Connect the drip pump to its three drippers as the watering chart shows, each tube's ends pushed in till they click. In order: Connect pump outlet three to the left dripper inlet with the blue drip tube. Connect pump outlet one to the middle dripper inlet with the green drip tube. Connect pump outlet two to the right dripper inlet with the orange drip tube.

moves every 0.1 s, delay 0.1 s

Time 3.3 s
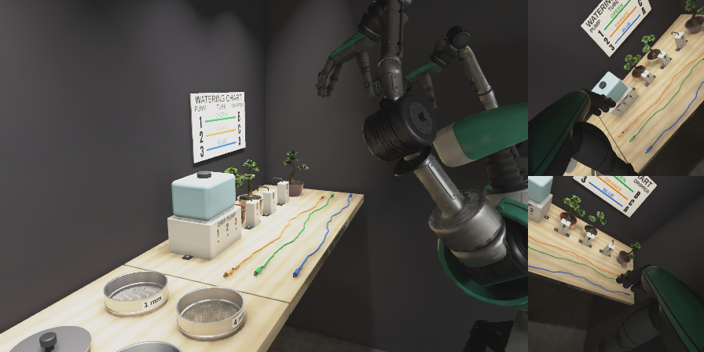C513 R618518554500600500424500565096t515488623i521606624m504606625r487607622l472604602e687535551 L549506484500600500576501435096t515512623i521394624m504394625r487393622l472396602e557522414

hold
B501500500
B503499501
B507498503
B511496505
B515495506
B518495507
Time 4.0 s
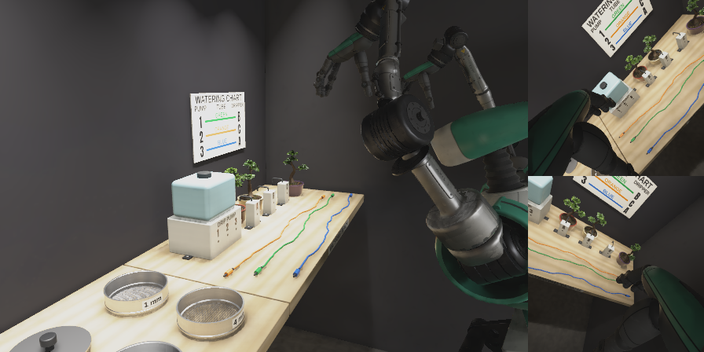C513 R615518556500600500423500564096t515488623i521606624m504606625r487607622l472604602e684535555 L547506486500600501577501436096t515512623i521394624m504394625r487393622l472396602e555522417

B521494509
B524493510
B527492511
B530491512
B532490514
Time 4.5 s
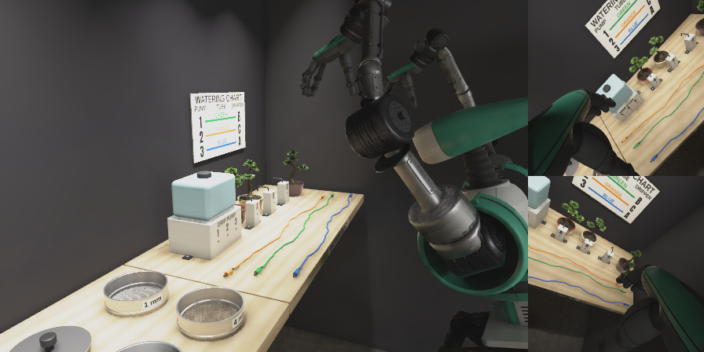C513 R603518565500600500421500562096t515488623i521606624m504606625r487607622l472604602e671535567 L538506493500600501579501439096t515512623i521394624m504394625r487393622l472396602e548522424

B535490515
B537489515
B538489515
B539488516
B541488517
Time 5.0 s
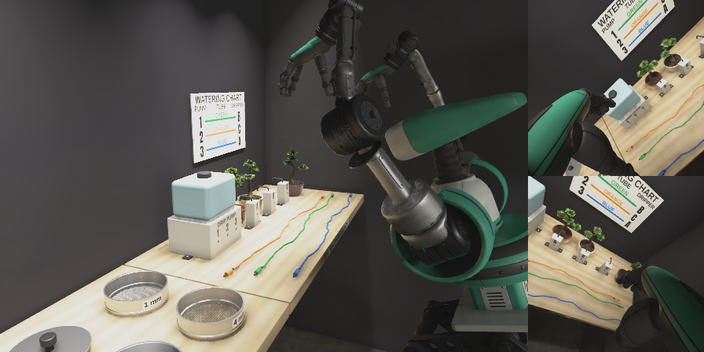C513 R585518579500600500418500557096t515488623i521606624m504606625r487607622l472604602e653535584 L524506503500600500582501443096t515512623i521394624m504394625r487393622l472396602e537522435

B542488518
B542488517
B542488517
B542488517
B541488517
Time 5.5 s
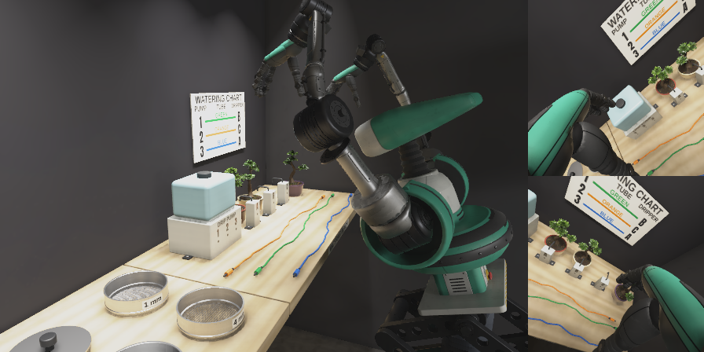C513 R563518593500600500415500552096t515488623i521606624m504606625r487607622l472604602e630535603 L507506513500600500586501448096t515512623i521394624m504394625r487393622l472396602e524522446

B540488517
B539488516
B537489515
B535490515
B533490514
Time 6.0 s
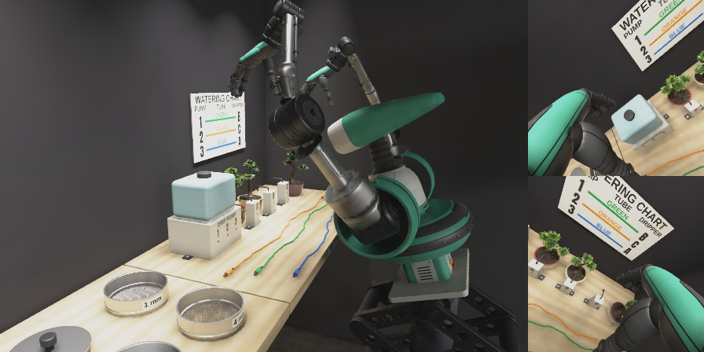C513 R542519605500600500412500547096t515488623i521606624m504606625r487607622l472604602e609535618 L490506522500600500588500453096t515512623i521394624m504394625r487393622l472396602e512522455

B531490513
B529492512
B526493510
B522493509
B519494508
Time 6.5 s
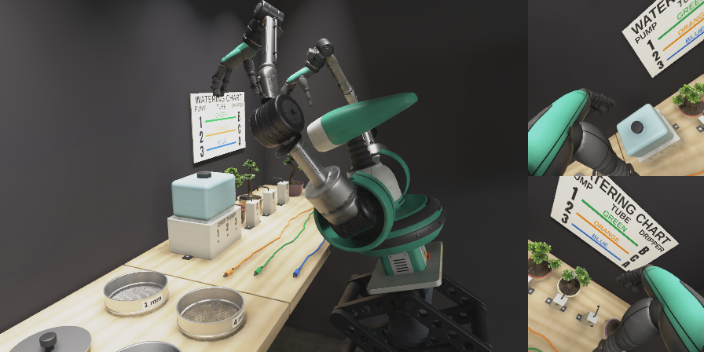C513 R525519613500600500410500543096t515488623i521606624m504606625r487607622l472604602e593535629 L477506528500600500590500457096t515512623i521394624m504394625r487393622l472396602e503522462

B516495507
B512496505
B509497504
hold
B502500500
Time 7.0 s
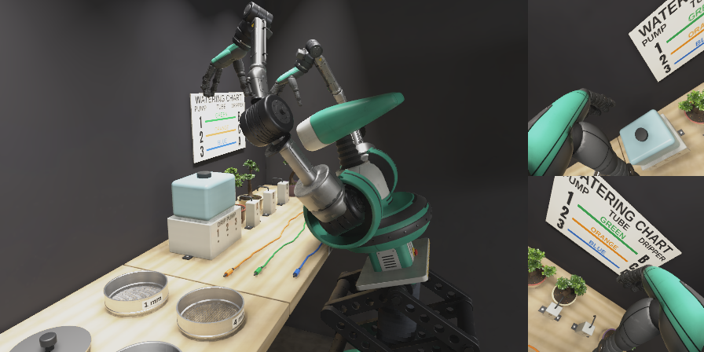C513 R518518616500600500409500541096t515488623i521606624m504606625r487607622l472604602e586535633 L472506530500600500591500459096t515512623i521394624m504394625r487393622l472396602e499522465

hold
hold
hold
R500500500 L500500500
R501497499 L501497499
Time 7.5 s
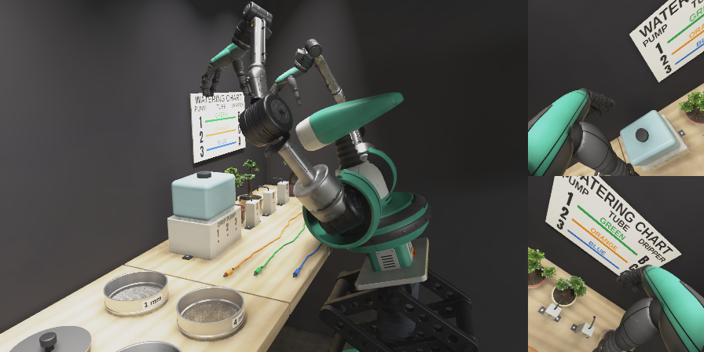C513 R518518616500600500409500541096t515488623i521606624m504606625r487607622l472604602e586535633 L472506530500600500591501459096t515512623i521394624m504394625r487393622l472396602e499522465

R503491499e500493500 L503491499e502492499
R503485499500500501500e502487500 L504484499500500501500e503485498
R503479498e504480499 L504479499e504480497
R503477499e502478498 L503477498e503479499
R501473499501500500500e499476497 L501473499501500500500e504477502
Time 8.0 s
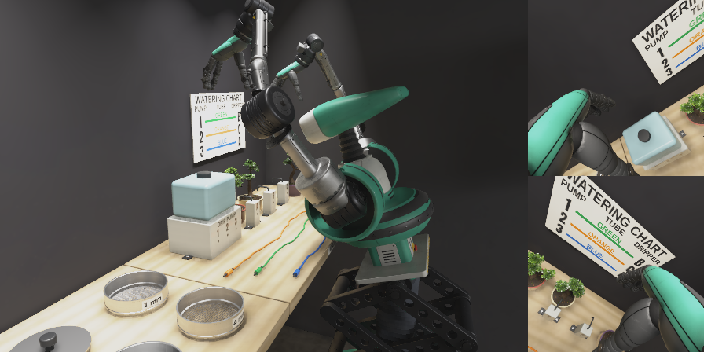C513 R520511615499600500409499541096t515488623i521606624m504606625r487607622l472604602e587528632 L474499529499600500591501459096t515512623i521394624m504394625r487393622l472396602e501514465

R499473499e499476496 L500473500e504477504
R499477500500500500500e500478497 L500477501e503479503
R500479501e502480498 L500479500e503479501
R501479500e502479498 L500479500e503480501
R500480500e503479498 L500480500e502480500
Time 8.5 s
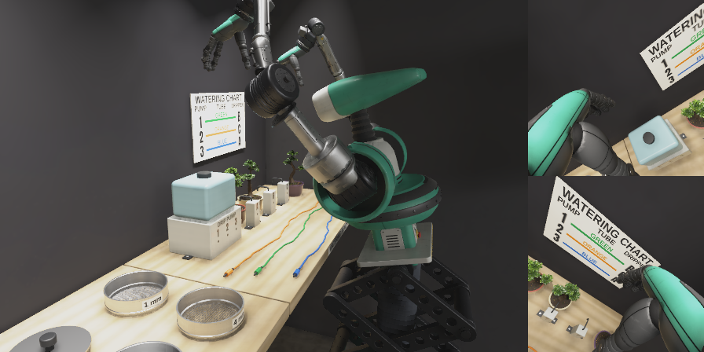C513 R520498615499600500409499541096t515488623i521606624m504606625r487607622l472604602e587515630 L474486529499600501591502459096t515512623i521394624m504394625r487393622l472396602e503502466

R499480500e503479498 L500480500e503480500
R499480500e503480498 L499480500e503480500
R500479500e502479498 L499480501e503480502
R500479500e502478497 L499479501e503480502
R499480500e503479498 L500480500e503480501
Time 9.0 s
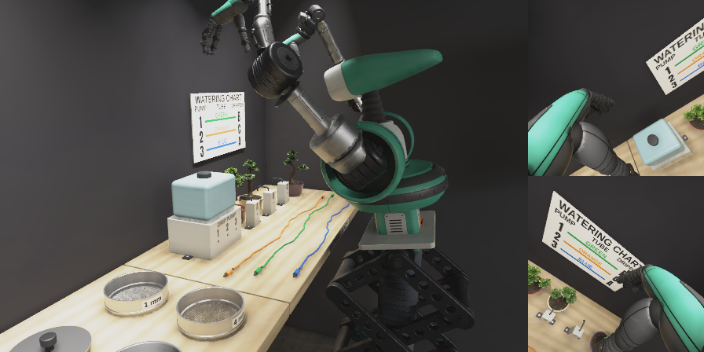C513 R520487615499600500409499541096t515488623i521606624m504606625r487607622l472604602e588504628 L474475529499600501591501459096t515512623i521394624m504394625r487393622l472396602e505491467

R499480500e502480498 L499480500e503481501
R499480501e502480498 L499480500e503481502
R499480501e502480498 L499480500e503481502
R499480500e501479497 L499480501e503480502
R499480500e501479497 L499480501e503480502
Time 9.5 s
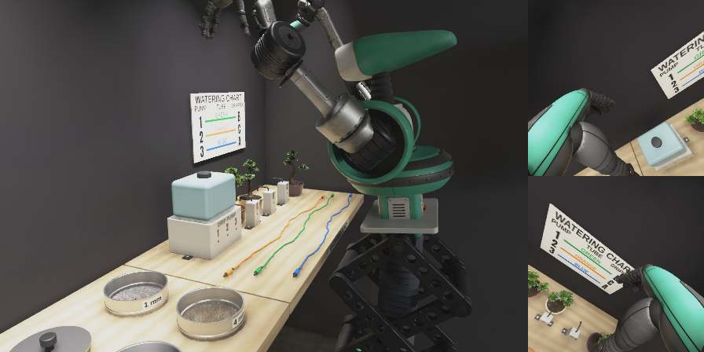C513 R519476616499600500409499541096t515488623i521606624m504606625r487607622l472604602e589493627 L473464529499600501591501459096t515512623i521394624m504394625r487393622l472396602e507481468

R499480500e500480497 L499480501e503481503
R499482501e500481498 L499482500e502482503
R499483501500500499500e500482498 L498483500499500500500e502482502
R498485501e501483500 L498485501e501483500
R498489500e501487501 L499489501e499486498
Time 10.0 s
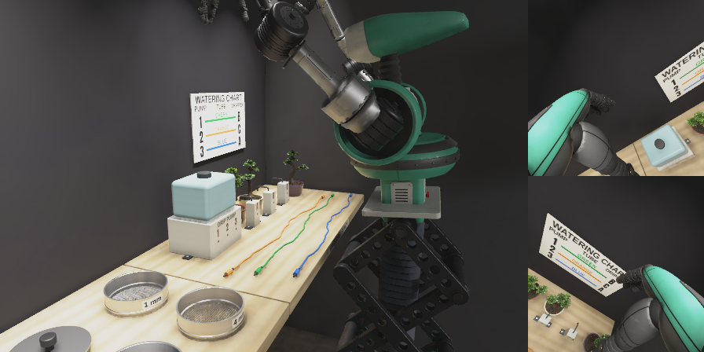C513 R519466616500600500409500541096t515488623i521606624m504606625r487607622l472604602e589483626 L472454530499600500591501459096t515512623i521394624m504394625r487393622l472396602e508471469

R499495500e499495501 L499495501e498494498
R499499500 L499499500500500499500
R499500501499500500500
L499499500
L500499500
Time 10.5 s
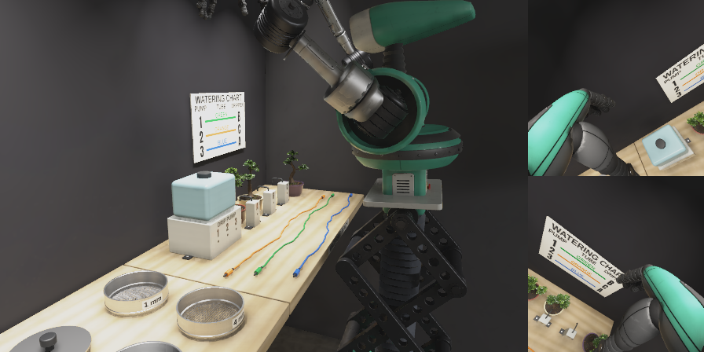C513 R518465616500600499409500541096t515488623i521606624m504606625r487607622l472604602e589482626 L472453530500600500591500459096t515512623i521394624m504394625r487393622l472396602e508470468

hold
Lm500502500
Li498500500m500519499r500511501l500502501
Li496500500m500544485r500542494l502524507
Li495500500m501555462r502563467l506554496
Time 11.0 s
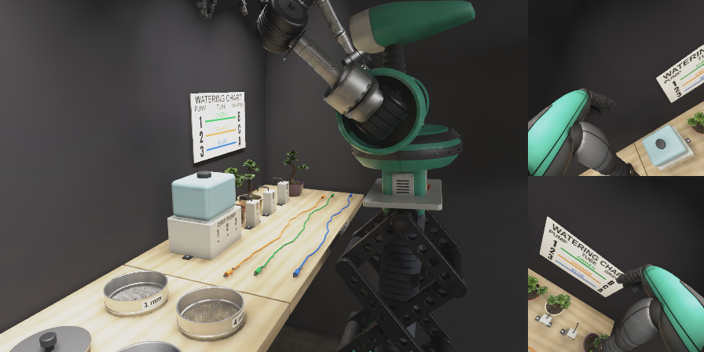C513 R518465616500600499409500541096t515488623i521606624m504606625r487607622l472604602e589482626 L472452530500600500591500459096t515512623i520394624m504406625r487400622l472398603e508470468

Lm502541456r503551448l507561468
Li498500500m502517469l505539455
Ll501511465
Lm500501494l500500486
Lm500500496r500499495l501500495
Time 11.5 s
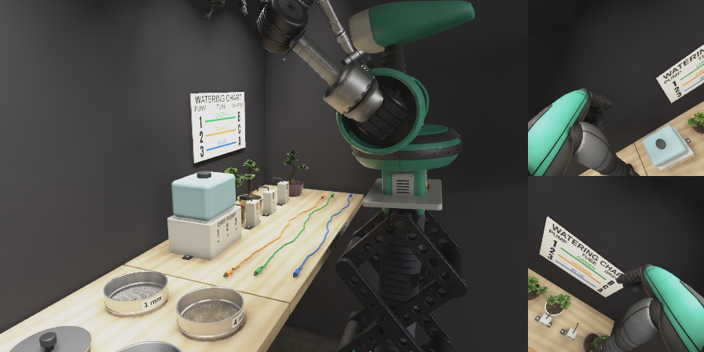C513 R518465616500600499409500541096t515488623i521606624m504606625r487607622l472604602e589482626 L472452530500600500591500459072t515512623i516395624m506456578r490461571l478462564e508470468

Rm500498500 Lm500500497l501499496
Ri498500500m500481499r500489501l500498501 Lr500500498l501500498
Ri496500500m500456485r500458494l502476507 Lr500500499l500499499
Ri495500500m502445462r502437467l506446496
Rm502459456r503449448l507439468
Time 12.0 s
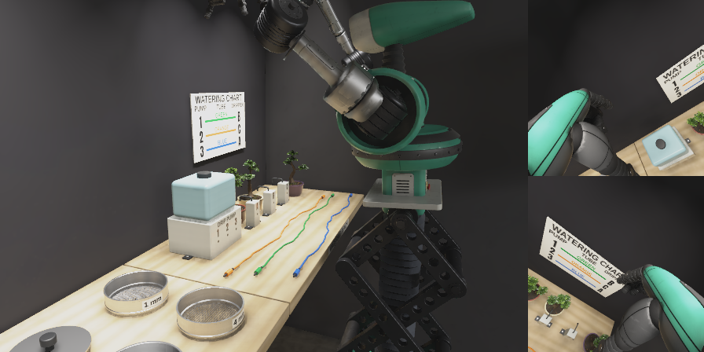C513 R518465616500600499409500541086t515488623i518605624m504572617r487577620l473589608e589482626 L472452530500600500591500459072t515512623i515394624m506456575r490460567l479461560e508470468

Ri498500500m502483469r502477457l505461455
Rl501489465
Rm500499494r500500495l500500486
Rm500500496r500500498l501500496
Rm500500497r500500498l501500498
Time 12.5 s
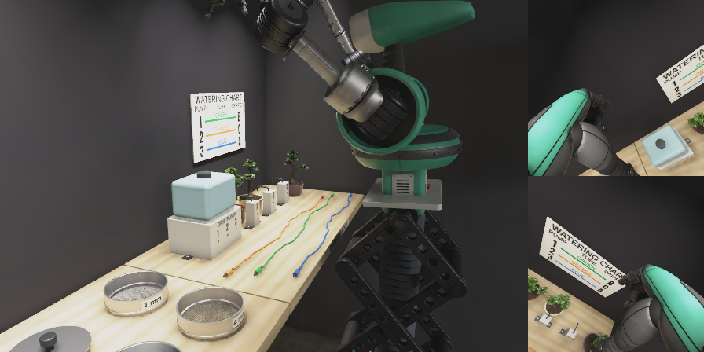C513 R518465616500600499409500541072t515488623i515605624m506544578r490539570l478538563e589482626 L472452530500600500591500459072t515512623i515394624m506456575r490460566l479461560e508470468

Rr500500498l501500498 Le504496495
Rr500500498 Le506493492
R501506505499504502500t500505501i500496501r500501497l500501498 L497504498503505502500t500495501i500504501e501499481
R501518516495512506500t500510501i500490501r500501498e521513514 L490514495508515504500t500490502i500510502e490515463
R502530525490518509500t500512501i500488501e532524520 L487523491512522507500t500488501i500512501
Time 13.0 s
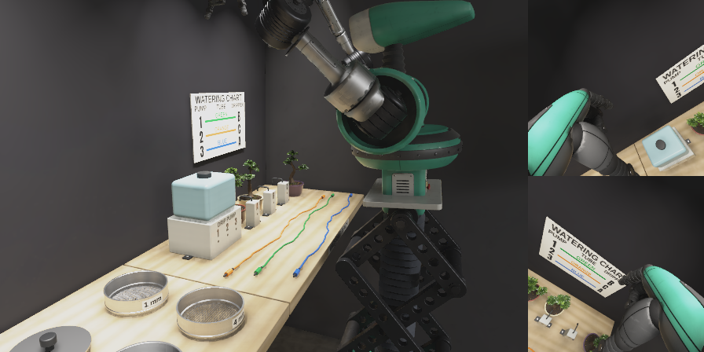C513 R518466618498600498411499545068t515491624i516603625m506544575r490540567l479539560e592484629 L471454530498600503589503454068t515509624i515397625m506456575r490460566l479461560e507471460

R503536526488520510500t500511500i500487496e533529520 L490527487515524510500t500489500i500513496
R504540524487520509500t500511494i500487488 L496531485515522514500t500490494i500511491
R506541520486519508500t500512487i501487483 L503537483514519518500t500489488i500512484
R508541517485519506500t501511483i501489487 L508544486512515520500t501489483i501511486
R509541515485520504500t501509488i501490494 L511550492508511520500t501491487i501510492
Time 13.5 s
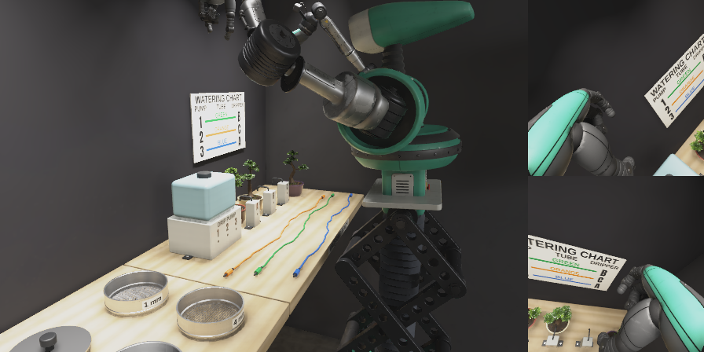C513 R520487629478595480432499574035t516511616i516579611m506544575r490540566l479539560e609500637 L467470524479593530561536430037t516490617i516420613m506456575r490460566l479461560e502496430

R510539514486521501500t501511494i501490499 L510554500505507519500t501489493i501510498
R511535515487521497500t500510498i500495500 L506556507504505518500t500489498i500505500
R513531516490522494500t500504499i500496500 L502556512504504516500t500495499i501505499
R515528516492523493500 L500554514504504515500i500503500
R519528515494523493500t500499500 L501553513505506516500t500501500
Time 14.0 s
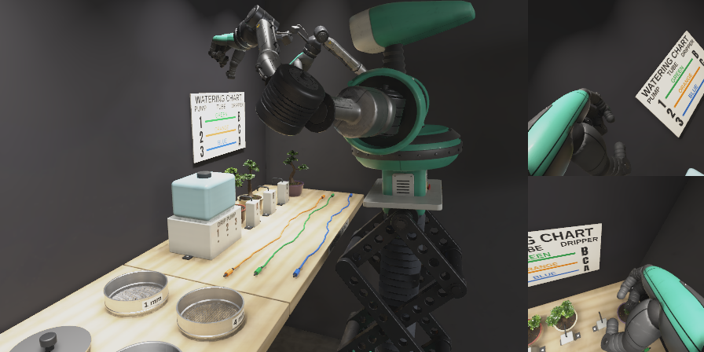C513 R526505636469590470466519592018t517523607i517569608m506544575r490540566l479539560e618507637 L469498527454579542537559429018t517476607i517431608m506456575r490460566l479461560e511513413

R522530514496524493500t500502500 L504552512507511519500t500499500i500501500
R524531513497524494500t500504500 L508548509507516520500t500498500
R525533511496525496500t500501499i500498499 L513541502505521519500t500498499i500503499m500500499r500500499l500500499
R522530509497521497500t501503499i501495498m500500498r500500498l500500499 L513532496502520516500t500499500i500501500r499500500
R514520506498513498500t500499500i500499500m500500499r500500499l501500500 L509519494499513510500t500498500i500502500
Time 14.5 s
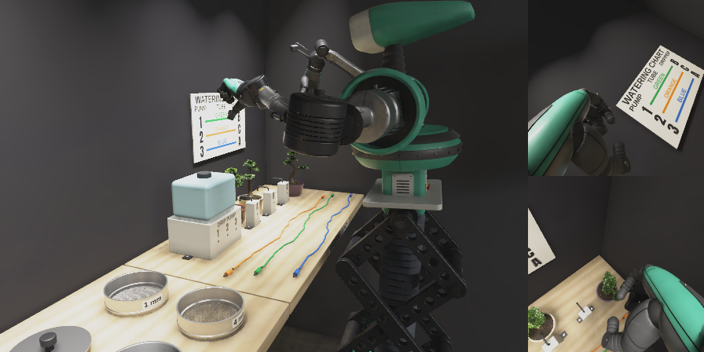C513 R538522643465591477510528595015t517525606i517567607m506544574r490540566l479539560e627512636 L473521532445556562496572431015t517475606i517434608m506456574r490460566l479461560e522519404

R507510503499507499500t500503500i500498500l500500499 L504508495499507505500i500499500
R504507502500505499500t500500501i499502501m500500501r500500501l500500501 L502502496500505504500t501499500m500500501
R504507502500505499500i500502500 L502503496500505504500r501500500
R505507502499505499500 L504506496498505503500
R506507502499505500500e505502499 L504506495497505503500e505499497
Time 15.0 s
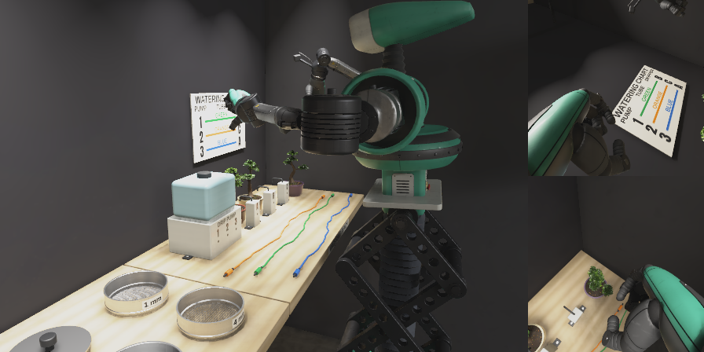C513 R542527644464591480523529593014t517527607i517567608m506544574r490540566l479539560e630513635 L475526529448551568480571432014t517473606i517433608m506456574r490460566l479461559e525517402

R506507501500505500500 L504504494498505503500e505502497
R505511501499505499500 L504508494498505503500e505507497
R503503502499505500500 L503501495499505504500e506500497
R508512503499508499500 L506507492498508505500e507499497
R516524505498515499500e505500498 L513512482494515510500e514504493
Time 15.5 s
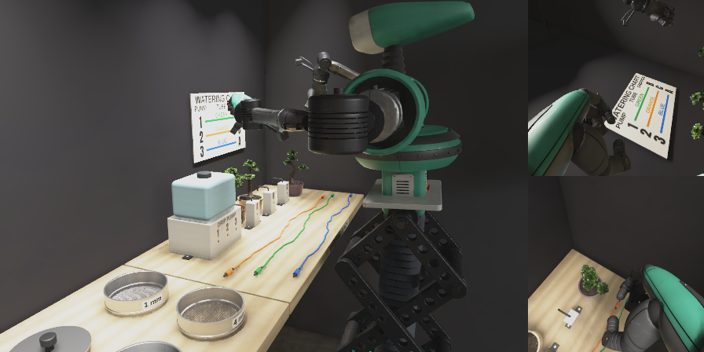C513 R544531645463591483532530590014t517526607i517567607m506544574r490540566l479539560e632515635 L477529527451550571469567432014t517473606i517433608m506456575r490460566l479461559e528518400

R522533506497521499500e518504494 L520519474490520514500
R523539507497524499500e517505495 L525527469486524516500
R522539507497525498500e514505496 L525533472484524513500
R520540507496525497500e510503497 L523535478483524510500
R519541507495524496500e507502498 L522539481482524508500
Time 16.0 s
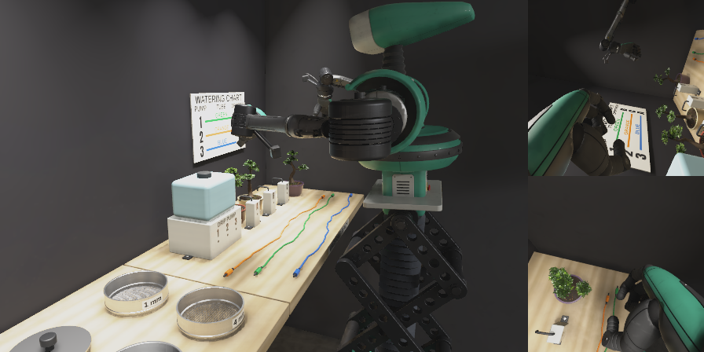C513 R556550649460592494565533568014t517526607i517567607m506544574r490540566l479539560e640517632 L489541514466556576433542439014t517473606i517433608m506456575r490460566l479461559e535519397

R518541508495524496500e504502498 L522542483481523507500
R518541507495523496500e502502499 L522544485481522505500
R518540507495523495500e500502501 L521545485481521504500
R518540507496522494500e497502501 L520546485481521503500
R518540507496521493500 L519545485481521502500
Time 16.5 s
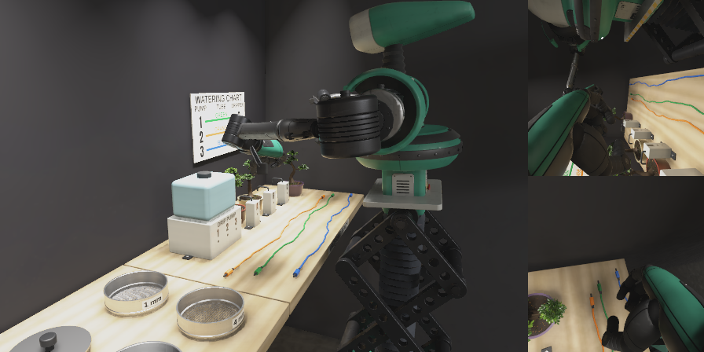C513 R565569652465594501588533535014t517526607i517567607m506544574r490540566l479539560e641518631 L500562505485574565411518459014t517473606i517433608m506456575r490460566l479461559e530519399

R518540507497521493500 L518545485480521502500
R518540506497521493500 L517545483480521502500
R520539506498520492500 L516545482480521502500e473501518
R522538506499519491500 L515545481480522503500e472503522
R523537505500519491500 L514543481481523504500e472504524
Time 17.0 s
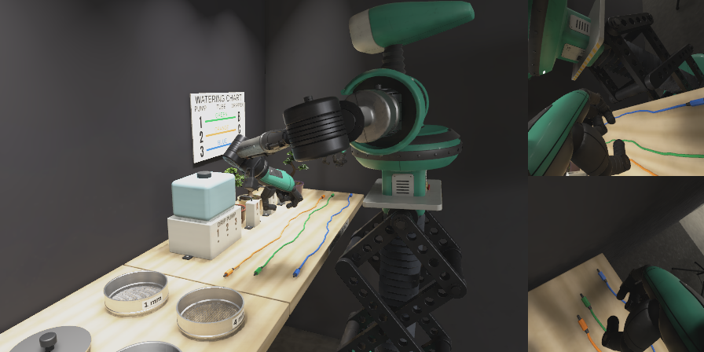C513 R576593656481598507598520494014t517526607i517567607m506544574r490540566l479539560e637519633 L510590494502594535400504496014t517473606i517433608m506456575r490460566l479461559e515521409

R524537505501518490500 L514543481481523504500e473509526
R524533505502517490500 L511538483482522505500
R522527504502515491500 L509531486485519505500
R518521503502511493500 L506523490489515505500
R513515501502507495500 L504516493492511504500
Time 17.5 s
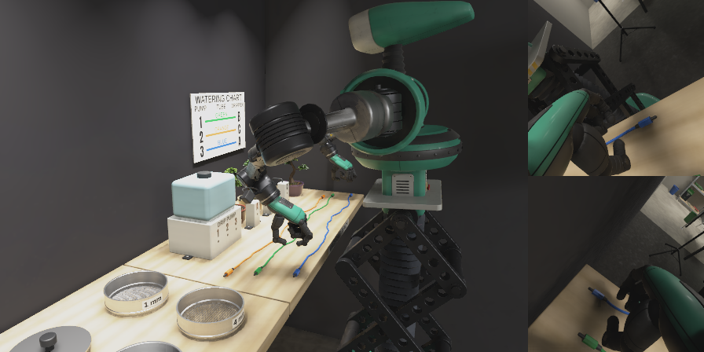C513 R589610659501599512593503464014t517526607i517567607m506544574r490540566l479539560e631522635 L516610484502600504406500533014t517473606i517433608m506456575r490460566l479461559e504526422

R509509501501505497500 L503511495495507502500
R505505500 L501506497497504501500
R502502500500501499500 L501503498
hold
R500500500 L500500500500500500500
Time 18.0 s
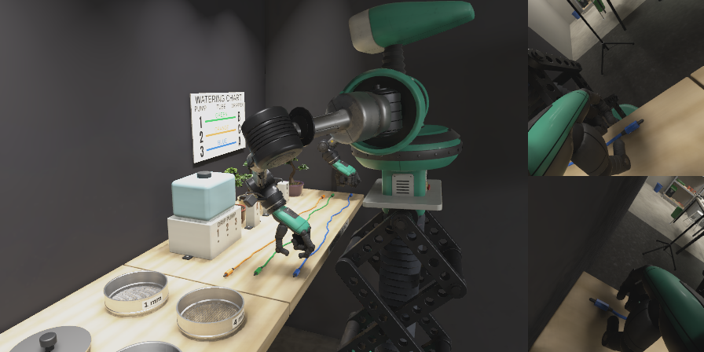C513 R593614659506599513591500458014t517526607i517567607m506544574r490540566l479539560e630523635 L517614482498600497409500542014t517473606i517433608m506456575r490460566l479461559e502527425

hold
hold
R503505501497497501500t501502499 L503509496500498500500
R506510501495493502500t500504498i500497499m500500499r500500499l500500499 L505518493499496500500t500496499i500503499m500500499r500500499
R508512501493492503500t500502500i500498501m500500501r500501500l501500500 L504521494t500498500i500502500m500500499r499500500
R507512500493492503500t500502499i500498499m501500500r500500499l500500499 L502518498500498500500t500497499i500503499
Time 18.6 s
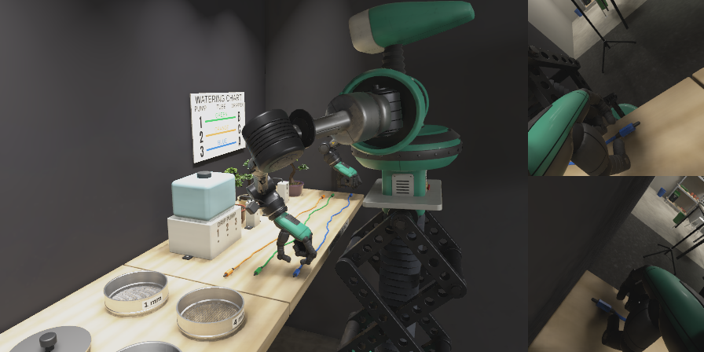C513 R595617659503600507594500465011t517529606i517566607m506544574r490540566l479539559e631523635 L518620480499600496408500539011t518471606i518435607m506456574r490460566l479461559e502529425

R504514501496495502500t501506498i501494497m500500498r500500498l500500498 L500513499t500494498i501506498m500500497r500499498l500499498
R501516501t500499500i500498500m499500500r500499500l500499500 L500508500t500501500i500501500m500500501r500499500l500500501
R500513500t500502500i500496500m500500499r500500499l501500499 L500504500t500498500i500503500m500500499r500500499l500500499
R500509499t500497502i500503502m500500502r500500502l501500501 Lt500503502i499497502m500500502r500500501l500500501
Ri500502501
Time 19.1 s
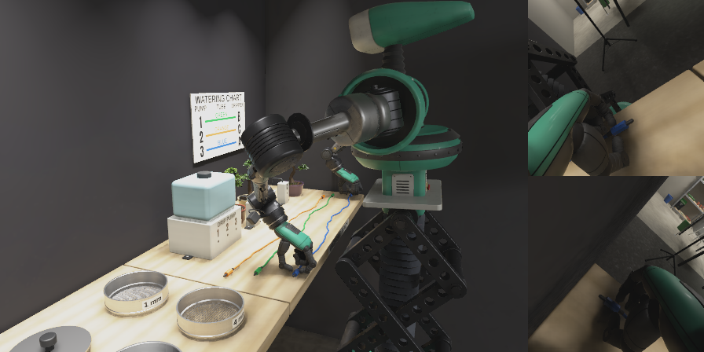C513 R596624659501600503595500470007t517531606i518562607m506543573r490540565l479539558e628524636 L518624480499600496407500538007t518469606i518438607m506457573r490460565l478461559e502531426

R500501500r500500501l500500501 Lr500500501l501500501
Lt500501500i500499500
hold
L500500500
R500501500 L500501500
R500503500 L500503500
hold
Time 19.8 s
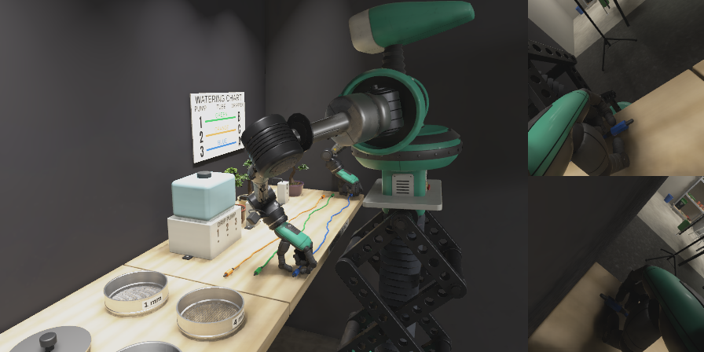C513 R596625659501600503595500470010t518529606i518564608m506543575r490540566l479539559e628525636 L518625480499600496407500538010t518471606i518435608m506456574r490460566l479461560e501531427

hold
hold
R500501500 L500501500
R500503499 L500503501
hold
hold
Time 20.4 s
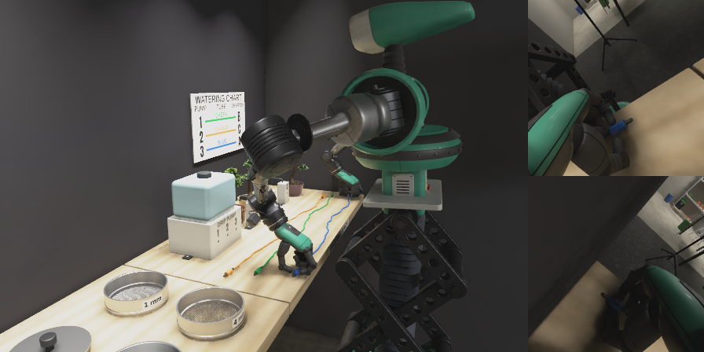C513 R596626659501600504595500470010t518529606i518564607m506543575r490540566l479539559e628525636 L518625480499600496408500538010t518471606i518435607m506456574r490460566l479461560e501531427

Ri499501501 L500502500
hold
Rt500503500i500498501 Lt500498501i500502501
Rt499505500i500496501 L500501500t499495501i500504501
Rt500505500
R499501500i500495500 L500501500t500496500i501505500
Ri500495500 Li500505500
Ri500498500 Li500505500
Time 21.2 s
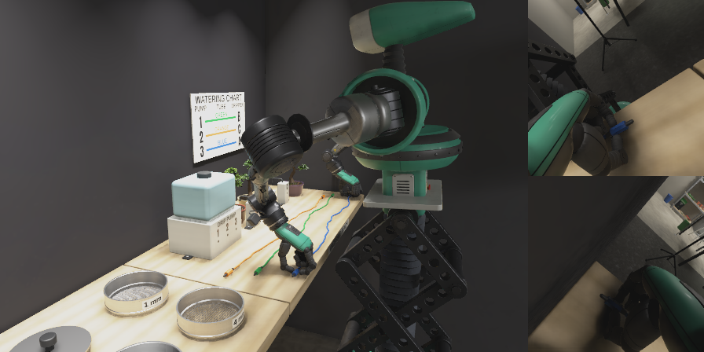C513 R596626659501600504595500469003t518534607i518560608m506543574r490540566l479539559e628525636 L518625480499600496408500538003t517466606i518440608m506456574r490460566l479461560e501531427

Rt500500498i500498499m500500499 Lt500501499i500501499
Rt501504497i501495497m500500497r500500497l500500498 Lt501497498i501504498m500500498r500500498l500500498
Rt501507496i502493496l501500497 Lt501493496i501506496m500500497r500500497
R500498500i501494497m500500497r500500497 L499497500i501507496m500500497l501500497
R499492499500499500500t501508497i501493498m500500497r500500497l501501497 L499492501500501500500t501491496i502508497m500500497r500500497
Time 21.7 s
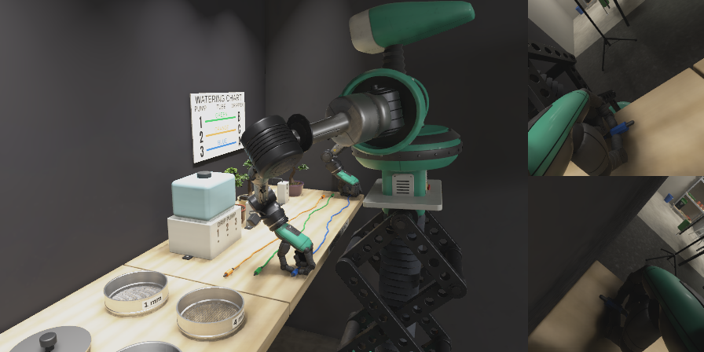C513 R596626659501600503595500470001t518535605i519558606m506543572r490540563l479539557e628525636 L518625480499600496408500538001t518465605i519443607m506456572r490460564l479461558e501531427

R495481493501495502500m500500497r500500497 L499483503500505500500m500500497r500500497l501500498
R489474485502491505500m500500497r500500497l500500498 L498475506500509501500m500500497l500500498e496489504
R484475477503488507500t500509496i501492497m500500497r500500497l500500498 L496476509500513502500i500508497m500500497r500500497l500500498
R479481471503485508500m500500497l500500498 L494482511499516502500m500500497l500500498
R475486466502483509500 L494487513499517502500
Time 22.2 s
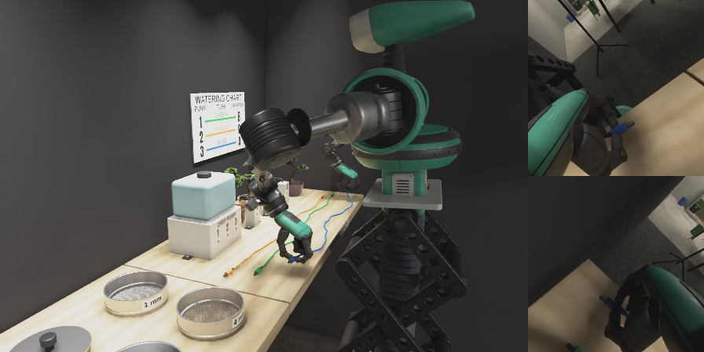C513 R590616652493600506598508484000t517535606i519557607m506544567r490540559l479540554e635521634 L517616483496600497414498551000t518465606i519443607m507456567r490460560l479460554e499527430

R471487462502483510500t502510495m500500497r500501498l500501498 L492488515500517502500m500500497r500499498l500499498
R469489460501484510500 L492490516500517502500
R467491458501485509500 L491491517499518502500
R466494457500486509500m500501499r499501499l500501499 L490492519500518502500i502508496m500499499r500499498l500499499
R466495457499486509500 L489494520500517502500
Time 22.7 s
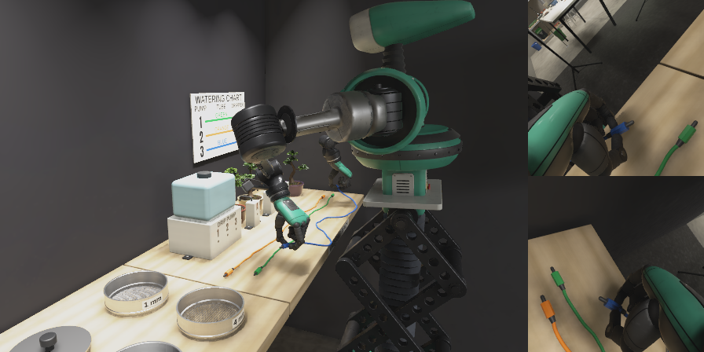C513 R573610631474596505596525513000t517535606i519557607m506544564r491541557l478541551e633521634 L512610491492600498435496576000t518465606i519443608m507456564r490459558l479459552e494526442

R467496457499487508500 L489496521500517502500
R467497457499487508500r500502499e468506507 L489497521501517502500r499498499l500499499
R466498458498487508500 L489497521501517502500e494495526
R465498459498487508500 L489498522501517503500
R466499457497487507500 L489500522501518503500
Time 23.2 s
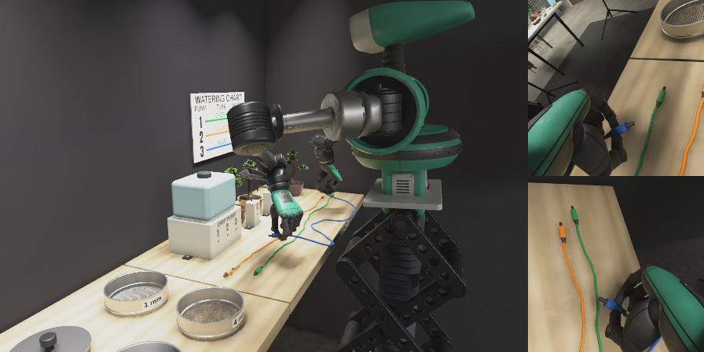C513 R554608608460592495585539535001t517535606i519557607m506544563r490543556l478542551e616525638 L506608503488599502462494592001t518465606i520443608m507455563r490457556l478458551e490524455

R466500457497487508500 L489501521501518502500
R466501458497487508500 L489502520501517502500
R465502458496486508500e458508494 L489503520502517502500
R465503458495486508500e460507492 L490504519502517502500
R465504458495485508500e463509490 L491505517502517501500
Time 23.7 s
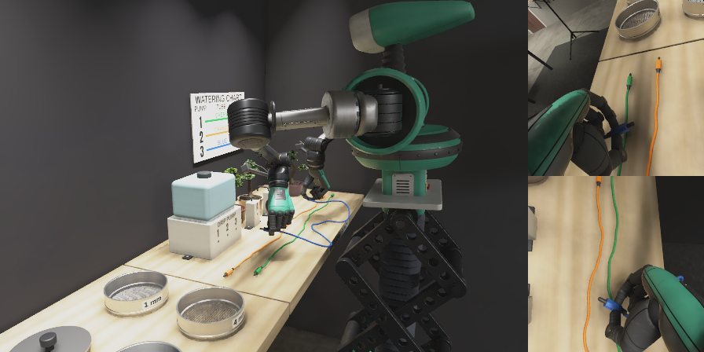C513 R535608586451585479568552551001t517535606i519557607m506544563r490543556l478542551e594530636 L501609514486599508493491599001t517465606i520443608m507455563r490457556l478458551e490524466

R467506460494484508500e468509489 L492506516502517501500
R468507462493484508500 L492507514502517502500
R471508467493484508500 L493507512502518502500
R475508472492484507500 L494507510502517501500
R482510480492484506500 L496509508502516501500
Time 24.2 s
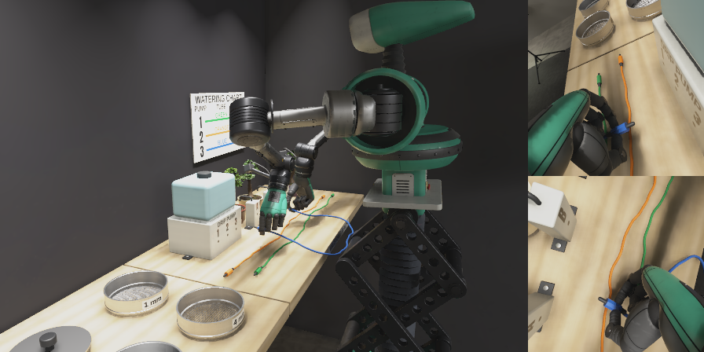C513 R518611565449574456544566561001t517535606i519557607m506544563r490543556l478542551e580535631 L497612522488598515525488596001t517465606i520443608m507455563r490457556l478458551e490523471

R487511487493486505500 L497510505502514501500
R493509493495491504500 L499507503502509500500
R497505497497496502500 L500503501501505500500
R499501500499498501500 L500501500
R500500501
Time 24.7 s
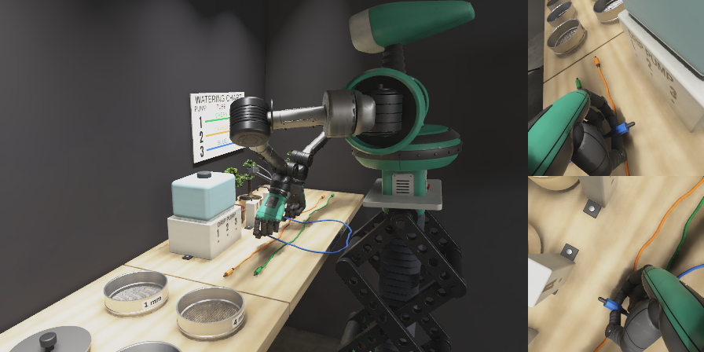C513 R513615559453566441528574561001t517535606i519557607m506544563r490543556l478542551e580537630 L496616525490598520542486590001t517465606i520443608m507455563r490457556l478458551e490523471

hold
hold
R490501504498498496500 L488500505498498496500
R479501508497495492500 L477500509497496491500
R473501511496493491500 L471501512496495489500
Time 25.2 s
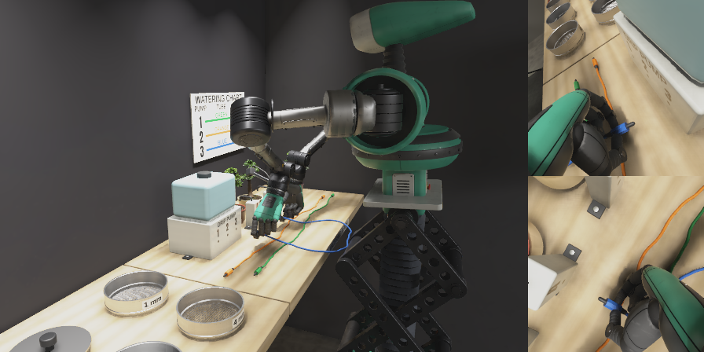C513 R509616561459567438530574560001t517535606i519557607m506544563r490543556l478542551e577536629 L492616526495598517539486591001t517465606i520443608m507455563r490457556l478458551e490524471

R474501510496494492500 L472501511496496489500
R482500507497496495500 L480500509t502491496
R489499504 L488499505
R493499503 L493499503500500500500
R494499503e495496498 L494499503
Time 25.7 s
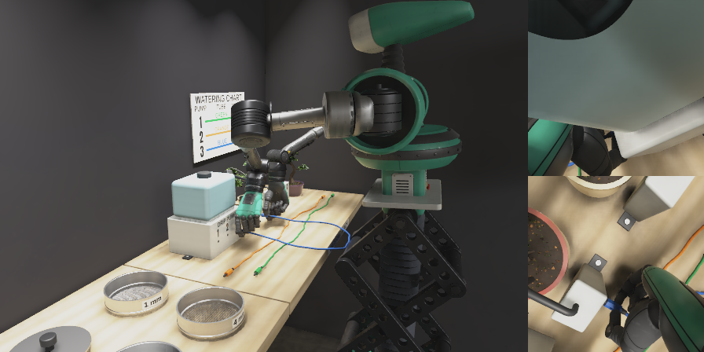C513 R500616565468567433532574559001t517535606i519557607m506544563r490543556l478542551e572536627 L483616530505599513534486593001t518465606i520443608m507455563r490457556l478458551e491525475

R496500502 L495500503
R497500501
hold
hold
hold
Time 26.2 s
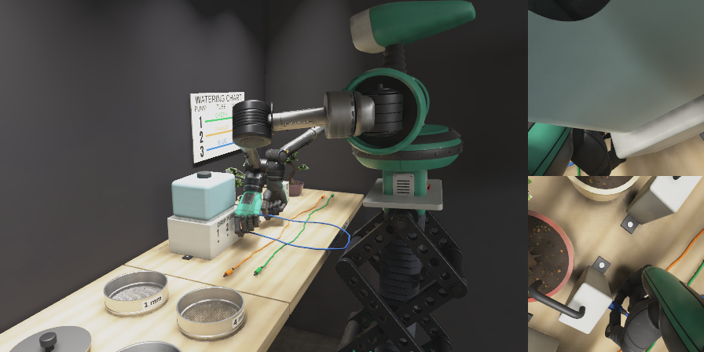C513 R499616565468567433532574559001t517535606i519557607m506544563r490543556l478542551e571535626 L482616530505599513534486593001t517465606i520443608m507455563r490457556l478458551e491525475

hold
hold
R499501501
Lt504491495
hold
hold
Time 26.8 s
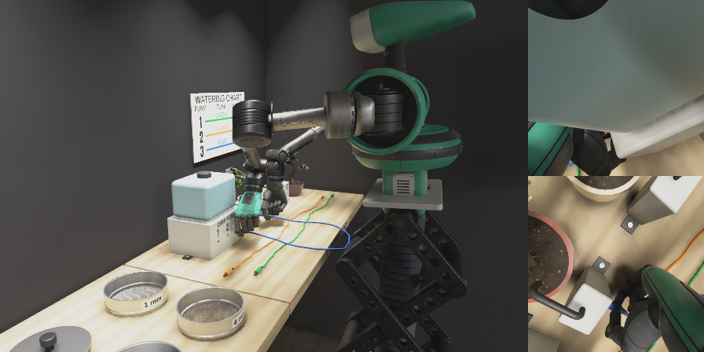C513 R499616565468567433532574559001t517535606i519557607m506544563r490543556l478542551e571535626 L482616531505599513534486593001t517465606i520443608m507455563r490457556l478458551e491525475

R498500501t503509496 L500500499
L503500498
L502501498
L500502499
L497501500
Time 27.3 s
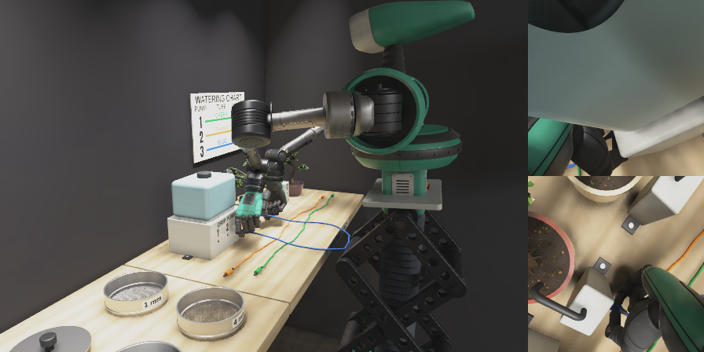C513 R499616565468567433532574559001t517535606i519557607m506544563r490543556l478542551e571535626 L483616530505599513534486593001t519465606i520443608m507455563r490457556l478458551e490525475

L496500502
L496500502
hold
hold
L500500500
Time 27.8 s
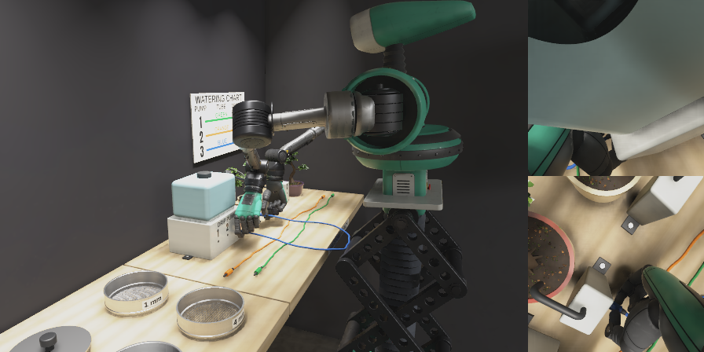C513 R499616565468567433532574559001t518535606i519557607m506544563r490543556l478542551e571535626 L482617530505599513534486593001t518465606i520443608m507455563r490457556l478458551e491525475

L503499499
R499500500 L503497499
L501496501
L498497502
L496499503
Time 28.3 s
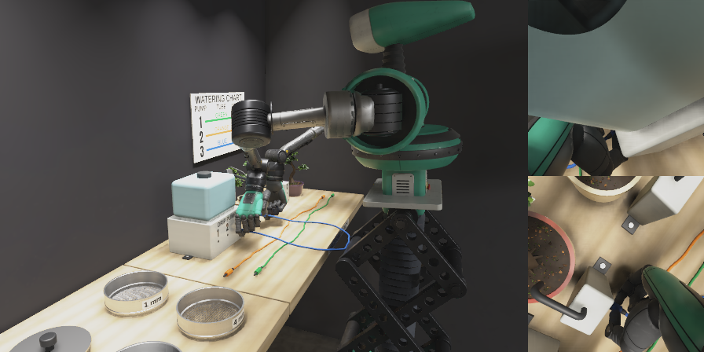C513 R499616565468567433532574559001t518535606i519557607m506544563r490543556l478542551e571535626 L483615530505599513534486593001t519465606i520443608m507455563r490457556l478458551e490525475

L496500502
hold
hold
L500500499
L503500498
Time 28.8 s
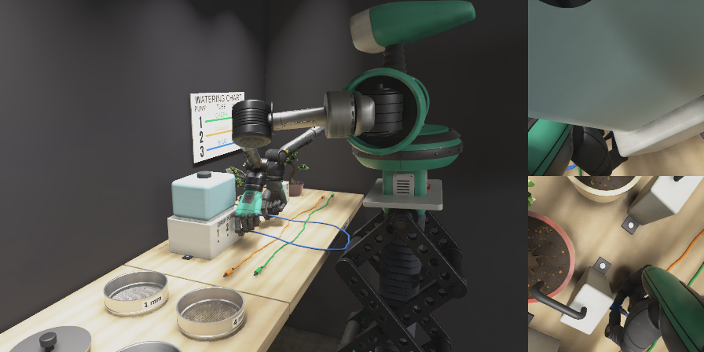C513 R499616565468567433532574559001t518535606i519557607m506544563r490543556l478542551e571535626 L483615530505599513534486593001t519465606i520443608m507455563r490457556l478458551e491525475

L502503498t502492496i500508495
L500506498
L497505500
L495502502
hold
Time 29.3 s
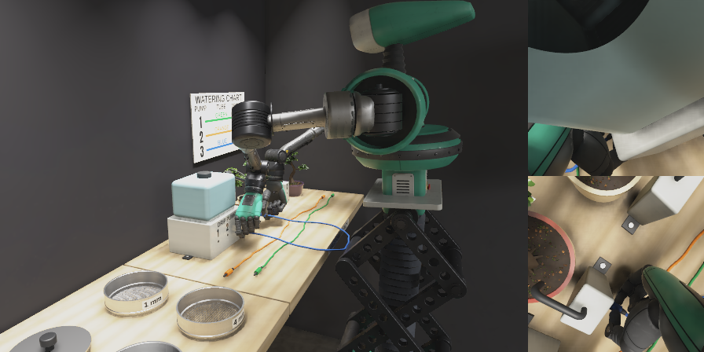C513 R499616565468567433532574559001t518535606i519557607m506544563r490543556l478542551e571535626 L482617530505599513534486593001t520465606i519444607m507455563r490457556l478458551e491526475

hold
L500500499
L502499498
L503495500
L501492502
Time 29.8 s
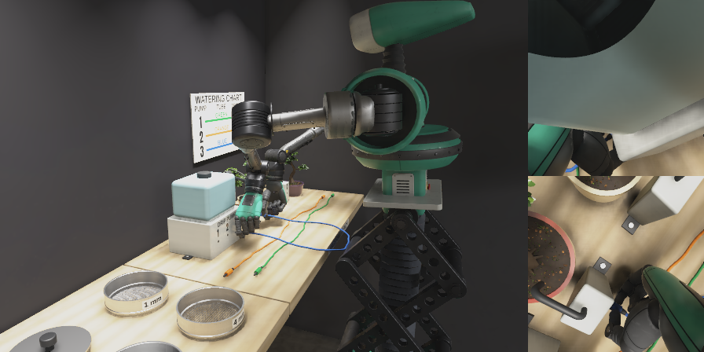C513 R499616565468567433532574559001t518535606i519557607m506544563r490543556l478542551e571535626 L483616530505599513534486593001t520465606i519444607m507455563r490457556l478458551e490525474

L498494504
L496498503
L496500502
Lt500491496
L497499501
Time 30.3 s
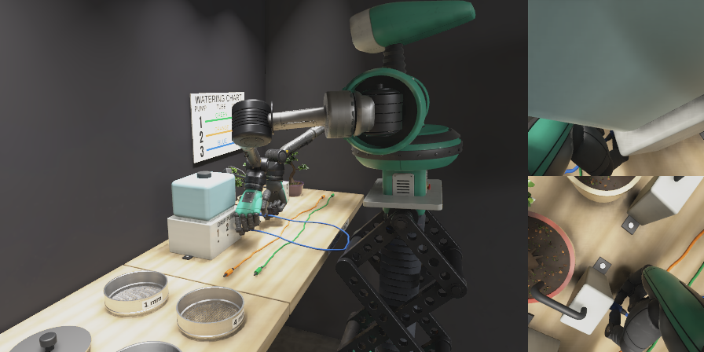C513 R499616565468567433532574559001t518535606i519557607m506544563r490543556l478542551e571535626 L483615531505599513534486593001t519465606i519443607m507455563r490457556l478458551e491525475

hold
L498500501
L500500500
L503500498
L501502497
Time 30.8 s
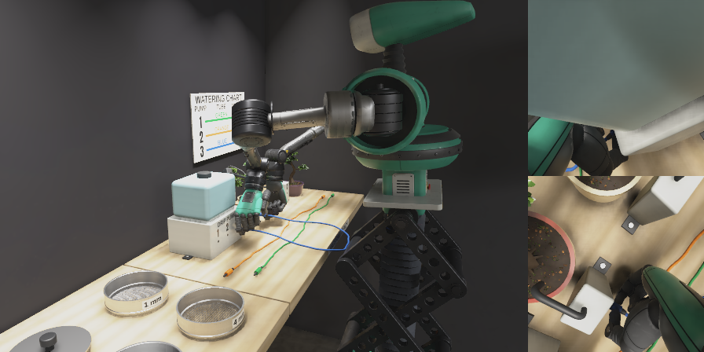C513 R499616565468567433532574559001t518535606i519557607m506544563r490543556l478542551e571535626 L483615530505599513534486593001t519465606i519443607m507455563r490457556l478458551e490525474

L499505496
L496504498
L495501501
hold
hold
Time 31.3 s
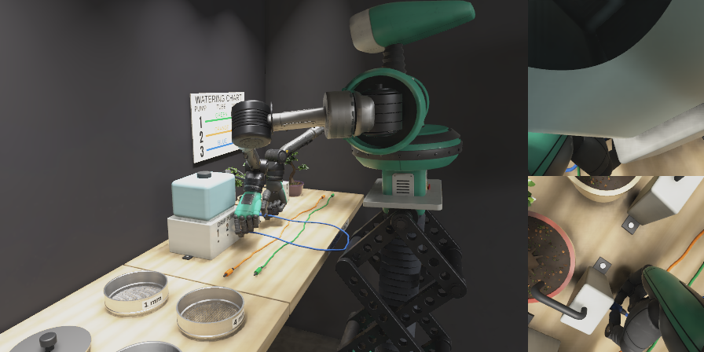C513 R499616565468567433532574559001t518535606i519557607m506544563r490543556l478542551e571535626 L482616530505599513534486593001t518465606i519443607m507455563r490457556l478458551e491525474

hold
L500500500
L503500499
L503501501
L502502503
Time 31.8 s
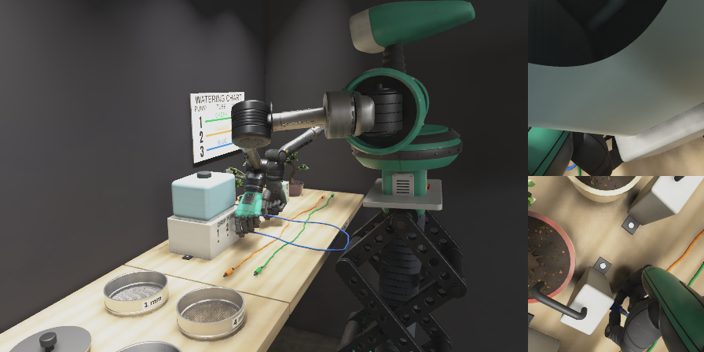C513 R499616565468567433532574559001t518535606i519557607m506544563r490543556l478542551e571535626 L483616530505599513534486593001t519465606i519443607m507455563r490457556l478458551e490525474

L499501504
L496500503
L496500502
Le500496502
hold
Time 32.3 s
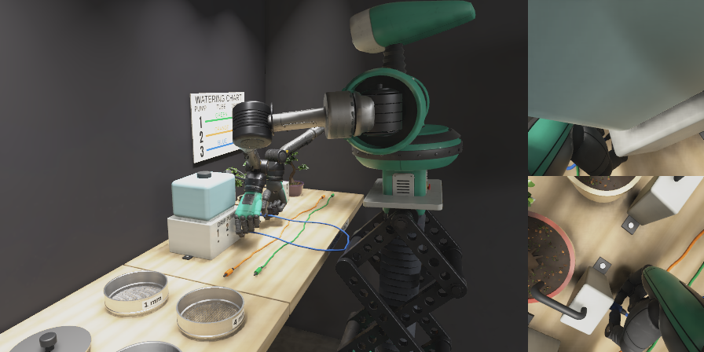C513 R499616565468567433532574559001t518535606i519557607m506544563r490543556l478542551e571535626 L483617531505599513534486593001t518465606i519443607m507455563r490457556l478458551e491525476

hold
L500499500
L503499498
L502498497
L499496497
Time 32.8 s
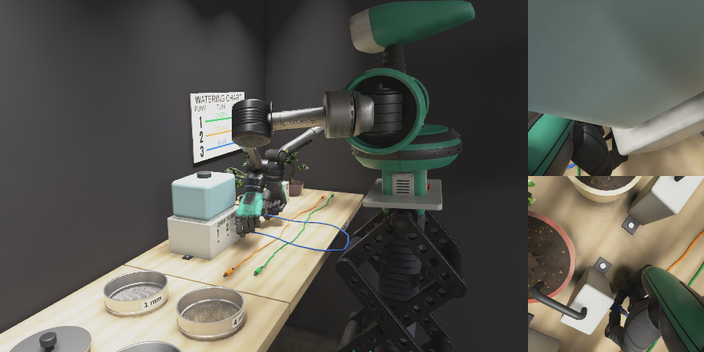C513 R499616565468567433532574559001t518535606i519557607m506544563r490543556l478542551e571535626 L483616530505599513534486593001t519465606i519443607m507455563r490457556l478458551e491524475

L496497499
L495499501t500492496
L496500502
hold
hold
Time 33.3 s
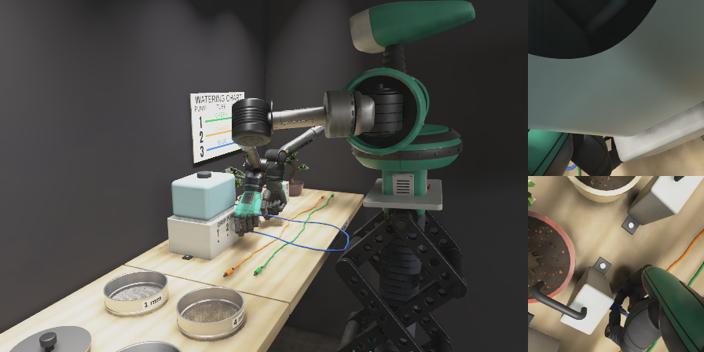C513 R499616565468567433532574559001t518535606i519557607m506544563r490543556l478542551e571535626 L482616530505599513534486593001t518465606i519443607m507455563r490457556l478458551e490524475

L500500500
L503500499
L503500501
L502501503
L499501504
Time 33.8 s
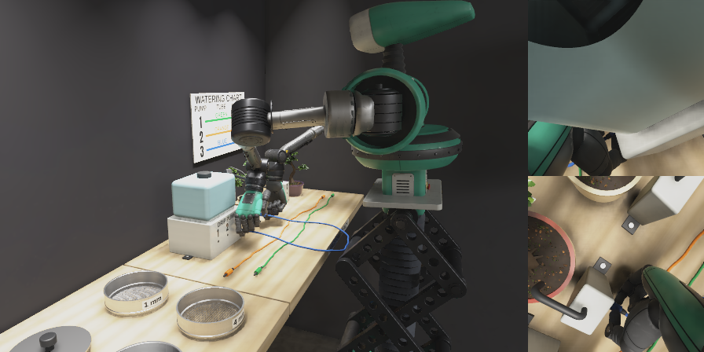C513 R499616565468567433532574559001t518535606i519557607m506544563r490543556l478542551e571535626 L483616530505599513534486593001t518465606i519443607m507455563r490457556l478458551e490524475

L496500503
L496500502
hold
hold
L500500500
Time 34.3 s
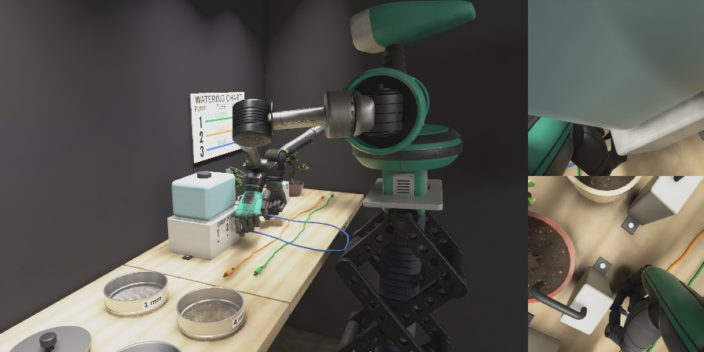C513 R499616565468567433532574559001t518535606i519557607m506544563r490543556l478542551e571535626 L482616531505599513534486593001t517465606i519443607m507455563r490457556l478458551e491525476

L503500499
L502500498
L499500497
L496500499
L495500501
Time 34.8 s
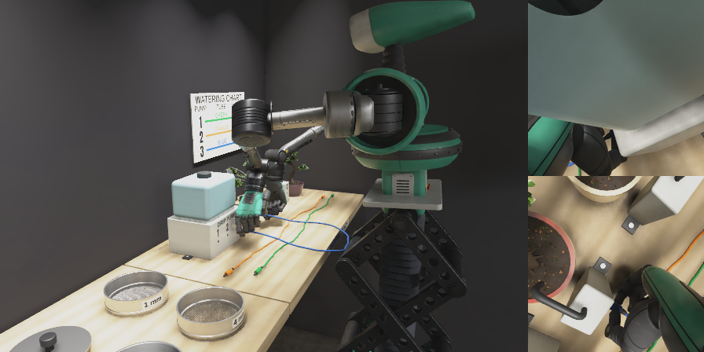C513 R499616565468567433532574559001t518535606i519557607m506544563r490543556l478542551e571535626 L482616530505599513534486593001t518465606i519443607m507455563r490457556l478458551e491524475

L497500502
hold
hold
L505500498
L514500494500500501500
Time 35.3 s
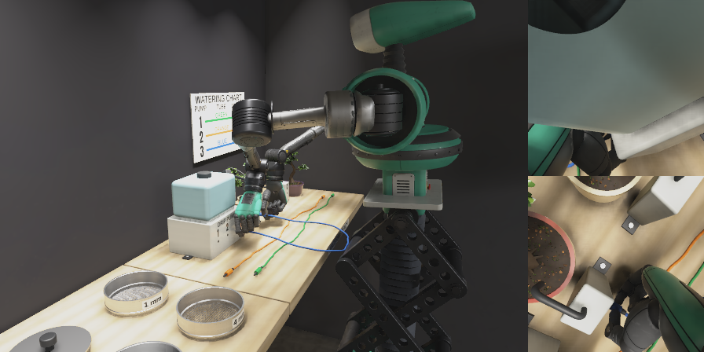C513 R499616565468567433532574559001t518535606i519557607m506544563r490543556l478542551e571535626 L483616530505599513534486593001t517465606i519443607m507455563r490457556l478458551e491524475

L522500490502501504500
L525499490503503508500
L524499490504504510500
L522499491504504509500
L515500494502502506500
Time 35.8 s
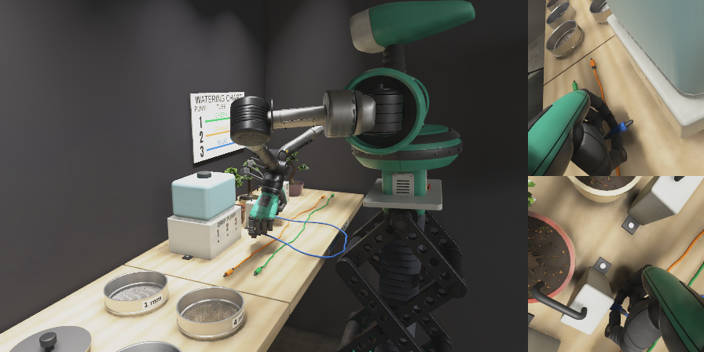C513 R499616565468567433532574559001t518535606i519557607m506544563r490543556l478542551e571535626 L494616525492598519540486590001t518465606i519443607m507455563r490457556l478458551e490523471

L507500497501501503500
hold
hold
L500500500
hold
L498500501499500499500
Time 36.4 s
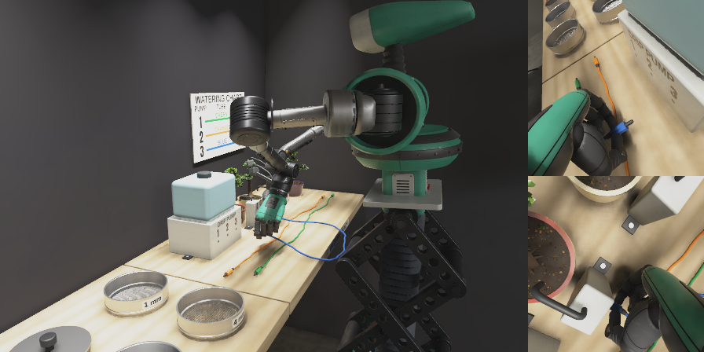C513 R499616565468567433532574559001t518535606i519557607m506544563r490543556l478542551e571535626 L496616525490597520541486590001t518465606i519444607m507455563r490457556l478458551e490523471

L489499505498501496500
L478499510497502492500
L472499513496503490500
L473499512496503491500
Rt504510496 L481499509497502494500
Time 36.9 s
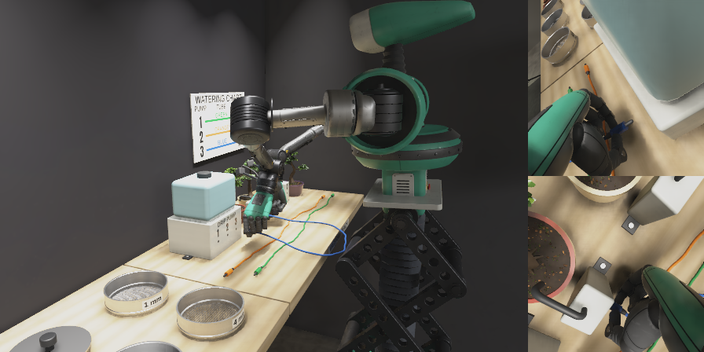C513 R499616565468567433532574559001t518535606i519557607m506544563r490543556l478542551e571535626 L486615529503599514543486589001t518465606i519443607m507455563r490457556l478458551e490523473

L488499506
L492500504
L493500503
L496500502
hold
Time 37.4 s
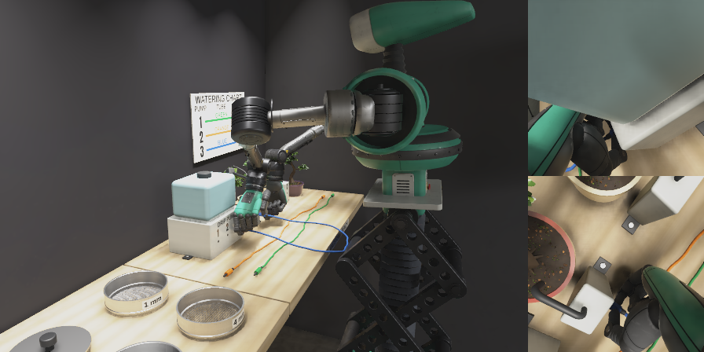C513 R499616565468567433532574559001t518535607i518557608m506544563r490543556l478542551e571535626 L482615531505599513543486589001t518465606i519443607m507455563r490457556l478458551e490523475

L499500501500500501500
hold
Rt503511494i502491495 Lt501490495i502509496
R499500501499500498500t503512493i502490494 L498499501500499499500t501489494i502510495
R498499501499499497500t503513493i502489494 L497499502t501488494i502511494
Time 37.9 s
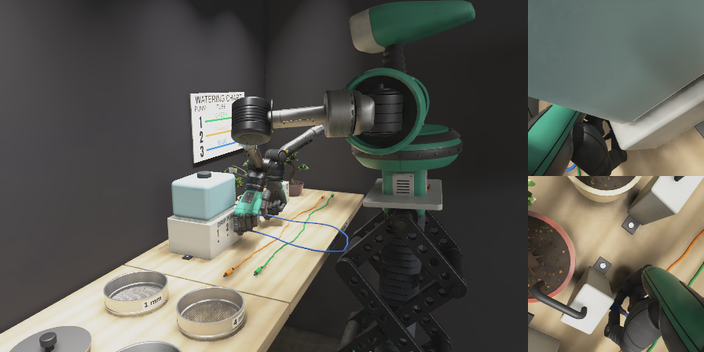C513 R499616565468567433532574559000t518535606i519557607m506544563r490543556l478542551e571535626 L482615531505599513543486589001t517465606i519443607m507455563r490457556l478458551e490523475

R497500501500501501500 L496500502502500504500i502512494
R496501501502503505500 L496501502503502508500t502488494
R497502501502503505500
R498500501 L498500502501500502500
L498500502501500501500
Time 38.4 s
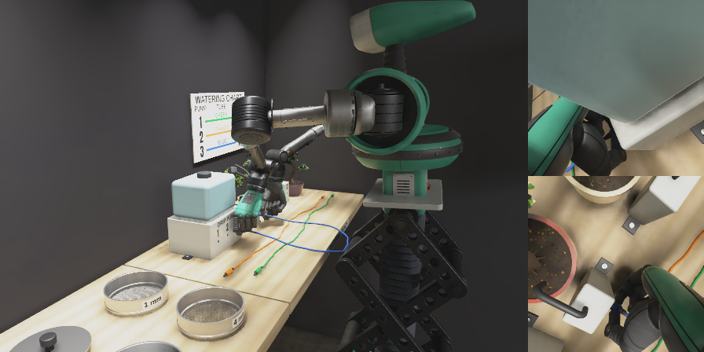C513 R498616565464567435530575559000t518535606i519557607m506544563r490543556l478542551e572535627 L481615531499599516544487589000t517465606i519443608m507455563r490457556l478458551e490523475

hold
hold
R497500503499499497500t503515492i502487493 L496499502500499499500t502486493i503514492
R496500504499498496500t503517491i503486492 L495498503499498499500t502484491i503515490
R494500504500500499500i502485490 L494499504500499502500i504516490
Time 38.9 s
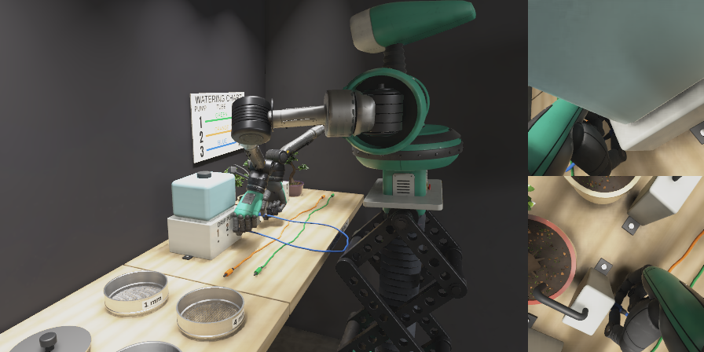C513 R498616566467567434532574559000t518536606i521557608m506544563r490543556l478542551e571535626 L481615532499599515543486589000t517464606i519443608m507455563r490457556l478458551e490523475

R492499503500501502500t504517490i501484490 L493500505502500504500t503484491
R492500504500500500500 L492499504502500502500
R492500505499499498500 L491498504500499499500
R491500504500501501500 L491499505500500501500
R490500503501502504500i503485491 L492501505501501504500
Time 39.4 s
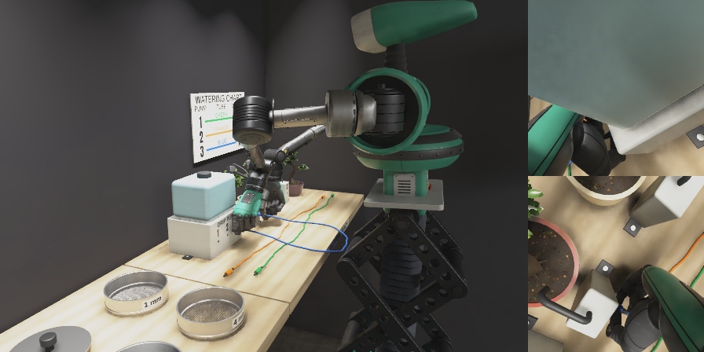C513 R497616566466567434532574559000t517536606i519557607m506544563r490543556l478542551e571535626 L479615532496599517543486589000t516464606i518443608m507455563r490457556l478458551e491523475

R492500503501501502500 L493500504501501502500
R493499504499499499500 L492499504500500499500
R493500504499499498500
R493500504
hold
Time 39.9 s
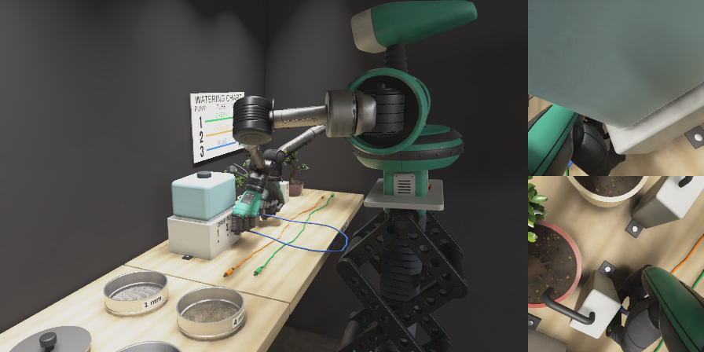C513 R496616566466567434532574559000t517536606i519557607m506544563r490543556l478542551e570535626 L479615532496598517543487589000t516464606i518443608m507455563r490457556l478458551e491523475

hold
R497500502t503509496i501492496 L497499502500500500500t503492496i502509495
R500500501t500499500i500499500 L501499500t500499500i500501500
Ri500501500 L501499500t500501500i500499500
R501499501t500499500i500501500 L502497499t499502500i500499500
R511491506t501499499i500502499 L507487495t500502499i500499499
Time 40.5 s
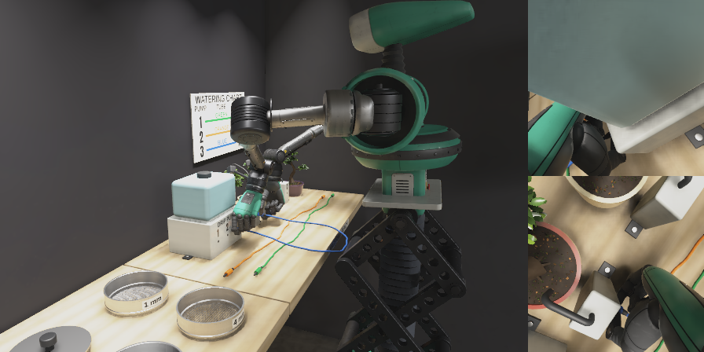C513 R496616567465567434532574559003t516534607i518558608m506544563r490543556l478542551e571535626 L479615532496598517543486589003t516466606i518441609m507455563r490457556l478458551e490523475

R522484513501500500500t501497500i500502499 L513475490500499500500t500503501i500498499e498483488
R528484520504503499500t500492501i499508500m500499504r500499504l500499503 L515472487499494500500t500508501i499492499m500501504r500502504l500502503e499482489
R530489525509506498500t500494501m500500506r500499503 L513477486498489500500t501506501i499492500m500500506r500501504l500501503
R531493530512508498500t500496500m500500506r500498507l501498506 L509483486498485499500m500500506r500502507l501503504
R532496535513509497500m500500506r500499504l500499504 L508488484498483499500t501501499m500500506r500500504l501501505
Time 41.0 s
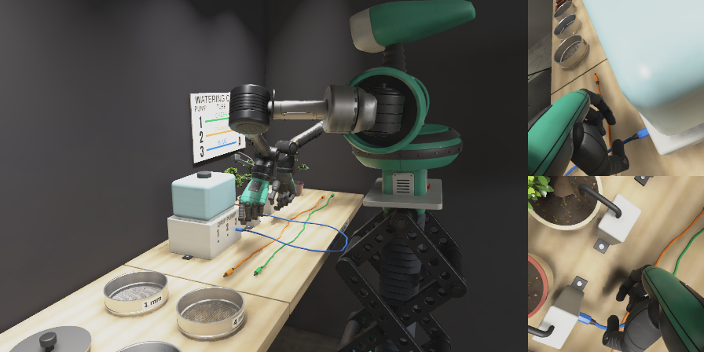C513 R511609578462574445538567564014t517527607i517566608m506544568r490541560l478540554e583529633 L486603526494599515531488594014t517473607i517433607m507456569r490459560l478460554e490516469

R531497539513509497500i500501500m500499505l500500503 L506490483498481499500m500501505r500500503l500500503
R531498540512508498500r500500502l500500502 L506491482498481499500r500500502l500500503
R531499541511507498500m500500502r500500502 L506492481498481499500m500500502r500500502l501501502
R531499541511507497500r500500502 L506493480498482499500l501501502
R530500541511507497500r500500502l501500501 L505495478498482499500r500500502
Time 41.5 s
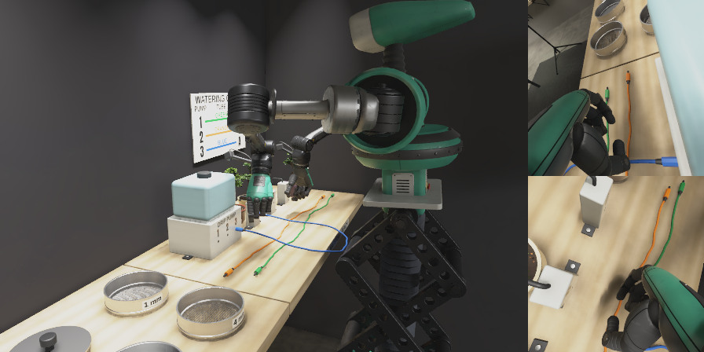C513 R527609600459585467550551570014t517526607i517567608m506543574r490541564l478539558e600526638 L489599516491599510497490599014t517474606i517433608m507456574r490459565l479461559e490516462

R529500541510506497500 L505497477498482499500r500501501l500500501
R530501541510506497500 L505500477498481498500r500501501
R530502541510506498500l500500501 L505501477498481498500
R529502541510505498500 L504503477498482498500
R529501541510505497500 L504505477498482499500
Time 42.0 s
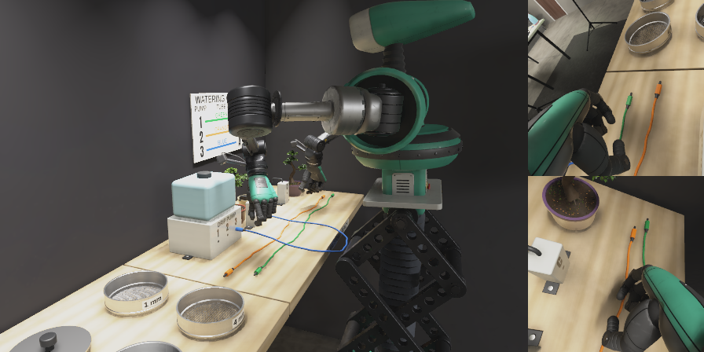C513 R543609622461591487559535572014t517526607i517567608m506543574r490541566l479539559e618524638 L491598503491600503464493593014t517474606i517433608m507456574r490460566l478461560e491517451

R529502541510506497500 L504507478499482499500
R528503542510506497500 L503508478499482498500
R528504542511505497500 L503510479499481498500
R528504542511505497500 L502512481499481498500
R528505541512506496500 L502513483499482498500
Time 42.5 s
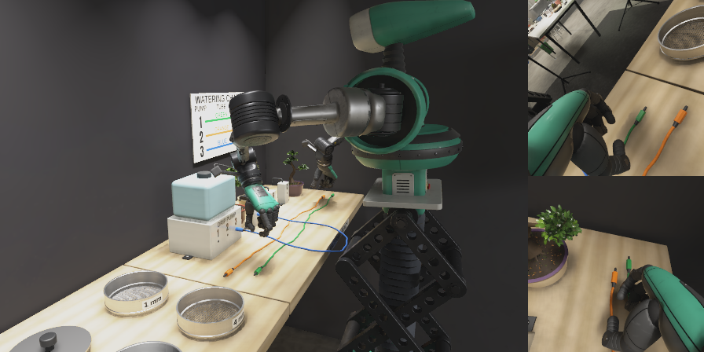C513 R559611644466594508568519571014t517526607i517567608m506543574r490541566l479539560e631522635 L492603492493600499435497576014t517474606i517433608m507456574r490460566l478461560e494520441

R528506541513506496500 L501514485499482498500
R527508540514506495500 L502516487500482498500
R525509538515506495500 L501517489500482499500
R519512530515506494500 L501518491500482499500
R514516521514506494500 L500518493500483499500e503505494
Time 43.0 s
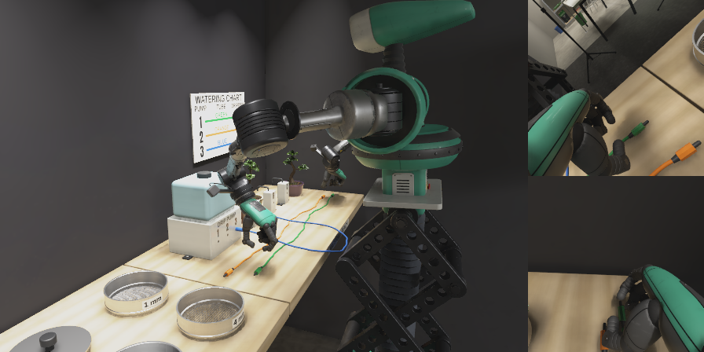C513 R574615665477591534576495565014t517526607i517567608m506543574r490541566l479539560e631523635 L493612485497600496413499550014t517474606i517433608m507456574r490460566l478461560e497524434

R507520511509504496500e476509506 L500512496500490499500
R502522504504501499500
R501515500
R507509496499501499500
R517504490496506498500
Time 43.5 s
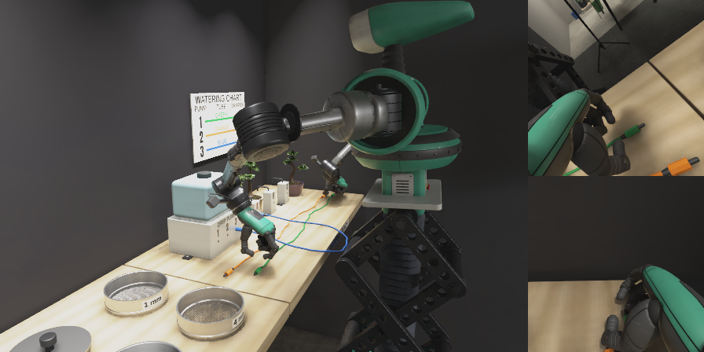C513 R577623668482589542578487562013t519528607i517567608m506543574r490541566l479539560e624526637 L493615484498600496409500542014t517474606i517433608m507456574r490460566l478461560e497525434

R526503485493512496500t498499500
R527501483491515496500
R524500482490515496500
R523499482490515497500
R521498483491514497500
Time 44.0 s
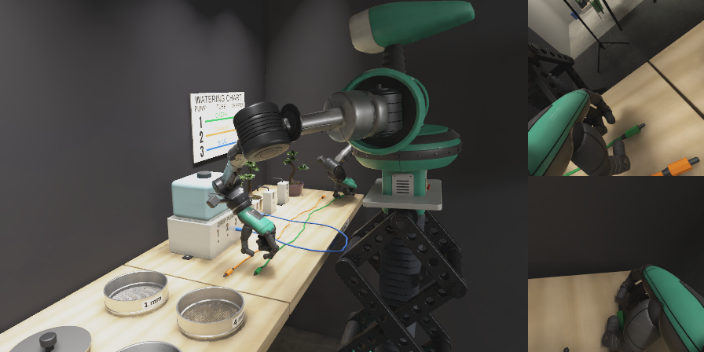C513 R589624660495595532589490545014t517527607i517567608m506543574r490541566l479539560e628525636 L493615484498600496409500542014t517474606i517433608m507456574r490460566l478461560e497525434

R513491489495509498500
R504483495498505499500
R499482499498507500500
R497486499496512500500
R496491500496516500500
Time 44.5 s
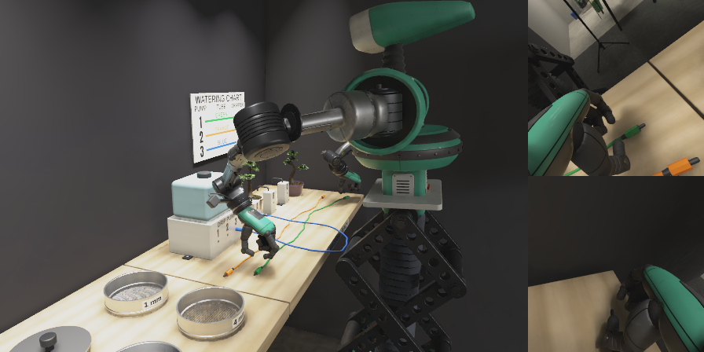C513 R593618655502597524596492528014t517527607i517567608m506543574r490541566l479539560e633523634 L493615484498600496409500542014t517474606i517433608m507456574r490460566l478461560e497525434

R495494499496518500500
R496496499496518501500
R495496499496517501500
R495497498496517501500 L500500500
R495498498496517502500
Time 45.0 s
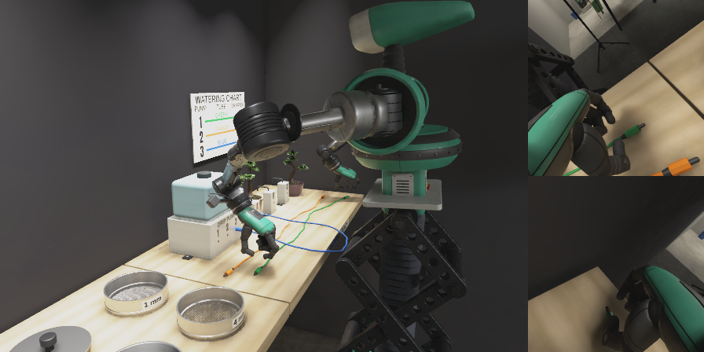C513 R591615654507598516600494496014t517527607i517567608m506543574r490541566l479539560e628523636 L493615484498600496409500542014t517474606i517433608m507456574r490460566l478461560e497525434

R495499498496517502500
R496499498497518502500
R496499498497518503500
R496500498497517503500
R497500499497517503500
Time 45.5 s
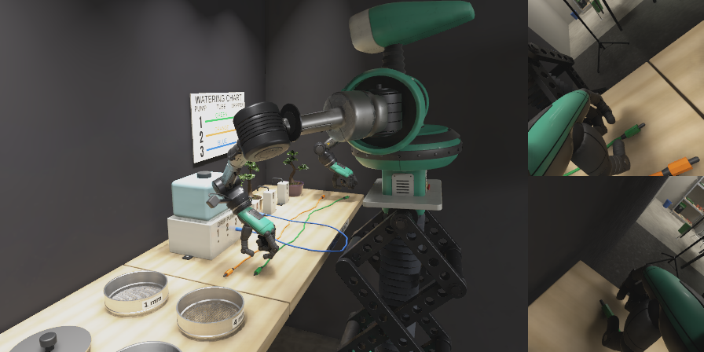C513 R588615653506599508594497465014t517527607i517567608m506543574r490541566l479539560e626523636 L493615484498600496409500542014t517474606i517433608m507456574r490460566l478461560e497525434

R497500499497517503500
R498501499497517503500
R498502499497516503500
R499501500498510502500
R500500500499504501500
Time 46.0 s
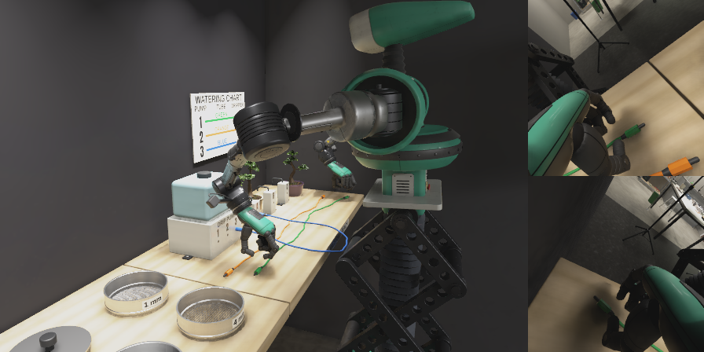C513 R587616652503600503581499441014t517527607i517567608m506543574r490541566l479539560e626523636 L493615484498600496409500542014t517474606i517433608m507456574r490460566l478461560e497525434

hold
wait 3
R501500500
hold
hold
hold
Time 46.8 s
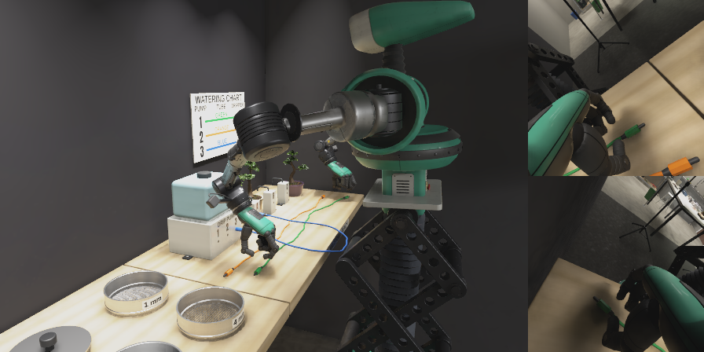C513 R587616652502600502580499440014t517527607i517567608m506543574r490541566l479539560e627523636 L493615484498600496409500542014t517474606i517433608m507456574r490460566l478461560e497525434

R501505499501506500500t501501500i500499500 L501510498501497499500
R503510497501512500500t501505498i501496498m500500499r500500499l500500499 L501519496501495499500t500496499i500504499m500500499r500500499l501500499
R503512496500514500500t501501500i500499500m500500501r500499500l500499500 L501522496t500498500i500502500m499500500r501500500l501500500
R502512497500513501500t500505498i500496498m500500499r500500499l500500499 L500518499t500497499i500503499r500500499
R502514499500508501500t500500501i500500501m500500501r500500501l501500500 L500513500t501493498i501506497m500500498r500500498l500499498
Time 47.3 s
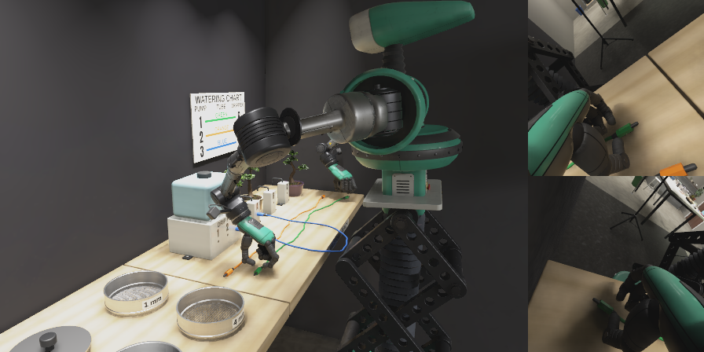C513 R588620651503600503568500427010t518530606i518565607m506543574r490540565l478539559e626524636 L493623483499600497408501538010t517471606i518435607m506456574r490460566l479461559e497529435

R501516499500503500500t500501500i500498500m500500499r499500500e491501502 L500508500t500501500i500501500m500500501r500500501l500499500
R500513500t500498501i500501501m500500501r500500501 L500504500t500498500i500504500m500500499r500500499l500500499
R499508501 L500502500t500503502i499497502m500500502r500500502l500500501
Lr500500501
R500501499 Lt500503502l500500501
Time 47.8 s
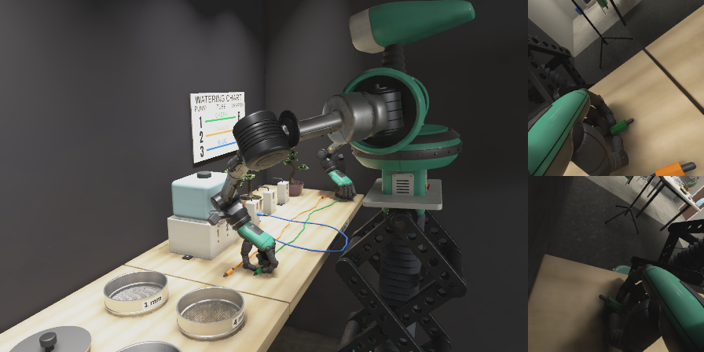C513 R589626651503600503566500425010t518529606i518564607m506543574r490540566l479539559e623525637 L493625483499600497408500538007t517469605i518437607m506457574r490460566l479461559e497529436

Lt500503502i499497502
L500501500500499500500t500504502
Ri499501501
L500501500500500500500i499497501
Rt500503500i500498501 Lt500499501i500501501
Rt500505500i500496501 L499501499t500496500i500504500
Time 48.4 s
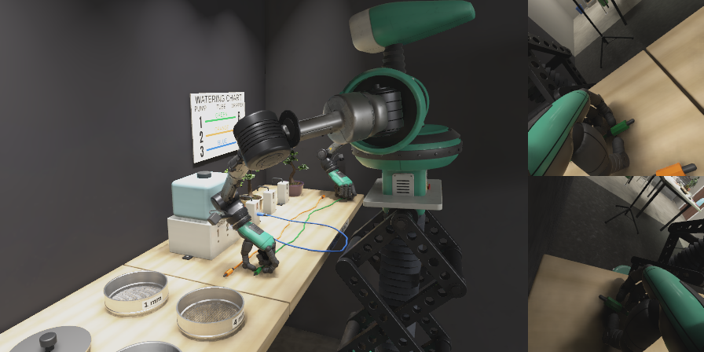C513 R589626651503600503566500425010t518529606i518564607m506543574r490540566l479539559e623525637 L493625483499600497407500538010t517471606i518435607m506457574r490460566l479461559e497529435

R500501501 L499500499
Rt500503500i501495500 Lt500496500i500505500
Ri501495500 L500501499i500505500
Rt500501500 L500501500t500498500
Rt500499499i500499499 Lt500502500i500501500
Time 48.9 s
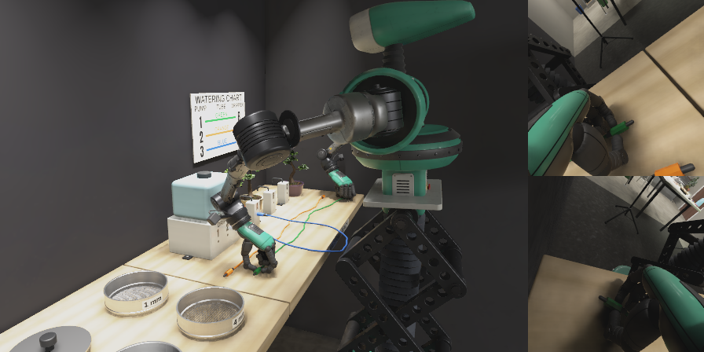C513 R589626651503600503566500425002t518534607i519559608m506543574r490540566l479539559e623525637 L493625482499600497407500538003t517467607i518441608m506457574r490460566l479461559e497529435

Rt500503498i500497498m500500497r500500498l500500498 Lt501498498i501503498m500500499r500500499l500500499
Rt501507496i501494496r500500497 Lt501495497i501506497m500500497r500500497l501500497
R500498500t501508496m500500497l500500497 L499498500t501492496i501507496
R499493499t501508496i501493497m500500497r500500497 L500493500m500500497r500500497
R497483496500495500500i501493498m500500497r500500497l501501498 L500484501501504502500t501491497i502508497m500500497r500500497l500500498
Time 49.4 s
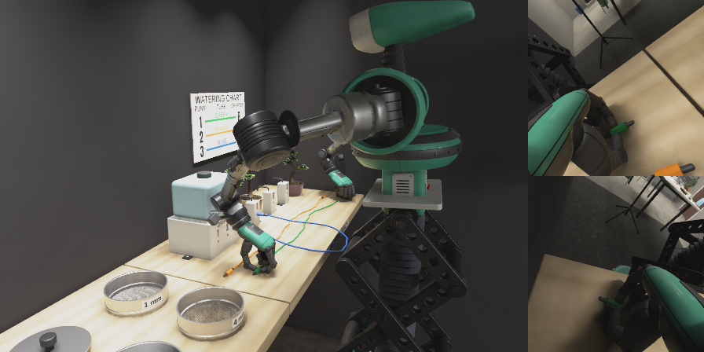C513 R589626651503600503566500425001t518535605i519557606m507543571r490540563l479539557e623525637 L493625483499600497407500538001t518466605i519443607m506457572r490460564l479461557e497529435

R494475493501490500500m500500497r500500497l501501498 L500477502501508504500i501508497m500500497l500500498
R490477490502486500500t501508496i501492497m500500497r500500497l501501498 L499478502502511506500m500500497r500500497l500499498
R488483488502483500500m500500497l500500498 L500484503502513507500m500500497r500500497l501499498
R486488485502482500500t501509496m500500497r500501497l500500498 L499488504502514507500
R485489484502482500500 L499490504503515507500t501491495m500500497r500499497l500499498
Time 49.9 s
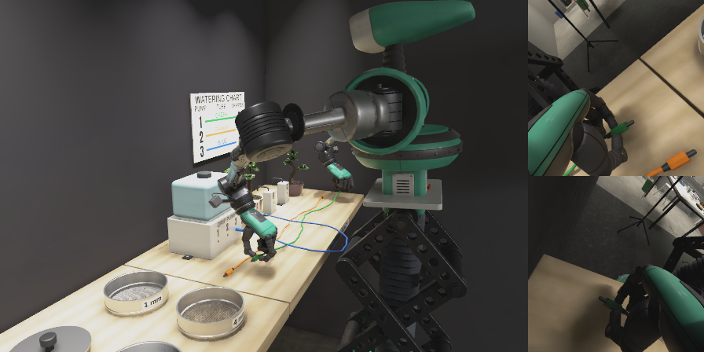C513 R584615646501600506581502442000t518535605i519557607m507544566r490540559l479540553e626523636 L493615484490599501416490553000t518465606i519443607m506457567r491460559l479460554e498524431

R483490482502482500500m500501498l500501498 L499491504504515507500
R481491481502481500500 L498491505504514507500
R480492479501481500500m500501498r499501499 L498492505504514506500m500499498r499499499l500499499e501492497
R479494478501482501500 L498494506504514506500
R478495477502482501500 L497495506505514506500
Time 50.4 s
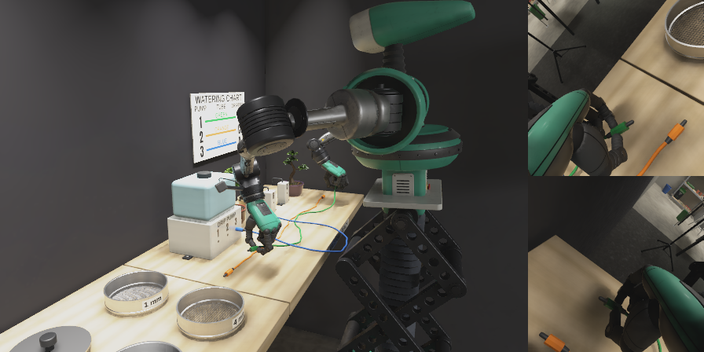C513 R574611637498600509596504472001t518535606i519557607m507545563r490542557l479541551e620523638 L491610487479597513435477572001t518465606i519443607m506456564r490459557l479458552e499520429

R477495476502482501500r500501499l500501500 L497495506506515506500m500499499r500498499
R476496475501482501500e474500502 L497496506506515505500
R476497475501482501500e472499501 L497497507506514505500
R475498475501482501500 L497498507506514505500
R476499474501482501500 L496498506507514505500
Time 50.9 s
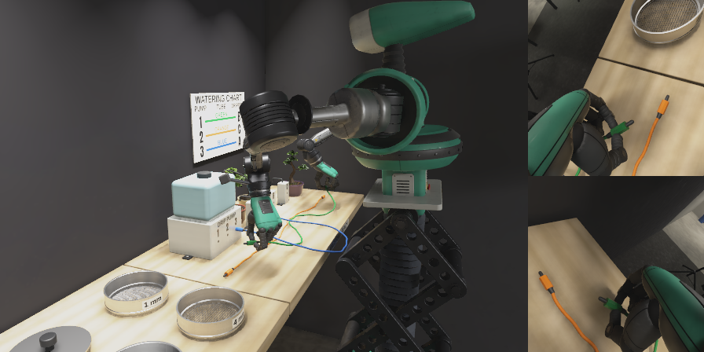C513 R562609625494599510600506502001t517535606i519557607m507545563r490543556l478542551e610524639 L490608491476593527456465583001t518465606i519443607m506455562r490457556l478458551e500520427

R476500475501482502500 L497500506507514504500
R476500475501481502500 L496500506507514503500
R476501476501481502500 L496501506508515503500
R477502477501482502500 L496502506508515503500
R478503477500482502500 L497503506508514503500
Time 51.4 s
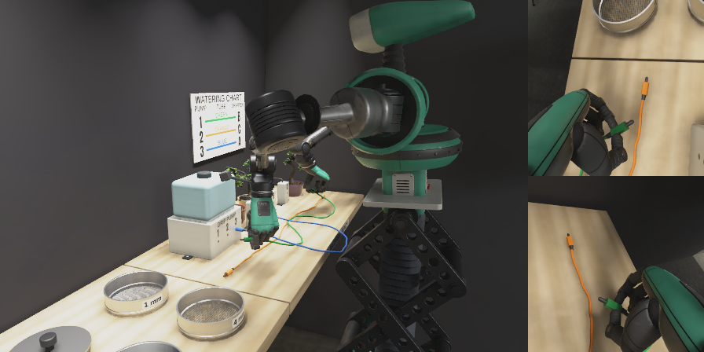C513 R548609611487599509592508539001t517535606i519557607m507545563r490543556l478542551e591526636 L488608495480586547484450585001t518465606i519443607m506455562r490457556l478458551e504520420

R479504478500482502500 L496503506508514502500
R480504480500481502500e475500491 L496503506508514501500
R482505482500481502500 L496504505508514501500
R483505483500482502500 L496505504509514501500
R485506484500482502500 L496506504509515500500
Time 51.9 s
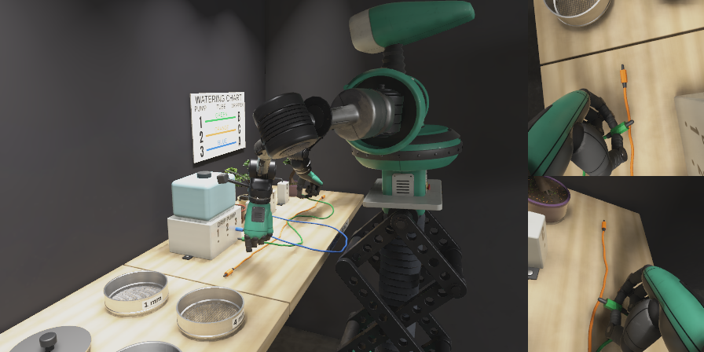C513 R537611601482598503573511567001t517535606i519557607m507545563r490543556l478542551e579527632 L486610499492578562507438578001t518465606i519443607m506455562r490457556l478458551e509521415

R487506487500482502500 L497507503509515500500
R489507490500482502500 L497507503508514499500
R492508493500483502500 L497508502507512499500
R494509495500485502500 L497508502507511499500
R497507497499490501500 L499506501505508499500
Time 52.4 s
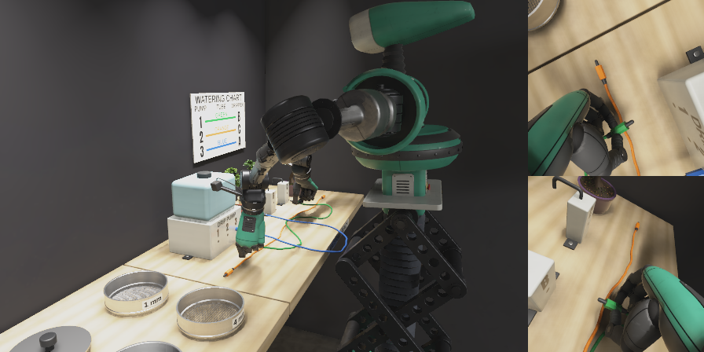C513 R530615595479598497548513587001t517535606i519557607m507545563r490543556l478542551e575528630 L485613501510568572525428565001t518465606i519443607m506455562r490457556l478458551e511522412

R499503498499495501500 L499503500502504499500
hold
R500500500
hold
hold
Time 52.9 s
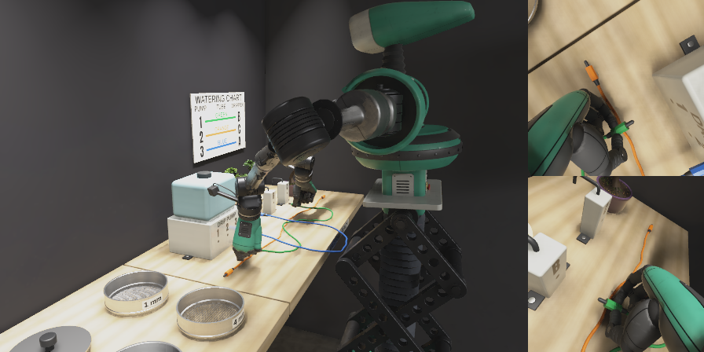C513 R530616594478597495542514590001t517535606i519557607m507545563r490543556l478542551e575528630 L485615501515566574527425561001t518465606i519443607m506455562r490457556l478458551e512523412

R488500505499502495500 L489501504499504498500
R477499511496503490500 L478501508498508495500
R470499513495504489500 L472501511497509494500
R472499512495504490500 L473501511497508494500
R480499508497503494500 L481500509498505496500
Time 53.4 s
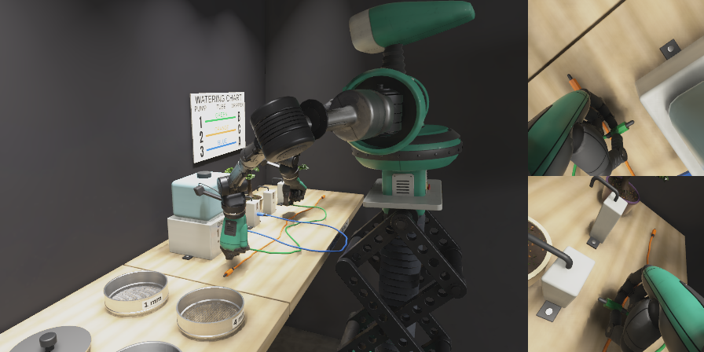C513 R520617599492599490548513587001t517535606i519557607m507545563r490543556l478542551e570527627 L475615505528567569528426561001t518465606i519443607m506455562r490457556l478458551e504522421

R488499505499501498500 L489499506
R493499503 L493499503
R494499503 L494499502
R496500502 L496500502
R498500501
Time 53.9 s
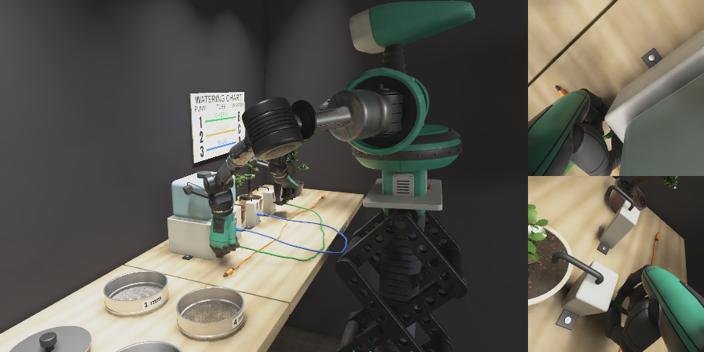C513 R516616600494599489549513586001t517535606i519557607m507545563r490543556l478542551e568528626 L471615507530567568528426561001t518465606i519443607m506455562r490457556l478458551e501523425

Rt503509496
hold
Rt503510495i502491495 Lt501490495i502509495
R497499501499501499500t503511494i502490495 L498499501500500499500t501489494i502510495
R495499502499501498500t503512494i502489495 L496498501t501488494i502511495
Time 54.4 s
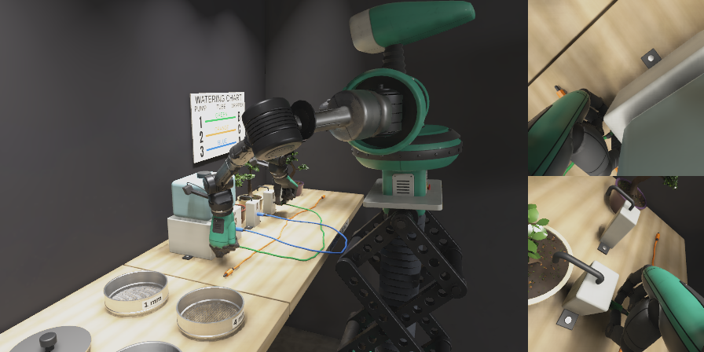C513 R516616600494599488550513586000t517536606i519557607m507545563r490543556l478542551e568528626 L471615507530567568528426561001t518465606i519443607m506455562r490457556l478458551e501523425

R495500502501500502500i502489494 L496500502501498503500i502512494
R495500503502498506500 L496501503502496506500
R495500503502498505500 L498501503502497505500
hold
hold
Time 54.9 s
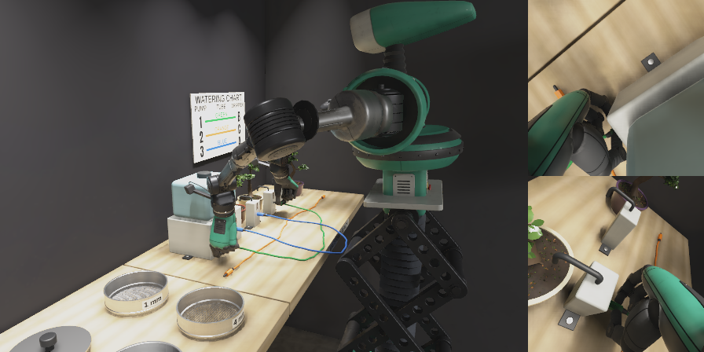C513 R515616601490599490548513587000t517536606i518557607m507545563r490543556l478542551e568528626 L471615507524567571530426560000t518464606i521443608m506455562r490457556l478458551e502523424

L497500502
hold
R500499500499501498500t504510495i502490495
R503499499498501496500
R503501499
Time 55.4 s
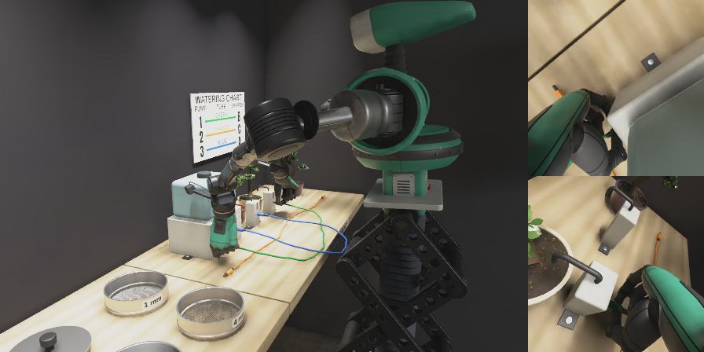C513 R516616600492599489549513586000t518536606i519557608m507545563r490543556l478542551e568528626 L470615507524567571529426560000t517464606i521443608m506455562r490457556l478458551e502523424

R501502500t502509495
R498501501i502491495
R495500502t502509496
R496500502
Lt503489494i500512493
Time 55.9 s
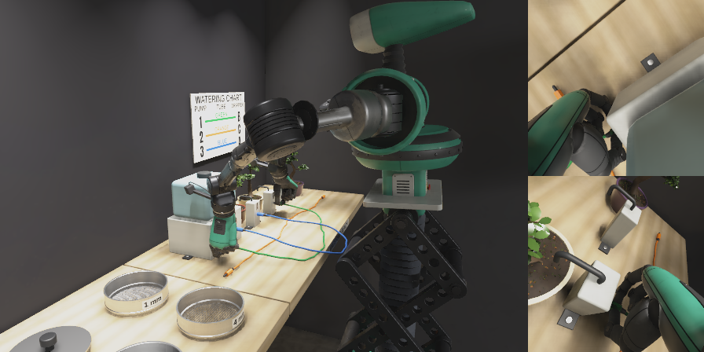C513 R515617601494599488549513586001t519535606i520557607m507545563r490543556l478542551e568528626 L470615507524567571530426560000t517464606i521443608m506455562r490457556l478458551e502523424

hold
hold
R497499501499501498500
R495498501t502512494i500489494
R495499502501500502500
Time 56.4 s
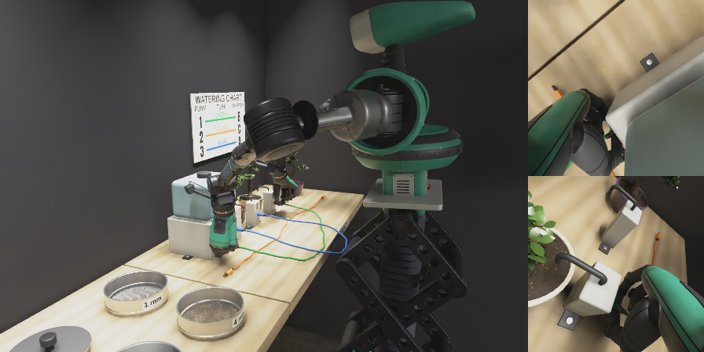C513 R515616601495599487550513586000t518535606i519557607m507545563r490543556l478542551e567528625 L470615508524567571530426560000t517464606i519443607m506455562r490457556l478458551e502523424

R496501502503499506500t503513494
R497501502502499505500
hold
hold
R496499502499501498500t503514492i503487493 L496499501500500499500t503486492i503513492
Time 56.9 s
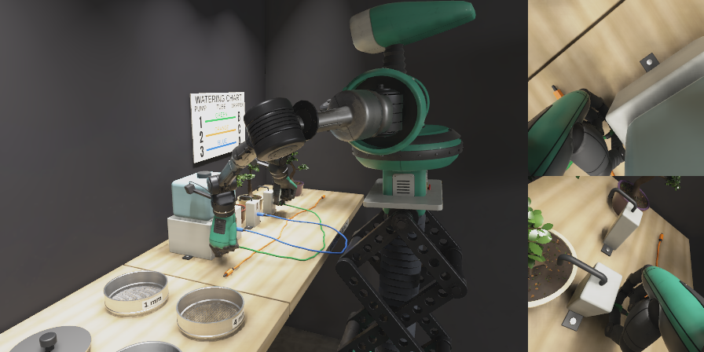C513 R514617601490599490548514587000t518536606i518557607m507545563r490543556l478542551e568528626 L470615508524567571530426560000t518464606i519443608m506455562r490457556l478458551e502523424

R494498502499502497500t503516490i503485491 L495498502499499498500t503484491i503515491
R493499503500501499500t503517490 L494499503500498500500
R492500503501499502500 L493500504501497503500t504484491
R491499504500500501500t504516491 L492500503501498502500i503516490
R491498504499501499500 L491499503500500499500
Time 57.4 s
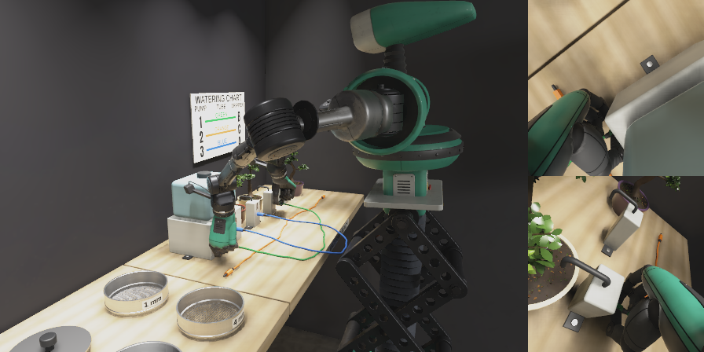C513 R513616601491599490549513586000t517537606i519557608m507545563r490543556l478542551e567528625 L470615508521567572528426561000t517464606i519443607m506455562r490457556l478458551e502523424

R490500503500500500500e496496497 L490499505500500500500
R491501502502499504500 L490499506501499504500
R492500503501499503500 L492499504501500503500
R492499503499500499500i503484490 L492499503500501499500
hold
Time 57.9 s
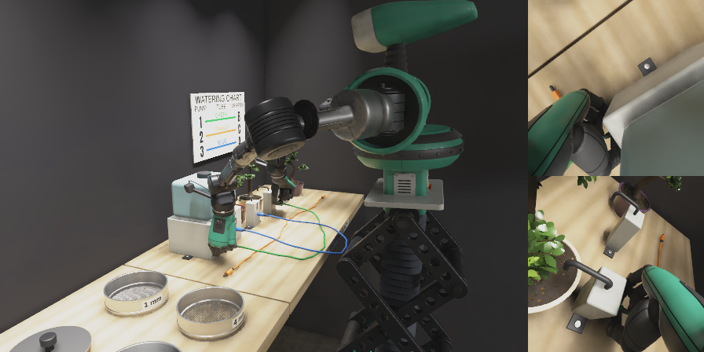C513 R513617602491599490549514586000t516537606i519557608m507545563r490543556l478542551e566527625 L469615508520567572529426561000t517464606i519443607m506455562r490457556l478458551e501523425

hold
hold
hold
R496499501t503508496i502491496 L496500501t502492496i501509496
R500499499t500501500i500499500 L500499500t499500500i500501500
R500499499t500499500i500501500 L501500500t500501500i500499500
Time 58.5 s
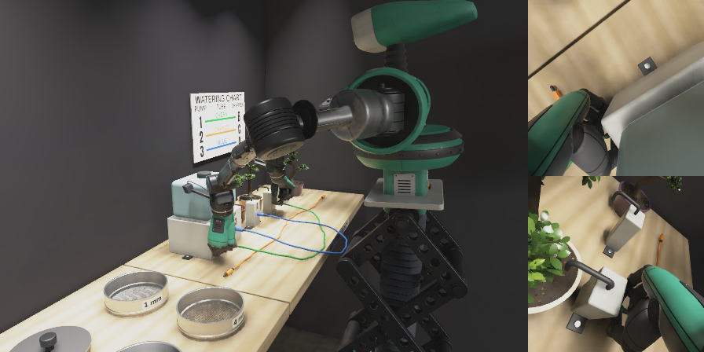C513 R513616602491599490549514586000t517536606i519558608m507545563r490543556l478542551e567527625 L469615508521567572529426561001t517465606i518443608m506455562r490457556l478458551e502523424

R501498499t500498499 L501498498t500501500
R508487498t500498500i500501499 L504491488t500502500i500498499
R516475500501500500500t500497500i500502499 L507484477t500503499i500498499
R527475511504503501500t500492500i499508499m500499504r500500503l501498502 L509484475496497503500t500508500i499491500m500501504r500502503l500502502
R535483524508506503500t501493500m500499506r500499504l500499503 L509488479492494506500t500506500i499492500m500502507r500503504l500501502
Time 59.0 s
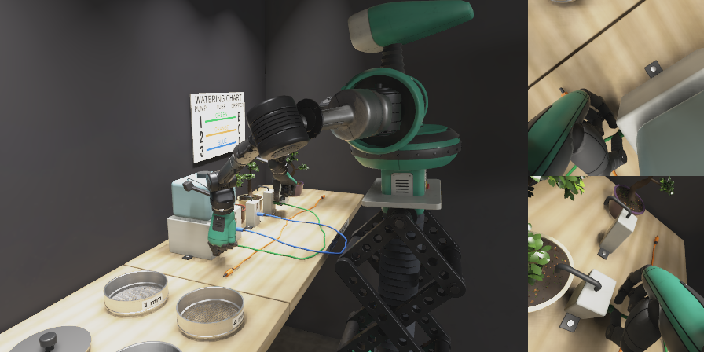C513 R517610602490599491549513586005t516533606i518561608m507545563r490543556l478542551e572523629 L470610502520567571529426561006t517468606i518440607m506455562r490457556l478458551e507521417

R538493536509507503500i499505500m500500506r500498507l501498505 L507493484489492507500m500501508r500502507l501502505
R536498542509506502500m500500506l500499504 L504496487488491508500t501501500m500501507l500500504
R533501544508505502500m500500506r500500503 L502498487487491509500m500500505r500501503l500501502
R532502544507505502500r500500502l500500502 L500499486487491509500r500500502l500500502
R532503544507505501500r500500502 L499499486487491509500r500500502
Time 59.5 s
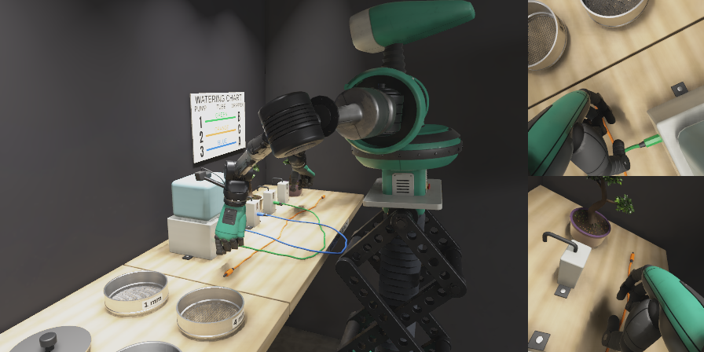C513 R536607622485599507558503581014t517527606i517567608m507544573r490541563l478540557e593521637 L472608493499582558528445579014t517474606i518433607m506457573r490460563l478460556e509520415

R531504544508504501500l500500502 L499500486487492508500m500500501r500500502e491497510
R530506545508504502500r500500502 L499502486487492508500r500500502l500500502
R530507545508504502500 L498503487486492509500
R530509544508505501500 L498504487486492509500
R529512543509505501500l501499501 L497505488486492508500l501501501
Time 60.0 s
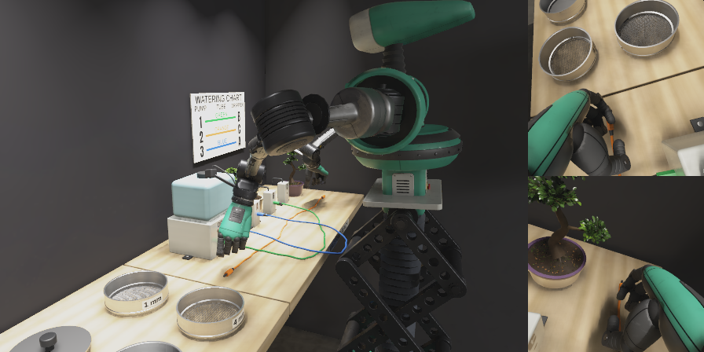C513 R552610646484596521564494577014t517527606i517567608m507544574r490541566l478540559e613522639 L470609485478591535522469593014t517474606i518432607m506457574r490460566l478460559e504520421

R526518540511505502500 L497507489485492507500
R522524534512506502500 L497508490485493508500
R513526521508504501500 L497509492485494508500
R504524507e490511500 L497511494485494507500
R502516499e495510499 L498514495485494506500e485513534
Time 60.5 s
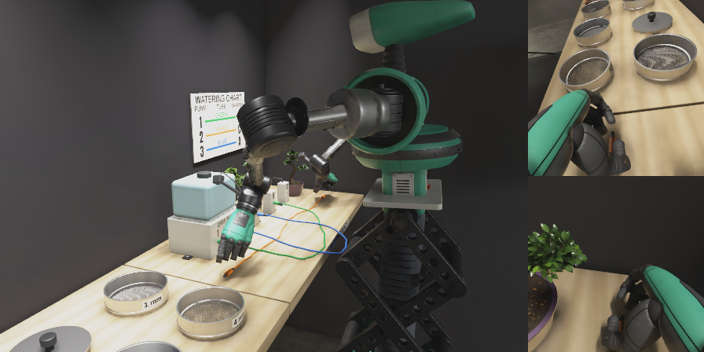C513 R564620663485592537570484570014t517527606i517567608m507544574r490541566l479539560e614526638 L468613479461592508512497599014t517474606i518432607m506457574r490460566l479461560e497524434

R506509495500501500500 L499516497486494506500e487514535
R515502490497507499500 L499518499491496504500
R524501484494512497500 L501522499
R526500481492515497500 L503516498
R523500480491516497500 L507509497
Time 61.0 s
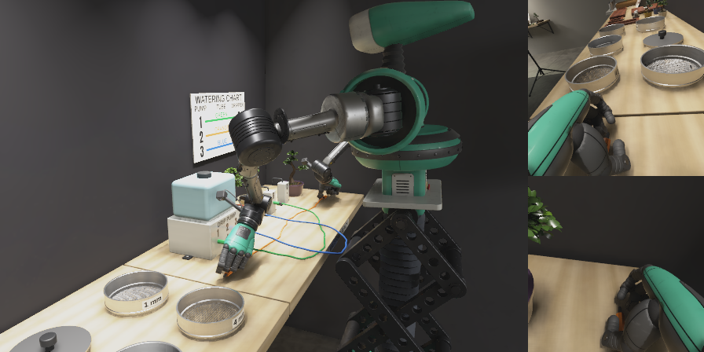C513 R571624657491594533577485562014t517527606i517567608m507544574r490541566l479539560e616527638 L467622477455589490504514599014t517474606i518432607m506457574r490460566l479461560e493531445

R521500480491516496500 L518503493502494496500
R520501479492516496500 L529500488502488493500
R519500478492516497500 L533499488502485491500
R517498479492515498500 L530498491503486491500
R511490487495510499500 L518490495502491494500
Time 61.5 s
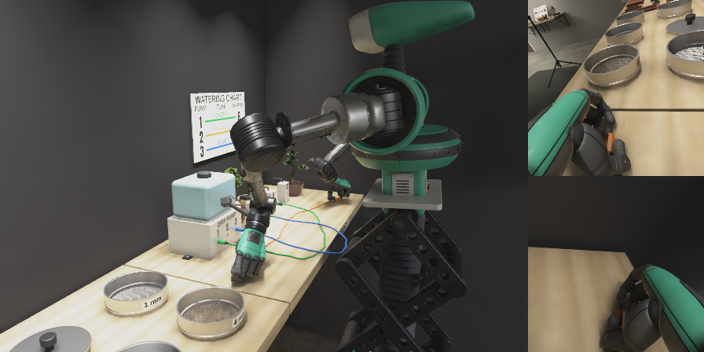C513 R582624646504598520591489539014t517527606i517567608m507544574r490541566l479539560e619527637 L480624472466593486489511599014t517474606i518432607m506457574r490460566l479461560e495532439

R504483495498505499500 L507483498502496497500
R499483499499507500500 L503483499506495499500
R498488500499513501500 L505489498510491500500
R498493500498517501500 L505493498512487501500
R497495500498518501500 L505495498513485500500
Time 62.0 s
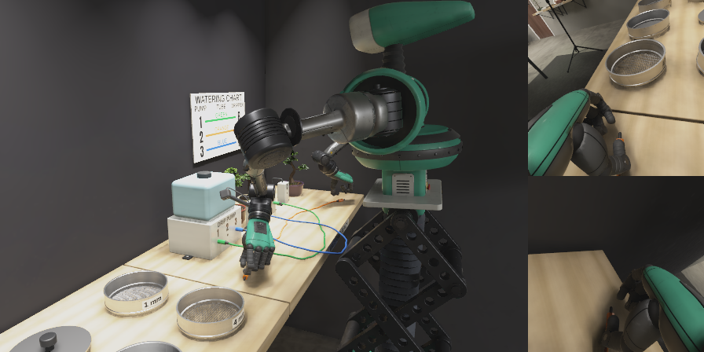C513 R584617643506599515597490521014t517527606i517567608m507544574r490541566l479539560e622525637 L484617471471595493476500597014t517474606i518432607m506457574r490460566l479461560e499528430

R497496499498518501500 L505496499512485500500
R497497499499518501500 L505497500511484501500
R497498499499518501500 L505497501511484501500
R497498499498519501500 L505497502510483501500
R497498499498519502500 L504498503508482501500
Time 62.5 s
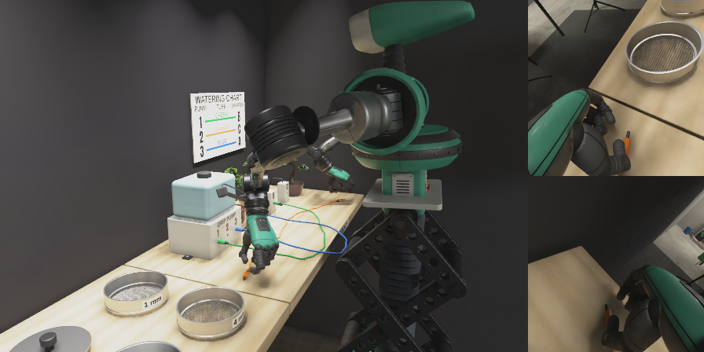C513 R582616642509599511599493488014t517527606i517567608m507544574r490541566l479539560e620525638 L487615471470595505450480584014t517474606i518432607m506457574r490460566l479461560e505526420

R497498499499518502500 L502498504507482500500
R497498499499518502500 L500498505505482498500e500497500
R497499499499518502500 L499499506503482496500
R496499499499518502500 L497499507502482495500
R497500499499518502500e501497500 L496499507501482493500
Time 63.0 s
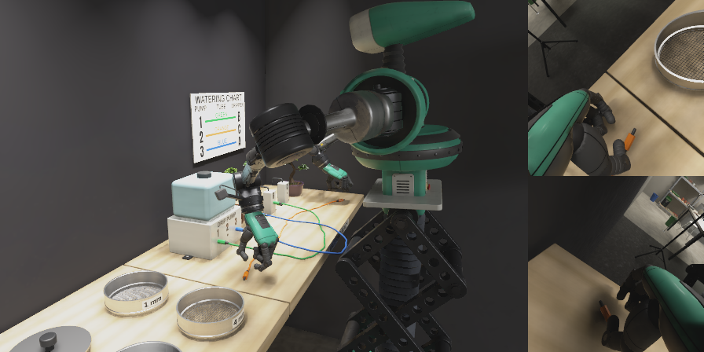C513 R580615642508599506590495456014t517527606i517567608m507544574r490541566l479539560e620525637 L487615473471596504424475561014t517474606i518432607m506457574r490460566l479461560e505525420

R497500499500518502500 L495500506500482492500
R497500499500518502500 L494500506500483491500
R498500499499518502500 L493501506500484490500
R498500499499519502500 L492500506500484489500
R498500499500519502500 L493501505501484489500
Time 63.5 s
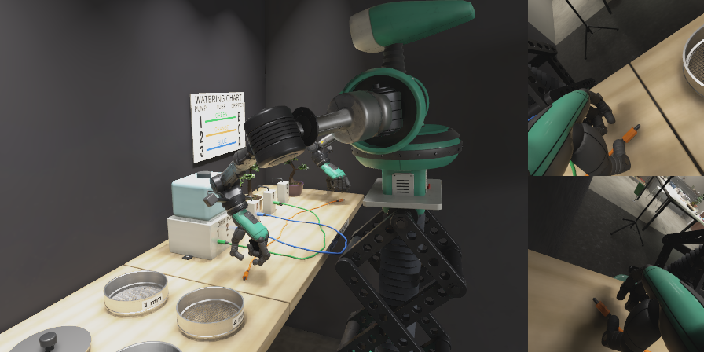C513 R579615641506600503570498429014t517527606i517567608m507544574r490541566l479539560e622524637 L485615477487599497406489533014t517474606i518432607m506457574r490460566l479461560e501527426

R499501499500518502500 L493501504502485491500
R499501499500518502500 L496501502501491494500
R499501500500517502500
R500501500500511502500 L500500500
R501500500500504501500
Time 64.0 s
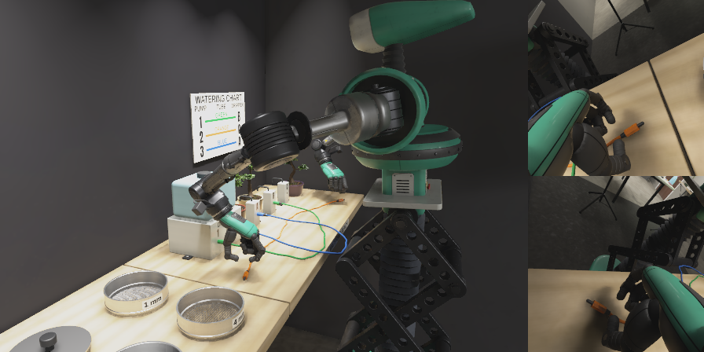C513 R578615641504600502544500410014t517527606i517567608m507544574r490541566l479539560e626523636 L483615478500600497401500517014t517474606i518432607m506457574r490460566l479461560e500529428

R500500500
hold
R500502500500499500500t500502500i500497500 L500501499500499500500t500498500i500502500
R503510499500496500500t500503499i500497499r500500499l500500499 L502509497500498500500l500500499
R506520498500494500500t500502500i500498500 L505518496500497500500t500494498i501506498m500500498r500500498l500500498
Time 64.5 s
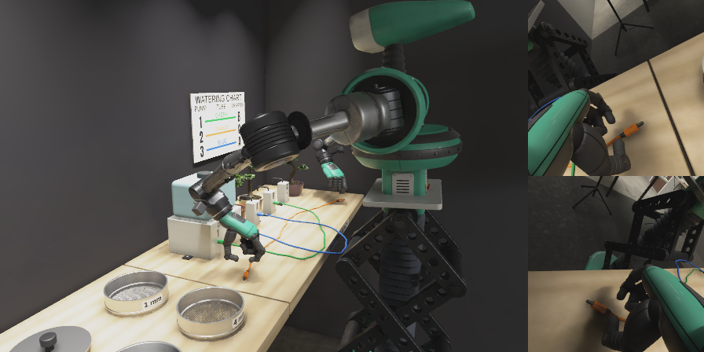C513 R578616641503600502544500410012t517528606i517566608m507544574r490541566l479539560e625524637 L483616478499600497401500516013t517473606i518433607m506457574r490460566l479461560e501529428

R504522498500495500500t500502499i500497499 L504521497t500499500i500501500m500499500r500500499l500499500
R501519499t501506498i501494498m500500497r500500497l500501498 L501518499t500496499i500505499m500500498r500500498l500500499
R500513500t500499500i500499500m499500500r500500501l500500501 L500514500t500501501i499499501m500500501r500500501l500500501
R500509500t500498501i500502501 L500509499i500499501
Rt500497502m500500502r500500502 Lt500502501
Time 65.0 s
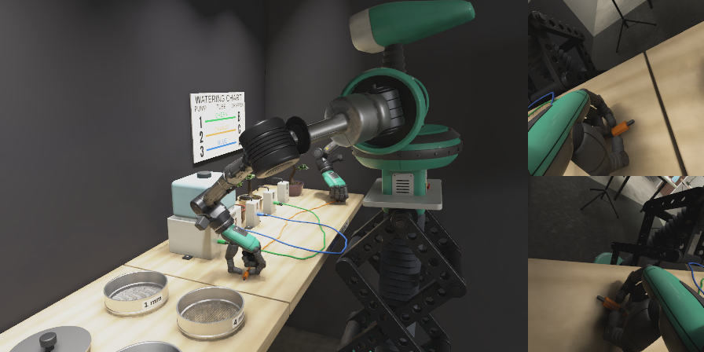C513 R579626640503600502549500413007t518531605i518562607m506544573r490540565l479539559e622526637 L485625477500600497401500514007t517469605i518437607m506457573r490460565l479461559e500533429

hold
Ri499502501 L500501500t500501501
Rt500499501i499502501 Lt500501501i499498501
Rt500502501i500499501 Lt500498501i500502501
R500500501t500504500i500496501 Lt500496501i500504501
R501500501 L500501501
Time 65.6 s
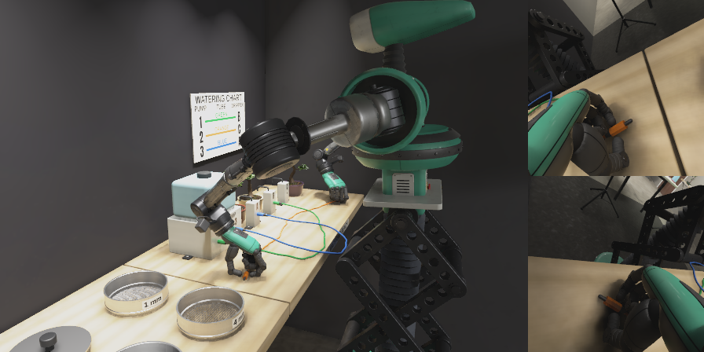C513 R580626640503600502549500413007t517531606i518563608m506544574r490540566l479539560e622526637 L485625476499600497401500514007t517469606i518438608m506457574r490460566l479461560e500533429

R501501501t500504500i500495500 Lt500496500i500505500
R500502501i501495500 Li501505500
Rt500501500 Lt500499500i500502500
Rt500499499i500499499l500500499 Lt500500498i500502498r500500499l500500499
Rt500503498i500496498m500500497r500500497l500501498 Lt501496497i501505497m500500497r500500497l500500497
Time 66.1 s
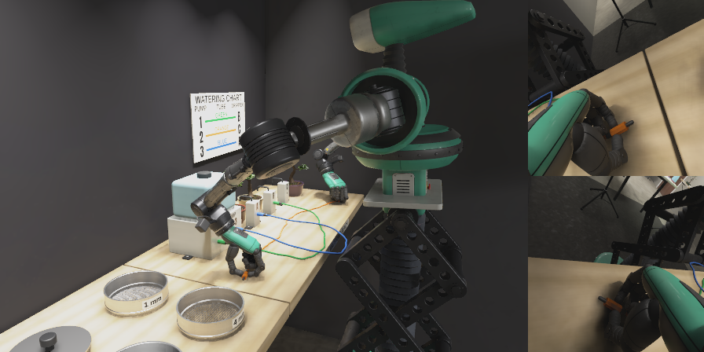C513 R580626640503600502549500413003t517534606i519558607m506544574r490540566l479539560e622526637 L485625477499600497401500514002t517466606i518441607m506457574r490460566l479461559e500533429

R500501501t501507496i501493496l501500497 Lt501493496i501508496l501500497
R500498500m500500497r500500497l501501497 L500498500i501507497m500500497r500500497
R500493500t501509496i501493497m500500497r500500497 L501493500t501492497i502507498m500500497r500500497l501499498
R498483499501495500500m500500497r500500497l501500498 L509484498500503500500i501507497m500500497l501500498
R496476498502490501500m500500497r500500497l500500498 L517477496499507499500t501491496i501508497m500500497r500500497l500500498
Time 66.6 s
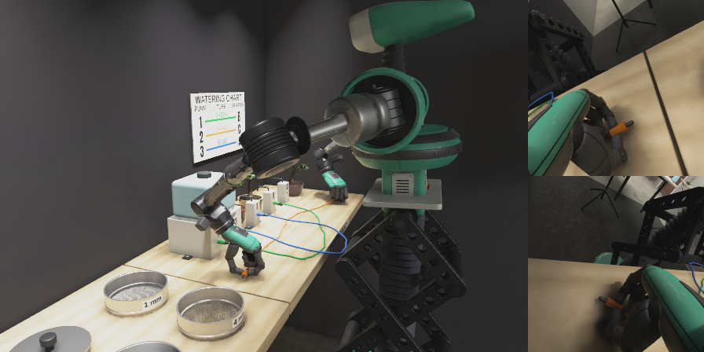C513 R579623640503600502551500414000t518535605i519557606m507544569r490540562l479540556e623525637 L486622476499600497401500516001t518466606i519443607m507457569r490460561l479460555e501531428

R495478497503485501500i501492497m500500497r500500497l500500498 L520478496498512498500m500500497r500500497l500500498
R494484497504482501500m500500497l500500498 L519483498498515498500
R493488497504481501500m500500497r500501497l500501498 L518488500498516498500m500500497r500499498l500499498
R492489496503481501500 L517489502498517498500
R491490495503481502500m500501498l500501498 L517490503498517498500e494496508
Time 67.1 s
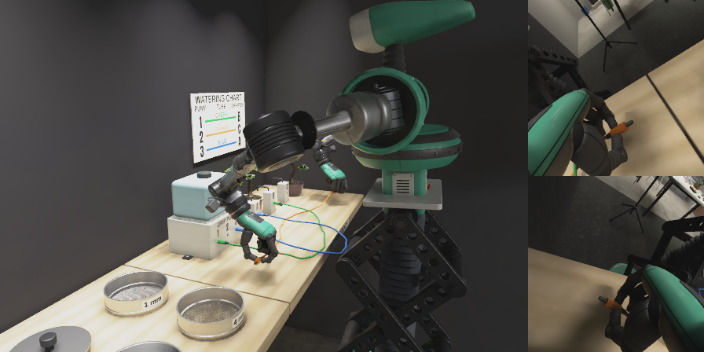C513 R576614639499600509575507434000t518535606i519557607m507544565r490541558l479541552e625523637 L496613475501600493409503541001t518465606i519444607m507456565r491459558l479460552e502528425

R490491495503481502500m500501498r499501499 L516491504497516498500m500499498r499499499l500499499
R490492495503482502500e494496502 L515492505497516498500
R489493495503482502500 L514493506497517498500
R488494495503481503500r500501499l500501500 L513494508497517498500r500499499l500499499
R488496494502481503500 L511495509497516498500
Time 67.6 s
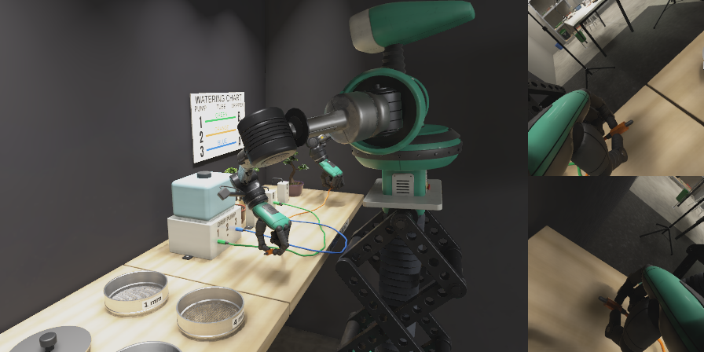C513 R570610637492599512591512461001t518535606i519557607m507545563r490542557l478541551e623522637 L503610478501599489423508564001t518465606i519444607m507455563r490459557l478459552e499527429

R488496494502481503500 L509496510498516499500
R487496495502481503500 L508497511498516499500
R487497495502481503500 L506497513497517499500
R487499494502481503500 L504498514497517500500
R487500494501482504500 L502499515497516500500e490497528
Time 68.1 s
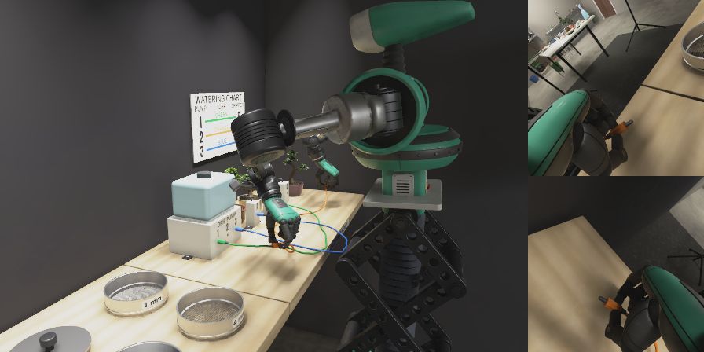C513 R563608634481598511598519499001t518535606i519557607m507545563r490543556l478542551e620522638 L507608484498599483449513585001t518465606i519444607m507455563r490458556l478458551e494529442

R487500495501482504500 L500500515497516500500e490493532
R487500495501481504500 L498500516497517500500e491492532
R487501495500481504500 L497501516498517500500e493492532
R487502495500481504500 L495502516498516500500e494490532
R488502495500481504500 L492503517498516501500e496493530
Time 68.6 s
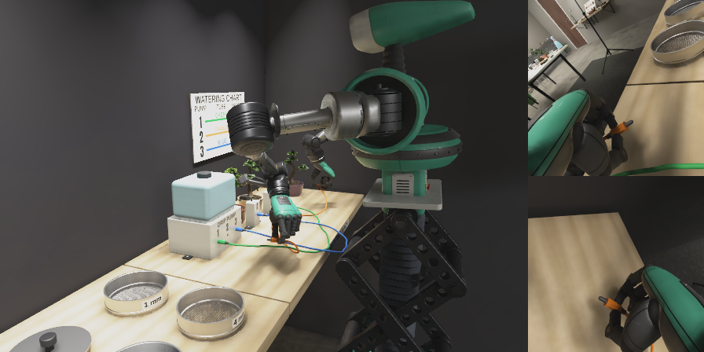C513 R555609631472596503591526532001t518535606i519557607m507545563r490543556l478542551e618523638 L506608492492598480476518595001t518465606i519444607m507455563r490458556l478458551e490525459

R488503495499481504500 L490504517497516501500
R489503497499481504500 L490504517497517501500
R490505497499481504500 L489504517498517501500
R491505497499482504500 L487504517498517501500
R491505497499482503500 L486505516498516501500
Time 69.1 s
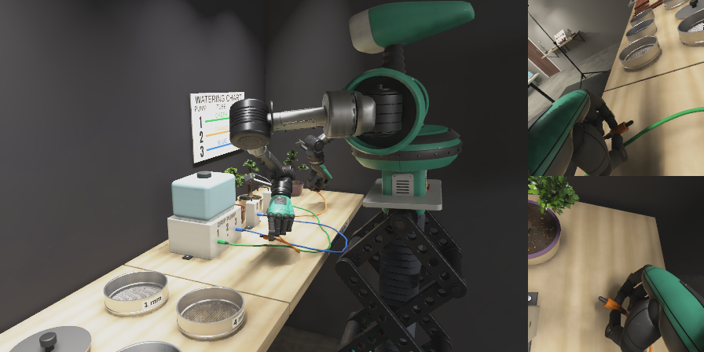C513 R549611628466594491573533560001t518535606i519557607m507545563r490543556l478542551e620523638 L500610502484596479505522597001t518465606i519444607m507455563r490458556l478458551e490525472

R492506498498481503500 L486506514498516502500
R493506498498481503500 L485506513498517502500
R494507499498481504500 L485507513498517502500
R495508499498483503500 L486508511499515502500
R497508500498485502500 L488508509499513502500
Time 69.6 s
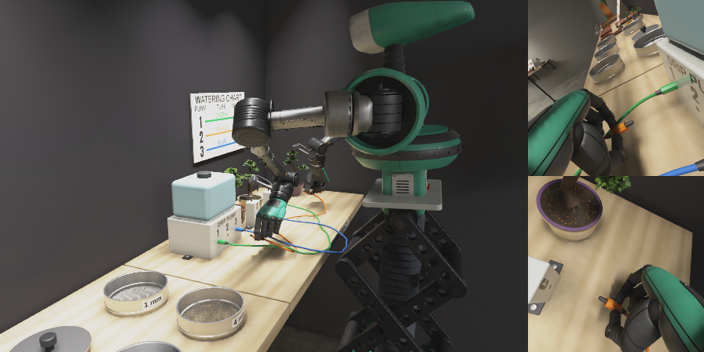C513 R545615627466591476547538579001t518535606i519557607m507545563r490543556l478542551e622524637 L492614509475595481533527591001t518465606i519444607m507455563r490458556l478458551e491525480

R498506500498490502500 L492506505499509501500
R499503500499495501500 L496503502
L498501501
L500500501500501500500
R500500500
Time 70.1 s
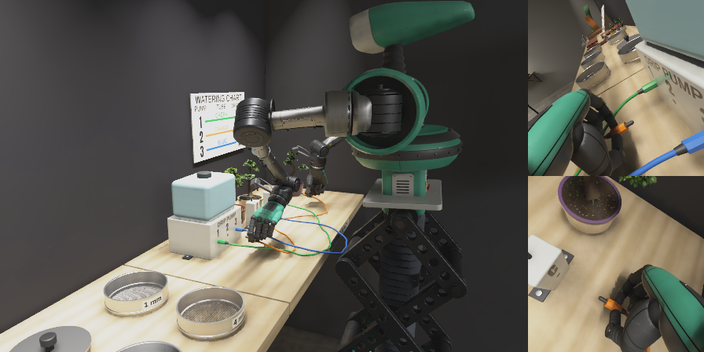C513 R545616627468590471538540583001t518535606i519557607m507545563r490543556l478542551e623524637 L490616510473595482540528587001t518465606i519444607m507455563r490458556l478458551e492525482

hold
hold
R493500504499499498500 L493499503500499498500
R481500509497497494500 L481499508498497494500
R472500513496496491500e464499504 L473499512497496491500
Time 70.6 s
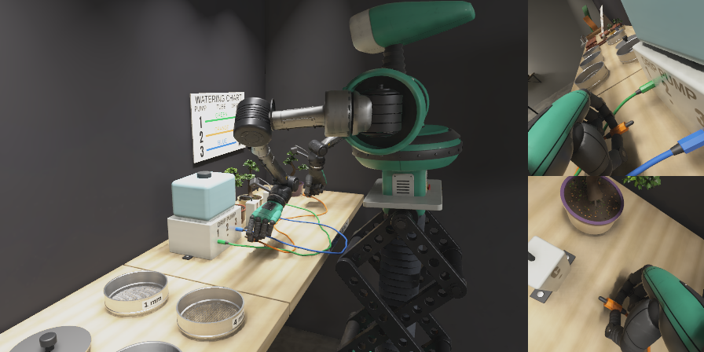C513 R543616628470590470538540583001t518535606i519557607m507545563r490543556l478542551e622524637 L488615511475595482540527587001t518465606i519444607m507455563r490458556l478458551e492524482

R470501514495496490500e461497503 L471499514496495490500
R476500512497497493500 L477499511497497493500
R486499507 L486500507
R492498504 L492499504500500500500
R494499503500500500500 L493499503
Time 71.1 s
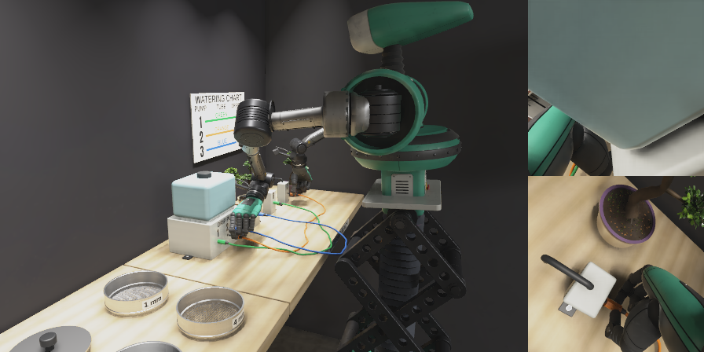C513 R532616634482591464539541583001t518535606i519557607m507545563r490543556l478542551e606524639 L477615517487596475538527588001t518465606i519444607m507455563r490458556l478458551e493525485

R495500502 L495499502
L497500501
R498500500
hold
hold
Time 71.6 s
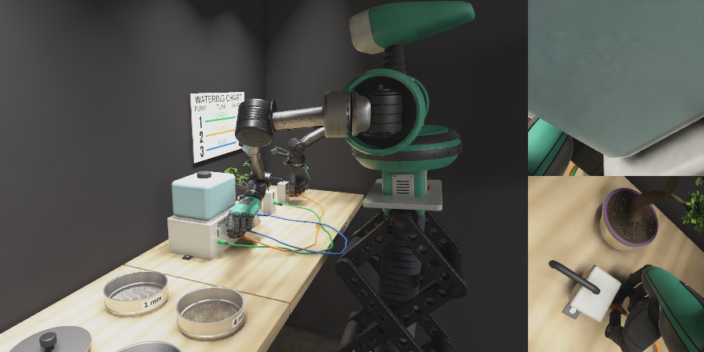C513 R531617634482591463539541583001t517535606i519557607m507545563r490543556l478542551e604524638 L476615517487596476538527588001t518465606i519443607m507455563r490458556l478458551e493525485

R497499500499500499500t502510495i502491495 L498500502500499500500t502489494i502509495r500499500
R496498501499500498500t502511494i502490494 L497499503t502488494i502510495
R496499501501500502500t502512494i502489494 L496500502502501503500t502487493i502511494
R496501501503500506500 L496501501503504506500t502488494
R497501501502500505500 L497501500502504505500
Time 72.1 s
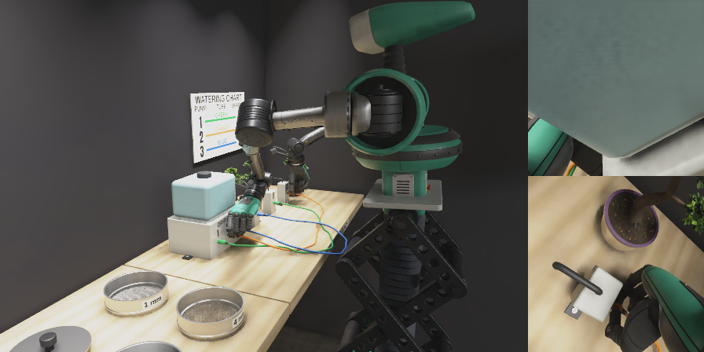C513 R530617634480591464538541583000t518536606i519557607m507545563r490543556l478542551e605524639 L475615518483596478539527588000t517465606i519443607m507455563r490457556l478458551e493525485

hold
hold
hold
R496499501499500498500t503515492i503486492 L497500503500499500500t503484492i503514492
R494498502499500497500t503516491i503485491 L495499504500498500500t503484491i503515491
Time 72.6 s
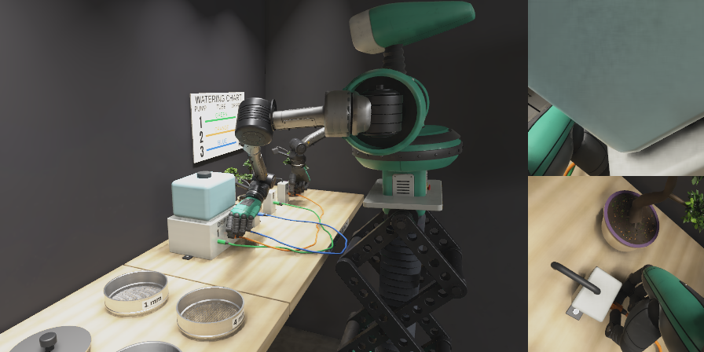C513 R530617635479591464538541583000t518536606i519557607m507545563r490543556l478542551e605524639 L475615518481596479539527588000t517464606i519443607m507455563r490457556l478458551e493525485

R492498502500500499500 L494500505501499502500t503484491
R491499503501500502500 L493501504502502504500i503516491
R491499504500500501500 L492500504501501502500
R491499504499500499500 L491499504500499499500
R490499503500500500500 L491500505500500500500
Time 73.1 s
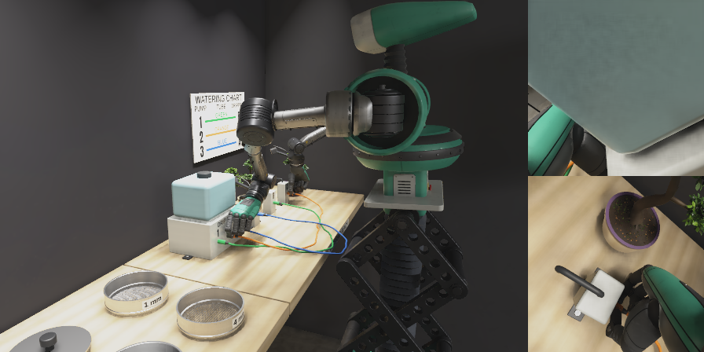C513 R528616635480591464539541582000t517536605i519557607m507545563r490543556l478542551e603524638 L473615519479596480538527588000t517464606i519443608m507455563r490457556l478458551e493525486

R491500502502500504500 L492501504501503502500
R491500502501500503500 L493500504501502502500
R491499503499499499500 L492499504500499499500
hold
hold
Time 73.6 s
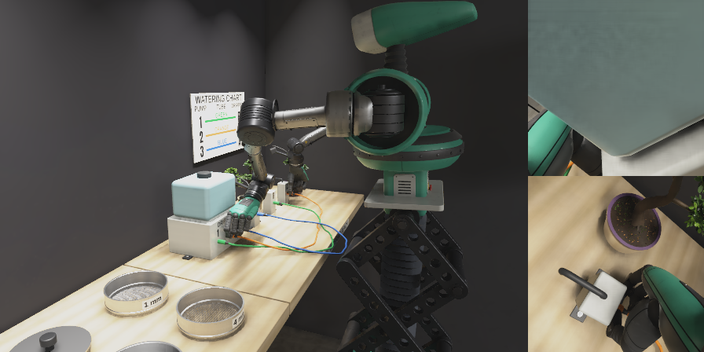C513 R528616635480591464539541583000t516536605i519557607m507545563r490543556l478542551e603524638 L473615519479596480539527588000t516464606i519443608m507455563r490457556l478458551e493525486

hold
R497499501t502508497i501491496 L498500502t502492496i501509495
R501499499t501500500i500499500 L502500500t501500500i500501500
R501500499t500499500i500501500 L502499499t500501500i500499500
R502498499t499498499i500501499 L503497500t500501500i501499500
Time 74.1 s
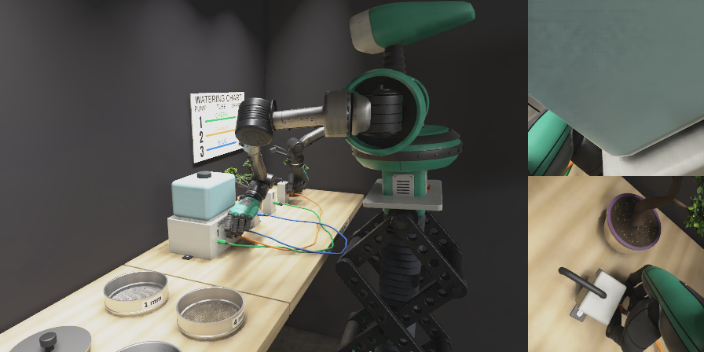C513 R528616635479591464538541583002t516535606i518558608m507545563r490543556l478542551e604524639 L473615519478596480539527588002t516465606i518442609m507455563r490457556l478458551e493525485

R510488501t500498499i500501499 L510487500t499502500i500499499
R519476504t500497501i500502499 L518475499t500503499i500498499
R525469503501501502500t500493501i499508500m500499504r500500503l501498502 L523467494500500503500t500508500i499491499m500501504r500501502l500502503
R528468501502502504500m500498507r500499504l500499503 L525467489501501505500t501506500i499492500m500502507r500502506l500501503
R529469498502503505500t501496500m500498508r500498507l501498505 L523468483502502506500m500502507r500501505l501502506e498474486
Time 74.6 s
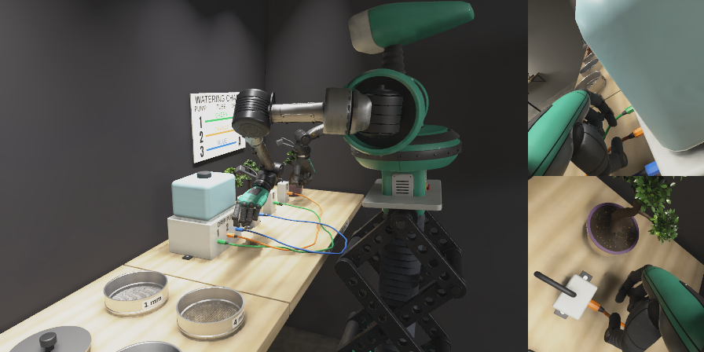C513 R537604636476591466538541583012t516528606i518566607m507544567r490542559l478541553e619521638 L482603517475595482538527588012t516472606i518434608m507457567r490458559l478459553e491517481

R530471496502503506500m500500506l500499504 L522470479502502506500m500500506r500501503l500501504e500468488
R533475493503504507500m500501504r500501503 L524475476502502507500m500499505r500500502l500500503e502467492
R533480491503504507500r500500502l500500502 L526480477503501508500r500500502l500500502e504471498
R522489493502502504500m500500502r500500502 L518489484r500500502e503481500
Rl500500502 L507496494500500502500r500500502e502492503
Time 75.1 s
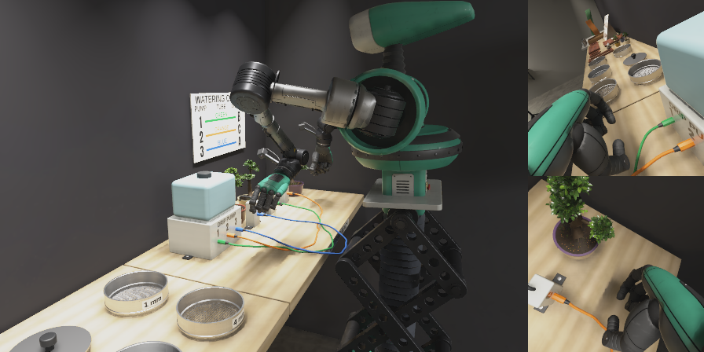C513 R552592633464589473539541583014t517527606i517567608m507544573r490541564l478540558e642520631 L493591506463592488538526589013t517473606i518433608m507457574r490459563l478460558e492502478

Lr500500502l501500501
R498501501r500499501l501500501
L499500500r500501501
Lr500501501l500501501
R501499500 L501499499
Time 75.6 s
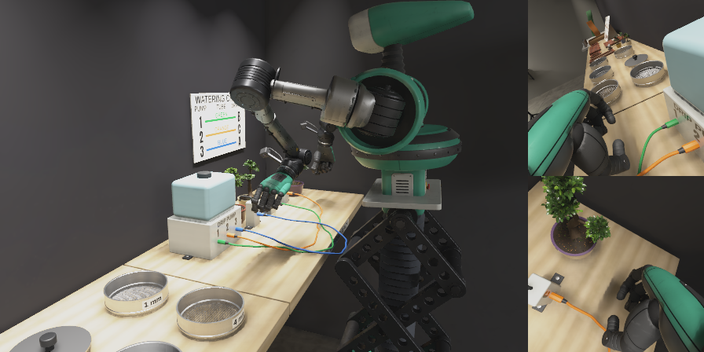C513 R552593633465589473539541583014t517527606i517567608m507543574r490540566l479540559e642520631 L493591506463592488538527588013t517473606i518433608m507457574r490460566l479460559e493502479

R501499500
hold
L500500500
hold
hold
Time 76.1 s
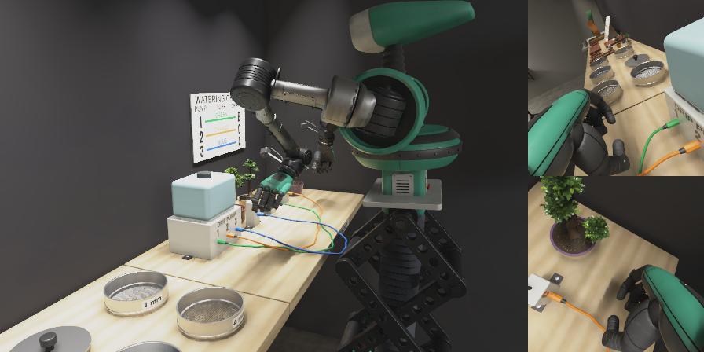C513 R552592633465589473539541583014t517527606i517567608m507543574r490540566l479540559e642520630 L493591506463592488538527588013t517473606i518433608m507457574r490460566l479461560e493502478

hold
hold
hold
hold
hold
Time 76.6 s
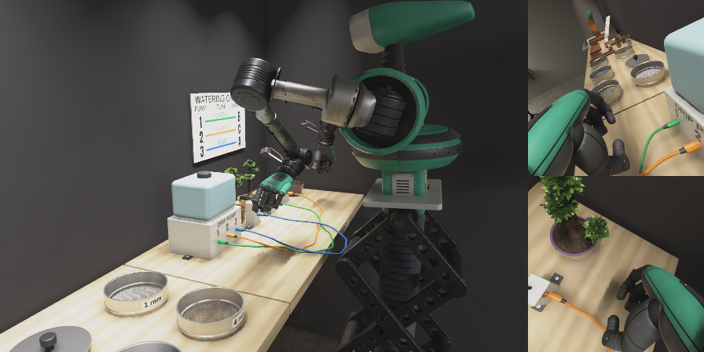C513 R552592633465589473539541583014t517527606i517567608m507543574r490540566l479540559e642520631 L493591506463592488538527588013t517473606i518433608m507457574r490460566l479461560e493502478

done
